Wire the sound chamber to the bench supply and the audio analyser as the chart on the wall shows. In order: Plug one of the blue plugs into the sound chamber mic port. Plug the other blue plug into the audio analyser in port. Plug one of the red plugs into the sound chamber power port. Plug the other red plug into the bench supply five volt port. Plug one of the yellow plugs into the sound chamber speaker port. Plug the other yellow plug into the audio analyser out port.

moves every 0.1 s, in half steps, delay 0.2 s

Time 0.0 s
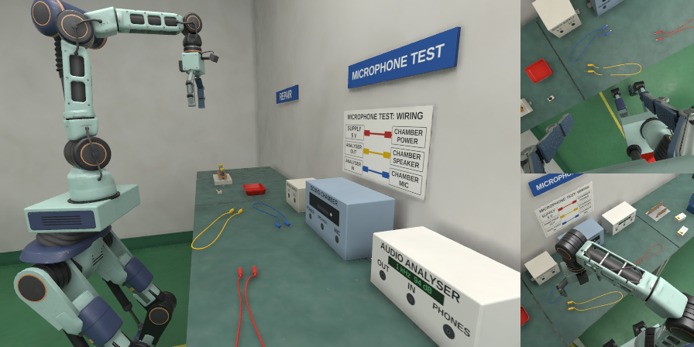C512 R443484512500600500498500400138e367428468

hold
B501498501
B505494505
B509488510
B514481515
B518476519
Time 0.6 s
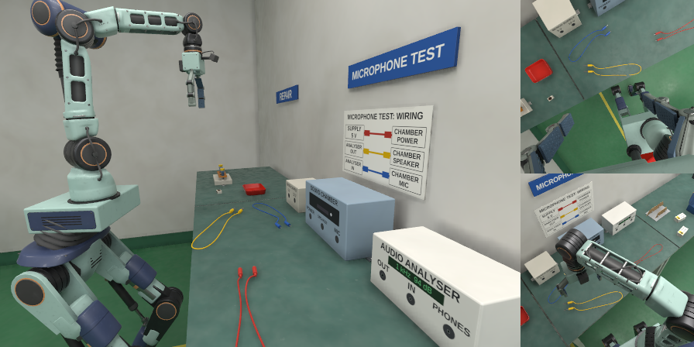C512 R443484511500600500499500400138e368428467

B521472522
B523469524
B525466527
B526466527
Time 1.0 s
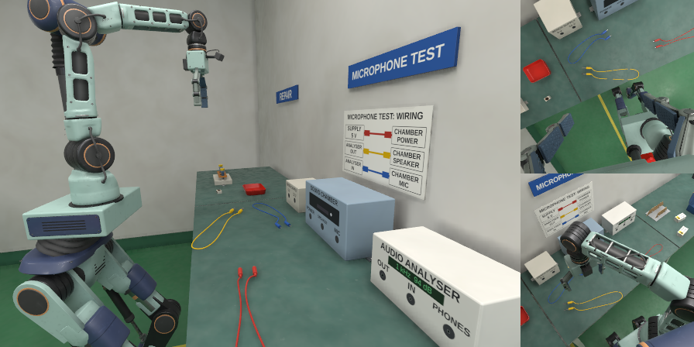C512 R449484506500600499505499400138e375428458

B526466527
B525467526
B522470524
B519474521
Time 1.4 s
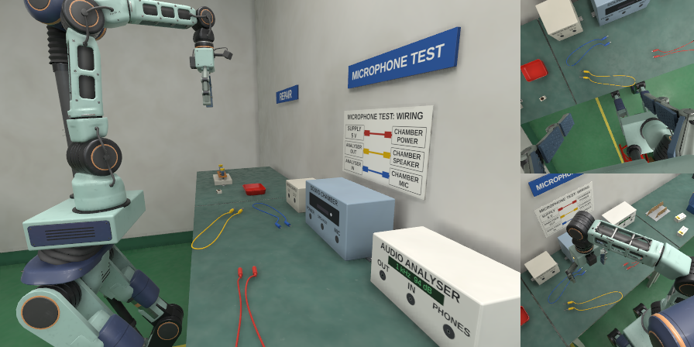C512 R457484498500600500513500401138e387428445

B516478518
B513483513
B508489509
hold
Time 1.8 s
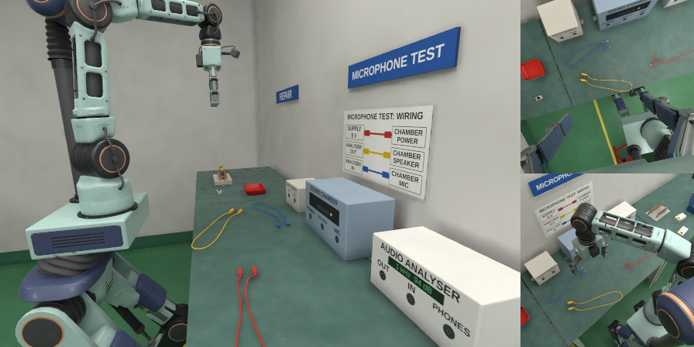C512 R463484493500600500519500402138e397428435

hold
hold
hold
hold
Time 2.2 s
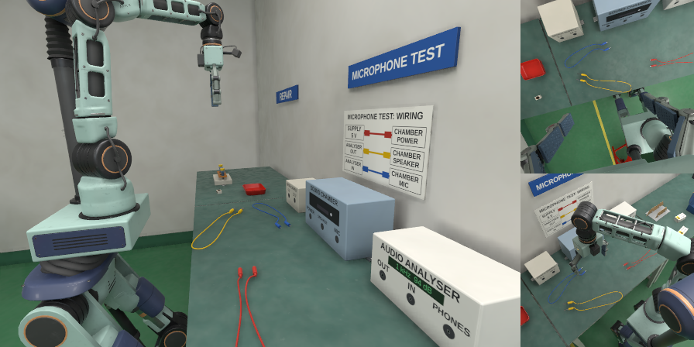C512 R463484493500600500520500402138e399428433

hold
hold
R500508500e500508500
R500524500e500524500
R500540500e500538500
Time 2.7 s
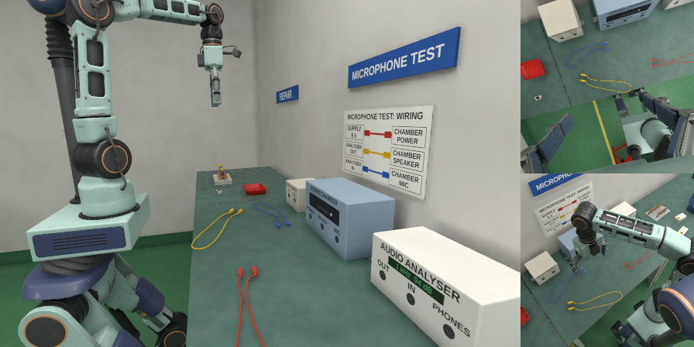C512 R463484493500600500520500402138e399428433

R500550500e499544498
R500552500e499544498
R500548500e500542500
R500540500e500540500
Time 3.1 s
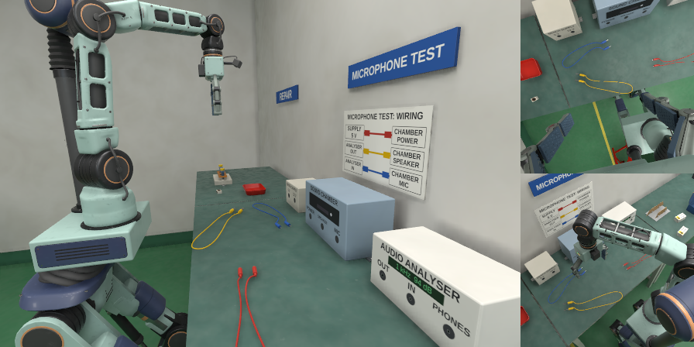C512 R463494493500600500520500402138e399435433

R500530500e501540502
R500516500e501530502
hold
hold
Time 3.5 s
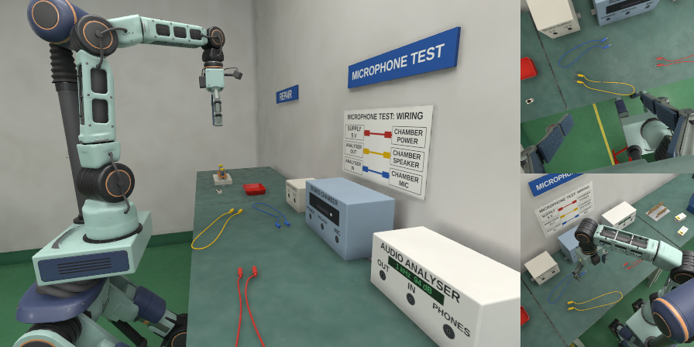C512 R463502492500600500520500402138e399444433

hold
hold
hold
R502502499500502500500
R507504501497510499500
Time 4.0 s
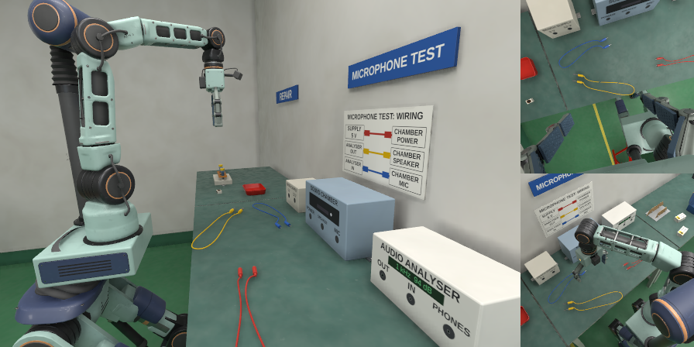C512 R463502493500600500520500402138e399446433

R516510501494520496500
R525516501493532495500
R533520499492542493500
R542526499491552491500
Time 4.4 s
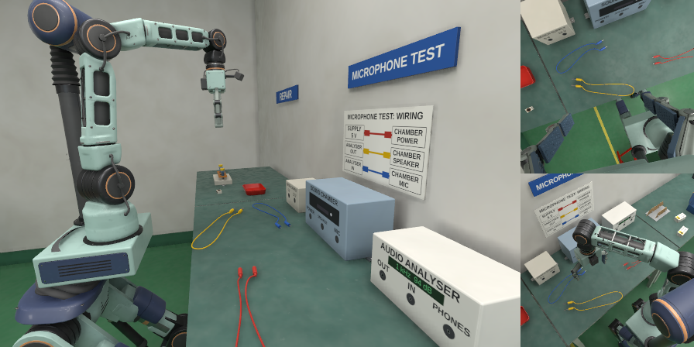C512 R466503493502600497510497401138e400446434

R548532498490558489500
R554536496491564487500e531508527
R556538492490566485500e538508523
R559538489492568484500e542510522
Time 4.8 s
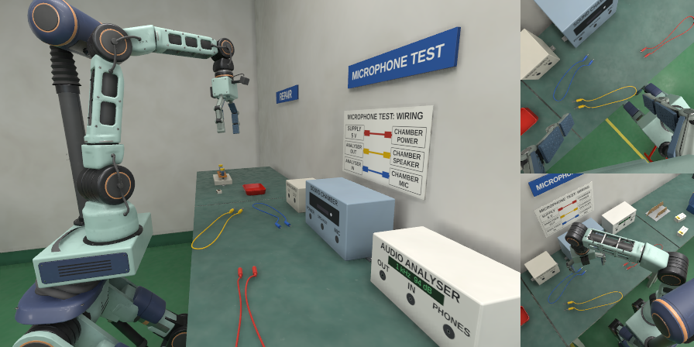C512 R475509493506599488470491405138e404447441

R554538491495564485500e538510519
R550538489497560486500e538512515
R546536489498552487500e534510510
R541532489498546487500e532510506
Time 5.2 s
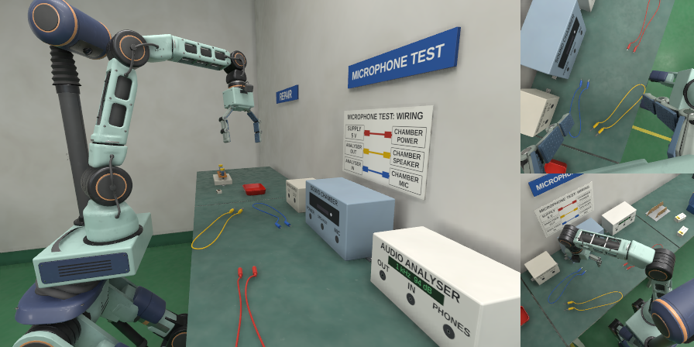C512 R487518491508598480427492432138e413449447

R531524491499536489500e523508502
R521518494500526491500e516506501
R513510496500514496500e509502500
R505504497501506497500e504500498
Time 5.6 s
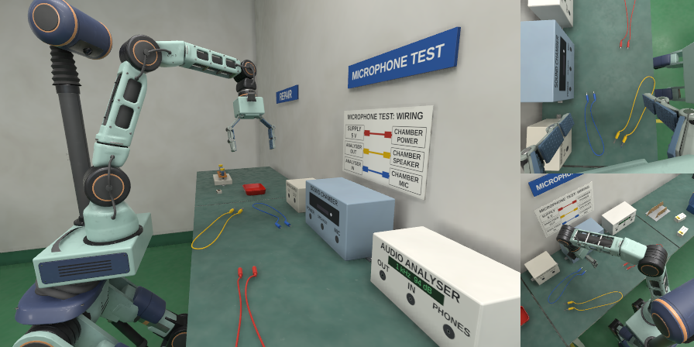C512 R495524489509597476409498458138e420451449

hold
R497498499500500500500
R498500501
R501502502500500500493
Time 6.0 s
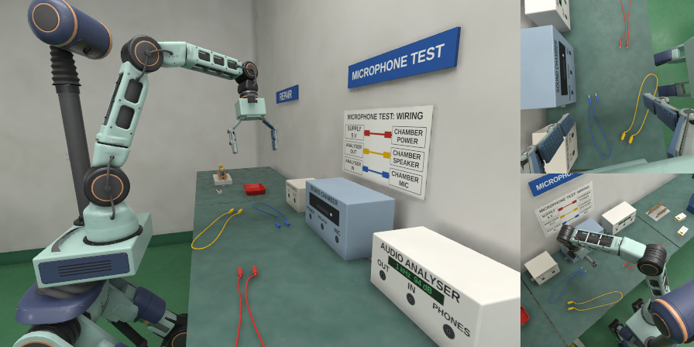C512 R496525488510597476407500463138e421451448

R503504501
R504510500500500500460
R512526501500500500462
R522544505500500500460
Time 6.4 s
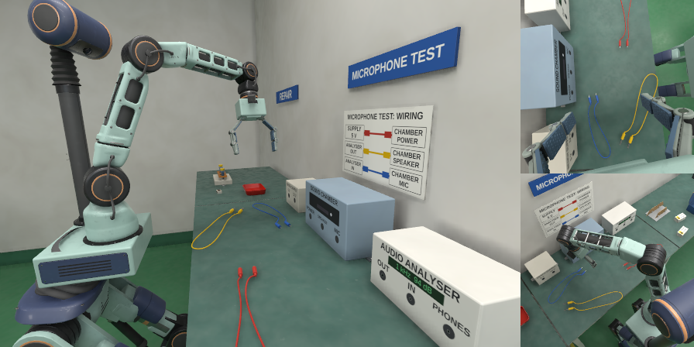C512 R497525488510597476407500463127e422452449

R535566507500500500460
R542584508500500500460
R546594508500500500460
R549596509502500499467
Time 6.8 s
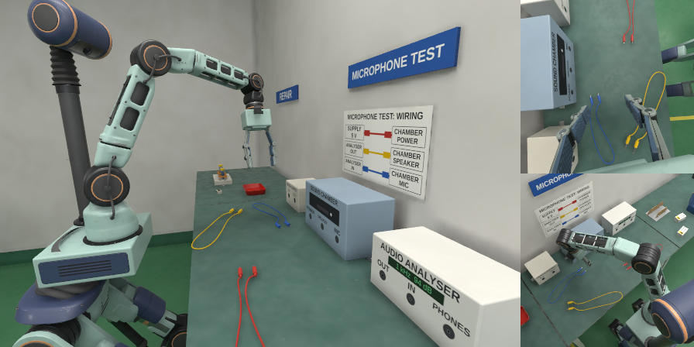C512 R502537490509597476407500463070e426454451

R549596509
R549596509
R547594510
R545590509
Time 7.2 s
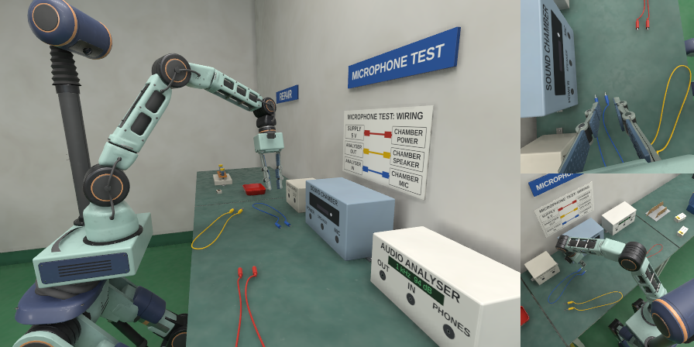C512 R513558492509597476407499463030e438461457

R538578506
R529556506
R518534505
R510518502
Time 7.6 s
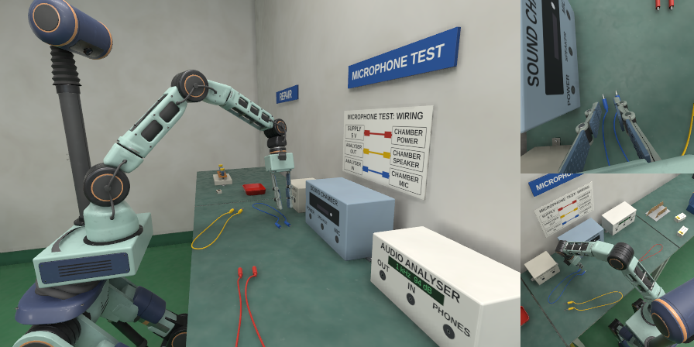C512 R521576493509597476407499463030e448471463

hold
hold
hold
hold
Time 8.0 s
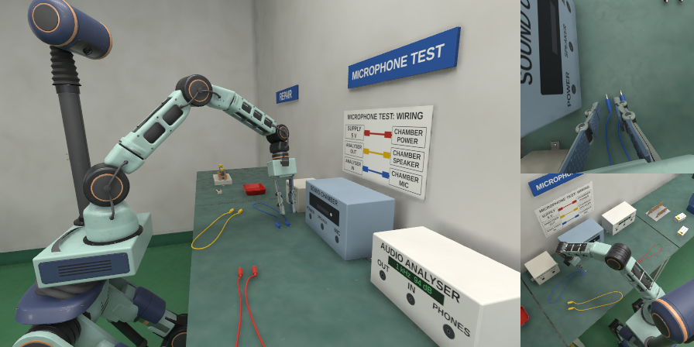C512 R523580494510597476407500463030e451474465

R501504502
R499512503
R498526505
R496538506
R496544506
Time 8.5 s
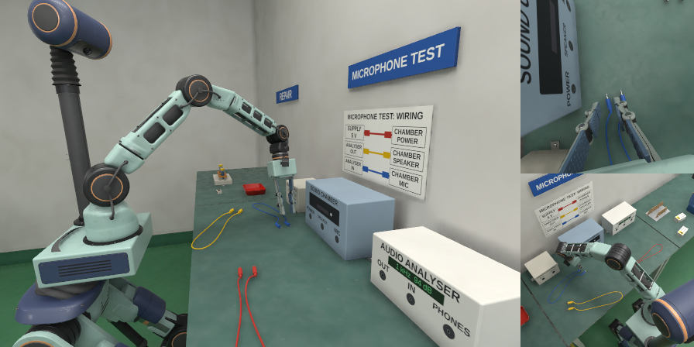C512 R523581494510597476407500463030e451474465

R498540505500502500500
R499530503
R501522502
R500512500
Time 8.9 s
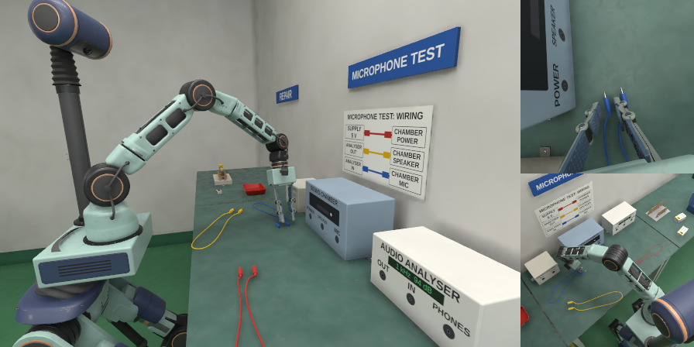C512 R522590495509597476407500464030e453478467

R500510500
hold
hold
R500510500500500500490
R500510500500500500490
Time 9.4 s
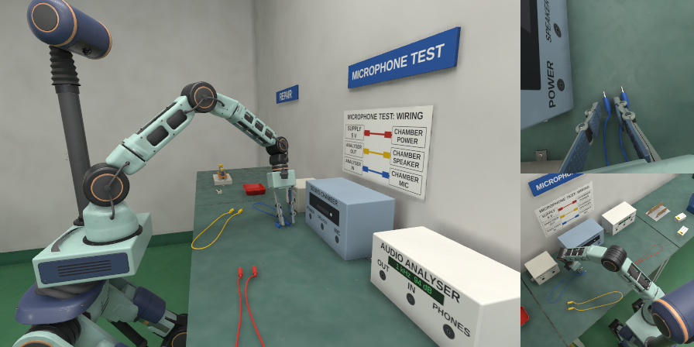C512 R523592495509597476407500464030e454479468

R500510500500500500490
R501510502500500500477
hold
hold
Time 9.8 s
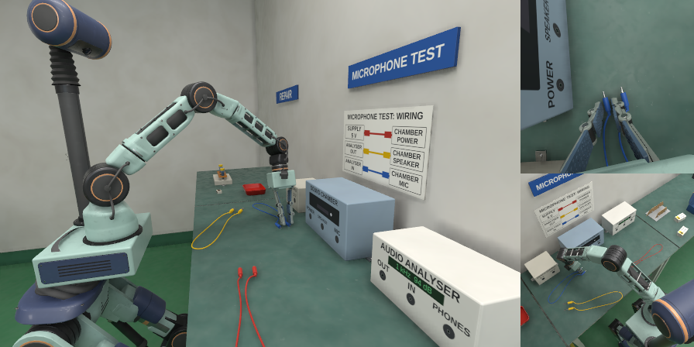C512 R522592495509597476407500464020e454479468

hold
hold
hold
hold
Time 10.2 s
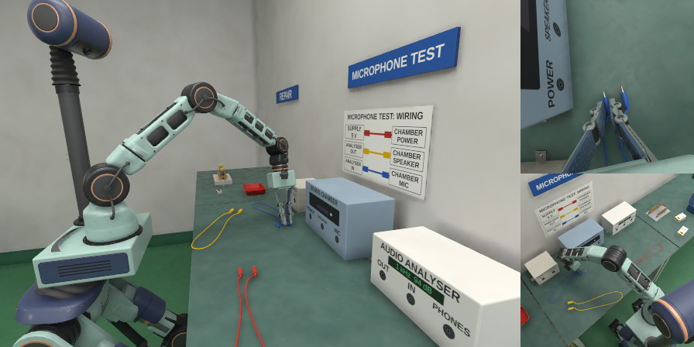C512 R523592496509597476407500464010e454479468

R500504500
R499500498
R499488498500498500500
R500474496500496500500
R501460488500492500500e492480479
R503456479498486501500e490474471
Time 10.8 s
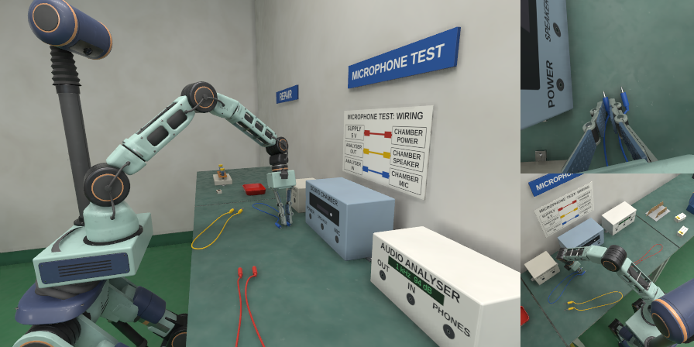C512 R522591495510597476407500463010e453478468

R506456466500476500500
R506460457500470500500
R506464448500466500500
R507470445498462501500
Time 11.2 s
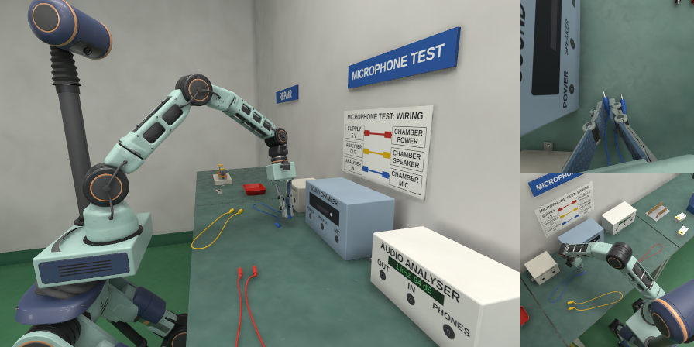C512 R523582491512597477412500453010e451473462

R508478440498462501500
R509486437501462502500
R510492435500462500500
R509496433500460500500
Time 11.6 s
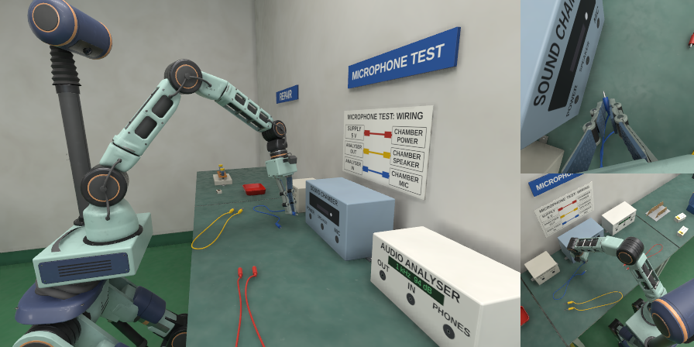C512 R525576479518597481427500431010e446465452

R508500436500462500500
R510500435498462501500
R510500435498462501500
R509502433500462500500
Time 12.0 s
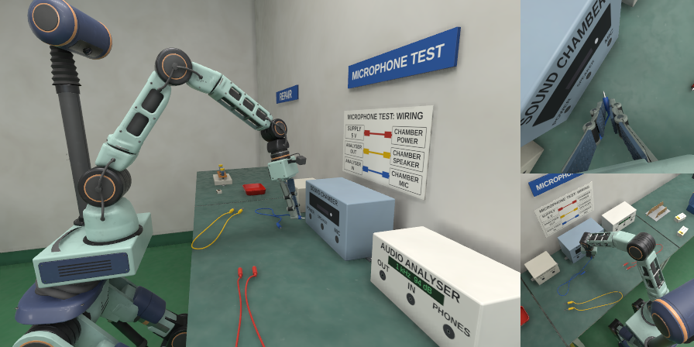C512 R528575465523597487451500413010e443460442

R508506436500462500500
R510510435500462500500
R511516437500462500500
R512518438500462500500e508510440
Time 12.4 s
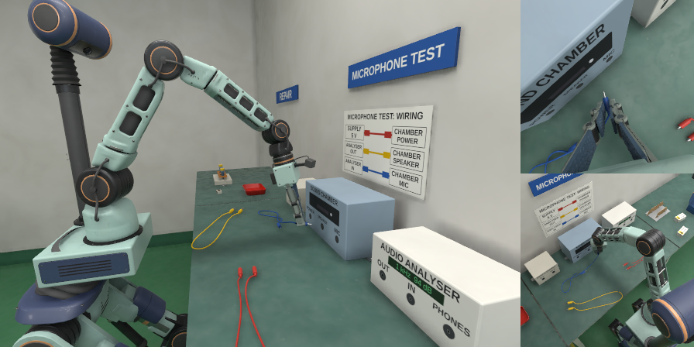C512 R530575451525597494477500403010e442459432

R516518447500464500500
R521518456500468500500
R526516472500474500500
R528514484500482500500
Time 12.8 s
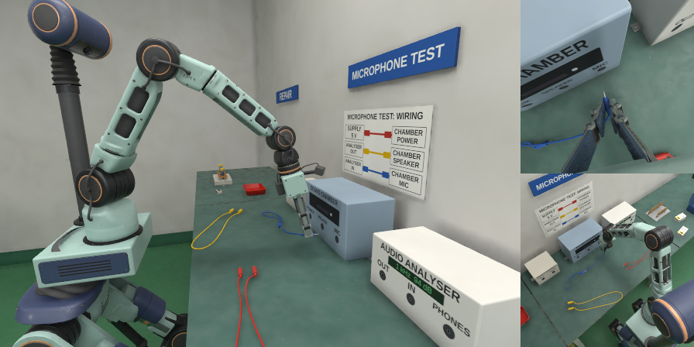C512 R533579438526597502505500400010e444461419

R522510496499490498500
R516504501
R510502502
R507500501
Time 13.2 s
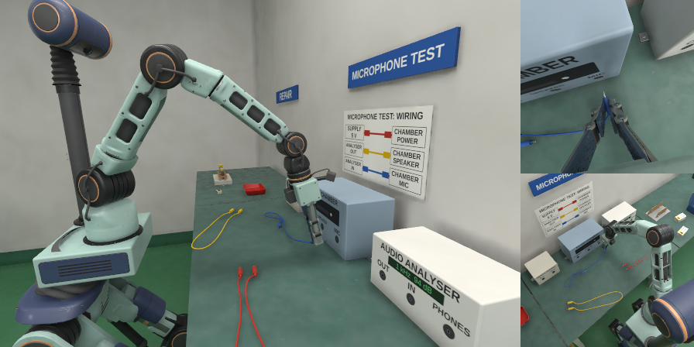C512 R539582434525597506520500402010e448465414

R505500502
hold
hold
hold
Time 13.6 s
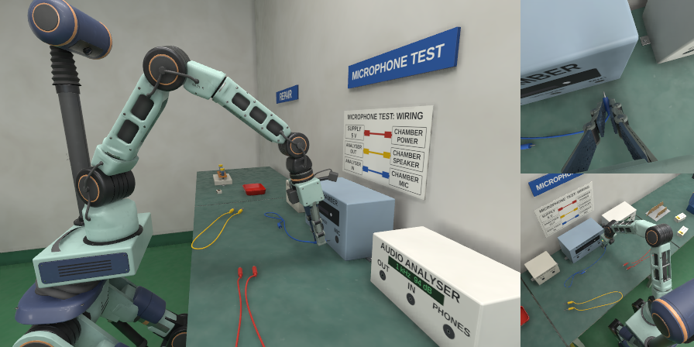C512 R540582434526596505520500402010e450466414

hold
R513500503501498502500
R525500506
R523502506
R515500504
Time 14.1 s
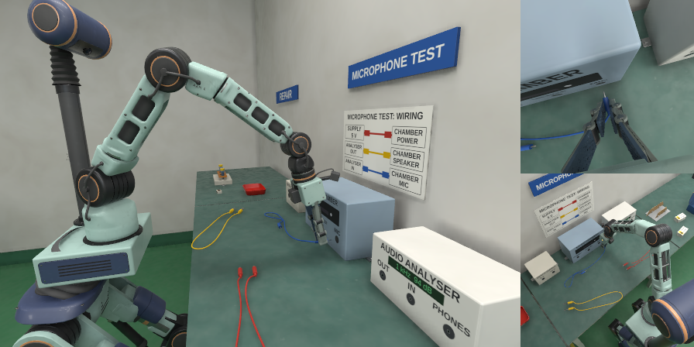C512 R542582434525597506521501402010e451467414

R510500502
R512500501
R513500503
R513500503
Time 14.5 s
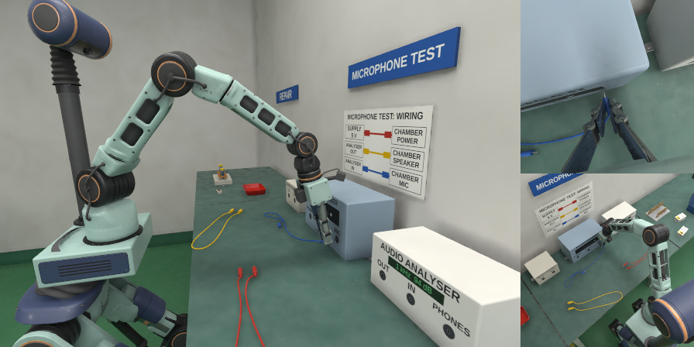C512 R546582435525597506521501402010e453469414

hold
hold
hold
R509500500
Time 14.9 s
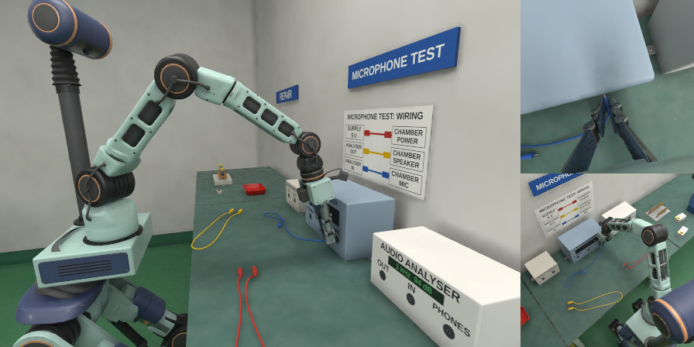C512 R547582436525597506521501402010e455470414

R516500501
R519500502
R521502503
R521502503
R519502502
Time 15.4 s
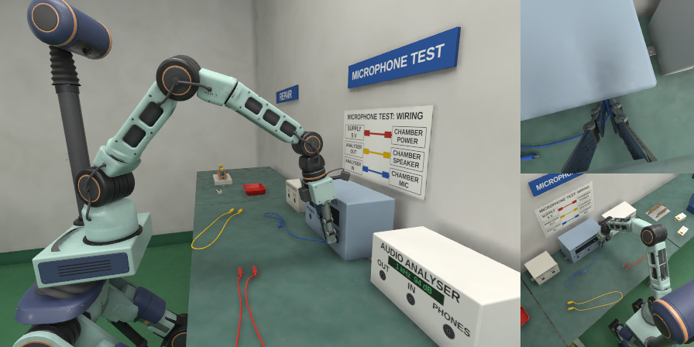C512 R548582436524597506521501402010e456472415

hold
hold
R521502503
R524502504
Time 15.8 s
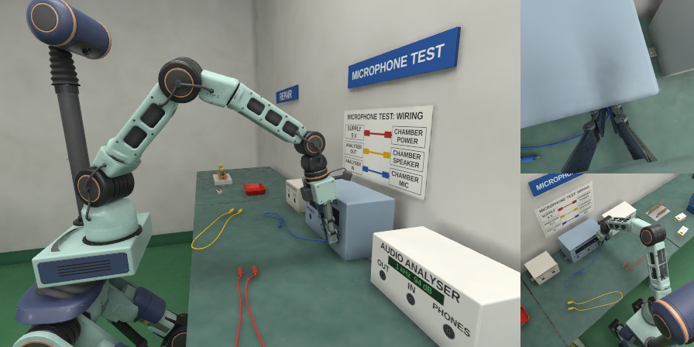C512 R549582436523597506521501402010e457473415

R523502502
R519502502
R512502501
R504500500
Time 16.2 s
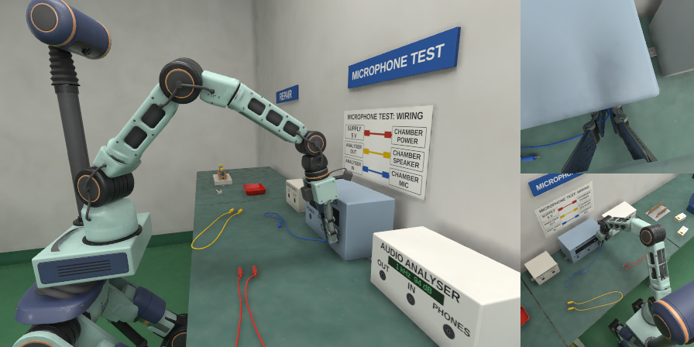C512 R549582436522597506521501402010e458473415

R502500499
R500500500
hold
hold
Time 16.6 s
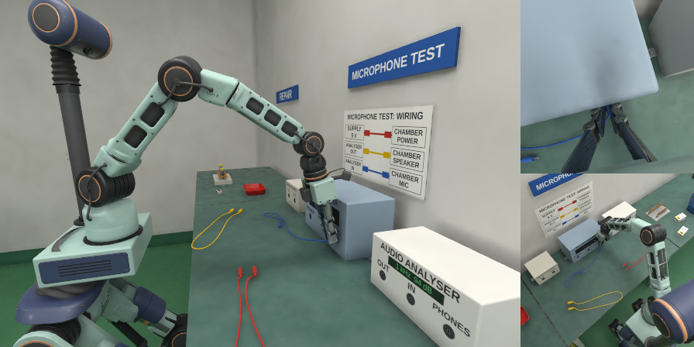C512 R549582436524597506521501402010e456472415

R502500499500500500519
hold
hold
R497500499
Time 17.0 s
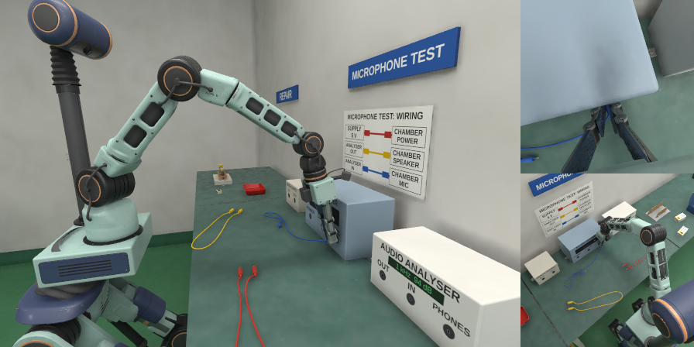C512 R549582436525597506521501402012e456472415

hold
hold
hold
R500498500
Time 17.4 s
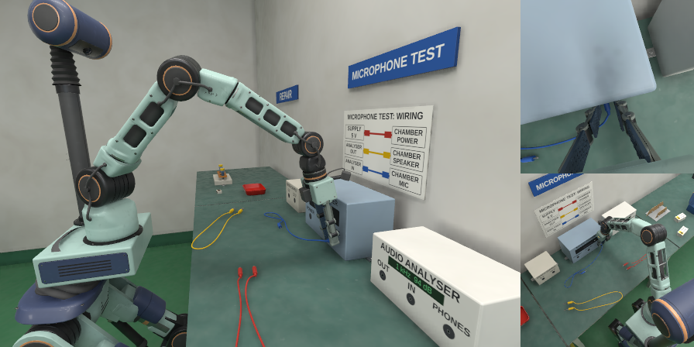C512 R549582436525597506521501402030e456471415

R498490501
R496480500
R492472502500502500500
R487468506500506500500
R484470517500514500500
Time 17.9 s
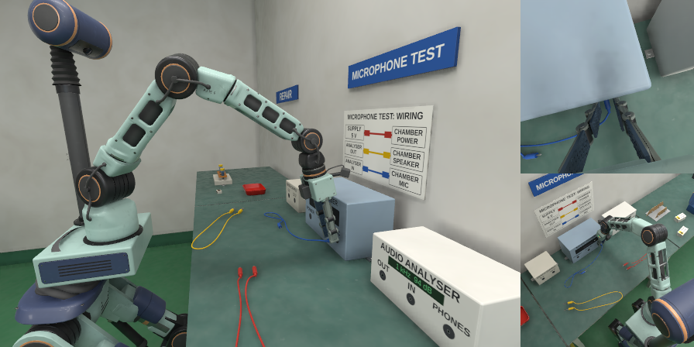C512 R548579436525597506521500402030e455470415

R481478525500522500500
R479486535500528500500
R477490540500534500500
R477494543500536500500
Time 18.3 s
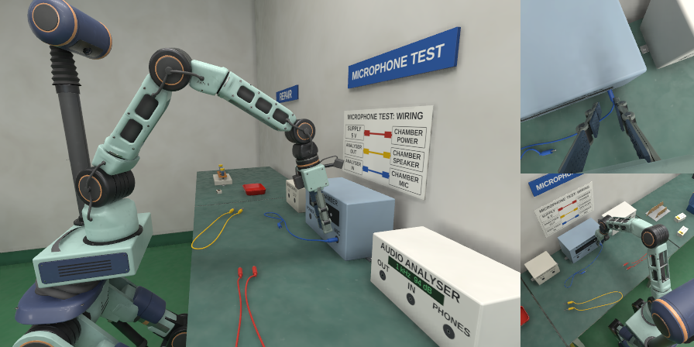C512 R545574440526597503508501400030e451466419

R478496542500536500500
R477498543500536500500
R478498542500536500500
R477500545500538500500
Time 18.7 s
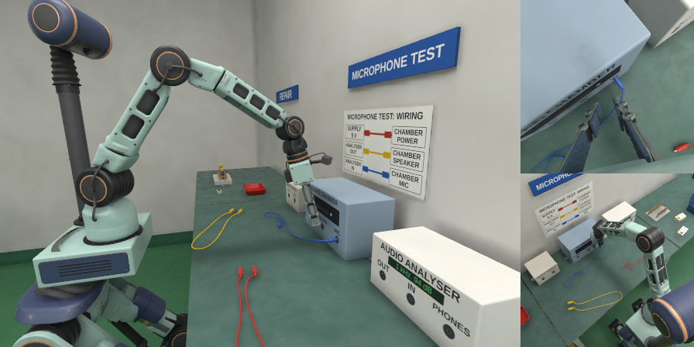C512 R540572449526597496482501402030e447462429

R478500542500538500500
R478500542501536502500
R478500542501536502500
R477502545498536501500e502506530
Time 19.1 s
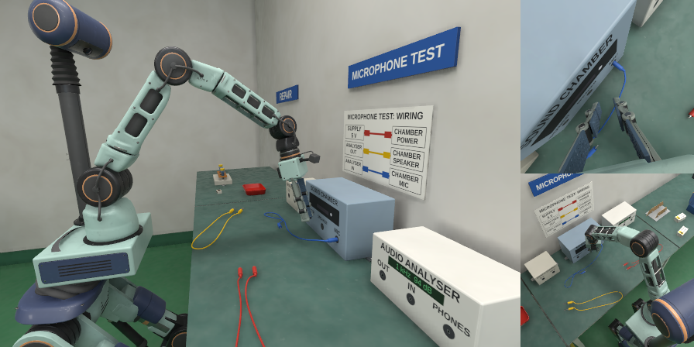C512 R534572458524597489455501411030e445461438

R477500545500536500500
R478500542500536500500
R478500542500538500500
R479502544500536500500
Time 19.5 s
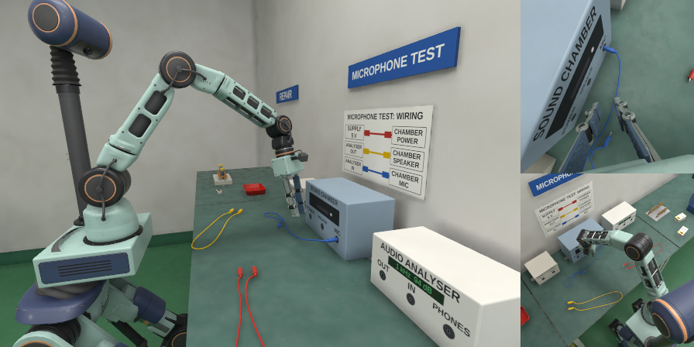C512 R529572468519597483433500426030e445462444

R478506542500536500500
R479510539500536500500
R480514541500536500500
R482518540500536500500
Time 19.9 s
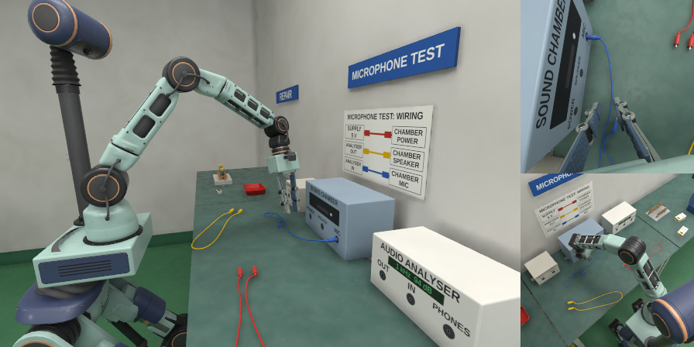C512 R524573477514597478415500447030e446465452

R483520537500536500500
R480520537501536502500
R482518536501534502500
R485518532500530500500
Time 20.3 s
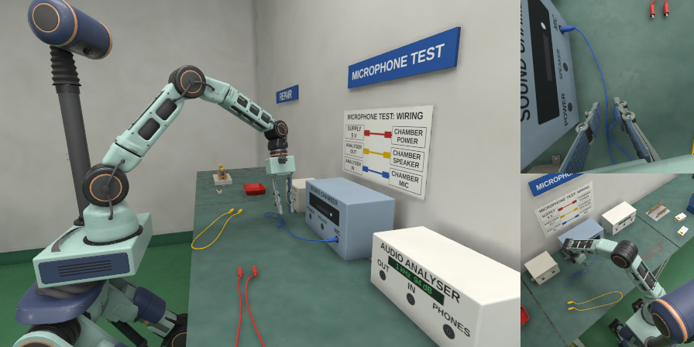C512 R520577485507596475404500472030e448469459

R487514524500522500500
R490508516502516499500
R495506509500510500500
R499504503500504500500
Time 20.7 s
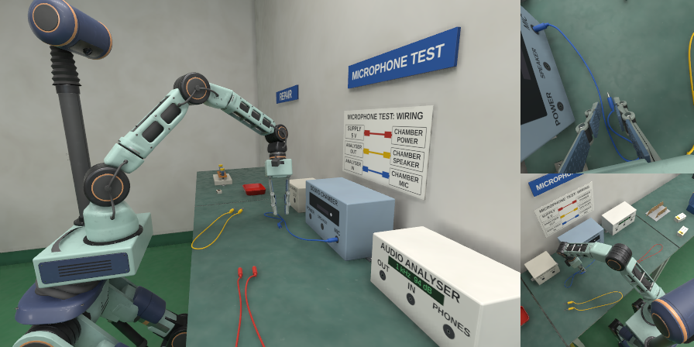C512 R517580491502597474400500492030e449473465

hold
R500498500
hold
hold
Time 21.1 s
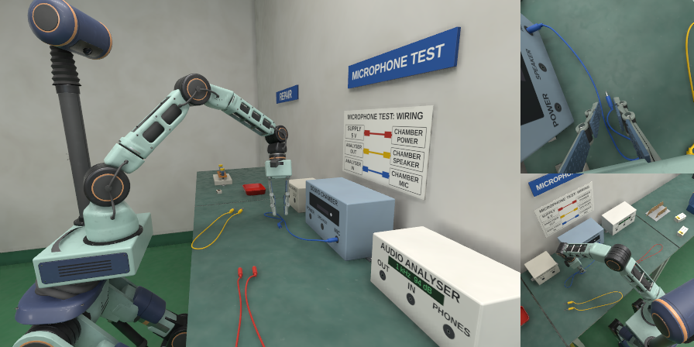C512 R516581492501597474400500495030e450474466

hold
R500504500500498500490
R499510498500496500500
R495524498500492500500
R495536498500490500500
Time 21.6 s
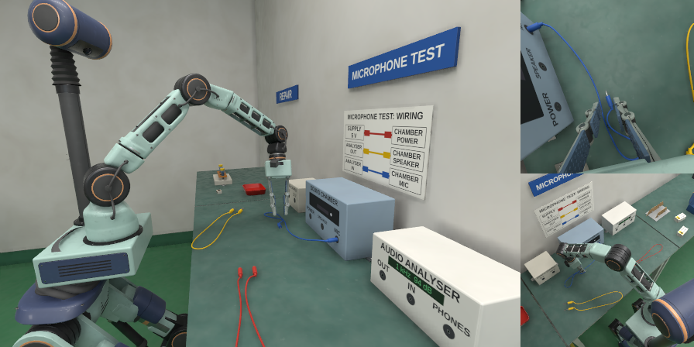C512 R516581492502597474400500494025e450473466

R496540500500490500500
R497540499500494500500
R498530501
R500522500500498500500
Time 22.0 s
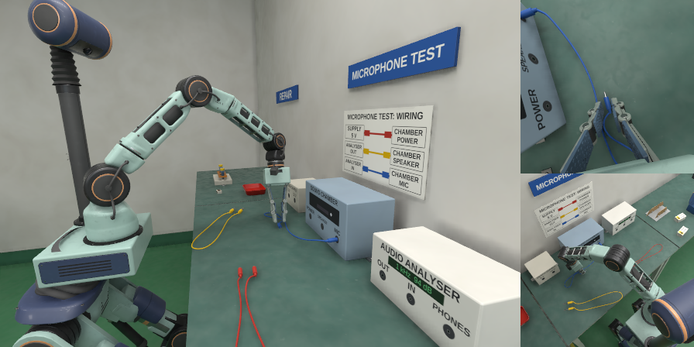C512 R515589492503597474401500488020e450475466

R500510500
R500508500500500500490
R500508500500500500490
R500508500500500500490
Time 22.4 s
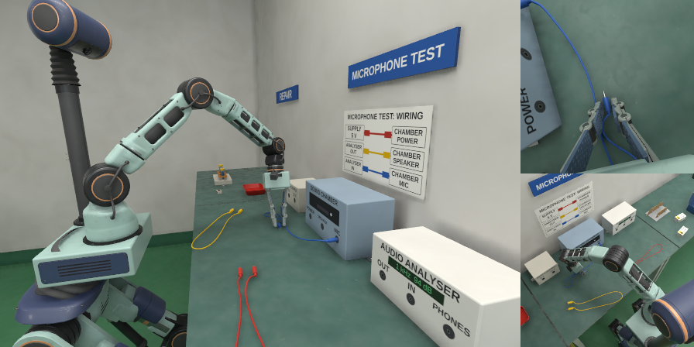C512 R515592492504597474401500487019e451476467

R500508500500500500488
hold
hold
hold
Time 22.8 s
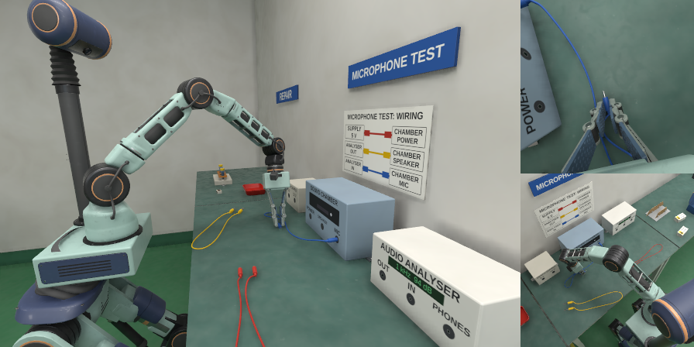C512 R515592492504597474401500487011e451476467

hold
R500504500
R500500500
R501488497
R502474495500498500500
R503458483500492500500
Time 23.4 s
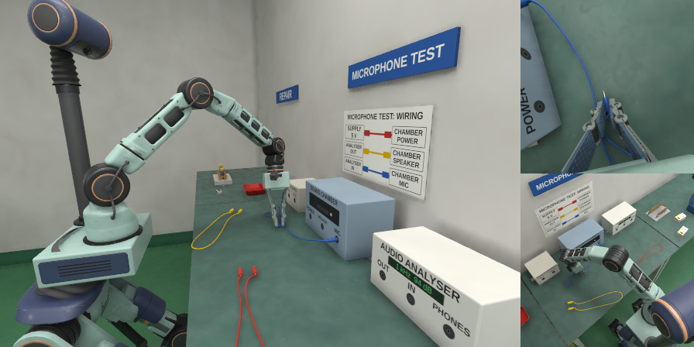C512 R515592492504597474401500487010e451476467

R506450468500486500500
R514446446500478500500
R518450429498470501500e482462446
R522460413498466501500
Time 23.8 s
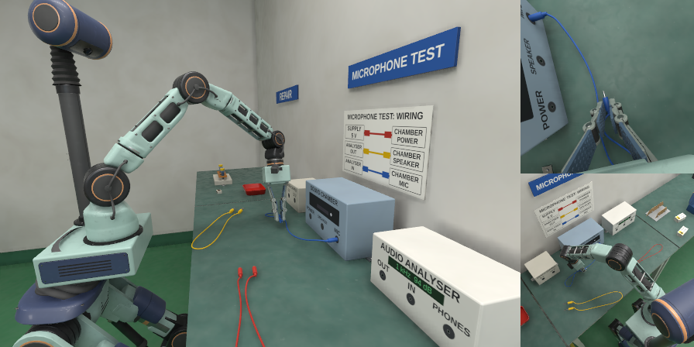C512 R516584488505597475402501481010e448471464

R524476408500464500500
R523488402500462500500
R526494398498462501500
R527498397498462501500
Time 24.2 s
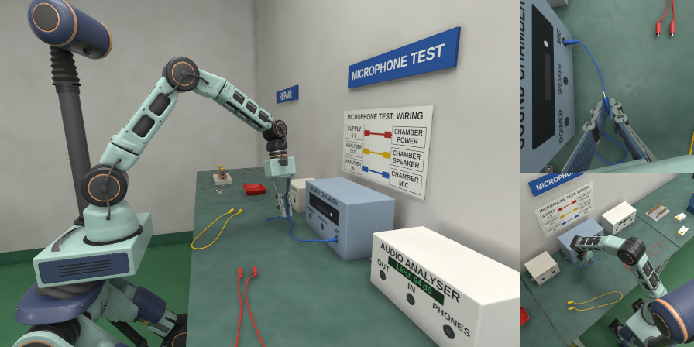C512 R521575471511597477410500457010e445464451

R526500398500464500500
R526500394500462500500
R525500396500462500500
R527500397499462498500
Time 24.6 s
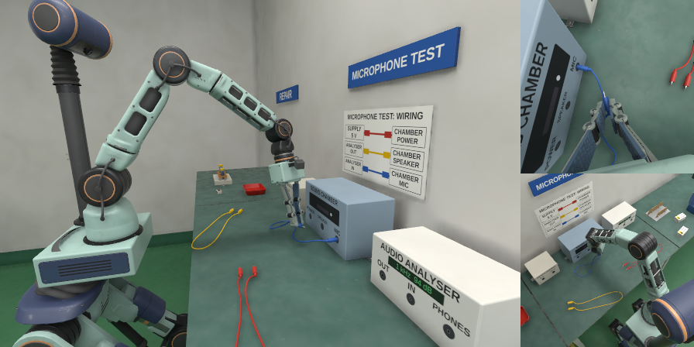C512 R527575448517597481425500434010e443460440

R527498397499462498500e501504435
R526500398498462501500
R526500395498462501500
R526500395500462500500
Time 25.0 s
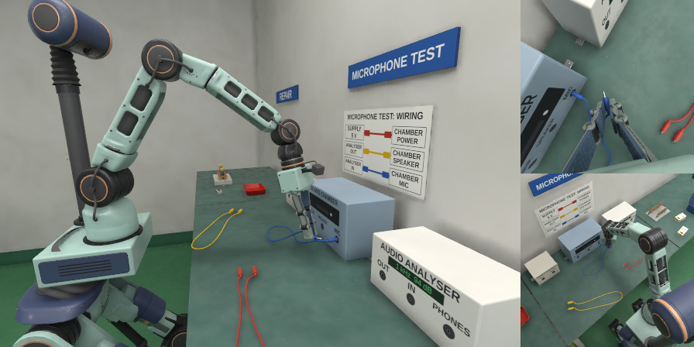C512 R534574426522597487447500415010e443460427

R526500395499462498500
R527502393499460498500
R527504397500460500500
R527510397500462500500
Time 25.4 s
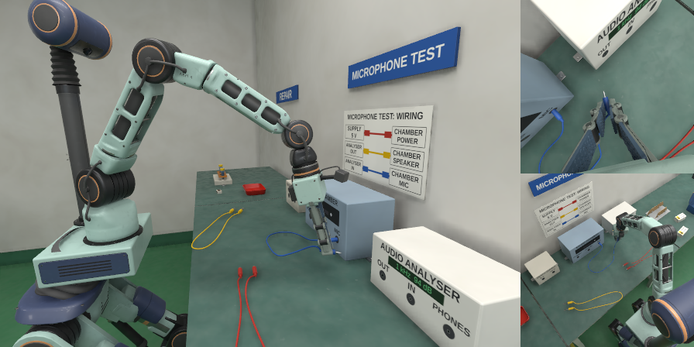C512 R540575403525597493473500404010e445463412

R528516404499464498500e514552420
R530522416499466498500
R533524430499470498500
R535522454497478499500
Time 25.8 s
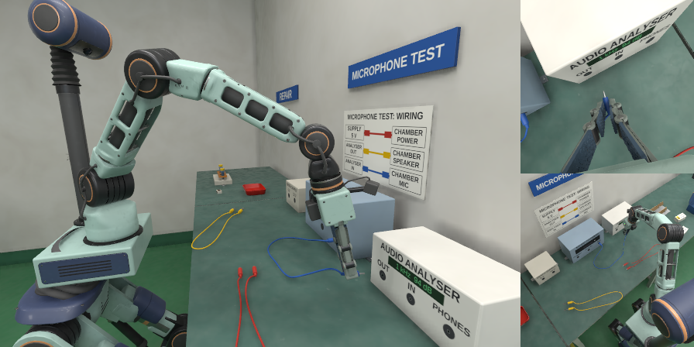C512 R546577381526597501501500400010e449473395

R531518473497484499500
R525510492
R517504498500498500500
R512500501
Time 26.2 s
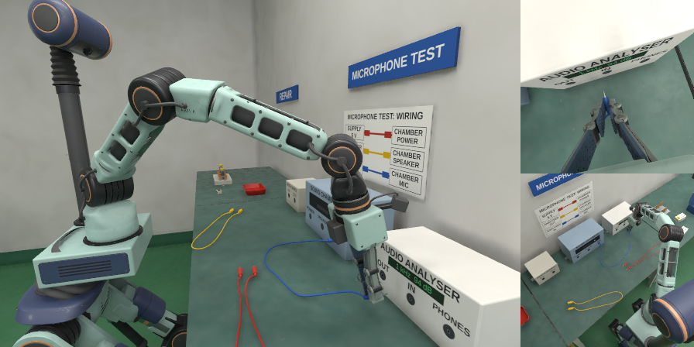C512 R554581370525597505519500402010e454485386

R508500503
hold
R503500501
hold
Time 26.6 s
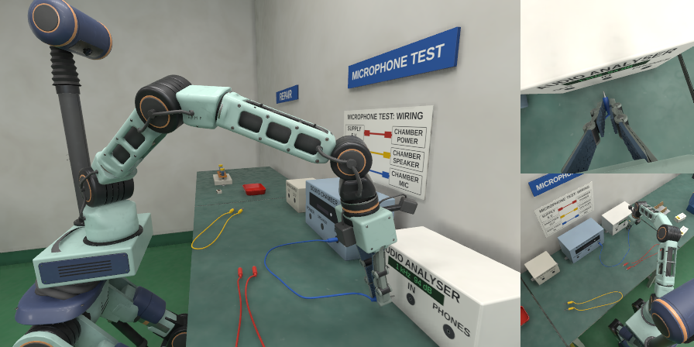C512 R557582370525597505520500402010e457487386

R500500500500498500500
hold
R500500500
hold
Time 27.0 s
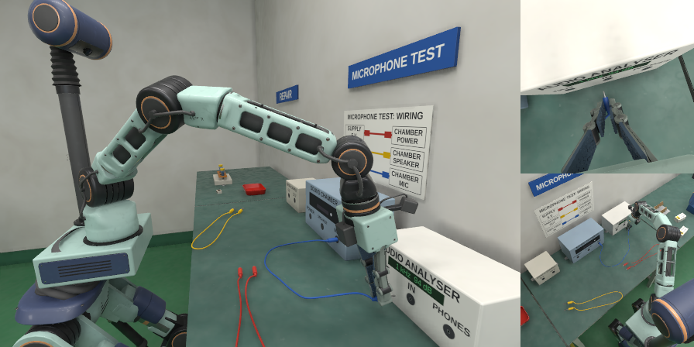C512 R557582370525597505520500402010e457488386

hold
R510502493
R519502484502500499500
R521504483
R516500488
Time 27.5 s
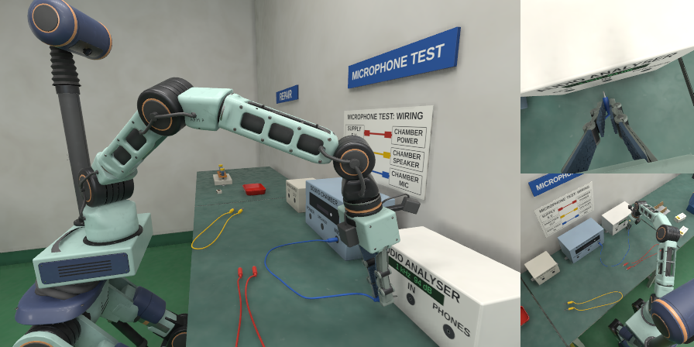C512 R558582369525597505521500402010e457489386

R513500494
R511500499
R512500501
R513498503
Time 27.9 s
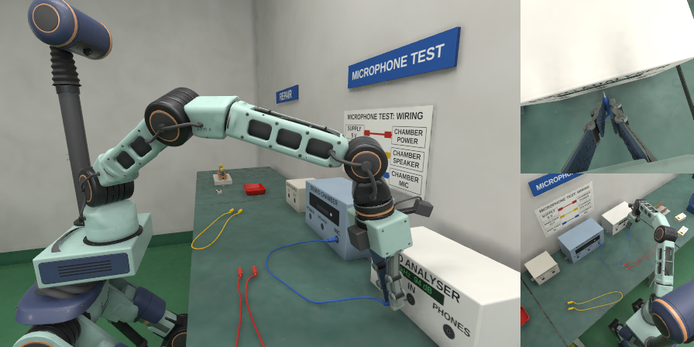C512 R562582367525597506521501402010e460494385

R513500503
R513502503
hold
hold
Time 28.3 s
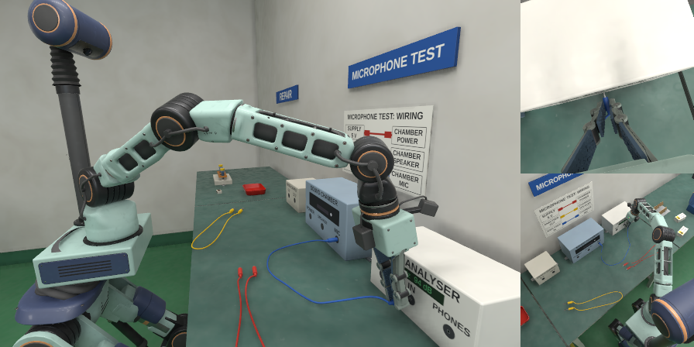C512 R564582368525597506521501402010e463496386

hold
R509502500
R516502501
R519502502
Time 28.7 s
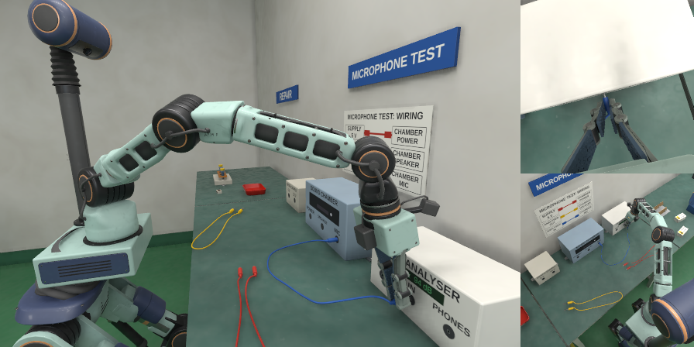C512 R564582368525597506521501402010e463497386

R521502503
R521502503
R519502502
hold
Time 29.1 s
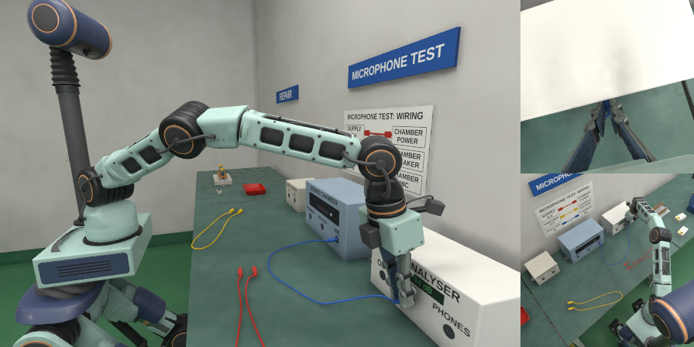C512 R566582368524597506521501402010e466500388

hold
R521502503
R523504502
hold
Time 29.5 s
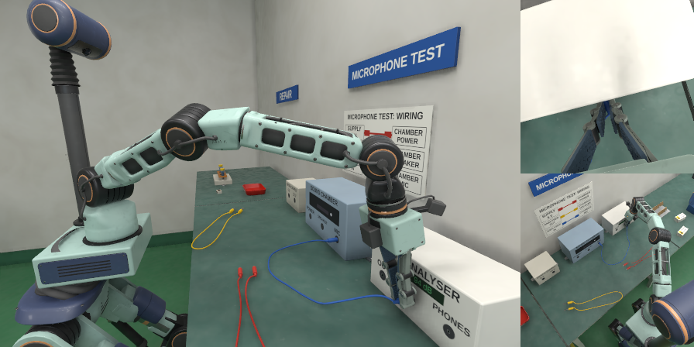C512 R566582368523597506521501402010e466501388

R521502501
R512502501
R504502500
R502500499
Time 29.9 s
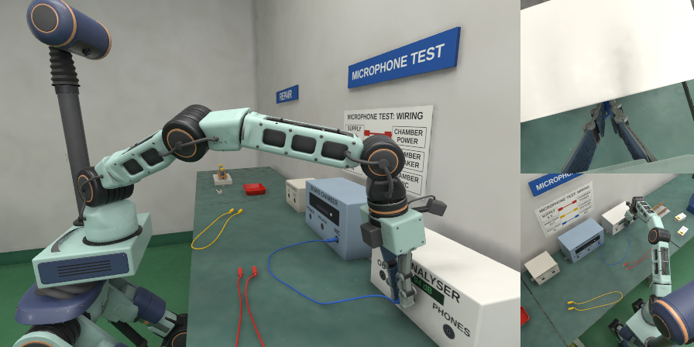C512 R567582368523597506521501402010e467502388

R500500500
hold
hold
R502500499502500499519
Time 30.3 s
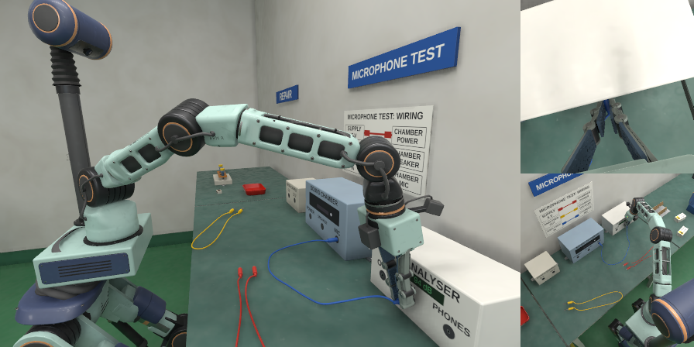C512 R566582368525597506521500402010e465499387

hold
hold
hold
hold
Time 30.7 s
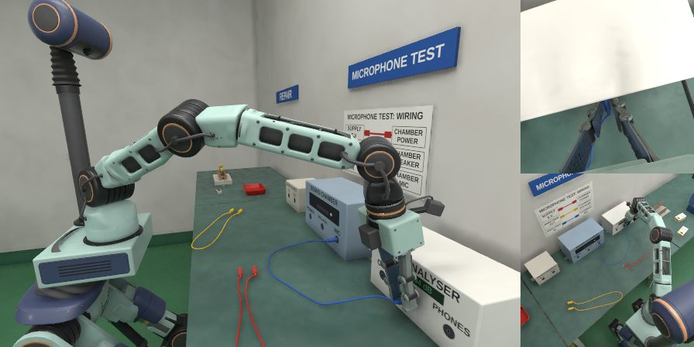C512 R567583368525596507521501402029e465499387

R498498501
R497494499
R496486500
R492478502500498500500
R485470505500494500500
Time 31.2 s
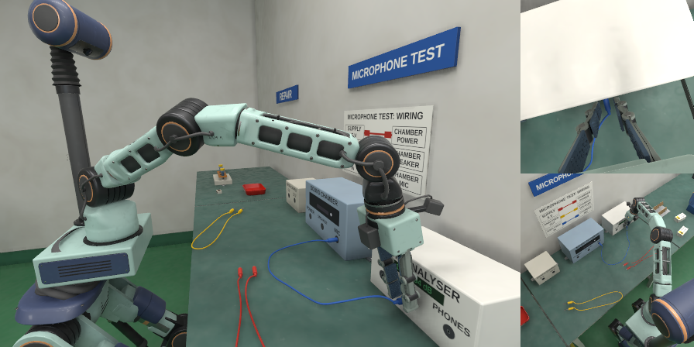C512 R566582368526596506521501402030e464498387

R476466510500490500500
R463470520500484500500
R453478527498476501500
R446486535498468501500
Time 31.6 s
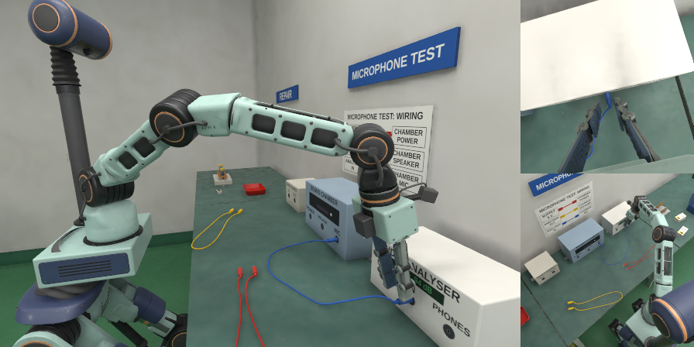C512 R563576369526596507525501403030e461493387

R442494540501466502500
R438496542501464502500
R436498543501462502500
R437500544501464502500e456470488
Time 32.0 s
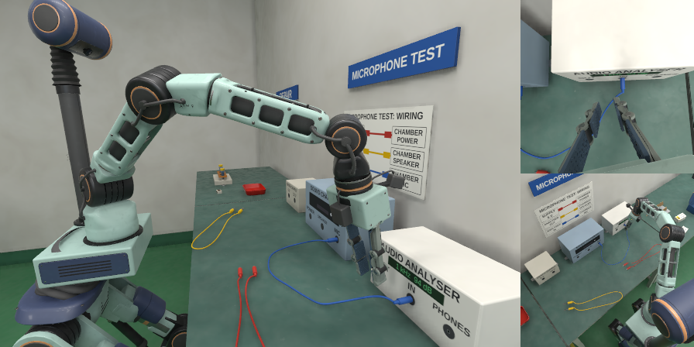C512 R552572376524596512545500410030e451482386

R439502543501464502500
R440500541501464502500
R439500543501464502500
R439502543501464502500
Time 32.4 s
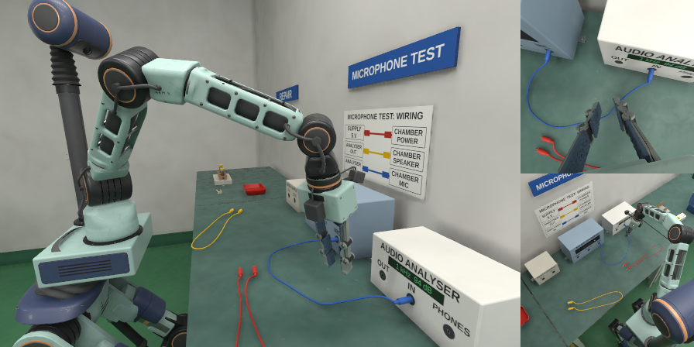C512 R538572385520596517567500426030e442474384

R438502542501464502500
R438500542501464502500
R441500543501464502500
R441504543501464502500
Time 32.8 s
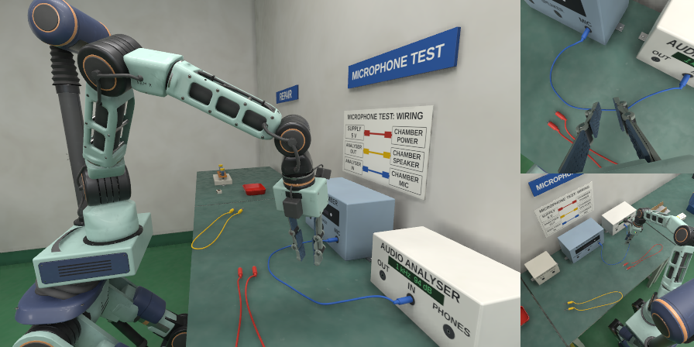C512 R524572394514597522585500447030e434469384

R441508543501464502500
R441514543500464500500
R442520540500464500500
R447524537501466502500
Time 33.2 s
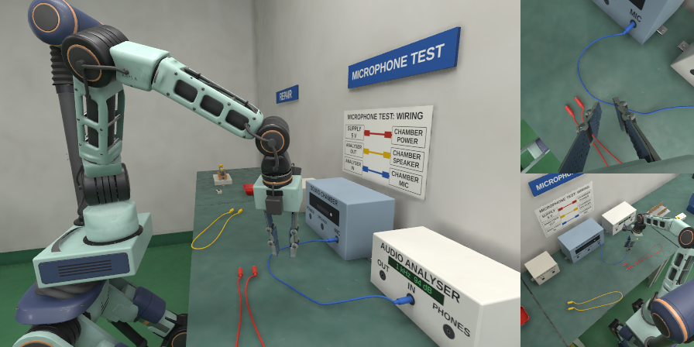C512 R511573403508597525596500471029e427465385

R451526536501468502500
R460524528501472502500e496504491
R469518522501478502500e497504490
R482512513501488502500e499504494
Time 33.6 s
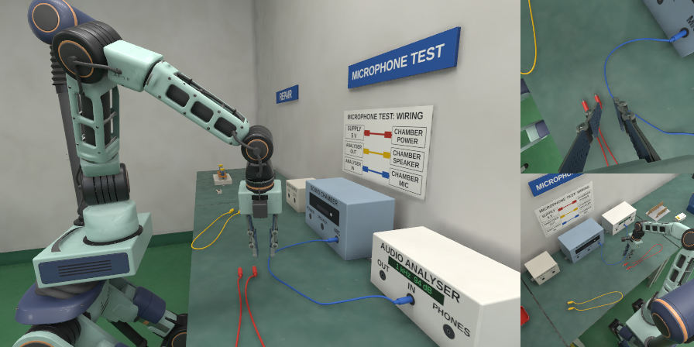C512 R499578411501597526600499497030e424463385

R492504506500496500500e499500498
R496502502500498500500
hold
hold
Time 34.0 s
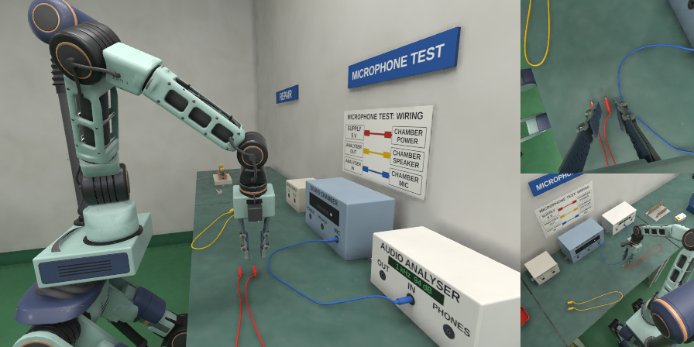C512 R495580415498597526600500508030e423464384

hold
R499506498
R500518496
R499534494500498500500
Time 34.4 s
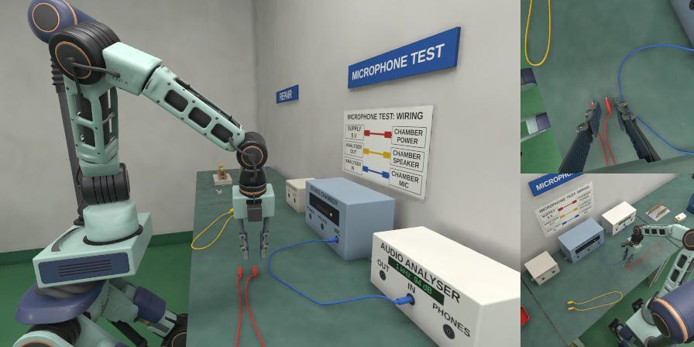C512 R495581415498597526600500508030e423464384

R499546494500496500500
R500544496
R499536498
R499522498
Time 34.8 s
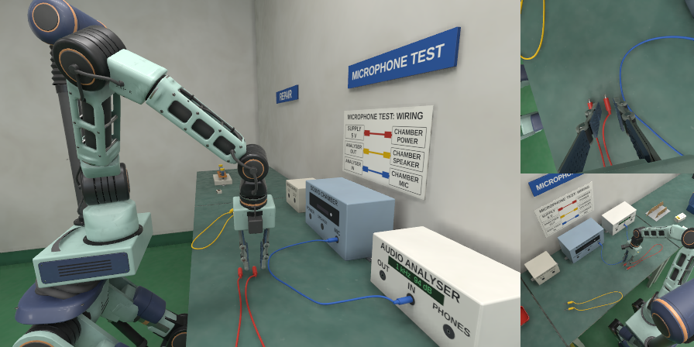C512 R494588413497597526600500510030e426467381

R500512500
R500512500500500500490
R500512500500500500490
R500512500500500500490
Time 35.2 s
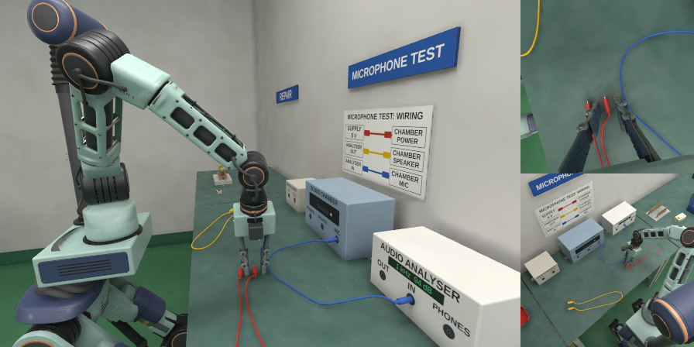C512 R494591413498597526600500510029e429469380

R502512499500500500476
hold
hold
hold
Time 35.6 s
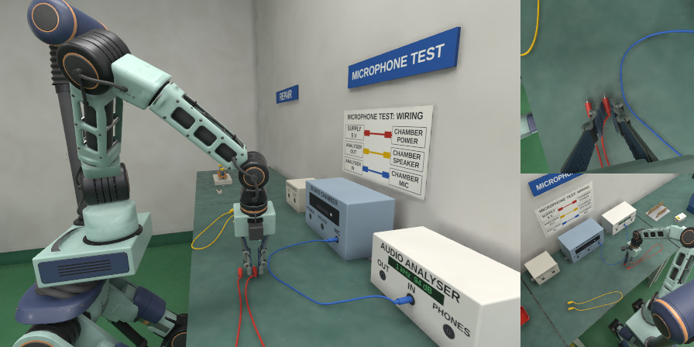C512 R494591413497597525599500510012e429469380

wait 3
R500508500
R500504500
R501492502
R502478504500502500500
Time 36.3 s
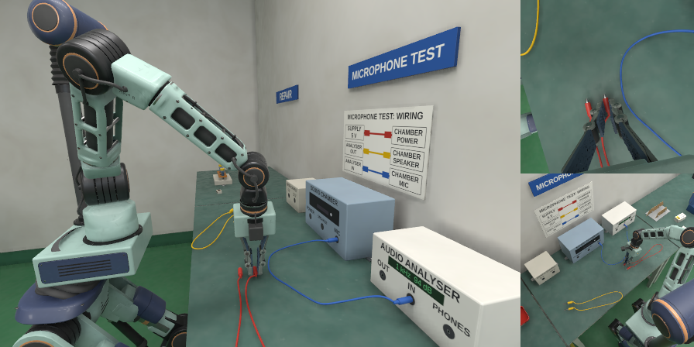C512 R494591413498597525599500510010e429469380

R504464512500508500500
R507458519500512500500
R514456529500520500500
R520458541500528500500
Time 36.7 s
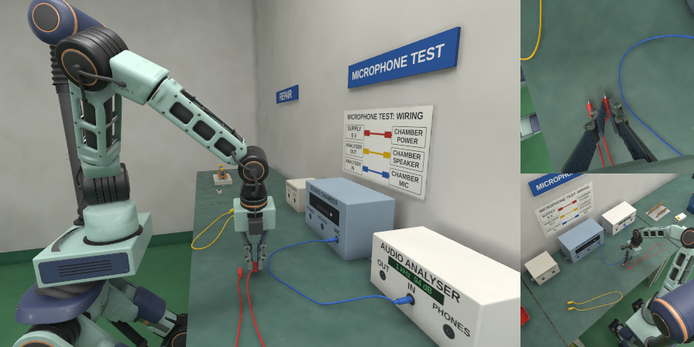C512 R495587414498597526600500507010e427466382

R523464551500534500500
R525470555502536499500
R528478557502538499500
R529488559500536500500
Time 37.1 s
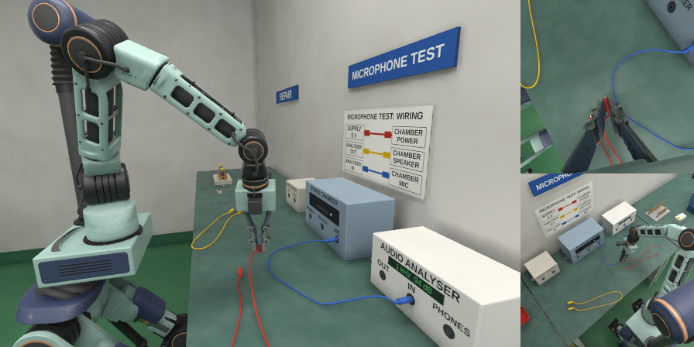C512 R499578423503597525599500488010e425460391

R528494562500536500500
R532496565502538499500
R532498565502538499500
R532500565499536498500
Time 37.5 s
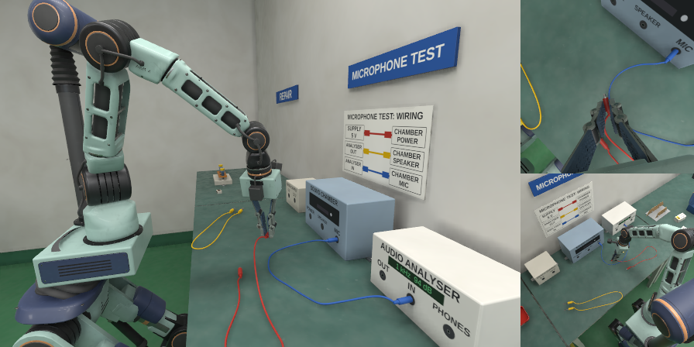C512 R504575436510597523592500461010e427457401

R530500565499536498500
R531498563501538497500
R532500565502538499500
R530502565500536500500
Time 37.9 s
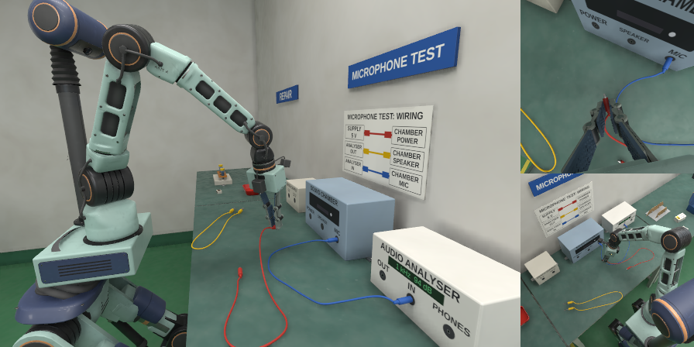C512 R511575450516597520578500437010e432456411

R531504563500536500500
R531508563501538497500
R530514561501538497500
R532516560502536499500
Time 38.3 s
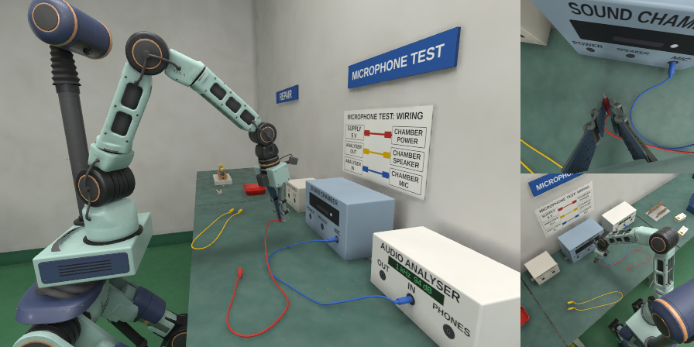C512 R517575465521597515557500418010e438457422

R535518557500534500500
R536520547500530500500
R534518532501524497500
R530514521501516497500
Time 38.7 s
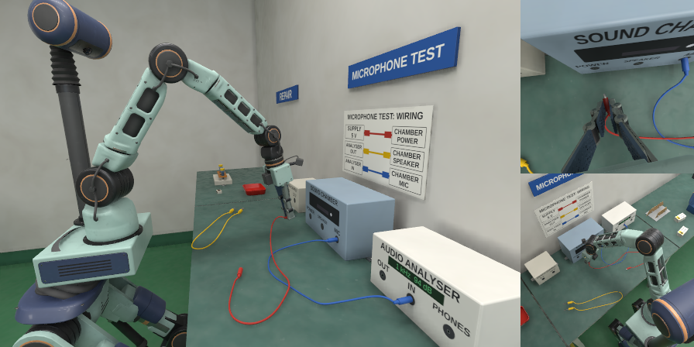C512 R524579478524597509534500406010e445460434

R524508513502508499500
R516502505
R510500502
R507500501
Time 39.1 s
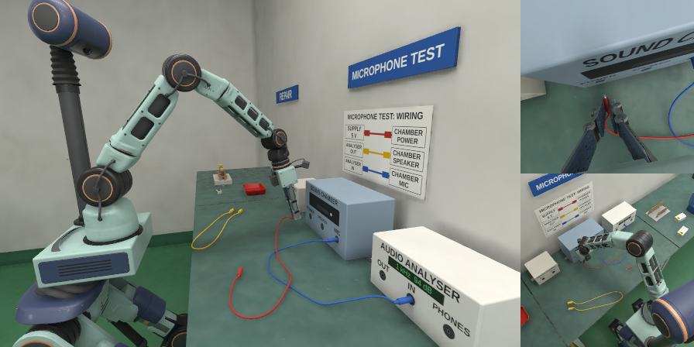C512 R530582483525597505521500402010e450465440

hold
R503500501
hold
hold
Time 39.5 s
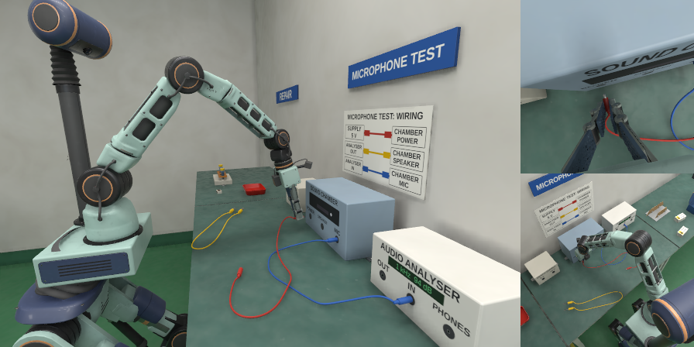C512 R532582483525597506521500402010e451466440

hold
R510500502500502500500
R518500505
R519500506
R513500505
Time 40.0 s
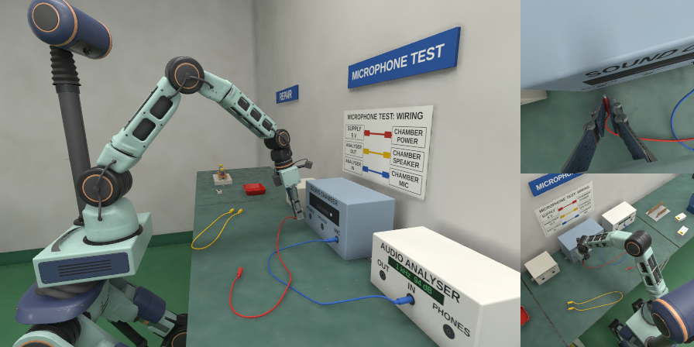C512 R533582484526597506521500402010e452466441

R510500502
R512500501
R513500503
R514500502
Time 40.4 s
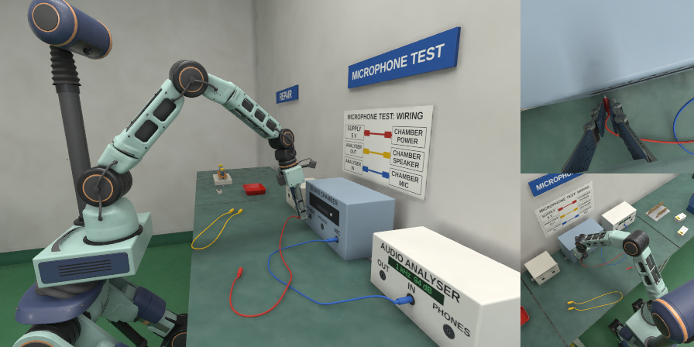C512 R536582485525597506520500402010e454468441

hold
hold
hold
R516500501
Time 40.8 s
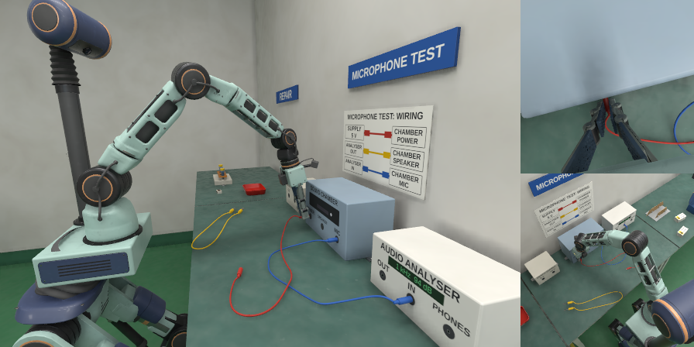C512 R537582485525597505520500402010e455469442

R524500504
R526502503
R526502503
hold
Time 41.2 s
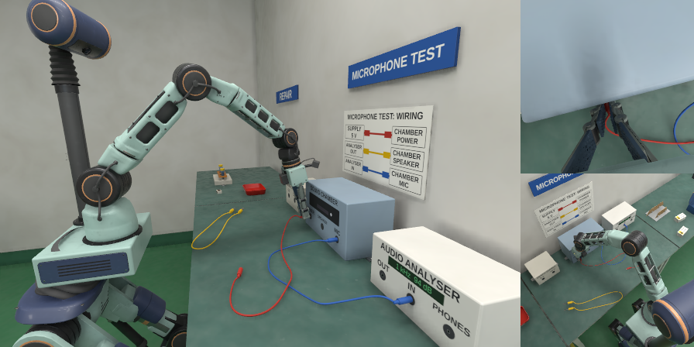C512 R538582485524597505520500402010e456470442

hold
R523502502
hold
hold
R521502503
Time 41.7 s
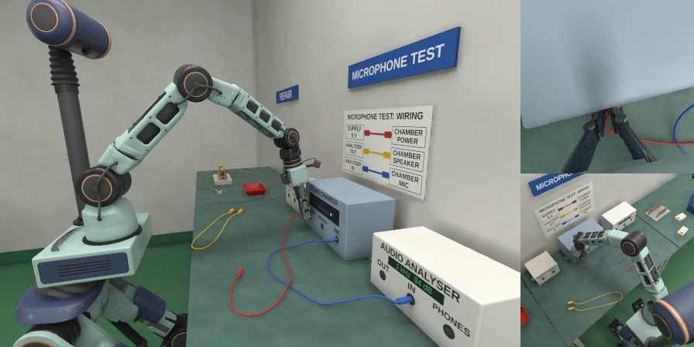C512 R539582485523597505520500402010e457471442

R513502500e499500494
R504500498
R501500497
R499500498
hold
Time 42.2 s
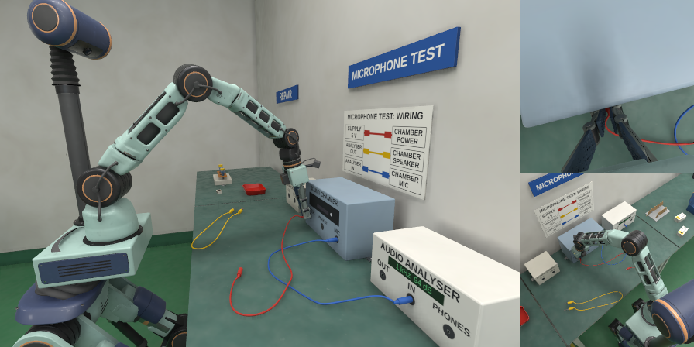C512 R539582485524597505520500402010e456471441

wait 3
R498498496
hold
hold
R498498496498500501519
hold
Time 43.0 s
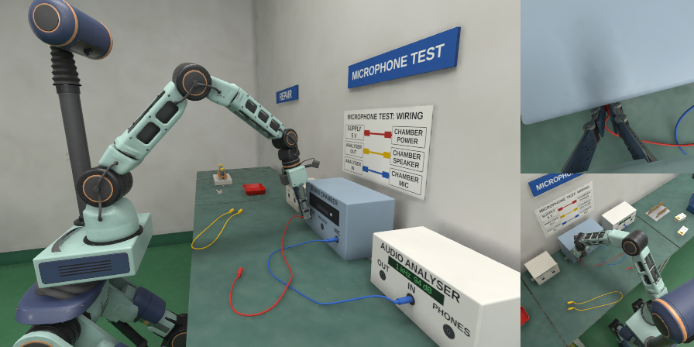C512 R539582485525597506521501402010e455470441

hold
hold
hold
hold
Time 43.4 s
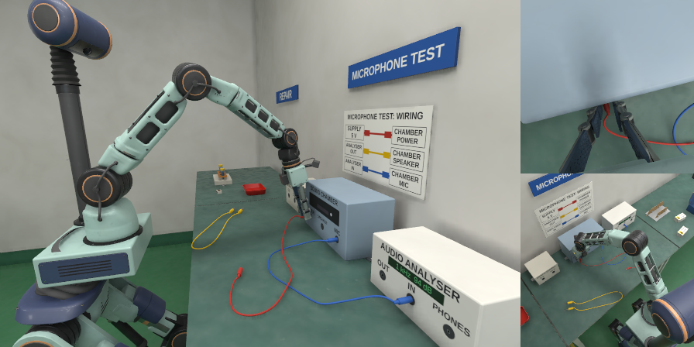C512 R538582485525597505521500402030e455470441

hold
R500498500
R497490499
R495480498
R488472493500496500500
R479466484500492500500
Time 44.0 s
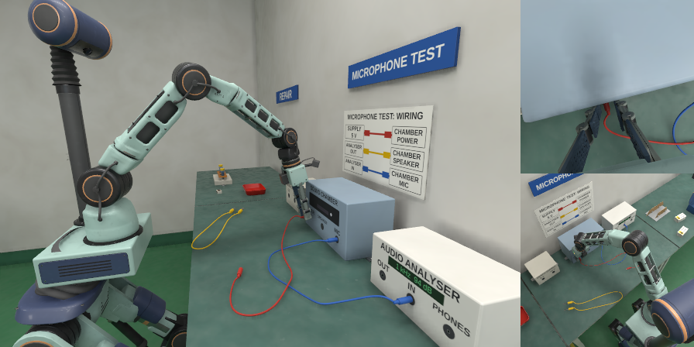C512 R538581485525597505521500402030e455470441

R469468469500484500500
R458476451500476500500
R449486438500470500500
R444492432501466502500
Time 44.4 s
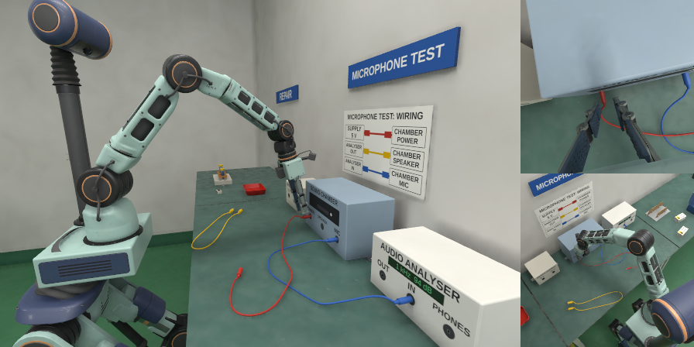C512 R534574481525597507527500404030e449464437

R441498426499464503500
R442500424499464503500
R443502425499462503500
R443502425500462500500e454486447
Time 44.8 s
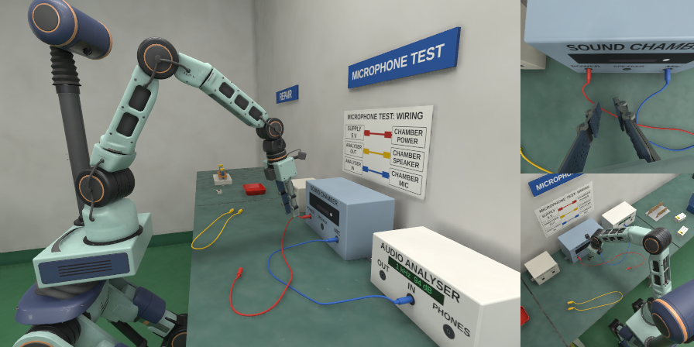C512 R523572466523597513549500413030e439457425

R441502426500462500500
R441500426499462503500
R443502425499462503500
R442502424499462503500
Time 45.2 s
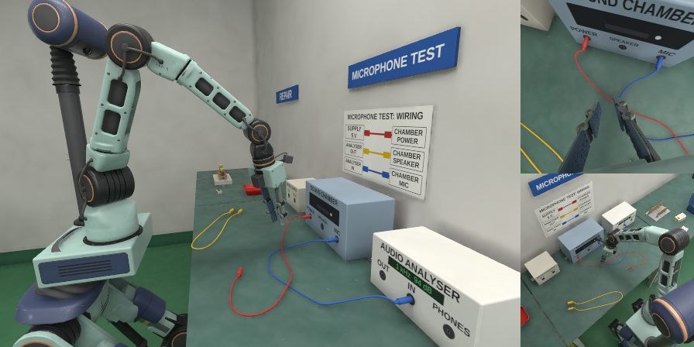C512 R511572450519596519572499430030e428454414

R440506425499462503500
R444512427501462502500
R447520428501464502500
R449526434498464501500e482510455
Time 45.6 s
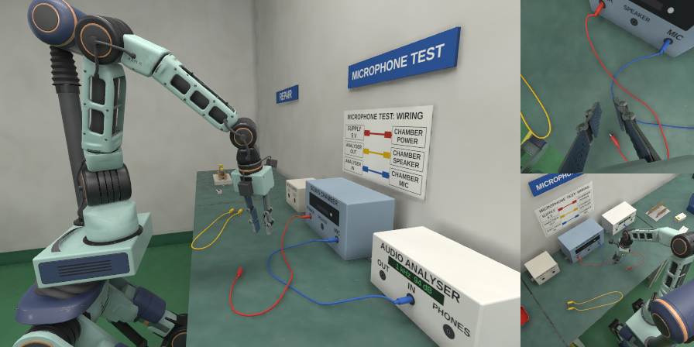C512 R498572433512597523588500453030e419452407

R454528443498468501500
R465524457500476500500
R476518469500482500500
R487510482498490501500
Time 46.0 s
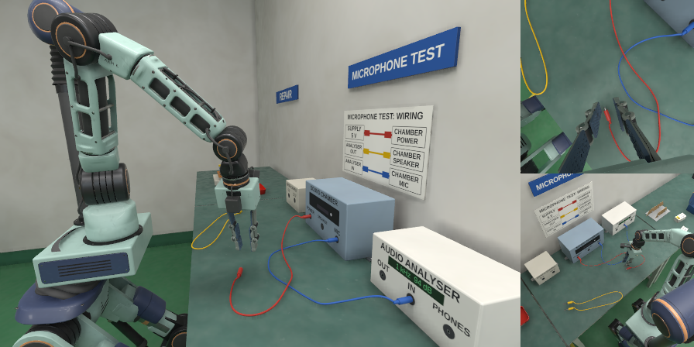C512 R488577418506596526597500477030e415454397

hold
R499500498
hold
hold
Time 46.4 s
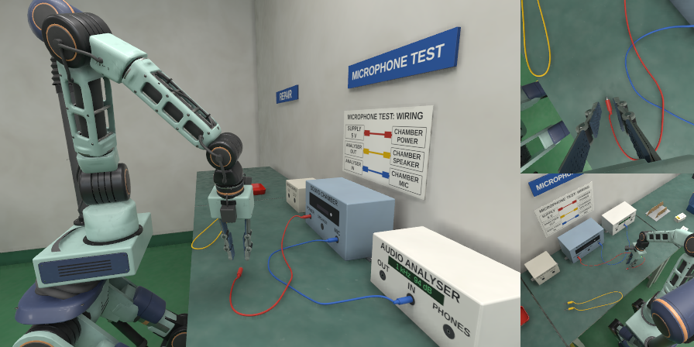C512 R484580414504597526599500486030e414455394

hold
hold
hold
R501500502
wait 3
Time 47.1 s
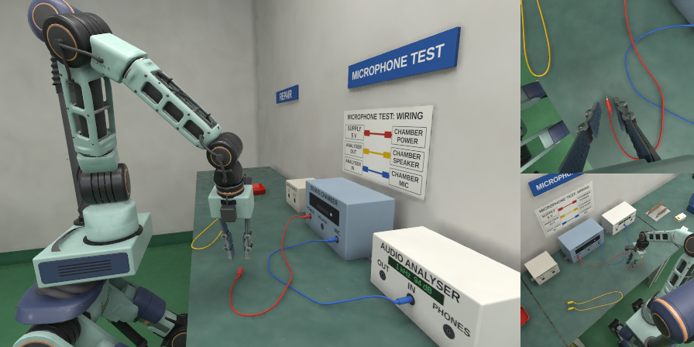C512 R484580414504597526599500486030e414455394

R500504500
R499512498
R500526496
R499536494
R499540494
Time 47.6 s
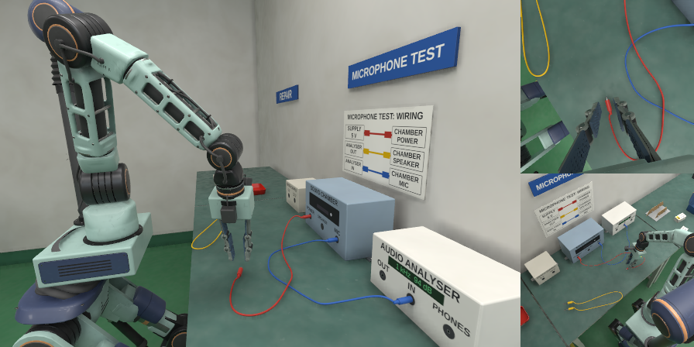C512 R485581414504597525599500486030e415456394

R499538494
R500530496
R500520500
R500512500
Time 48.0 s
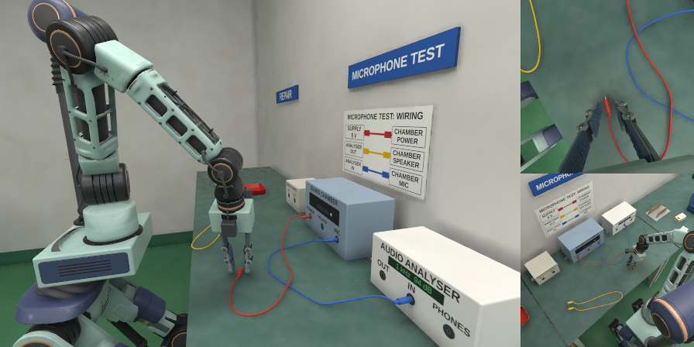C512 R484589412504597526599500486030e419459389

R500512500500500500490
R500512500500500500490
R500512500500500500490
R500512500500500500490
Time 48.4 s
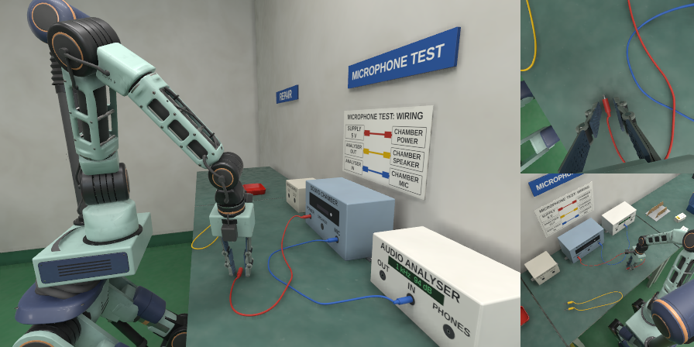C512 R484591412504597525599500486030e420460388

R500512500500500500490
R500512500502500499484
hold
R501510502500500500500
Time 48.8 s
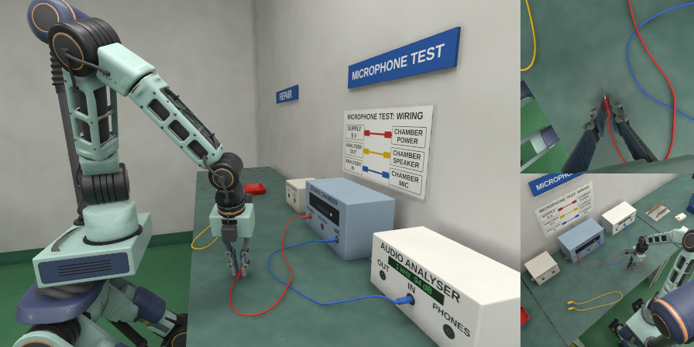C512 R484591412504597525599500486012e421460388

hold
hold
R501508502
R501504502
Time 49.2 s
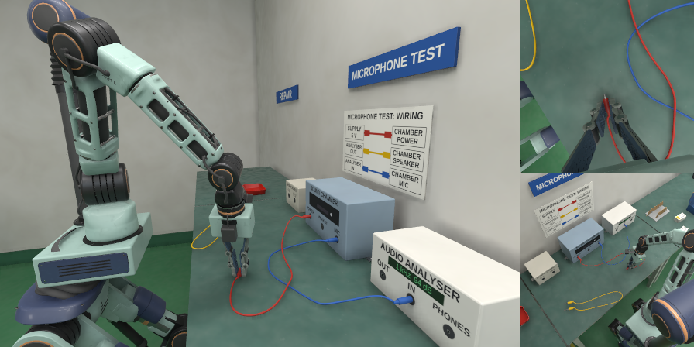C512 R484591412504597525599500485011e420460388

R502492504
R504476507500502500500
R504458518500506500500
R507448532500510500500
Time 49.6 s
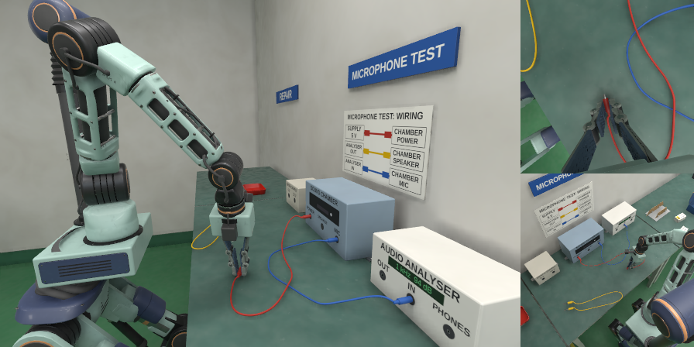C512 R485590413504597525599500485010e420460389

R514448556500516500500
R521454574500522500500
R525464588502526499500
R526476594502528499500
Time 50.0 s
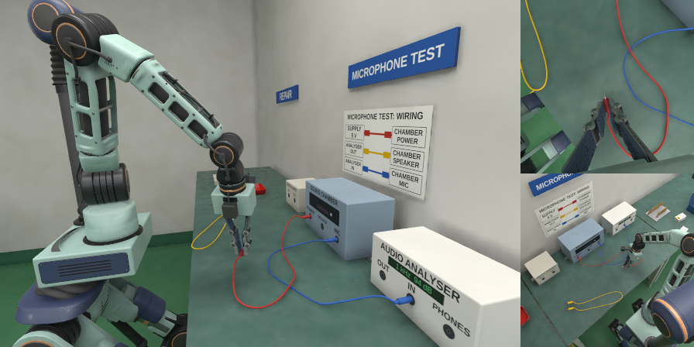C512 R487579422507597524597500475010e416454398

R527488600502528499500
R529496604502528499500
R530500606502528499500
R530500606502528499500
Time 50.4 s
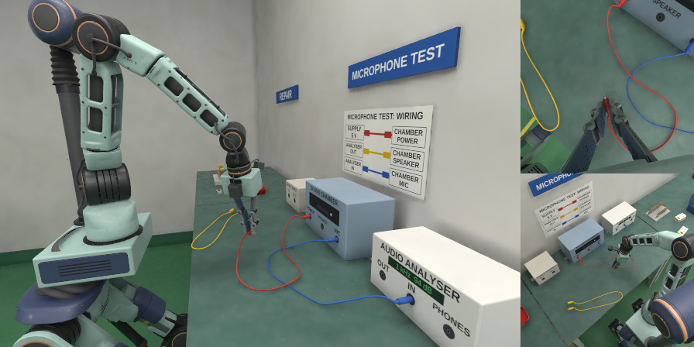C512 R492575443511597523590500456010e417450410

R530498606502528499500
R529498604502528499500
R530498606502528499500
R530500606502528499500
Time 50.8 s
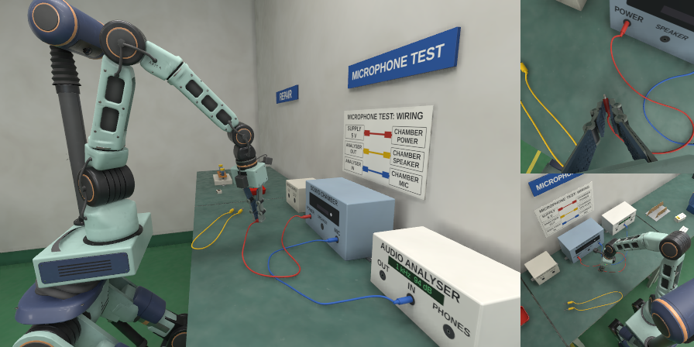C512 R498575466516597520579500438010e424451419

R528500607501528497500
R528498607501528497500
R529498608502530499500
R530498606502530499500
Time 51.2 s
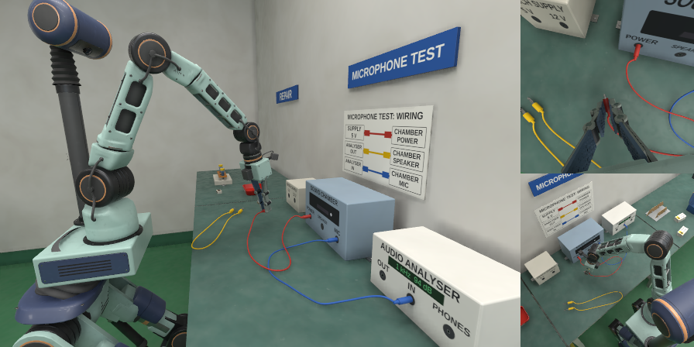C512 R503575489520597516564500423010e433454431

R529500608502528499500
R528502607502528499500
R529510604501528497500
R530516601501528497500e535552576
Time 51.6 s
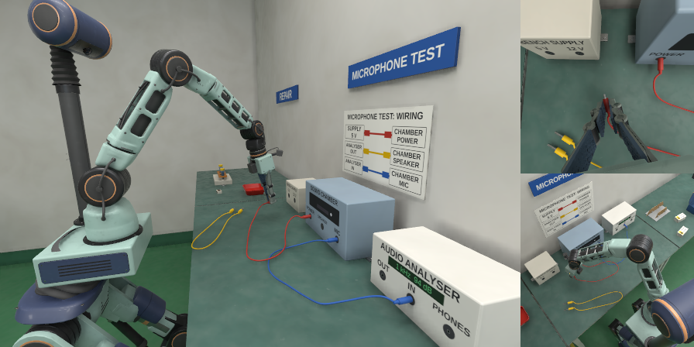C512 R509575513522597512546500411010e441460446

R531522590502526499500
R535524576502522499500
R535522554502516499500
R533516535502510499500
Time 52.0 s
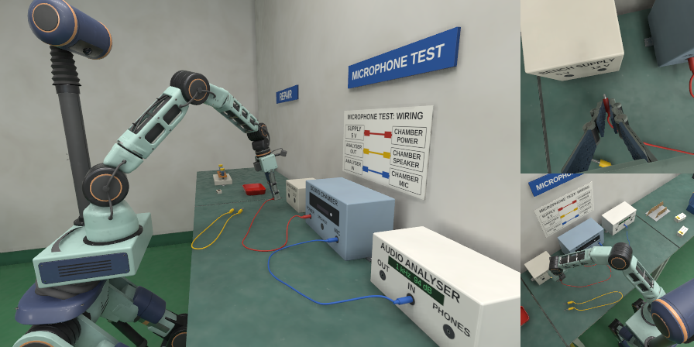C512 R515579533524597507527500404010e449471463

R524510517502504499500
R517504507
R512500501
R507500501500502500500
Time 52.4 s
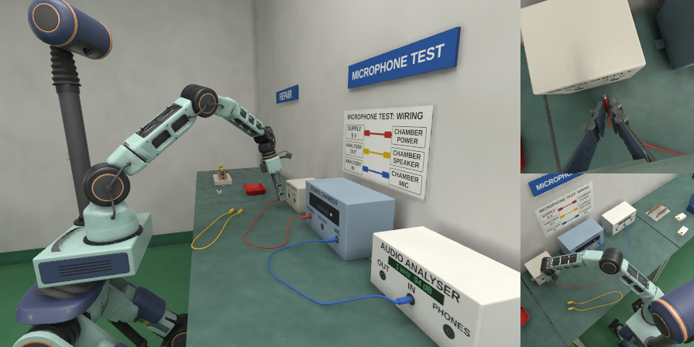C512 R521582540525597505521500402010e453481471

R504500500
R503500501
hold
hold
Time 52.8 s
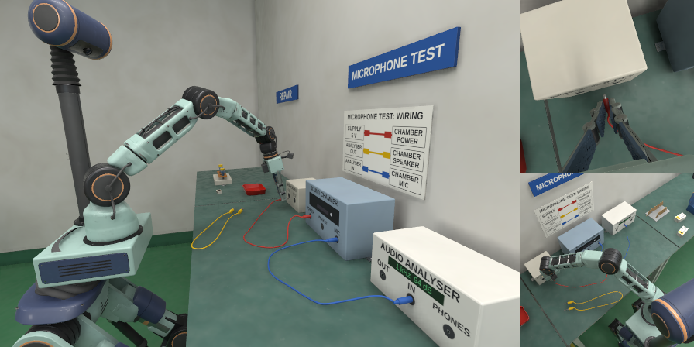C512 R523582541525597505520500402010e454482472

hold
R500500513
R501500529
R499502534500498500500
R500502531
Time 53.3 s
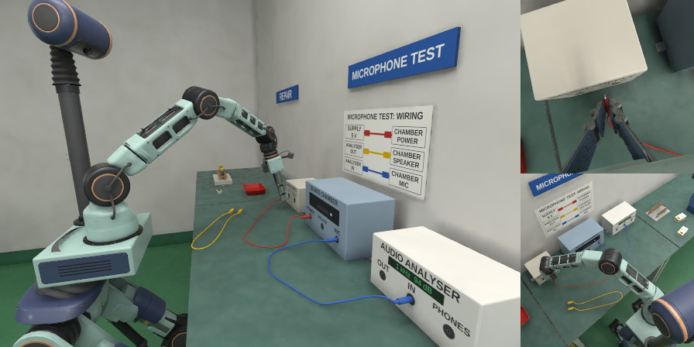C512 R523582541525597505520500402010e454483473

R500500527
R499502525502500499500
R500500522
R501500520
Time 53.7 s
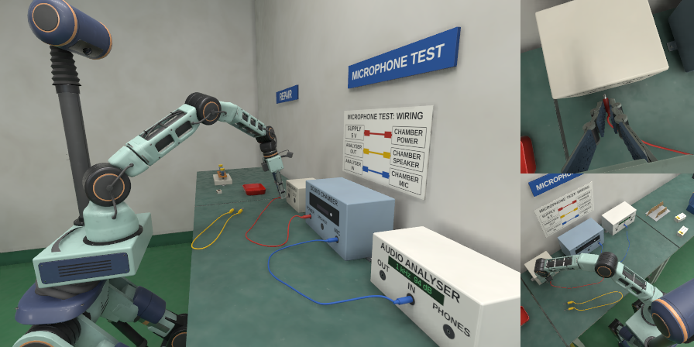C512 R522582548525597505521500402010e455487477

R499502516
R500500513
R505498506
R509500505
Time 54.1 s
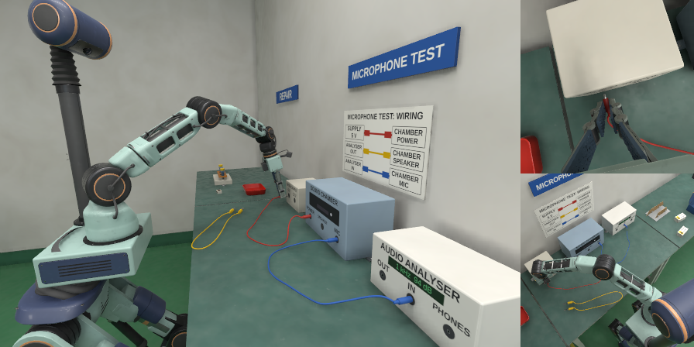C512 R522583553525597506521500402010e454490480

R512502501
R512500501
R514498502
R514500502
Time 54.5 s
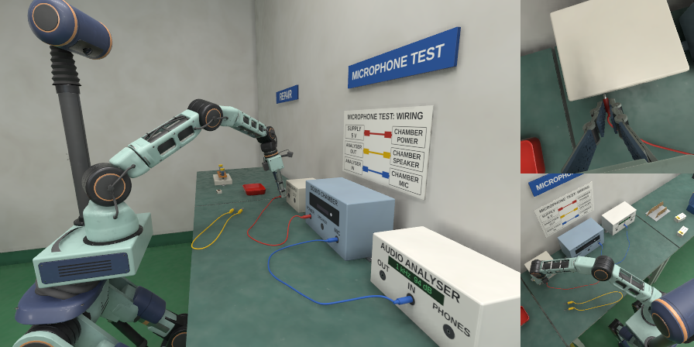C512 R524583554525597506521500402010e455492481

R512500501
hold
hold
R517502503
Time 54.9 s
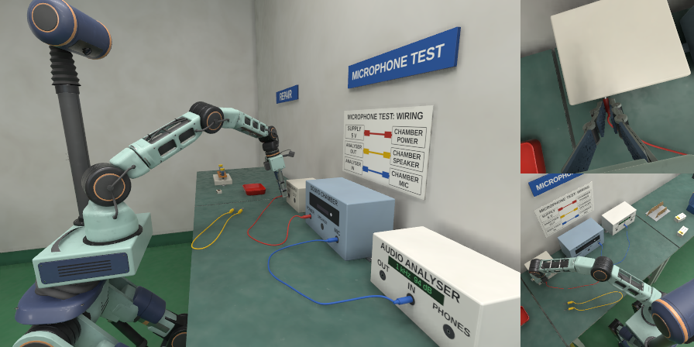C512 R525582554524597506521500402010e456494482

R525502506
R527502505
R521502503
hold
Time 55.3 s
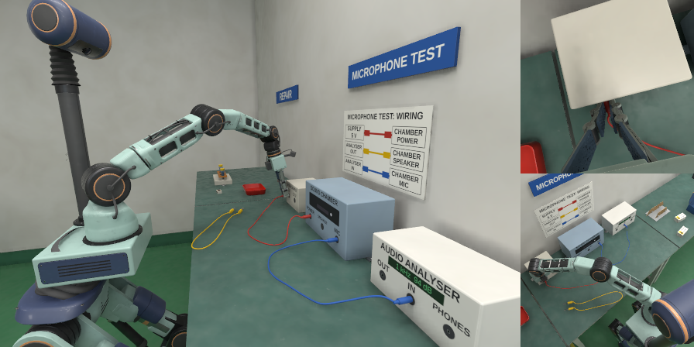C512 R526582554523597505521500402010e457496482

hold
R522502505
R522504505503498492500
R524502504502498495500
R524502504502500499500
R524502504503500496500
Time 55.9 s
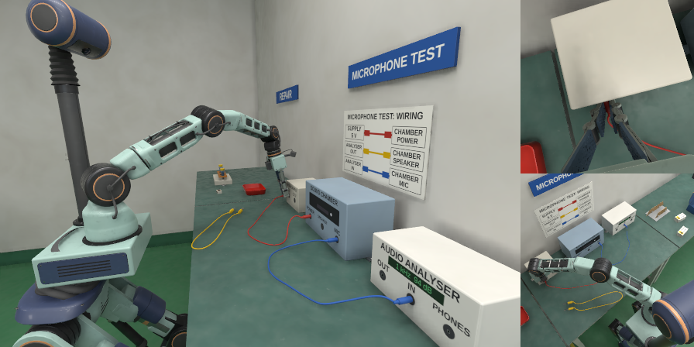C512 R526582554524597505521500402010e457497483

hold
hold
R527502505
R529504506
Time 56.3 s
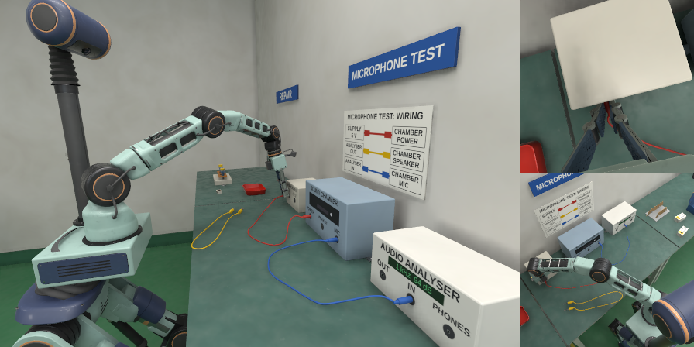C512 R526582554523597505521500402010e457498483

hold
R527504505
R514502502503500492500
R504502500
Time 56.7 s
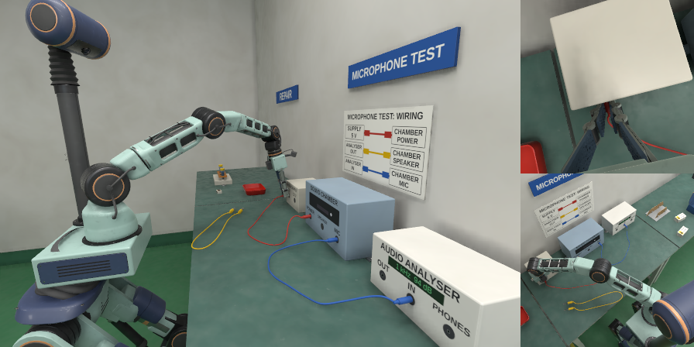C512 R526582554522597505521500402010e457498483

R502500499
R502500499
R502500499
hold
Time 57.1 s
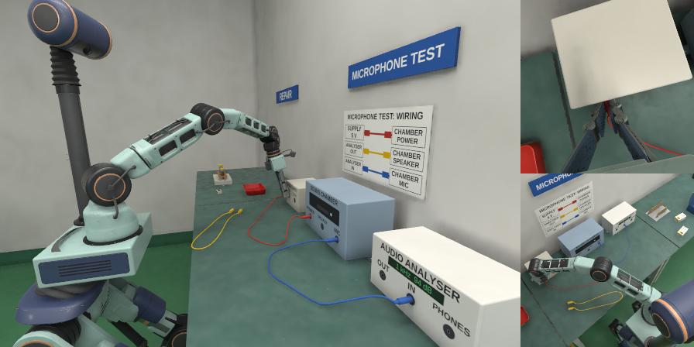C512 R526582554525597506521500402010e456495482

hold
R500500500500500500519
hold
hold
hold
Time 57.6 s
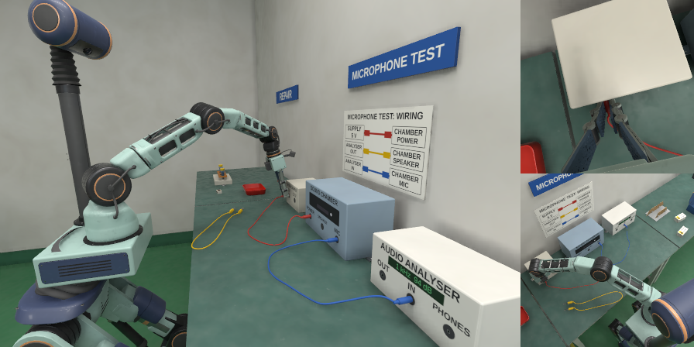C512 R526582554525597506521500402012e456494482

R500500500
hold
R500498500
R500496500
R497490499
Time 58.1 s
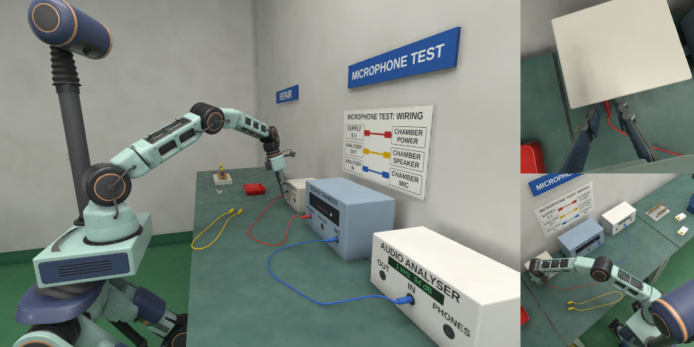C512 R526582554525597506521500402030e456494482

R493482499
R485472496500496500500
R477468494500492500500
R466468490500486500500
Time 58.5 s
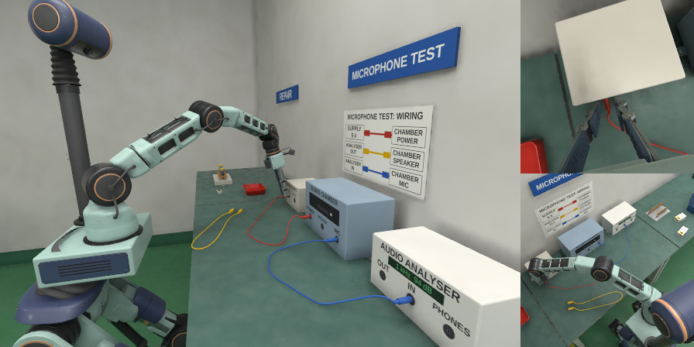C512 R525580554525597506521500402030e455493481

R453476485500478500500
R440482483500470500500
R431488478498466501500e478444451
R429496477498464501500
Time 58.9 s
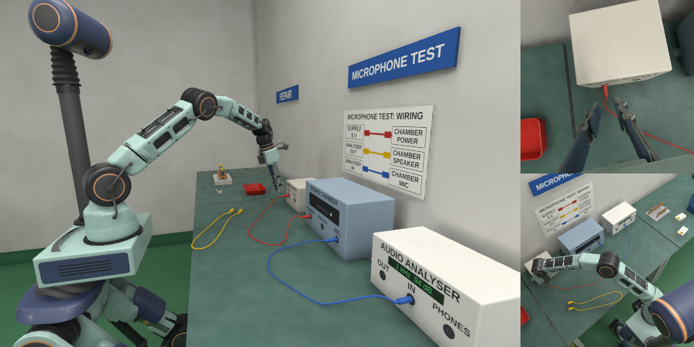C512 R517574551525596510534501406030e452483476

R429500479498464501500
R427500478498462501500
R429500477498464501500
R429502479499464503500
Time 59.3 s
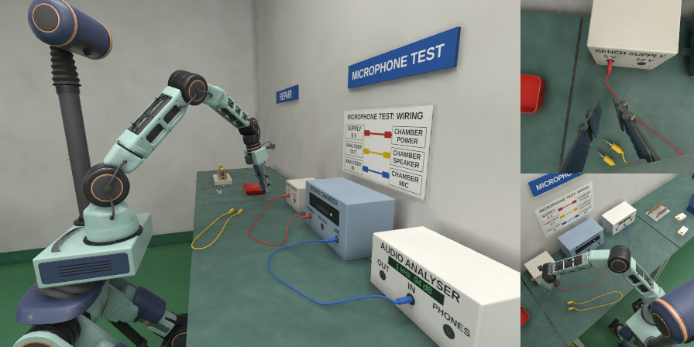C512 R501572546522596515558500419030e447471466

R430504481499464503500
R431508478498464501500
R431514478500462500500
R435522481501464502500
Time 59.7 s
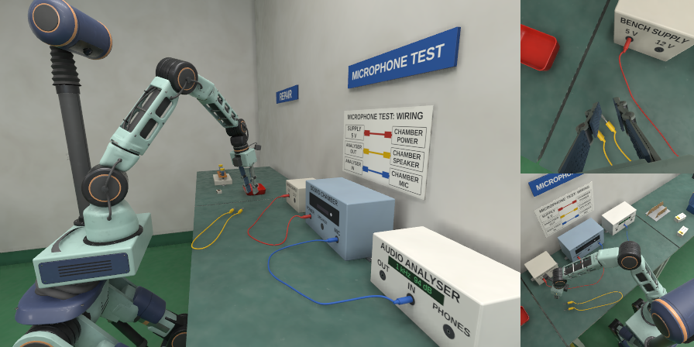C512 R486573541517597520578500438030e441464458

R437526482499466503500
R447524484498470501500
R458520487498476501500e506500486
R471514492498484501500
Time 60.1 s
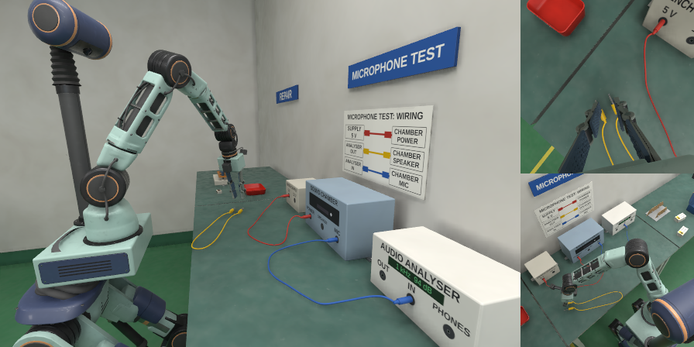C512 R472577537511596524592500460030e438460452

R484508495501492502500
R492504497501496502500
hold
hold
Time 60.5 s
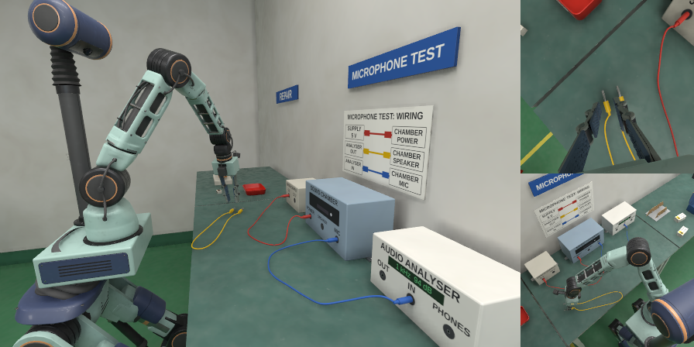C512 R467580535508596525595500470030e439460450

hold
R500504500
R499510498500498500500
R495524494
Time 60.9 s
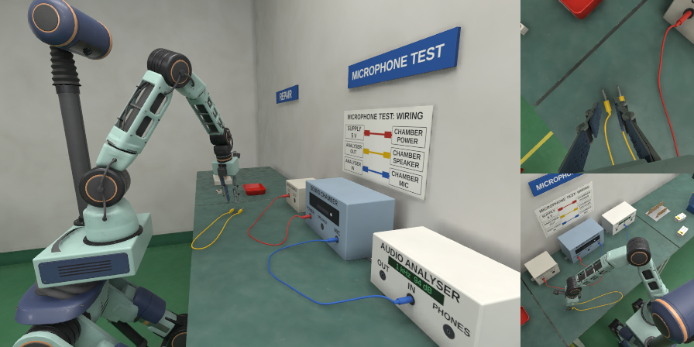C512 R467580535507597525596500470030e439460450

R493536490500496500500
R491540491
R495538494500498500500
R496530497
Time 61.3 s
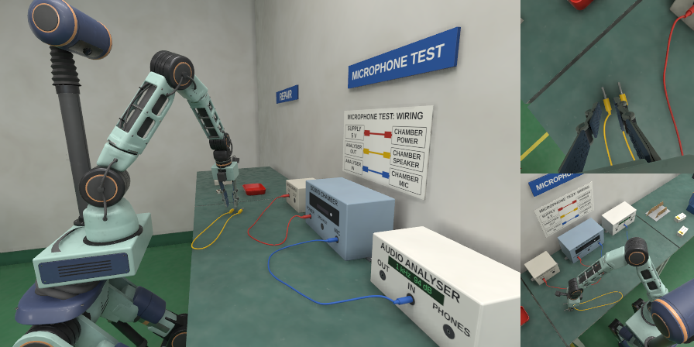C512 R466586534507597525596500473030e441461451

R499522498
R500512500
hold
R502508499
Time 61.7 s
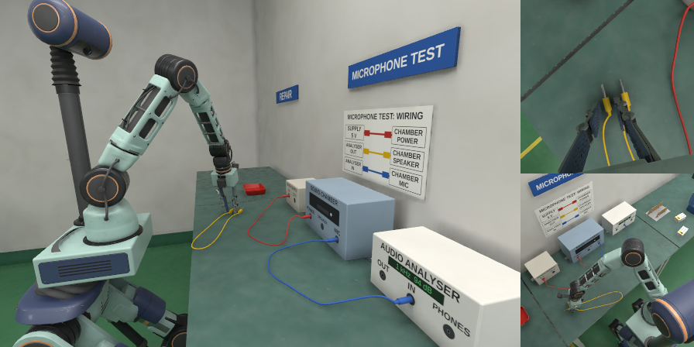C512 R465591533507596525596500473029e442463453

R502508499499500498490
R500508500499500498490
R502508499500500500490
R505508497500502500476
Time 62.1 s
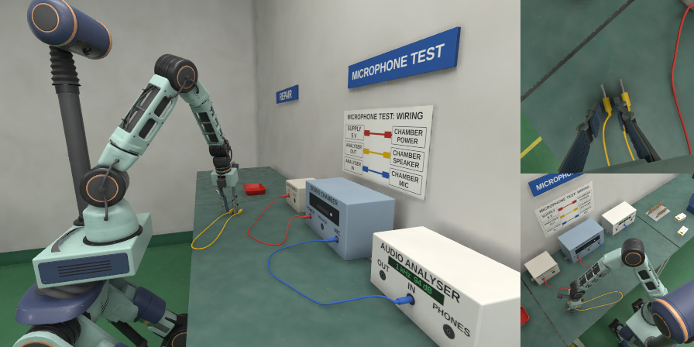C512 R465591533507596525596500474027e443463453

hold
hold
hold
hold
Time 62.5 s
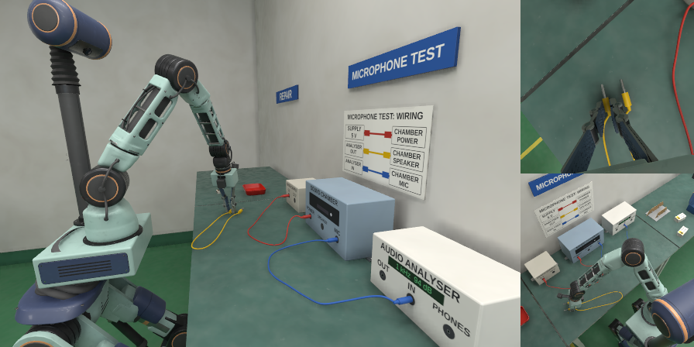C512 R465591533507596526596501473013e443463453

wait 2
R504504498
R504500498
R503488496
R504474494
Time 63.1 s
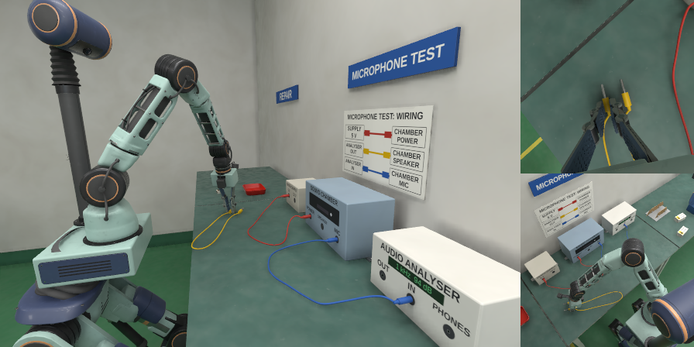C512 R465591533507596526596501473012e443463453

R510458484500506500500
R521450474500512500500
R534448456498520501500
R545454442498526501500
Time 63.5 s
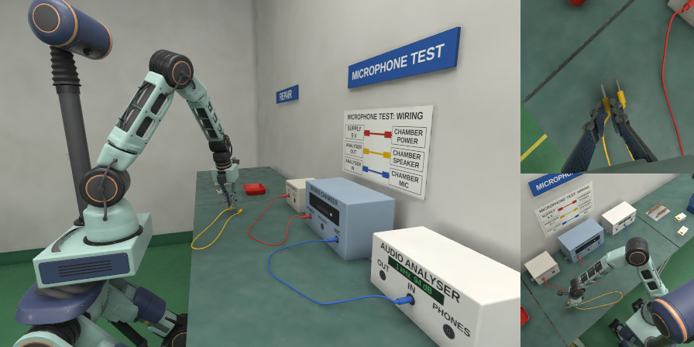C512 R467585531508596525595500470012e440461450

R554464429500532500500
R559478422500534500500
R562488418500534500500
R566496416500534500500
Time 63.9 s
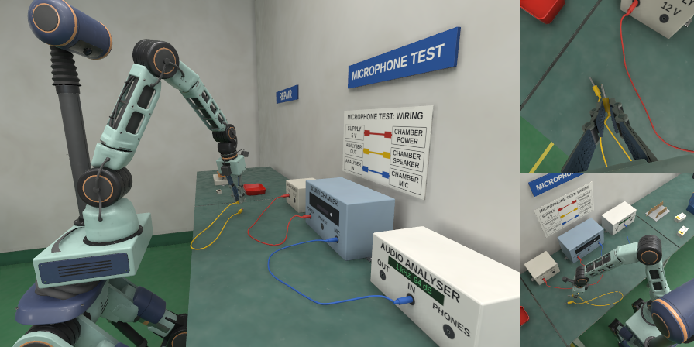C512 R477576517513596523587500451012e433455441

R566500416499534498500
R566500416497534499500
R567500414498534501500
R568500413500536500500e511504477
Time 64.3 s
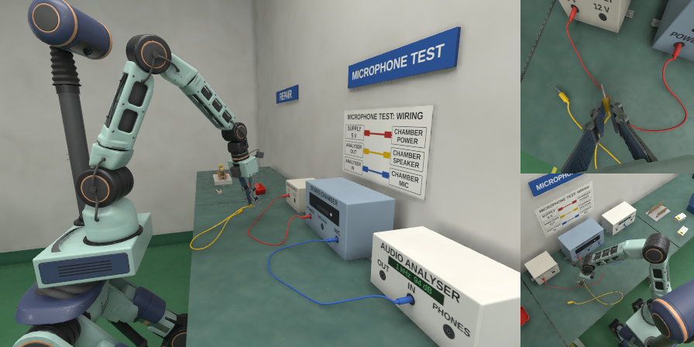C512 R492575500518596519572500430012e431453436

R567502414499534498500e514506478
R566504416499534498500
R567510418499534498500
R566516421500534500500
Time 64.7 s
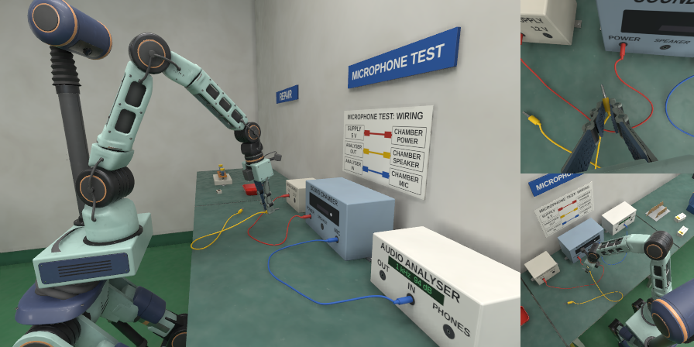C512 R507575481522597514551500414012e433454431

R564522431500532500500
R561524443499528498500
R553522463499520498500
R542518481499512498500
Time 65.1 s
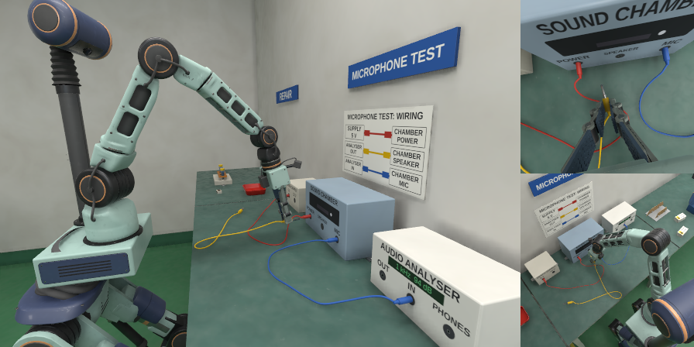C512 R522579465524597508529501404012e440458428

R529510495499506498500
R516504501
R509500500500502500500
R507500501
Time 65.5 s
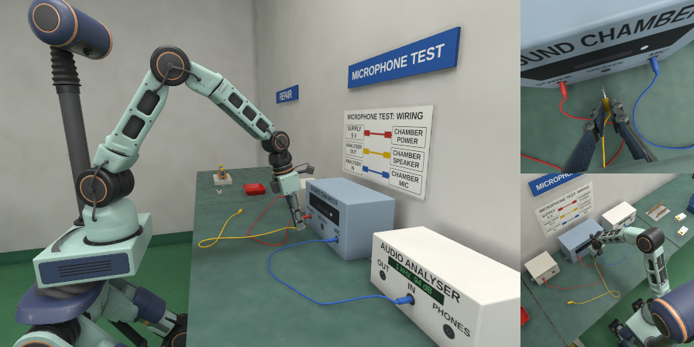C512 R530582462525597506521500402012e446462429

R505500502
hold
R501500502
hold
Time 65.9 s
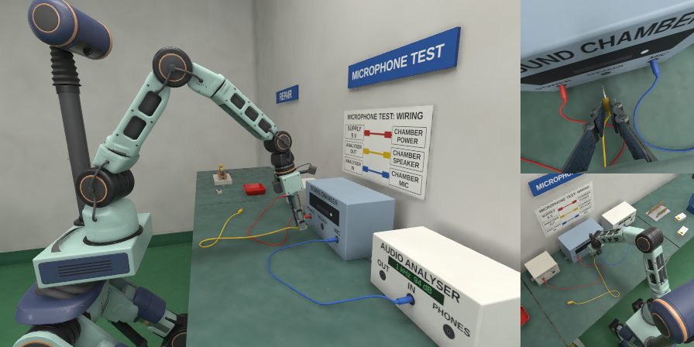C512 R531582462525597506520500402012e448463429

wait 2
R509500491
R517500485
R518500482500498500500
R514500488
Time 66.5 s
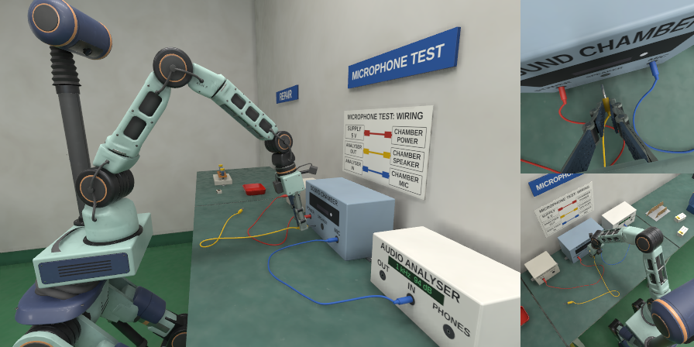C512 R533582461525597506520500402012e448463429

R511498495
R511498499
R512500501
R513502503
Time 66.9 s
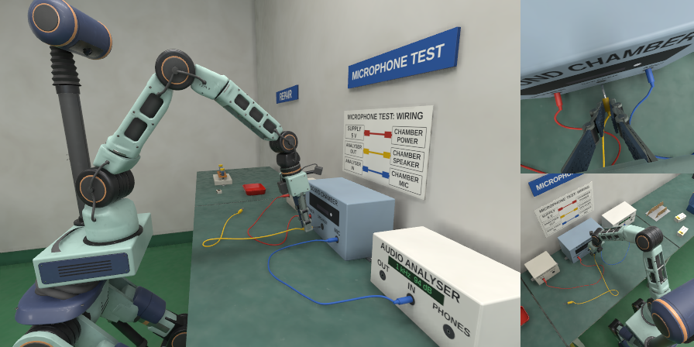C512 R536582459525597506521500402012e450465427

R511500504
R513498503
hold
hold
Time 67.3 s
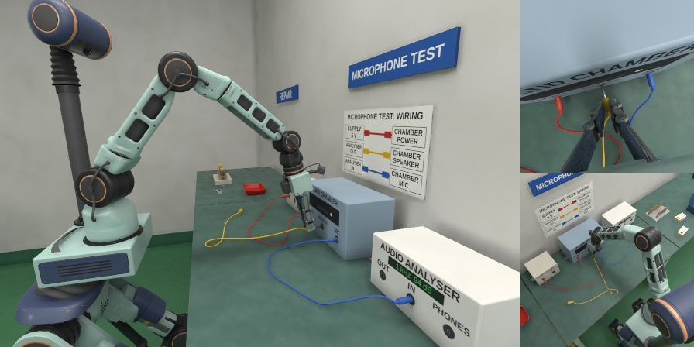C512 R538582460525597506521500402012e451466428

hold
R505500502
R512498501500500504500
R517498503
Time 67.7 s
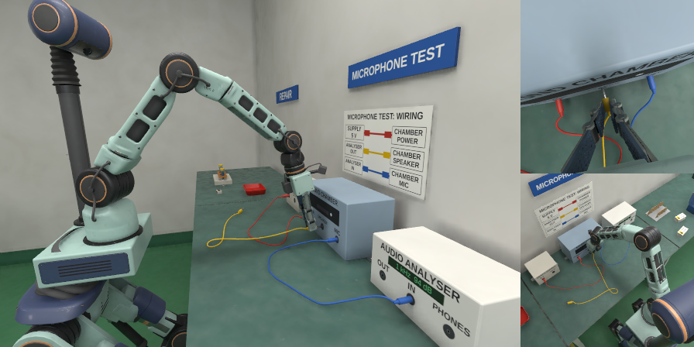C512 R539582460525597506521500402012e452466428

R520500504
R522500505
R524500504
R531500505
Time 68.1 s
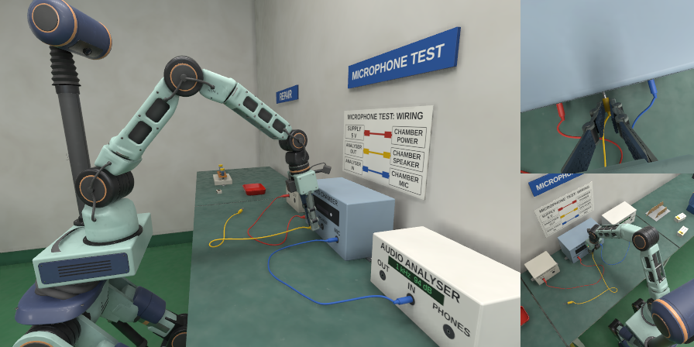C512 R541582460523597505521500402012e454468428

R534500506
R534500506
R525500506
R520500504
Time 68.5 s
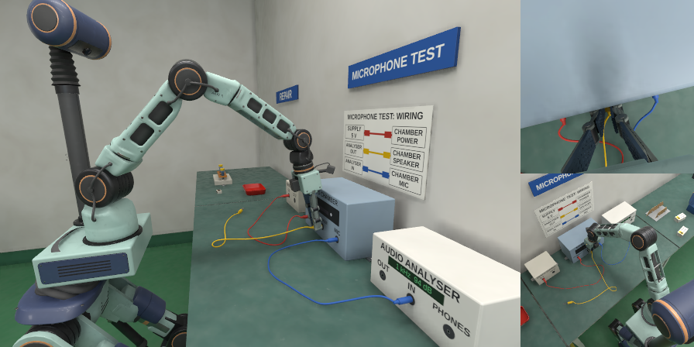C512 R544582461521598505521501402012e457471428

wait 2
R524498504500500496500
R524498504501500497500
R524498504500500496500
R521500503501500493500
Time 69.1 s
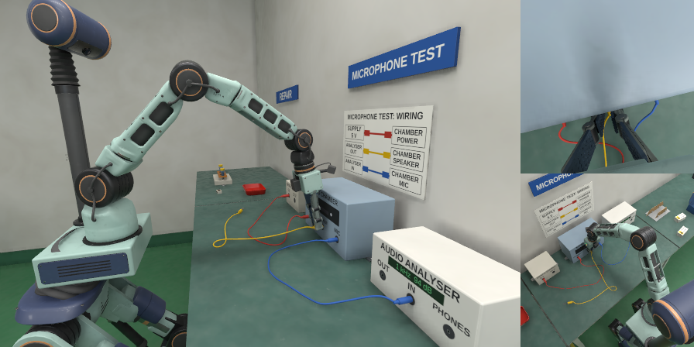C512 R544582461521598505521500402012e458471429

R512500501502500490500
R502500499
R500500500501500493500
R499500498501500493500
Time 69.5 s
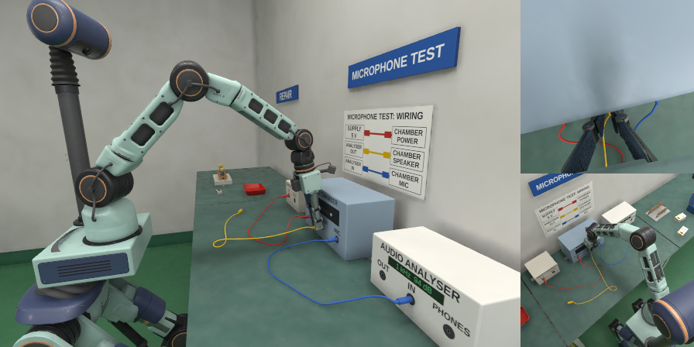C512 R544582461522597505521500402012e457471429

hold
hold
R499500498500500500517
hold
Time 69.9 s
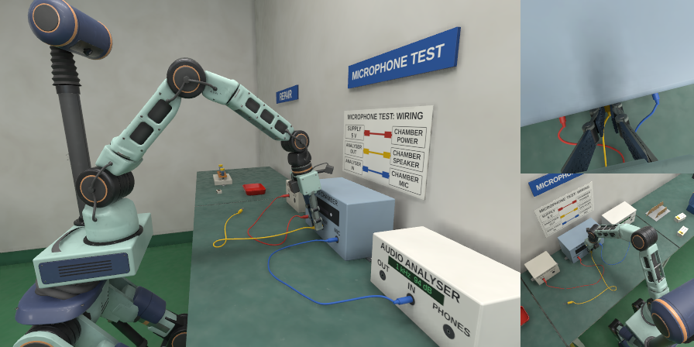C512 R544582461525597506521500402012e456469429

hold
hold
hold
R498498501
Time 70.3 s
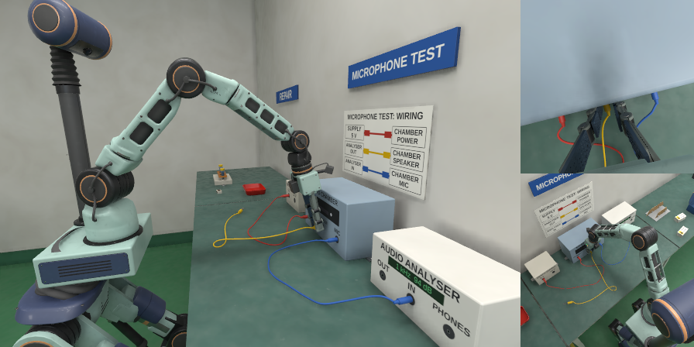C512 R544582461525597506521500402030e456469428

R498494501
R496486502
R493478504500498500500
R483470511500494500500
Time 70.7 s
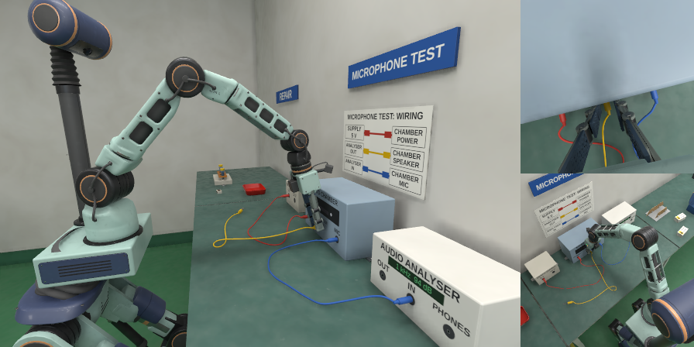C512 R544581461525597506521500402030e455469428

R474466520500492500500
R460470537500484500500
R447478555500478500500
R439488566500472500500e471478505
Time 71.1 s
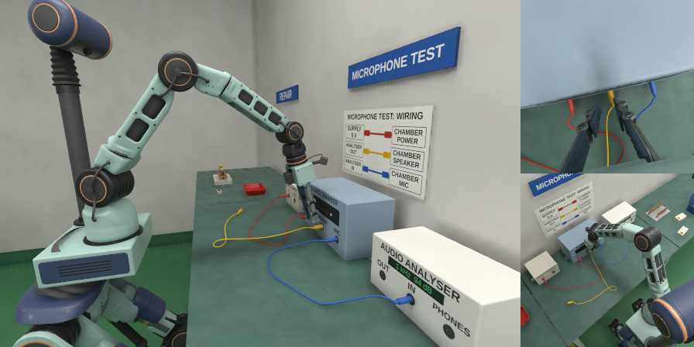C512 R539575464525597507526500403030e451465428

R434494575500470500500e476482505
R432498578498468501500
R429500582498466501500
R432500578501468502500
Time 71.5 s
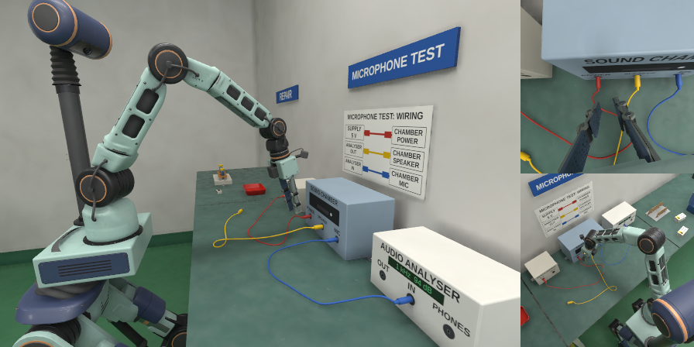C512 R525572478524596512546500411030e444460430

R431500581501468502500
R434500579500468500500
R432502580500468500500
R430502579501468502500
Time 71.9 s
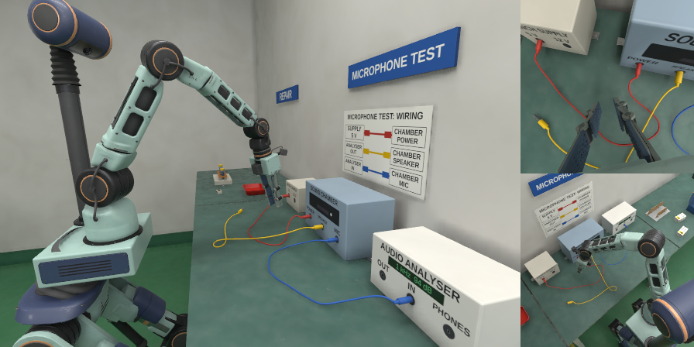C512 R510572496520597517566500425030e440458433

R432502578501468502500
R433506577501468502500
R432512578501466502500
R436522574500468500500
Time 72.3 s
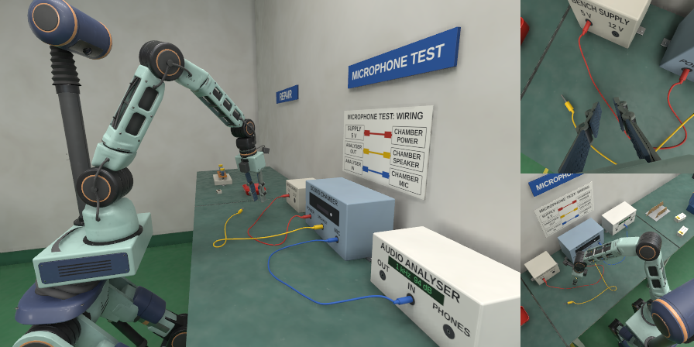C512 R494572513515597521582500443030e438457438

R442528569500472500500
R454526556501476502500
R467520541501482502500e521516516
R480514523502490499500e515512508
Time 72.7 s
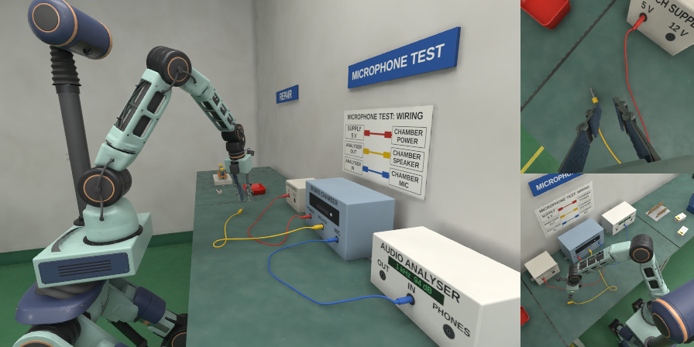C512 R480577528510597523593500463030e440459445

R490508512502496499500e506506504
Re503502501
hold
hold
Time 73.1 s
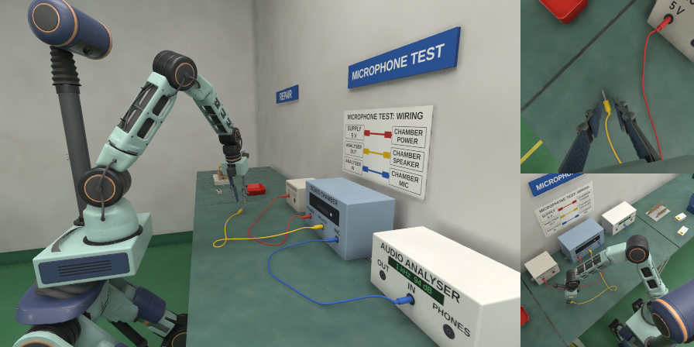C512 R476580532508597525595500469030e443462448

hold
R500504500500498500500
R499510498
R495524494500498500500
R491536491500496500500
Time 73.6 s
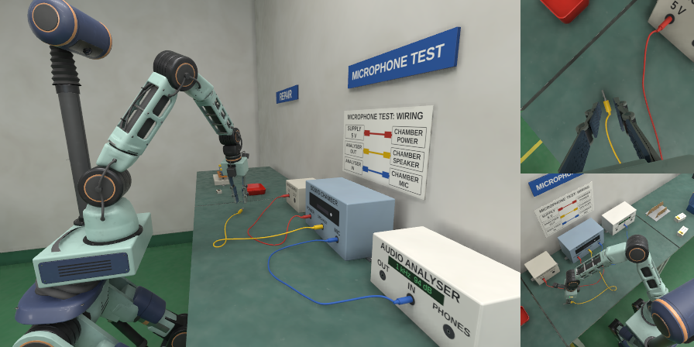C512 R476581532508597525595500470030e444462447

R492540493500496500500
R496538496500496500500
R496530497
R499522498
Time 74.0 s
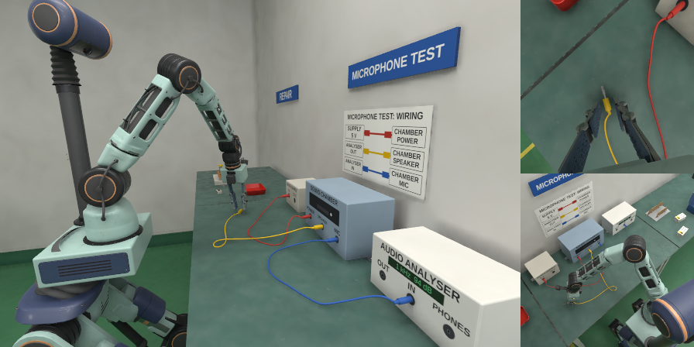C512 R475588531507597525596500472030e446464449

R502510499
R500508500500500500470
hold
hold
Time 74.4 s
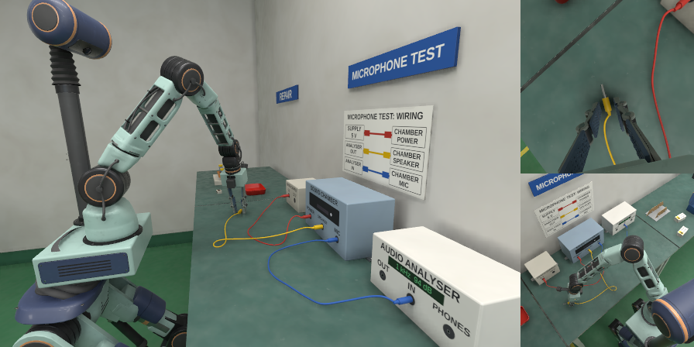C512 R475591530507597525596500473030e447465450

hold
R506506499
hold
hold
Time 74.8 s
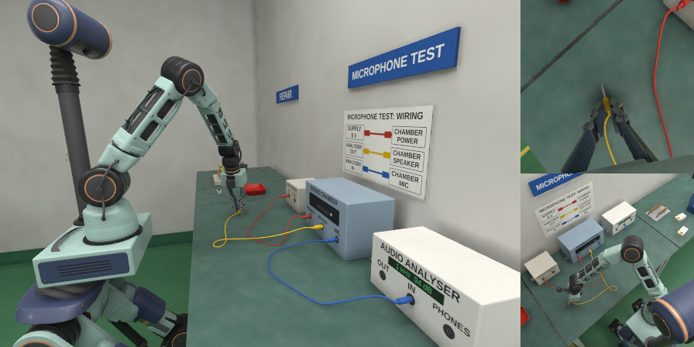C512 R474591531506597525596501473013e448465450

hold
R505504497
R505500497
R505488497
R504474496499502498500
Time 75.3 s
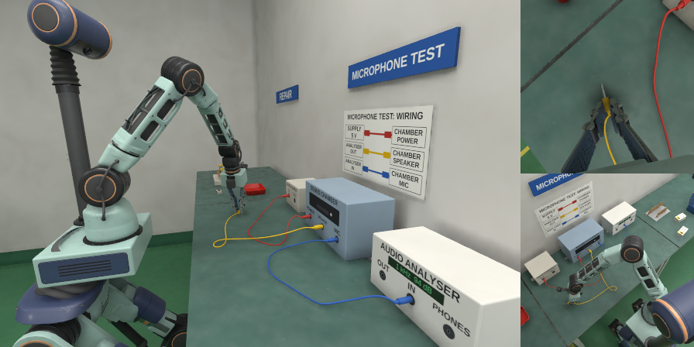C512 R474591531506597525596501473012e448465450

R506460486500506500500
R512452470500508500500
R521450452500512500500
R529452432498516501500
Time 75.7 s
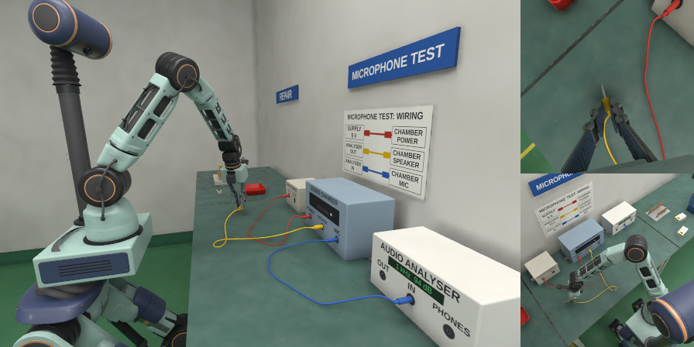C512 R476585528508597525596500470012e445463448

R536464420499518503500
R539476412501520502500
R543488405500522500500
R542494404499522498500
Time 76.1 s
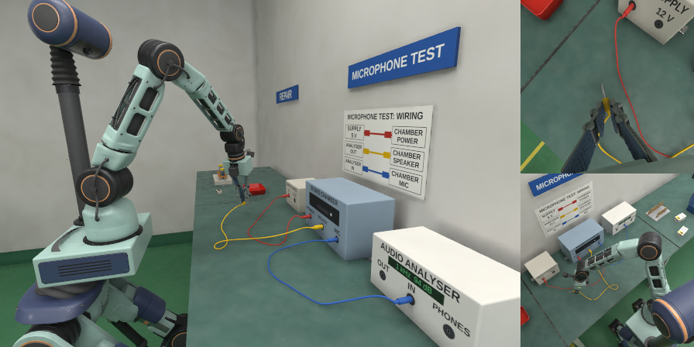C512 R483576513510597524591500459012e438457438

R543500403498522501500
R543500403498522501500
R545502402498522501500
R543500403499520498500e492500466
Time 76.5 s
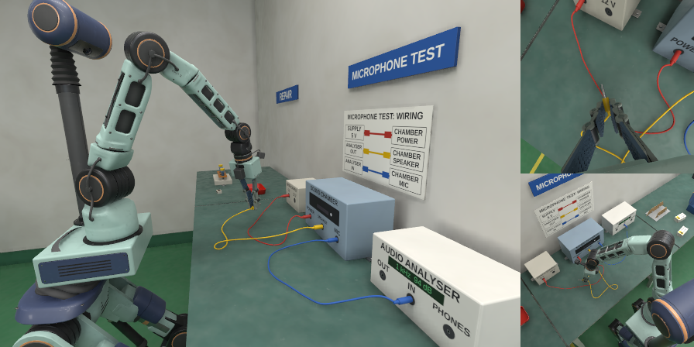C512 R493575492514597522583500444012e432454429

R545500402499522498500
R543500403500522500500
R545500402498522501500
R543500403498522501500
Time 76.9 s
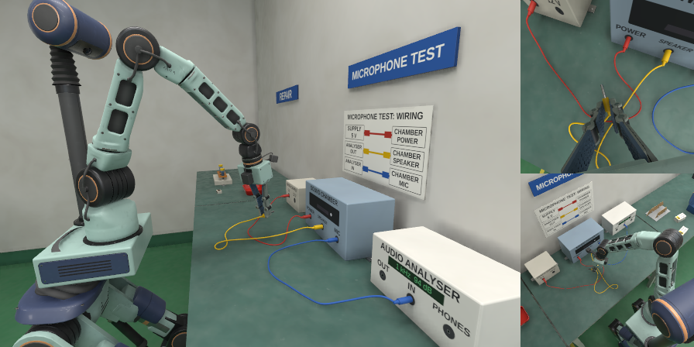C512 R503575471518596519573500432012e431454422

R543500403499522498500
R545498402499522498500
R545498402500522500500
R545500402500522500500
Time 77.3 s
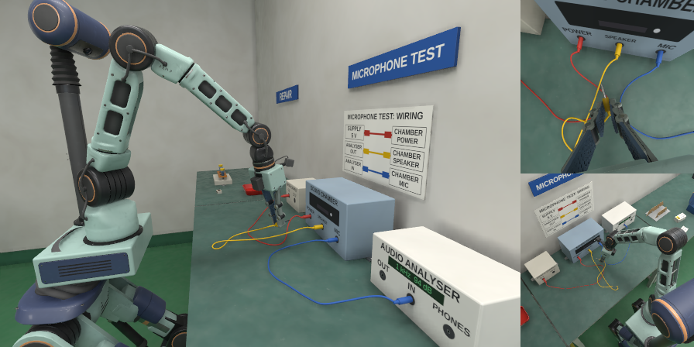C512 R514575450521597516561500421012e431455416

R544500405499520498500
R543500403497522499500
R543502403498522501500e519520466
R544504405500522500500e522526463
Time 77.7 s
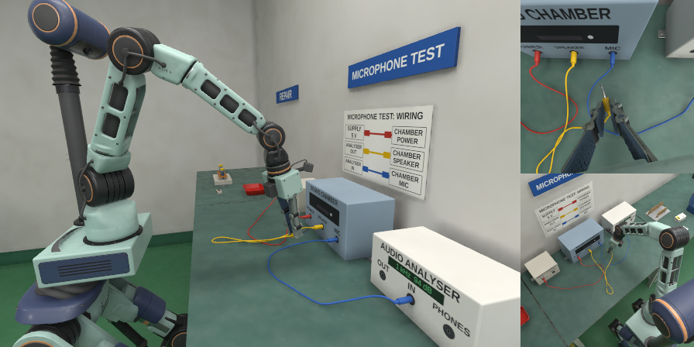C512 R524575429523597513548501412012e434458409

R546510404499522498500e525528465
R545516411499520498500
R546522422499520498500
R546526435499518498500
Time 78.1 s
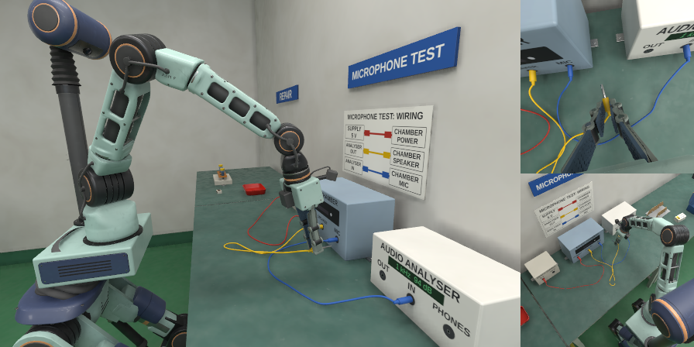C512 R534576408524597509533501405012e440463401

R540522460497512499500
R536516478497508499500
R526510494
R516504501
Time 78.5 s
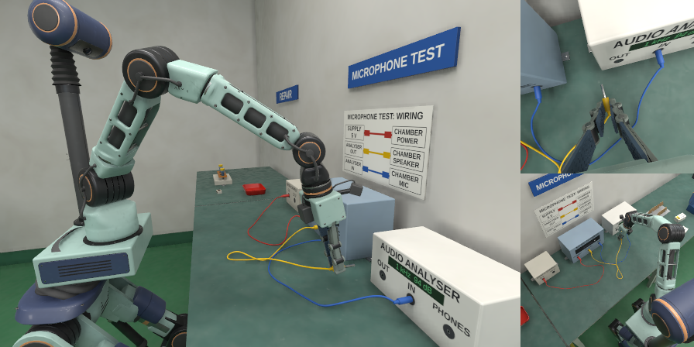C512 R544581397525597506522500402012e447471397

R511500504
R507500501
R504500500
R503500501
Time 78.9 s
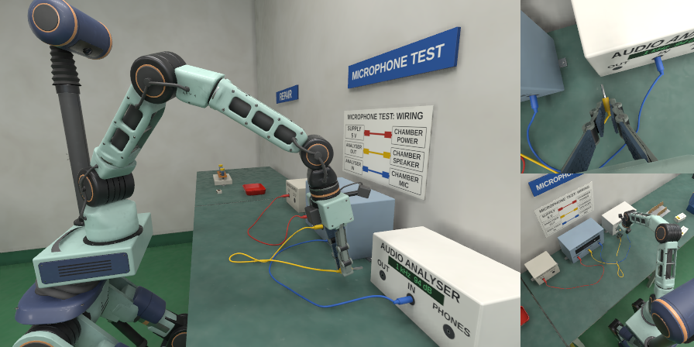C512 R547582396525597505521500402012e451473397

hold
hold
hold
R507500488502500499500
R514500475
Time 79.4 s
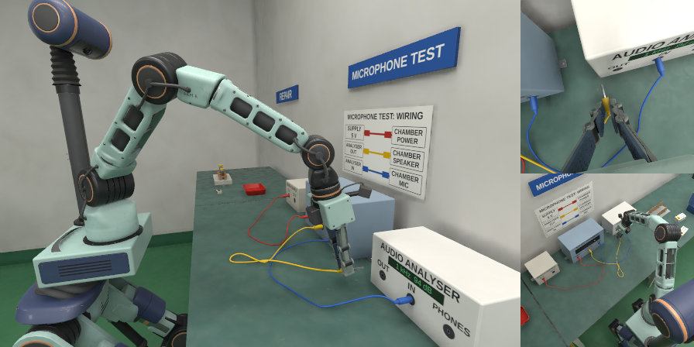C512 R548583397525597505521500402012e451474397

R516500470
R514500475
R512500479
R511500481
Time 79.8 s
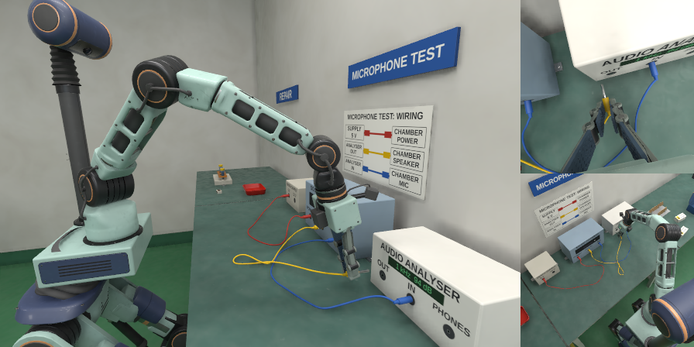C512 R550583392525597506521501402012e452476395

R510498484
R507500488502502499500
R508500494
R509500500500500500500
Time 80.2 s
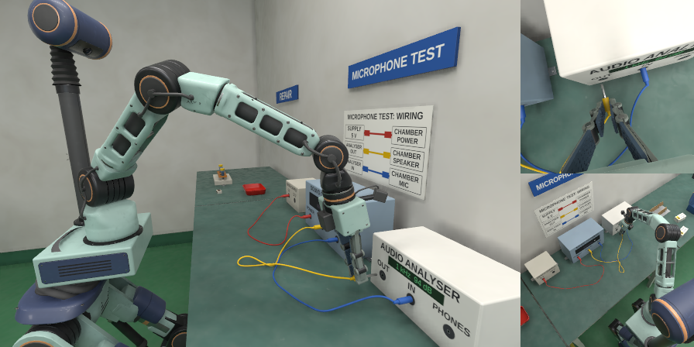C512 R552582388525597506521500402012e454479393

R513500503
R513500503
R513500503
R512500501
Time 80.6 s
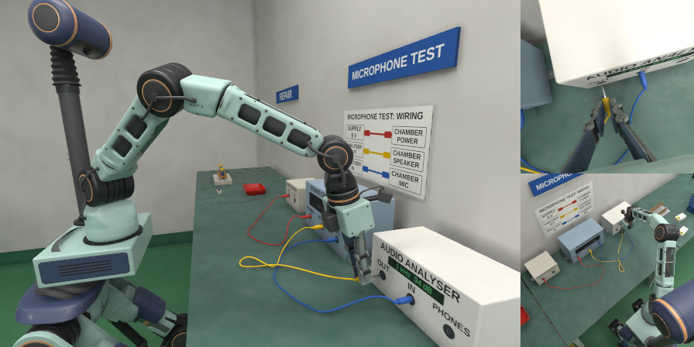C512 R554582388526596506520501402012e455480393

hold
R503500501
hold
hold
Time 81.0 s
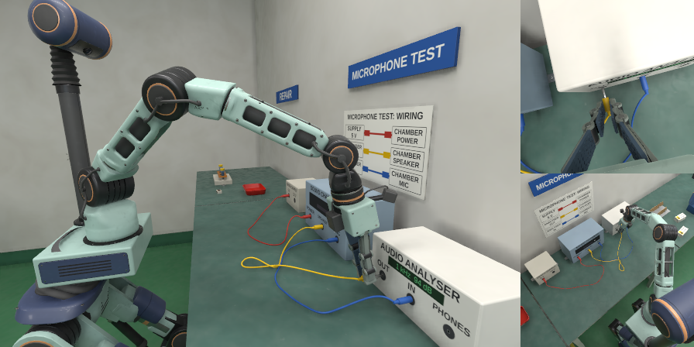C512 R557583388525597506520501402012e457482393

R507498501501500502500
R512498501500500504500
R517498503
R520500504
R524500504
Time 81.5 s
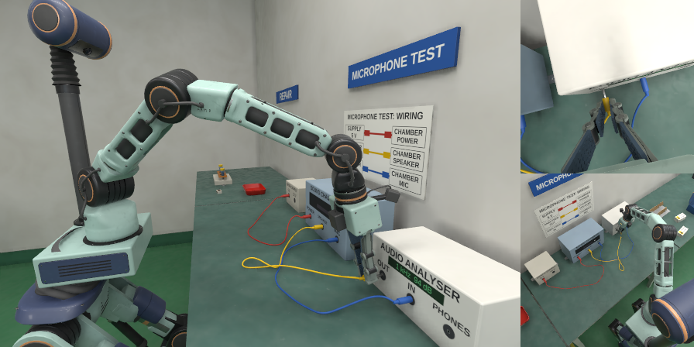C512 R558582388524597506520501402012e459484394

R526500503
R529500504
R534500506
R534500506
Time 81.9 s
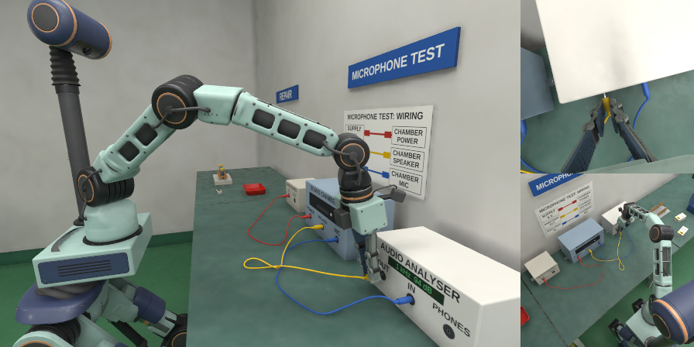C512 R560582389522597506521502402012e461487395

R524498504
hold
hold
R521498503500500496500
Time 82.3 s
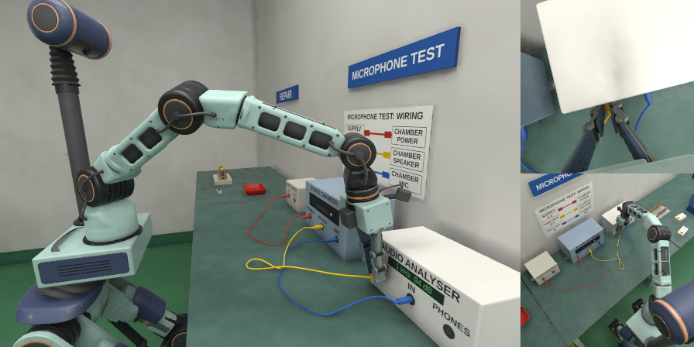C512 R562582389521597506521502402012e464489395

R524498504498500496500
hold
R521498503500500491500
R512500501
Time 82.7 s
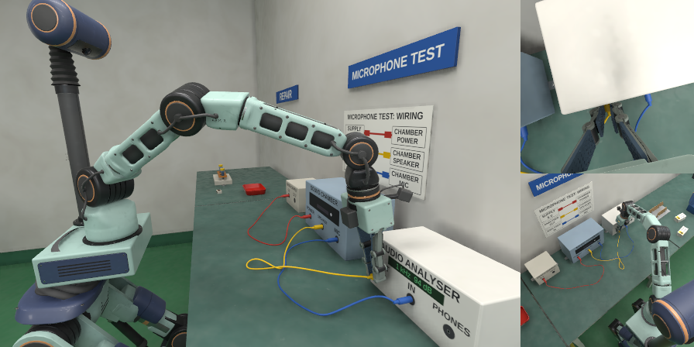C512 R562582389520598506521501402012e464490396

R504500498502500490500
R500500500
R499500498501502493500
hold
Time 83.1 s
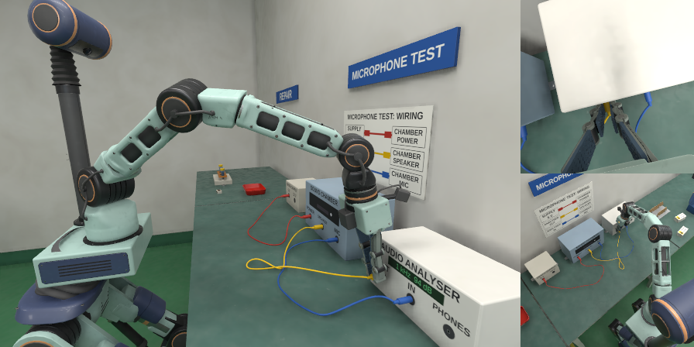C512 R562583389523597507521501402012e463488395

hold
R500498500500500500517
hold
hold
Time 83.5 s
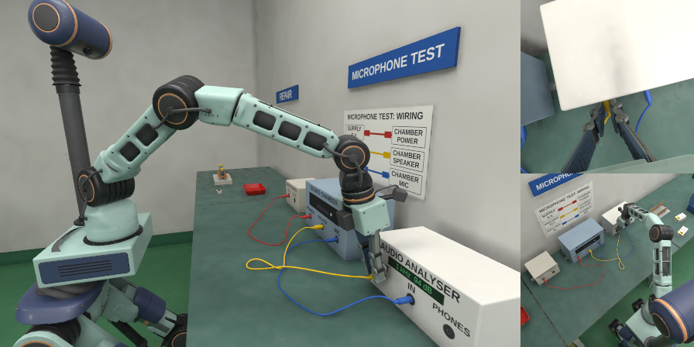C512 R562583389525596507521501402012e461486394

hold
hold
R497498499
R497494499
R496486500
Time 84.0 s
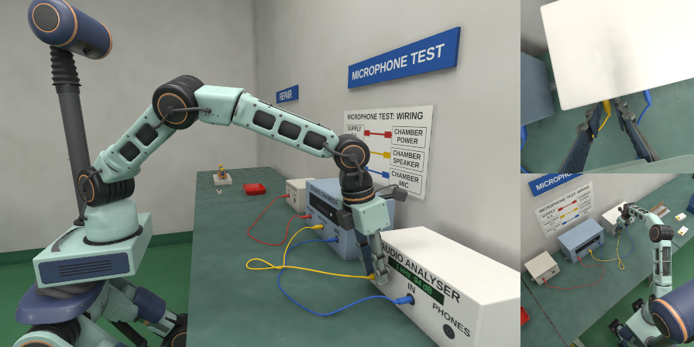C512 R562582389526596507521501402030e461486394

R493476499500500500505
R483460497
R471448494500500500513
R454438492
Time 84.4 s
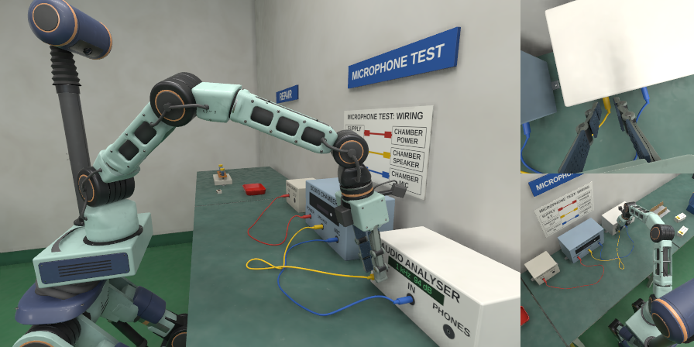C512 R561579389526596507521501402033e460484395

R441434489500500500519
R432430489
R427430487501500502521e430446503
R427432487e432452507
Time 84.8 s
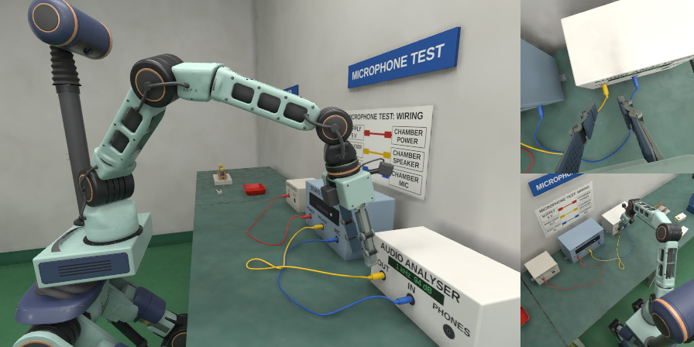C512 R552566387526596506520501402051e450473395

R431436487501500502513e437456513
R445446492e450466516
R458460492e464476513
R473476495e479486508
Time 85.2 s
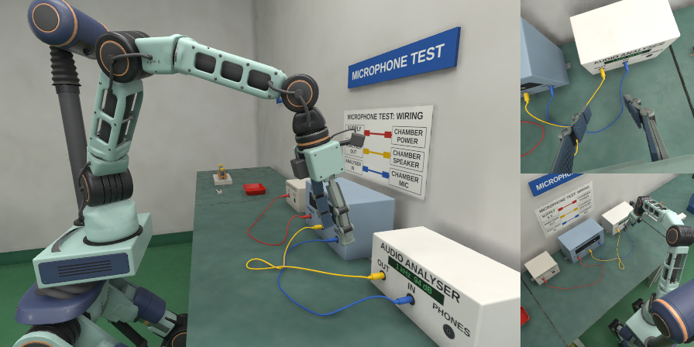C512 R537551384526596506520501402078e434462397

R487488497e490494503
R497496499
hold
R500500500
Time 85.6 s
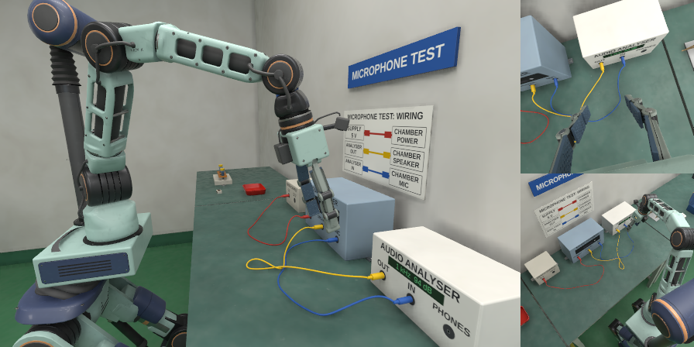C512 R530545383526596507520501402078e428458399

hold
hold
hold
hold
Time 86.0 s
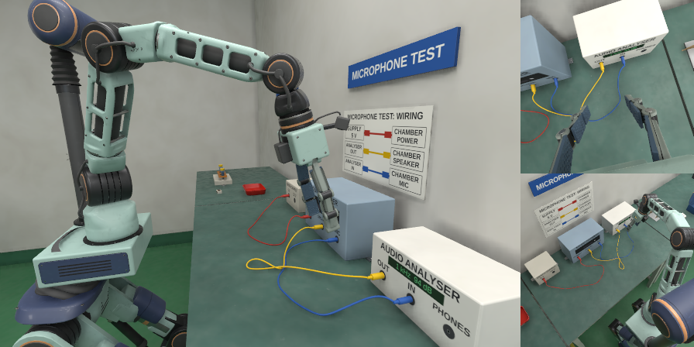C512 R530545382526596507520501402078e428458399

hold
hold
hold
hold
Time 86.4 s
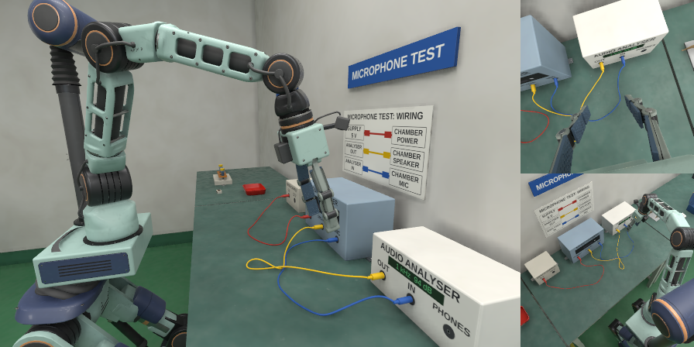C512 R530545382526596507520501402078e428458399

done
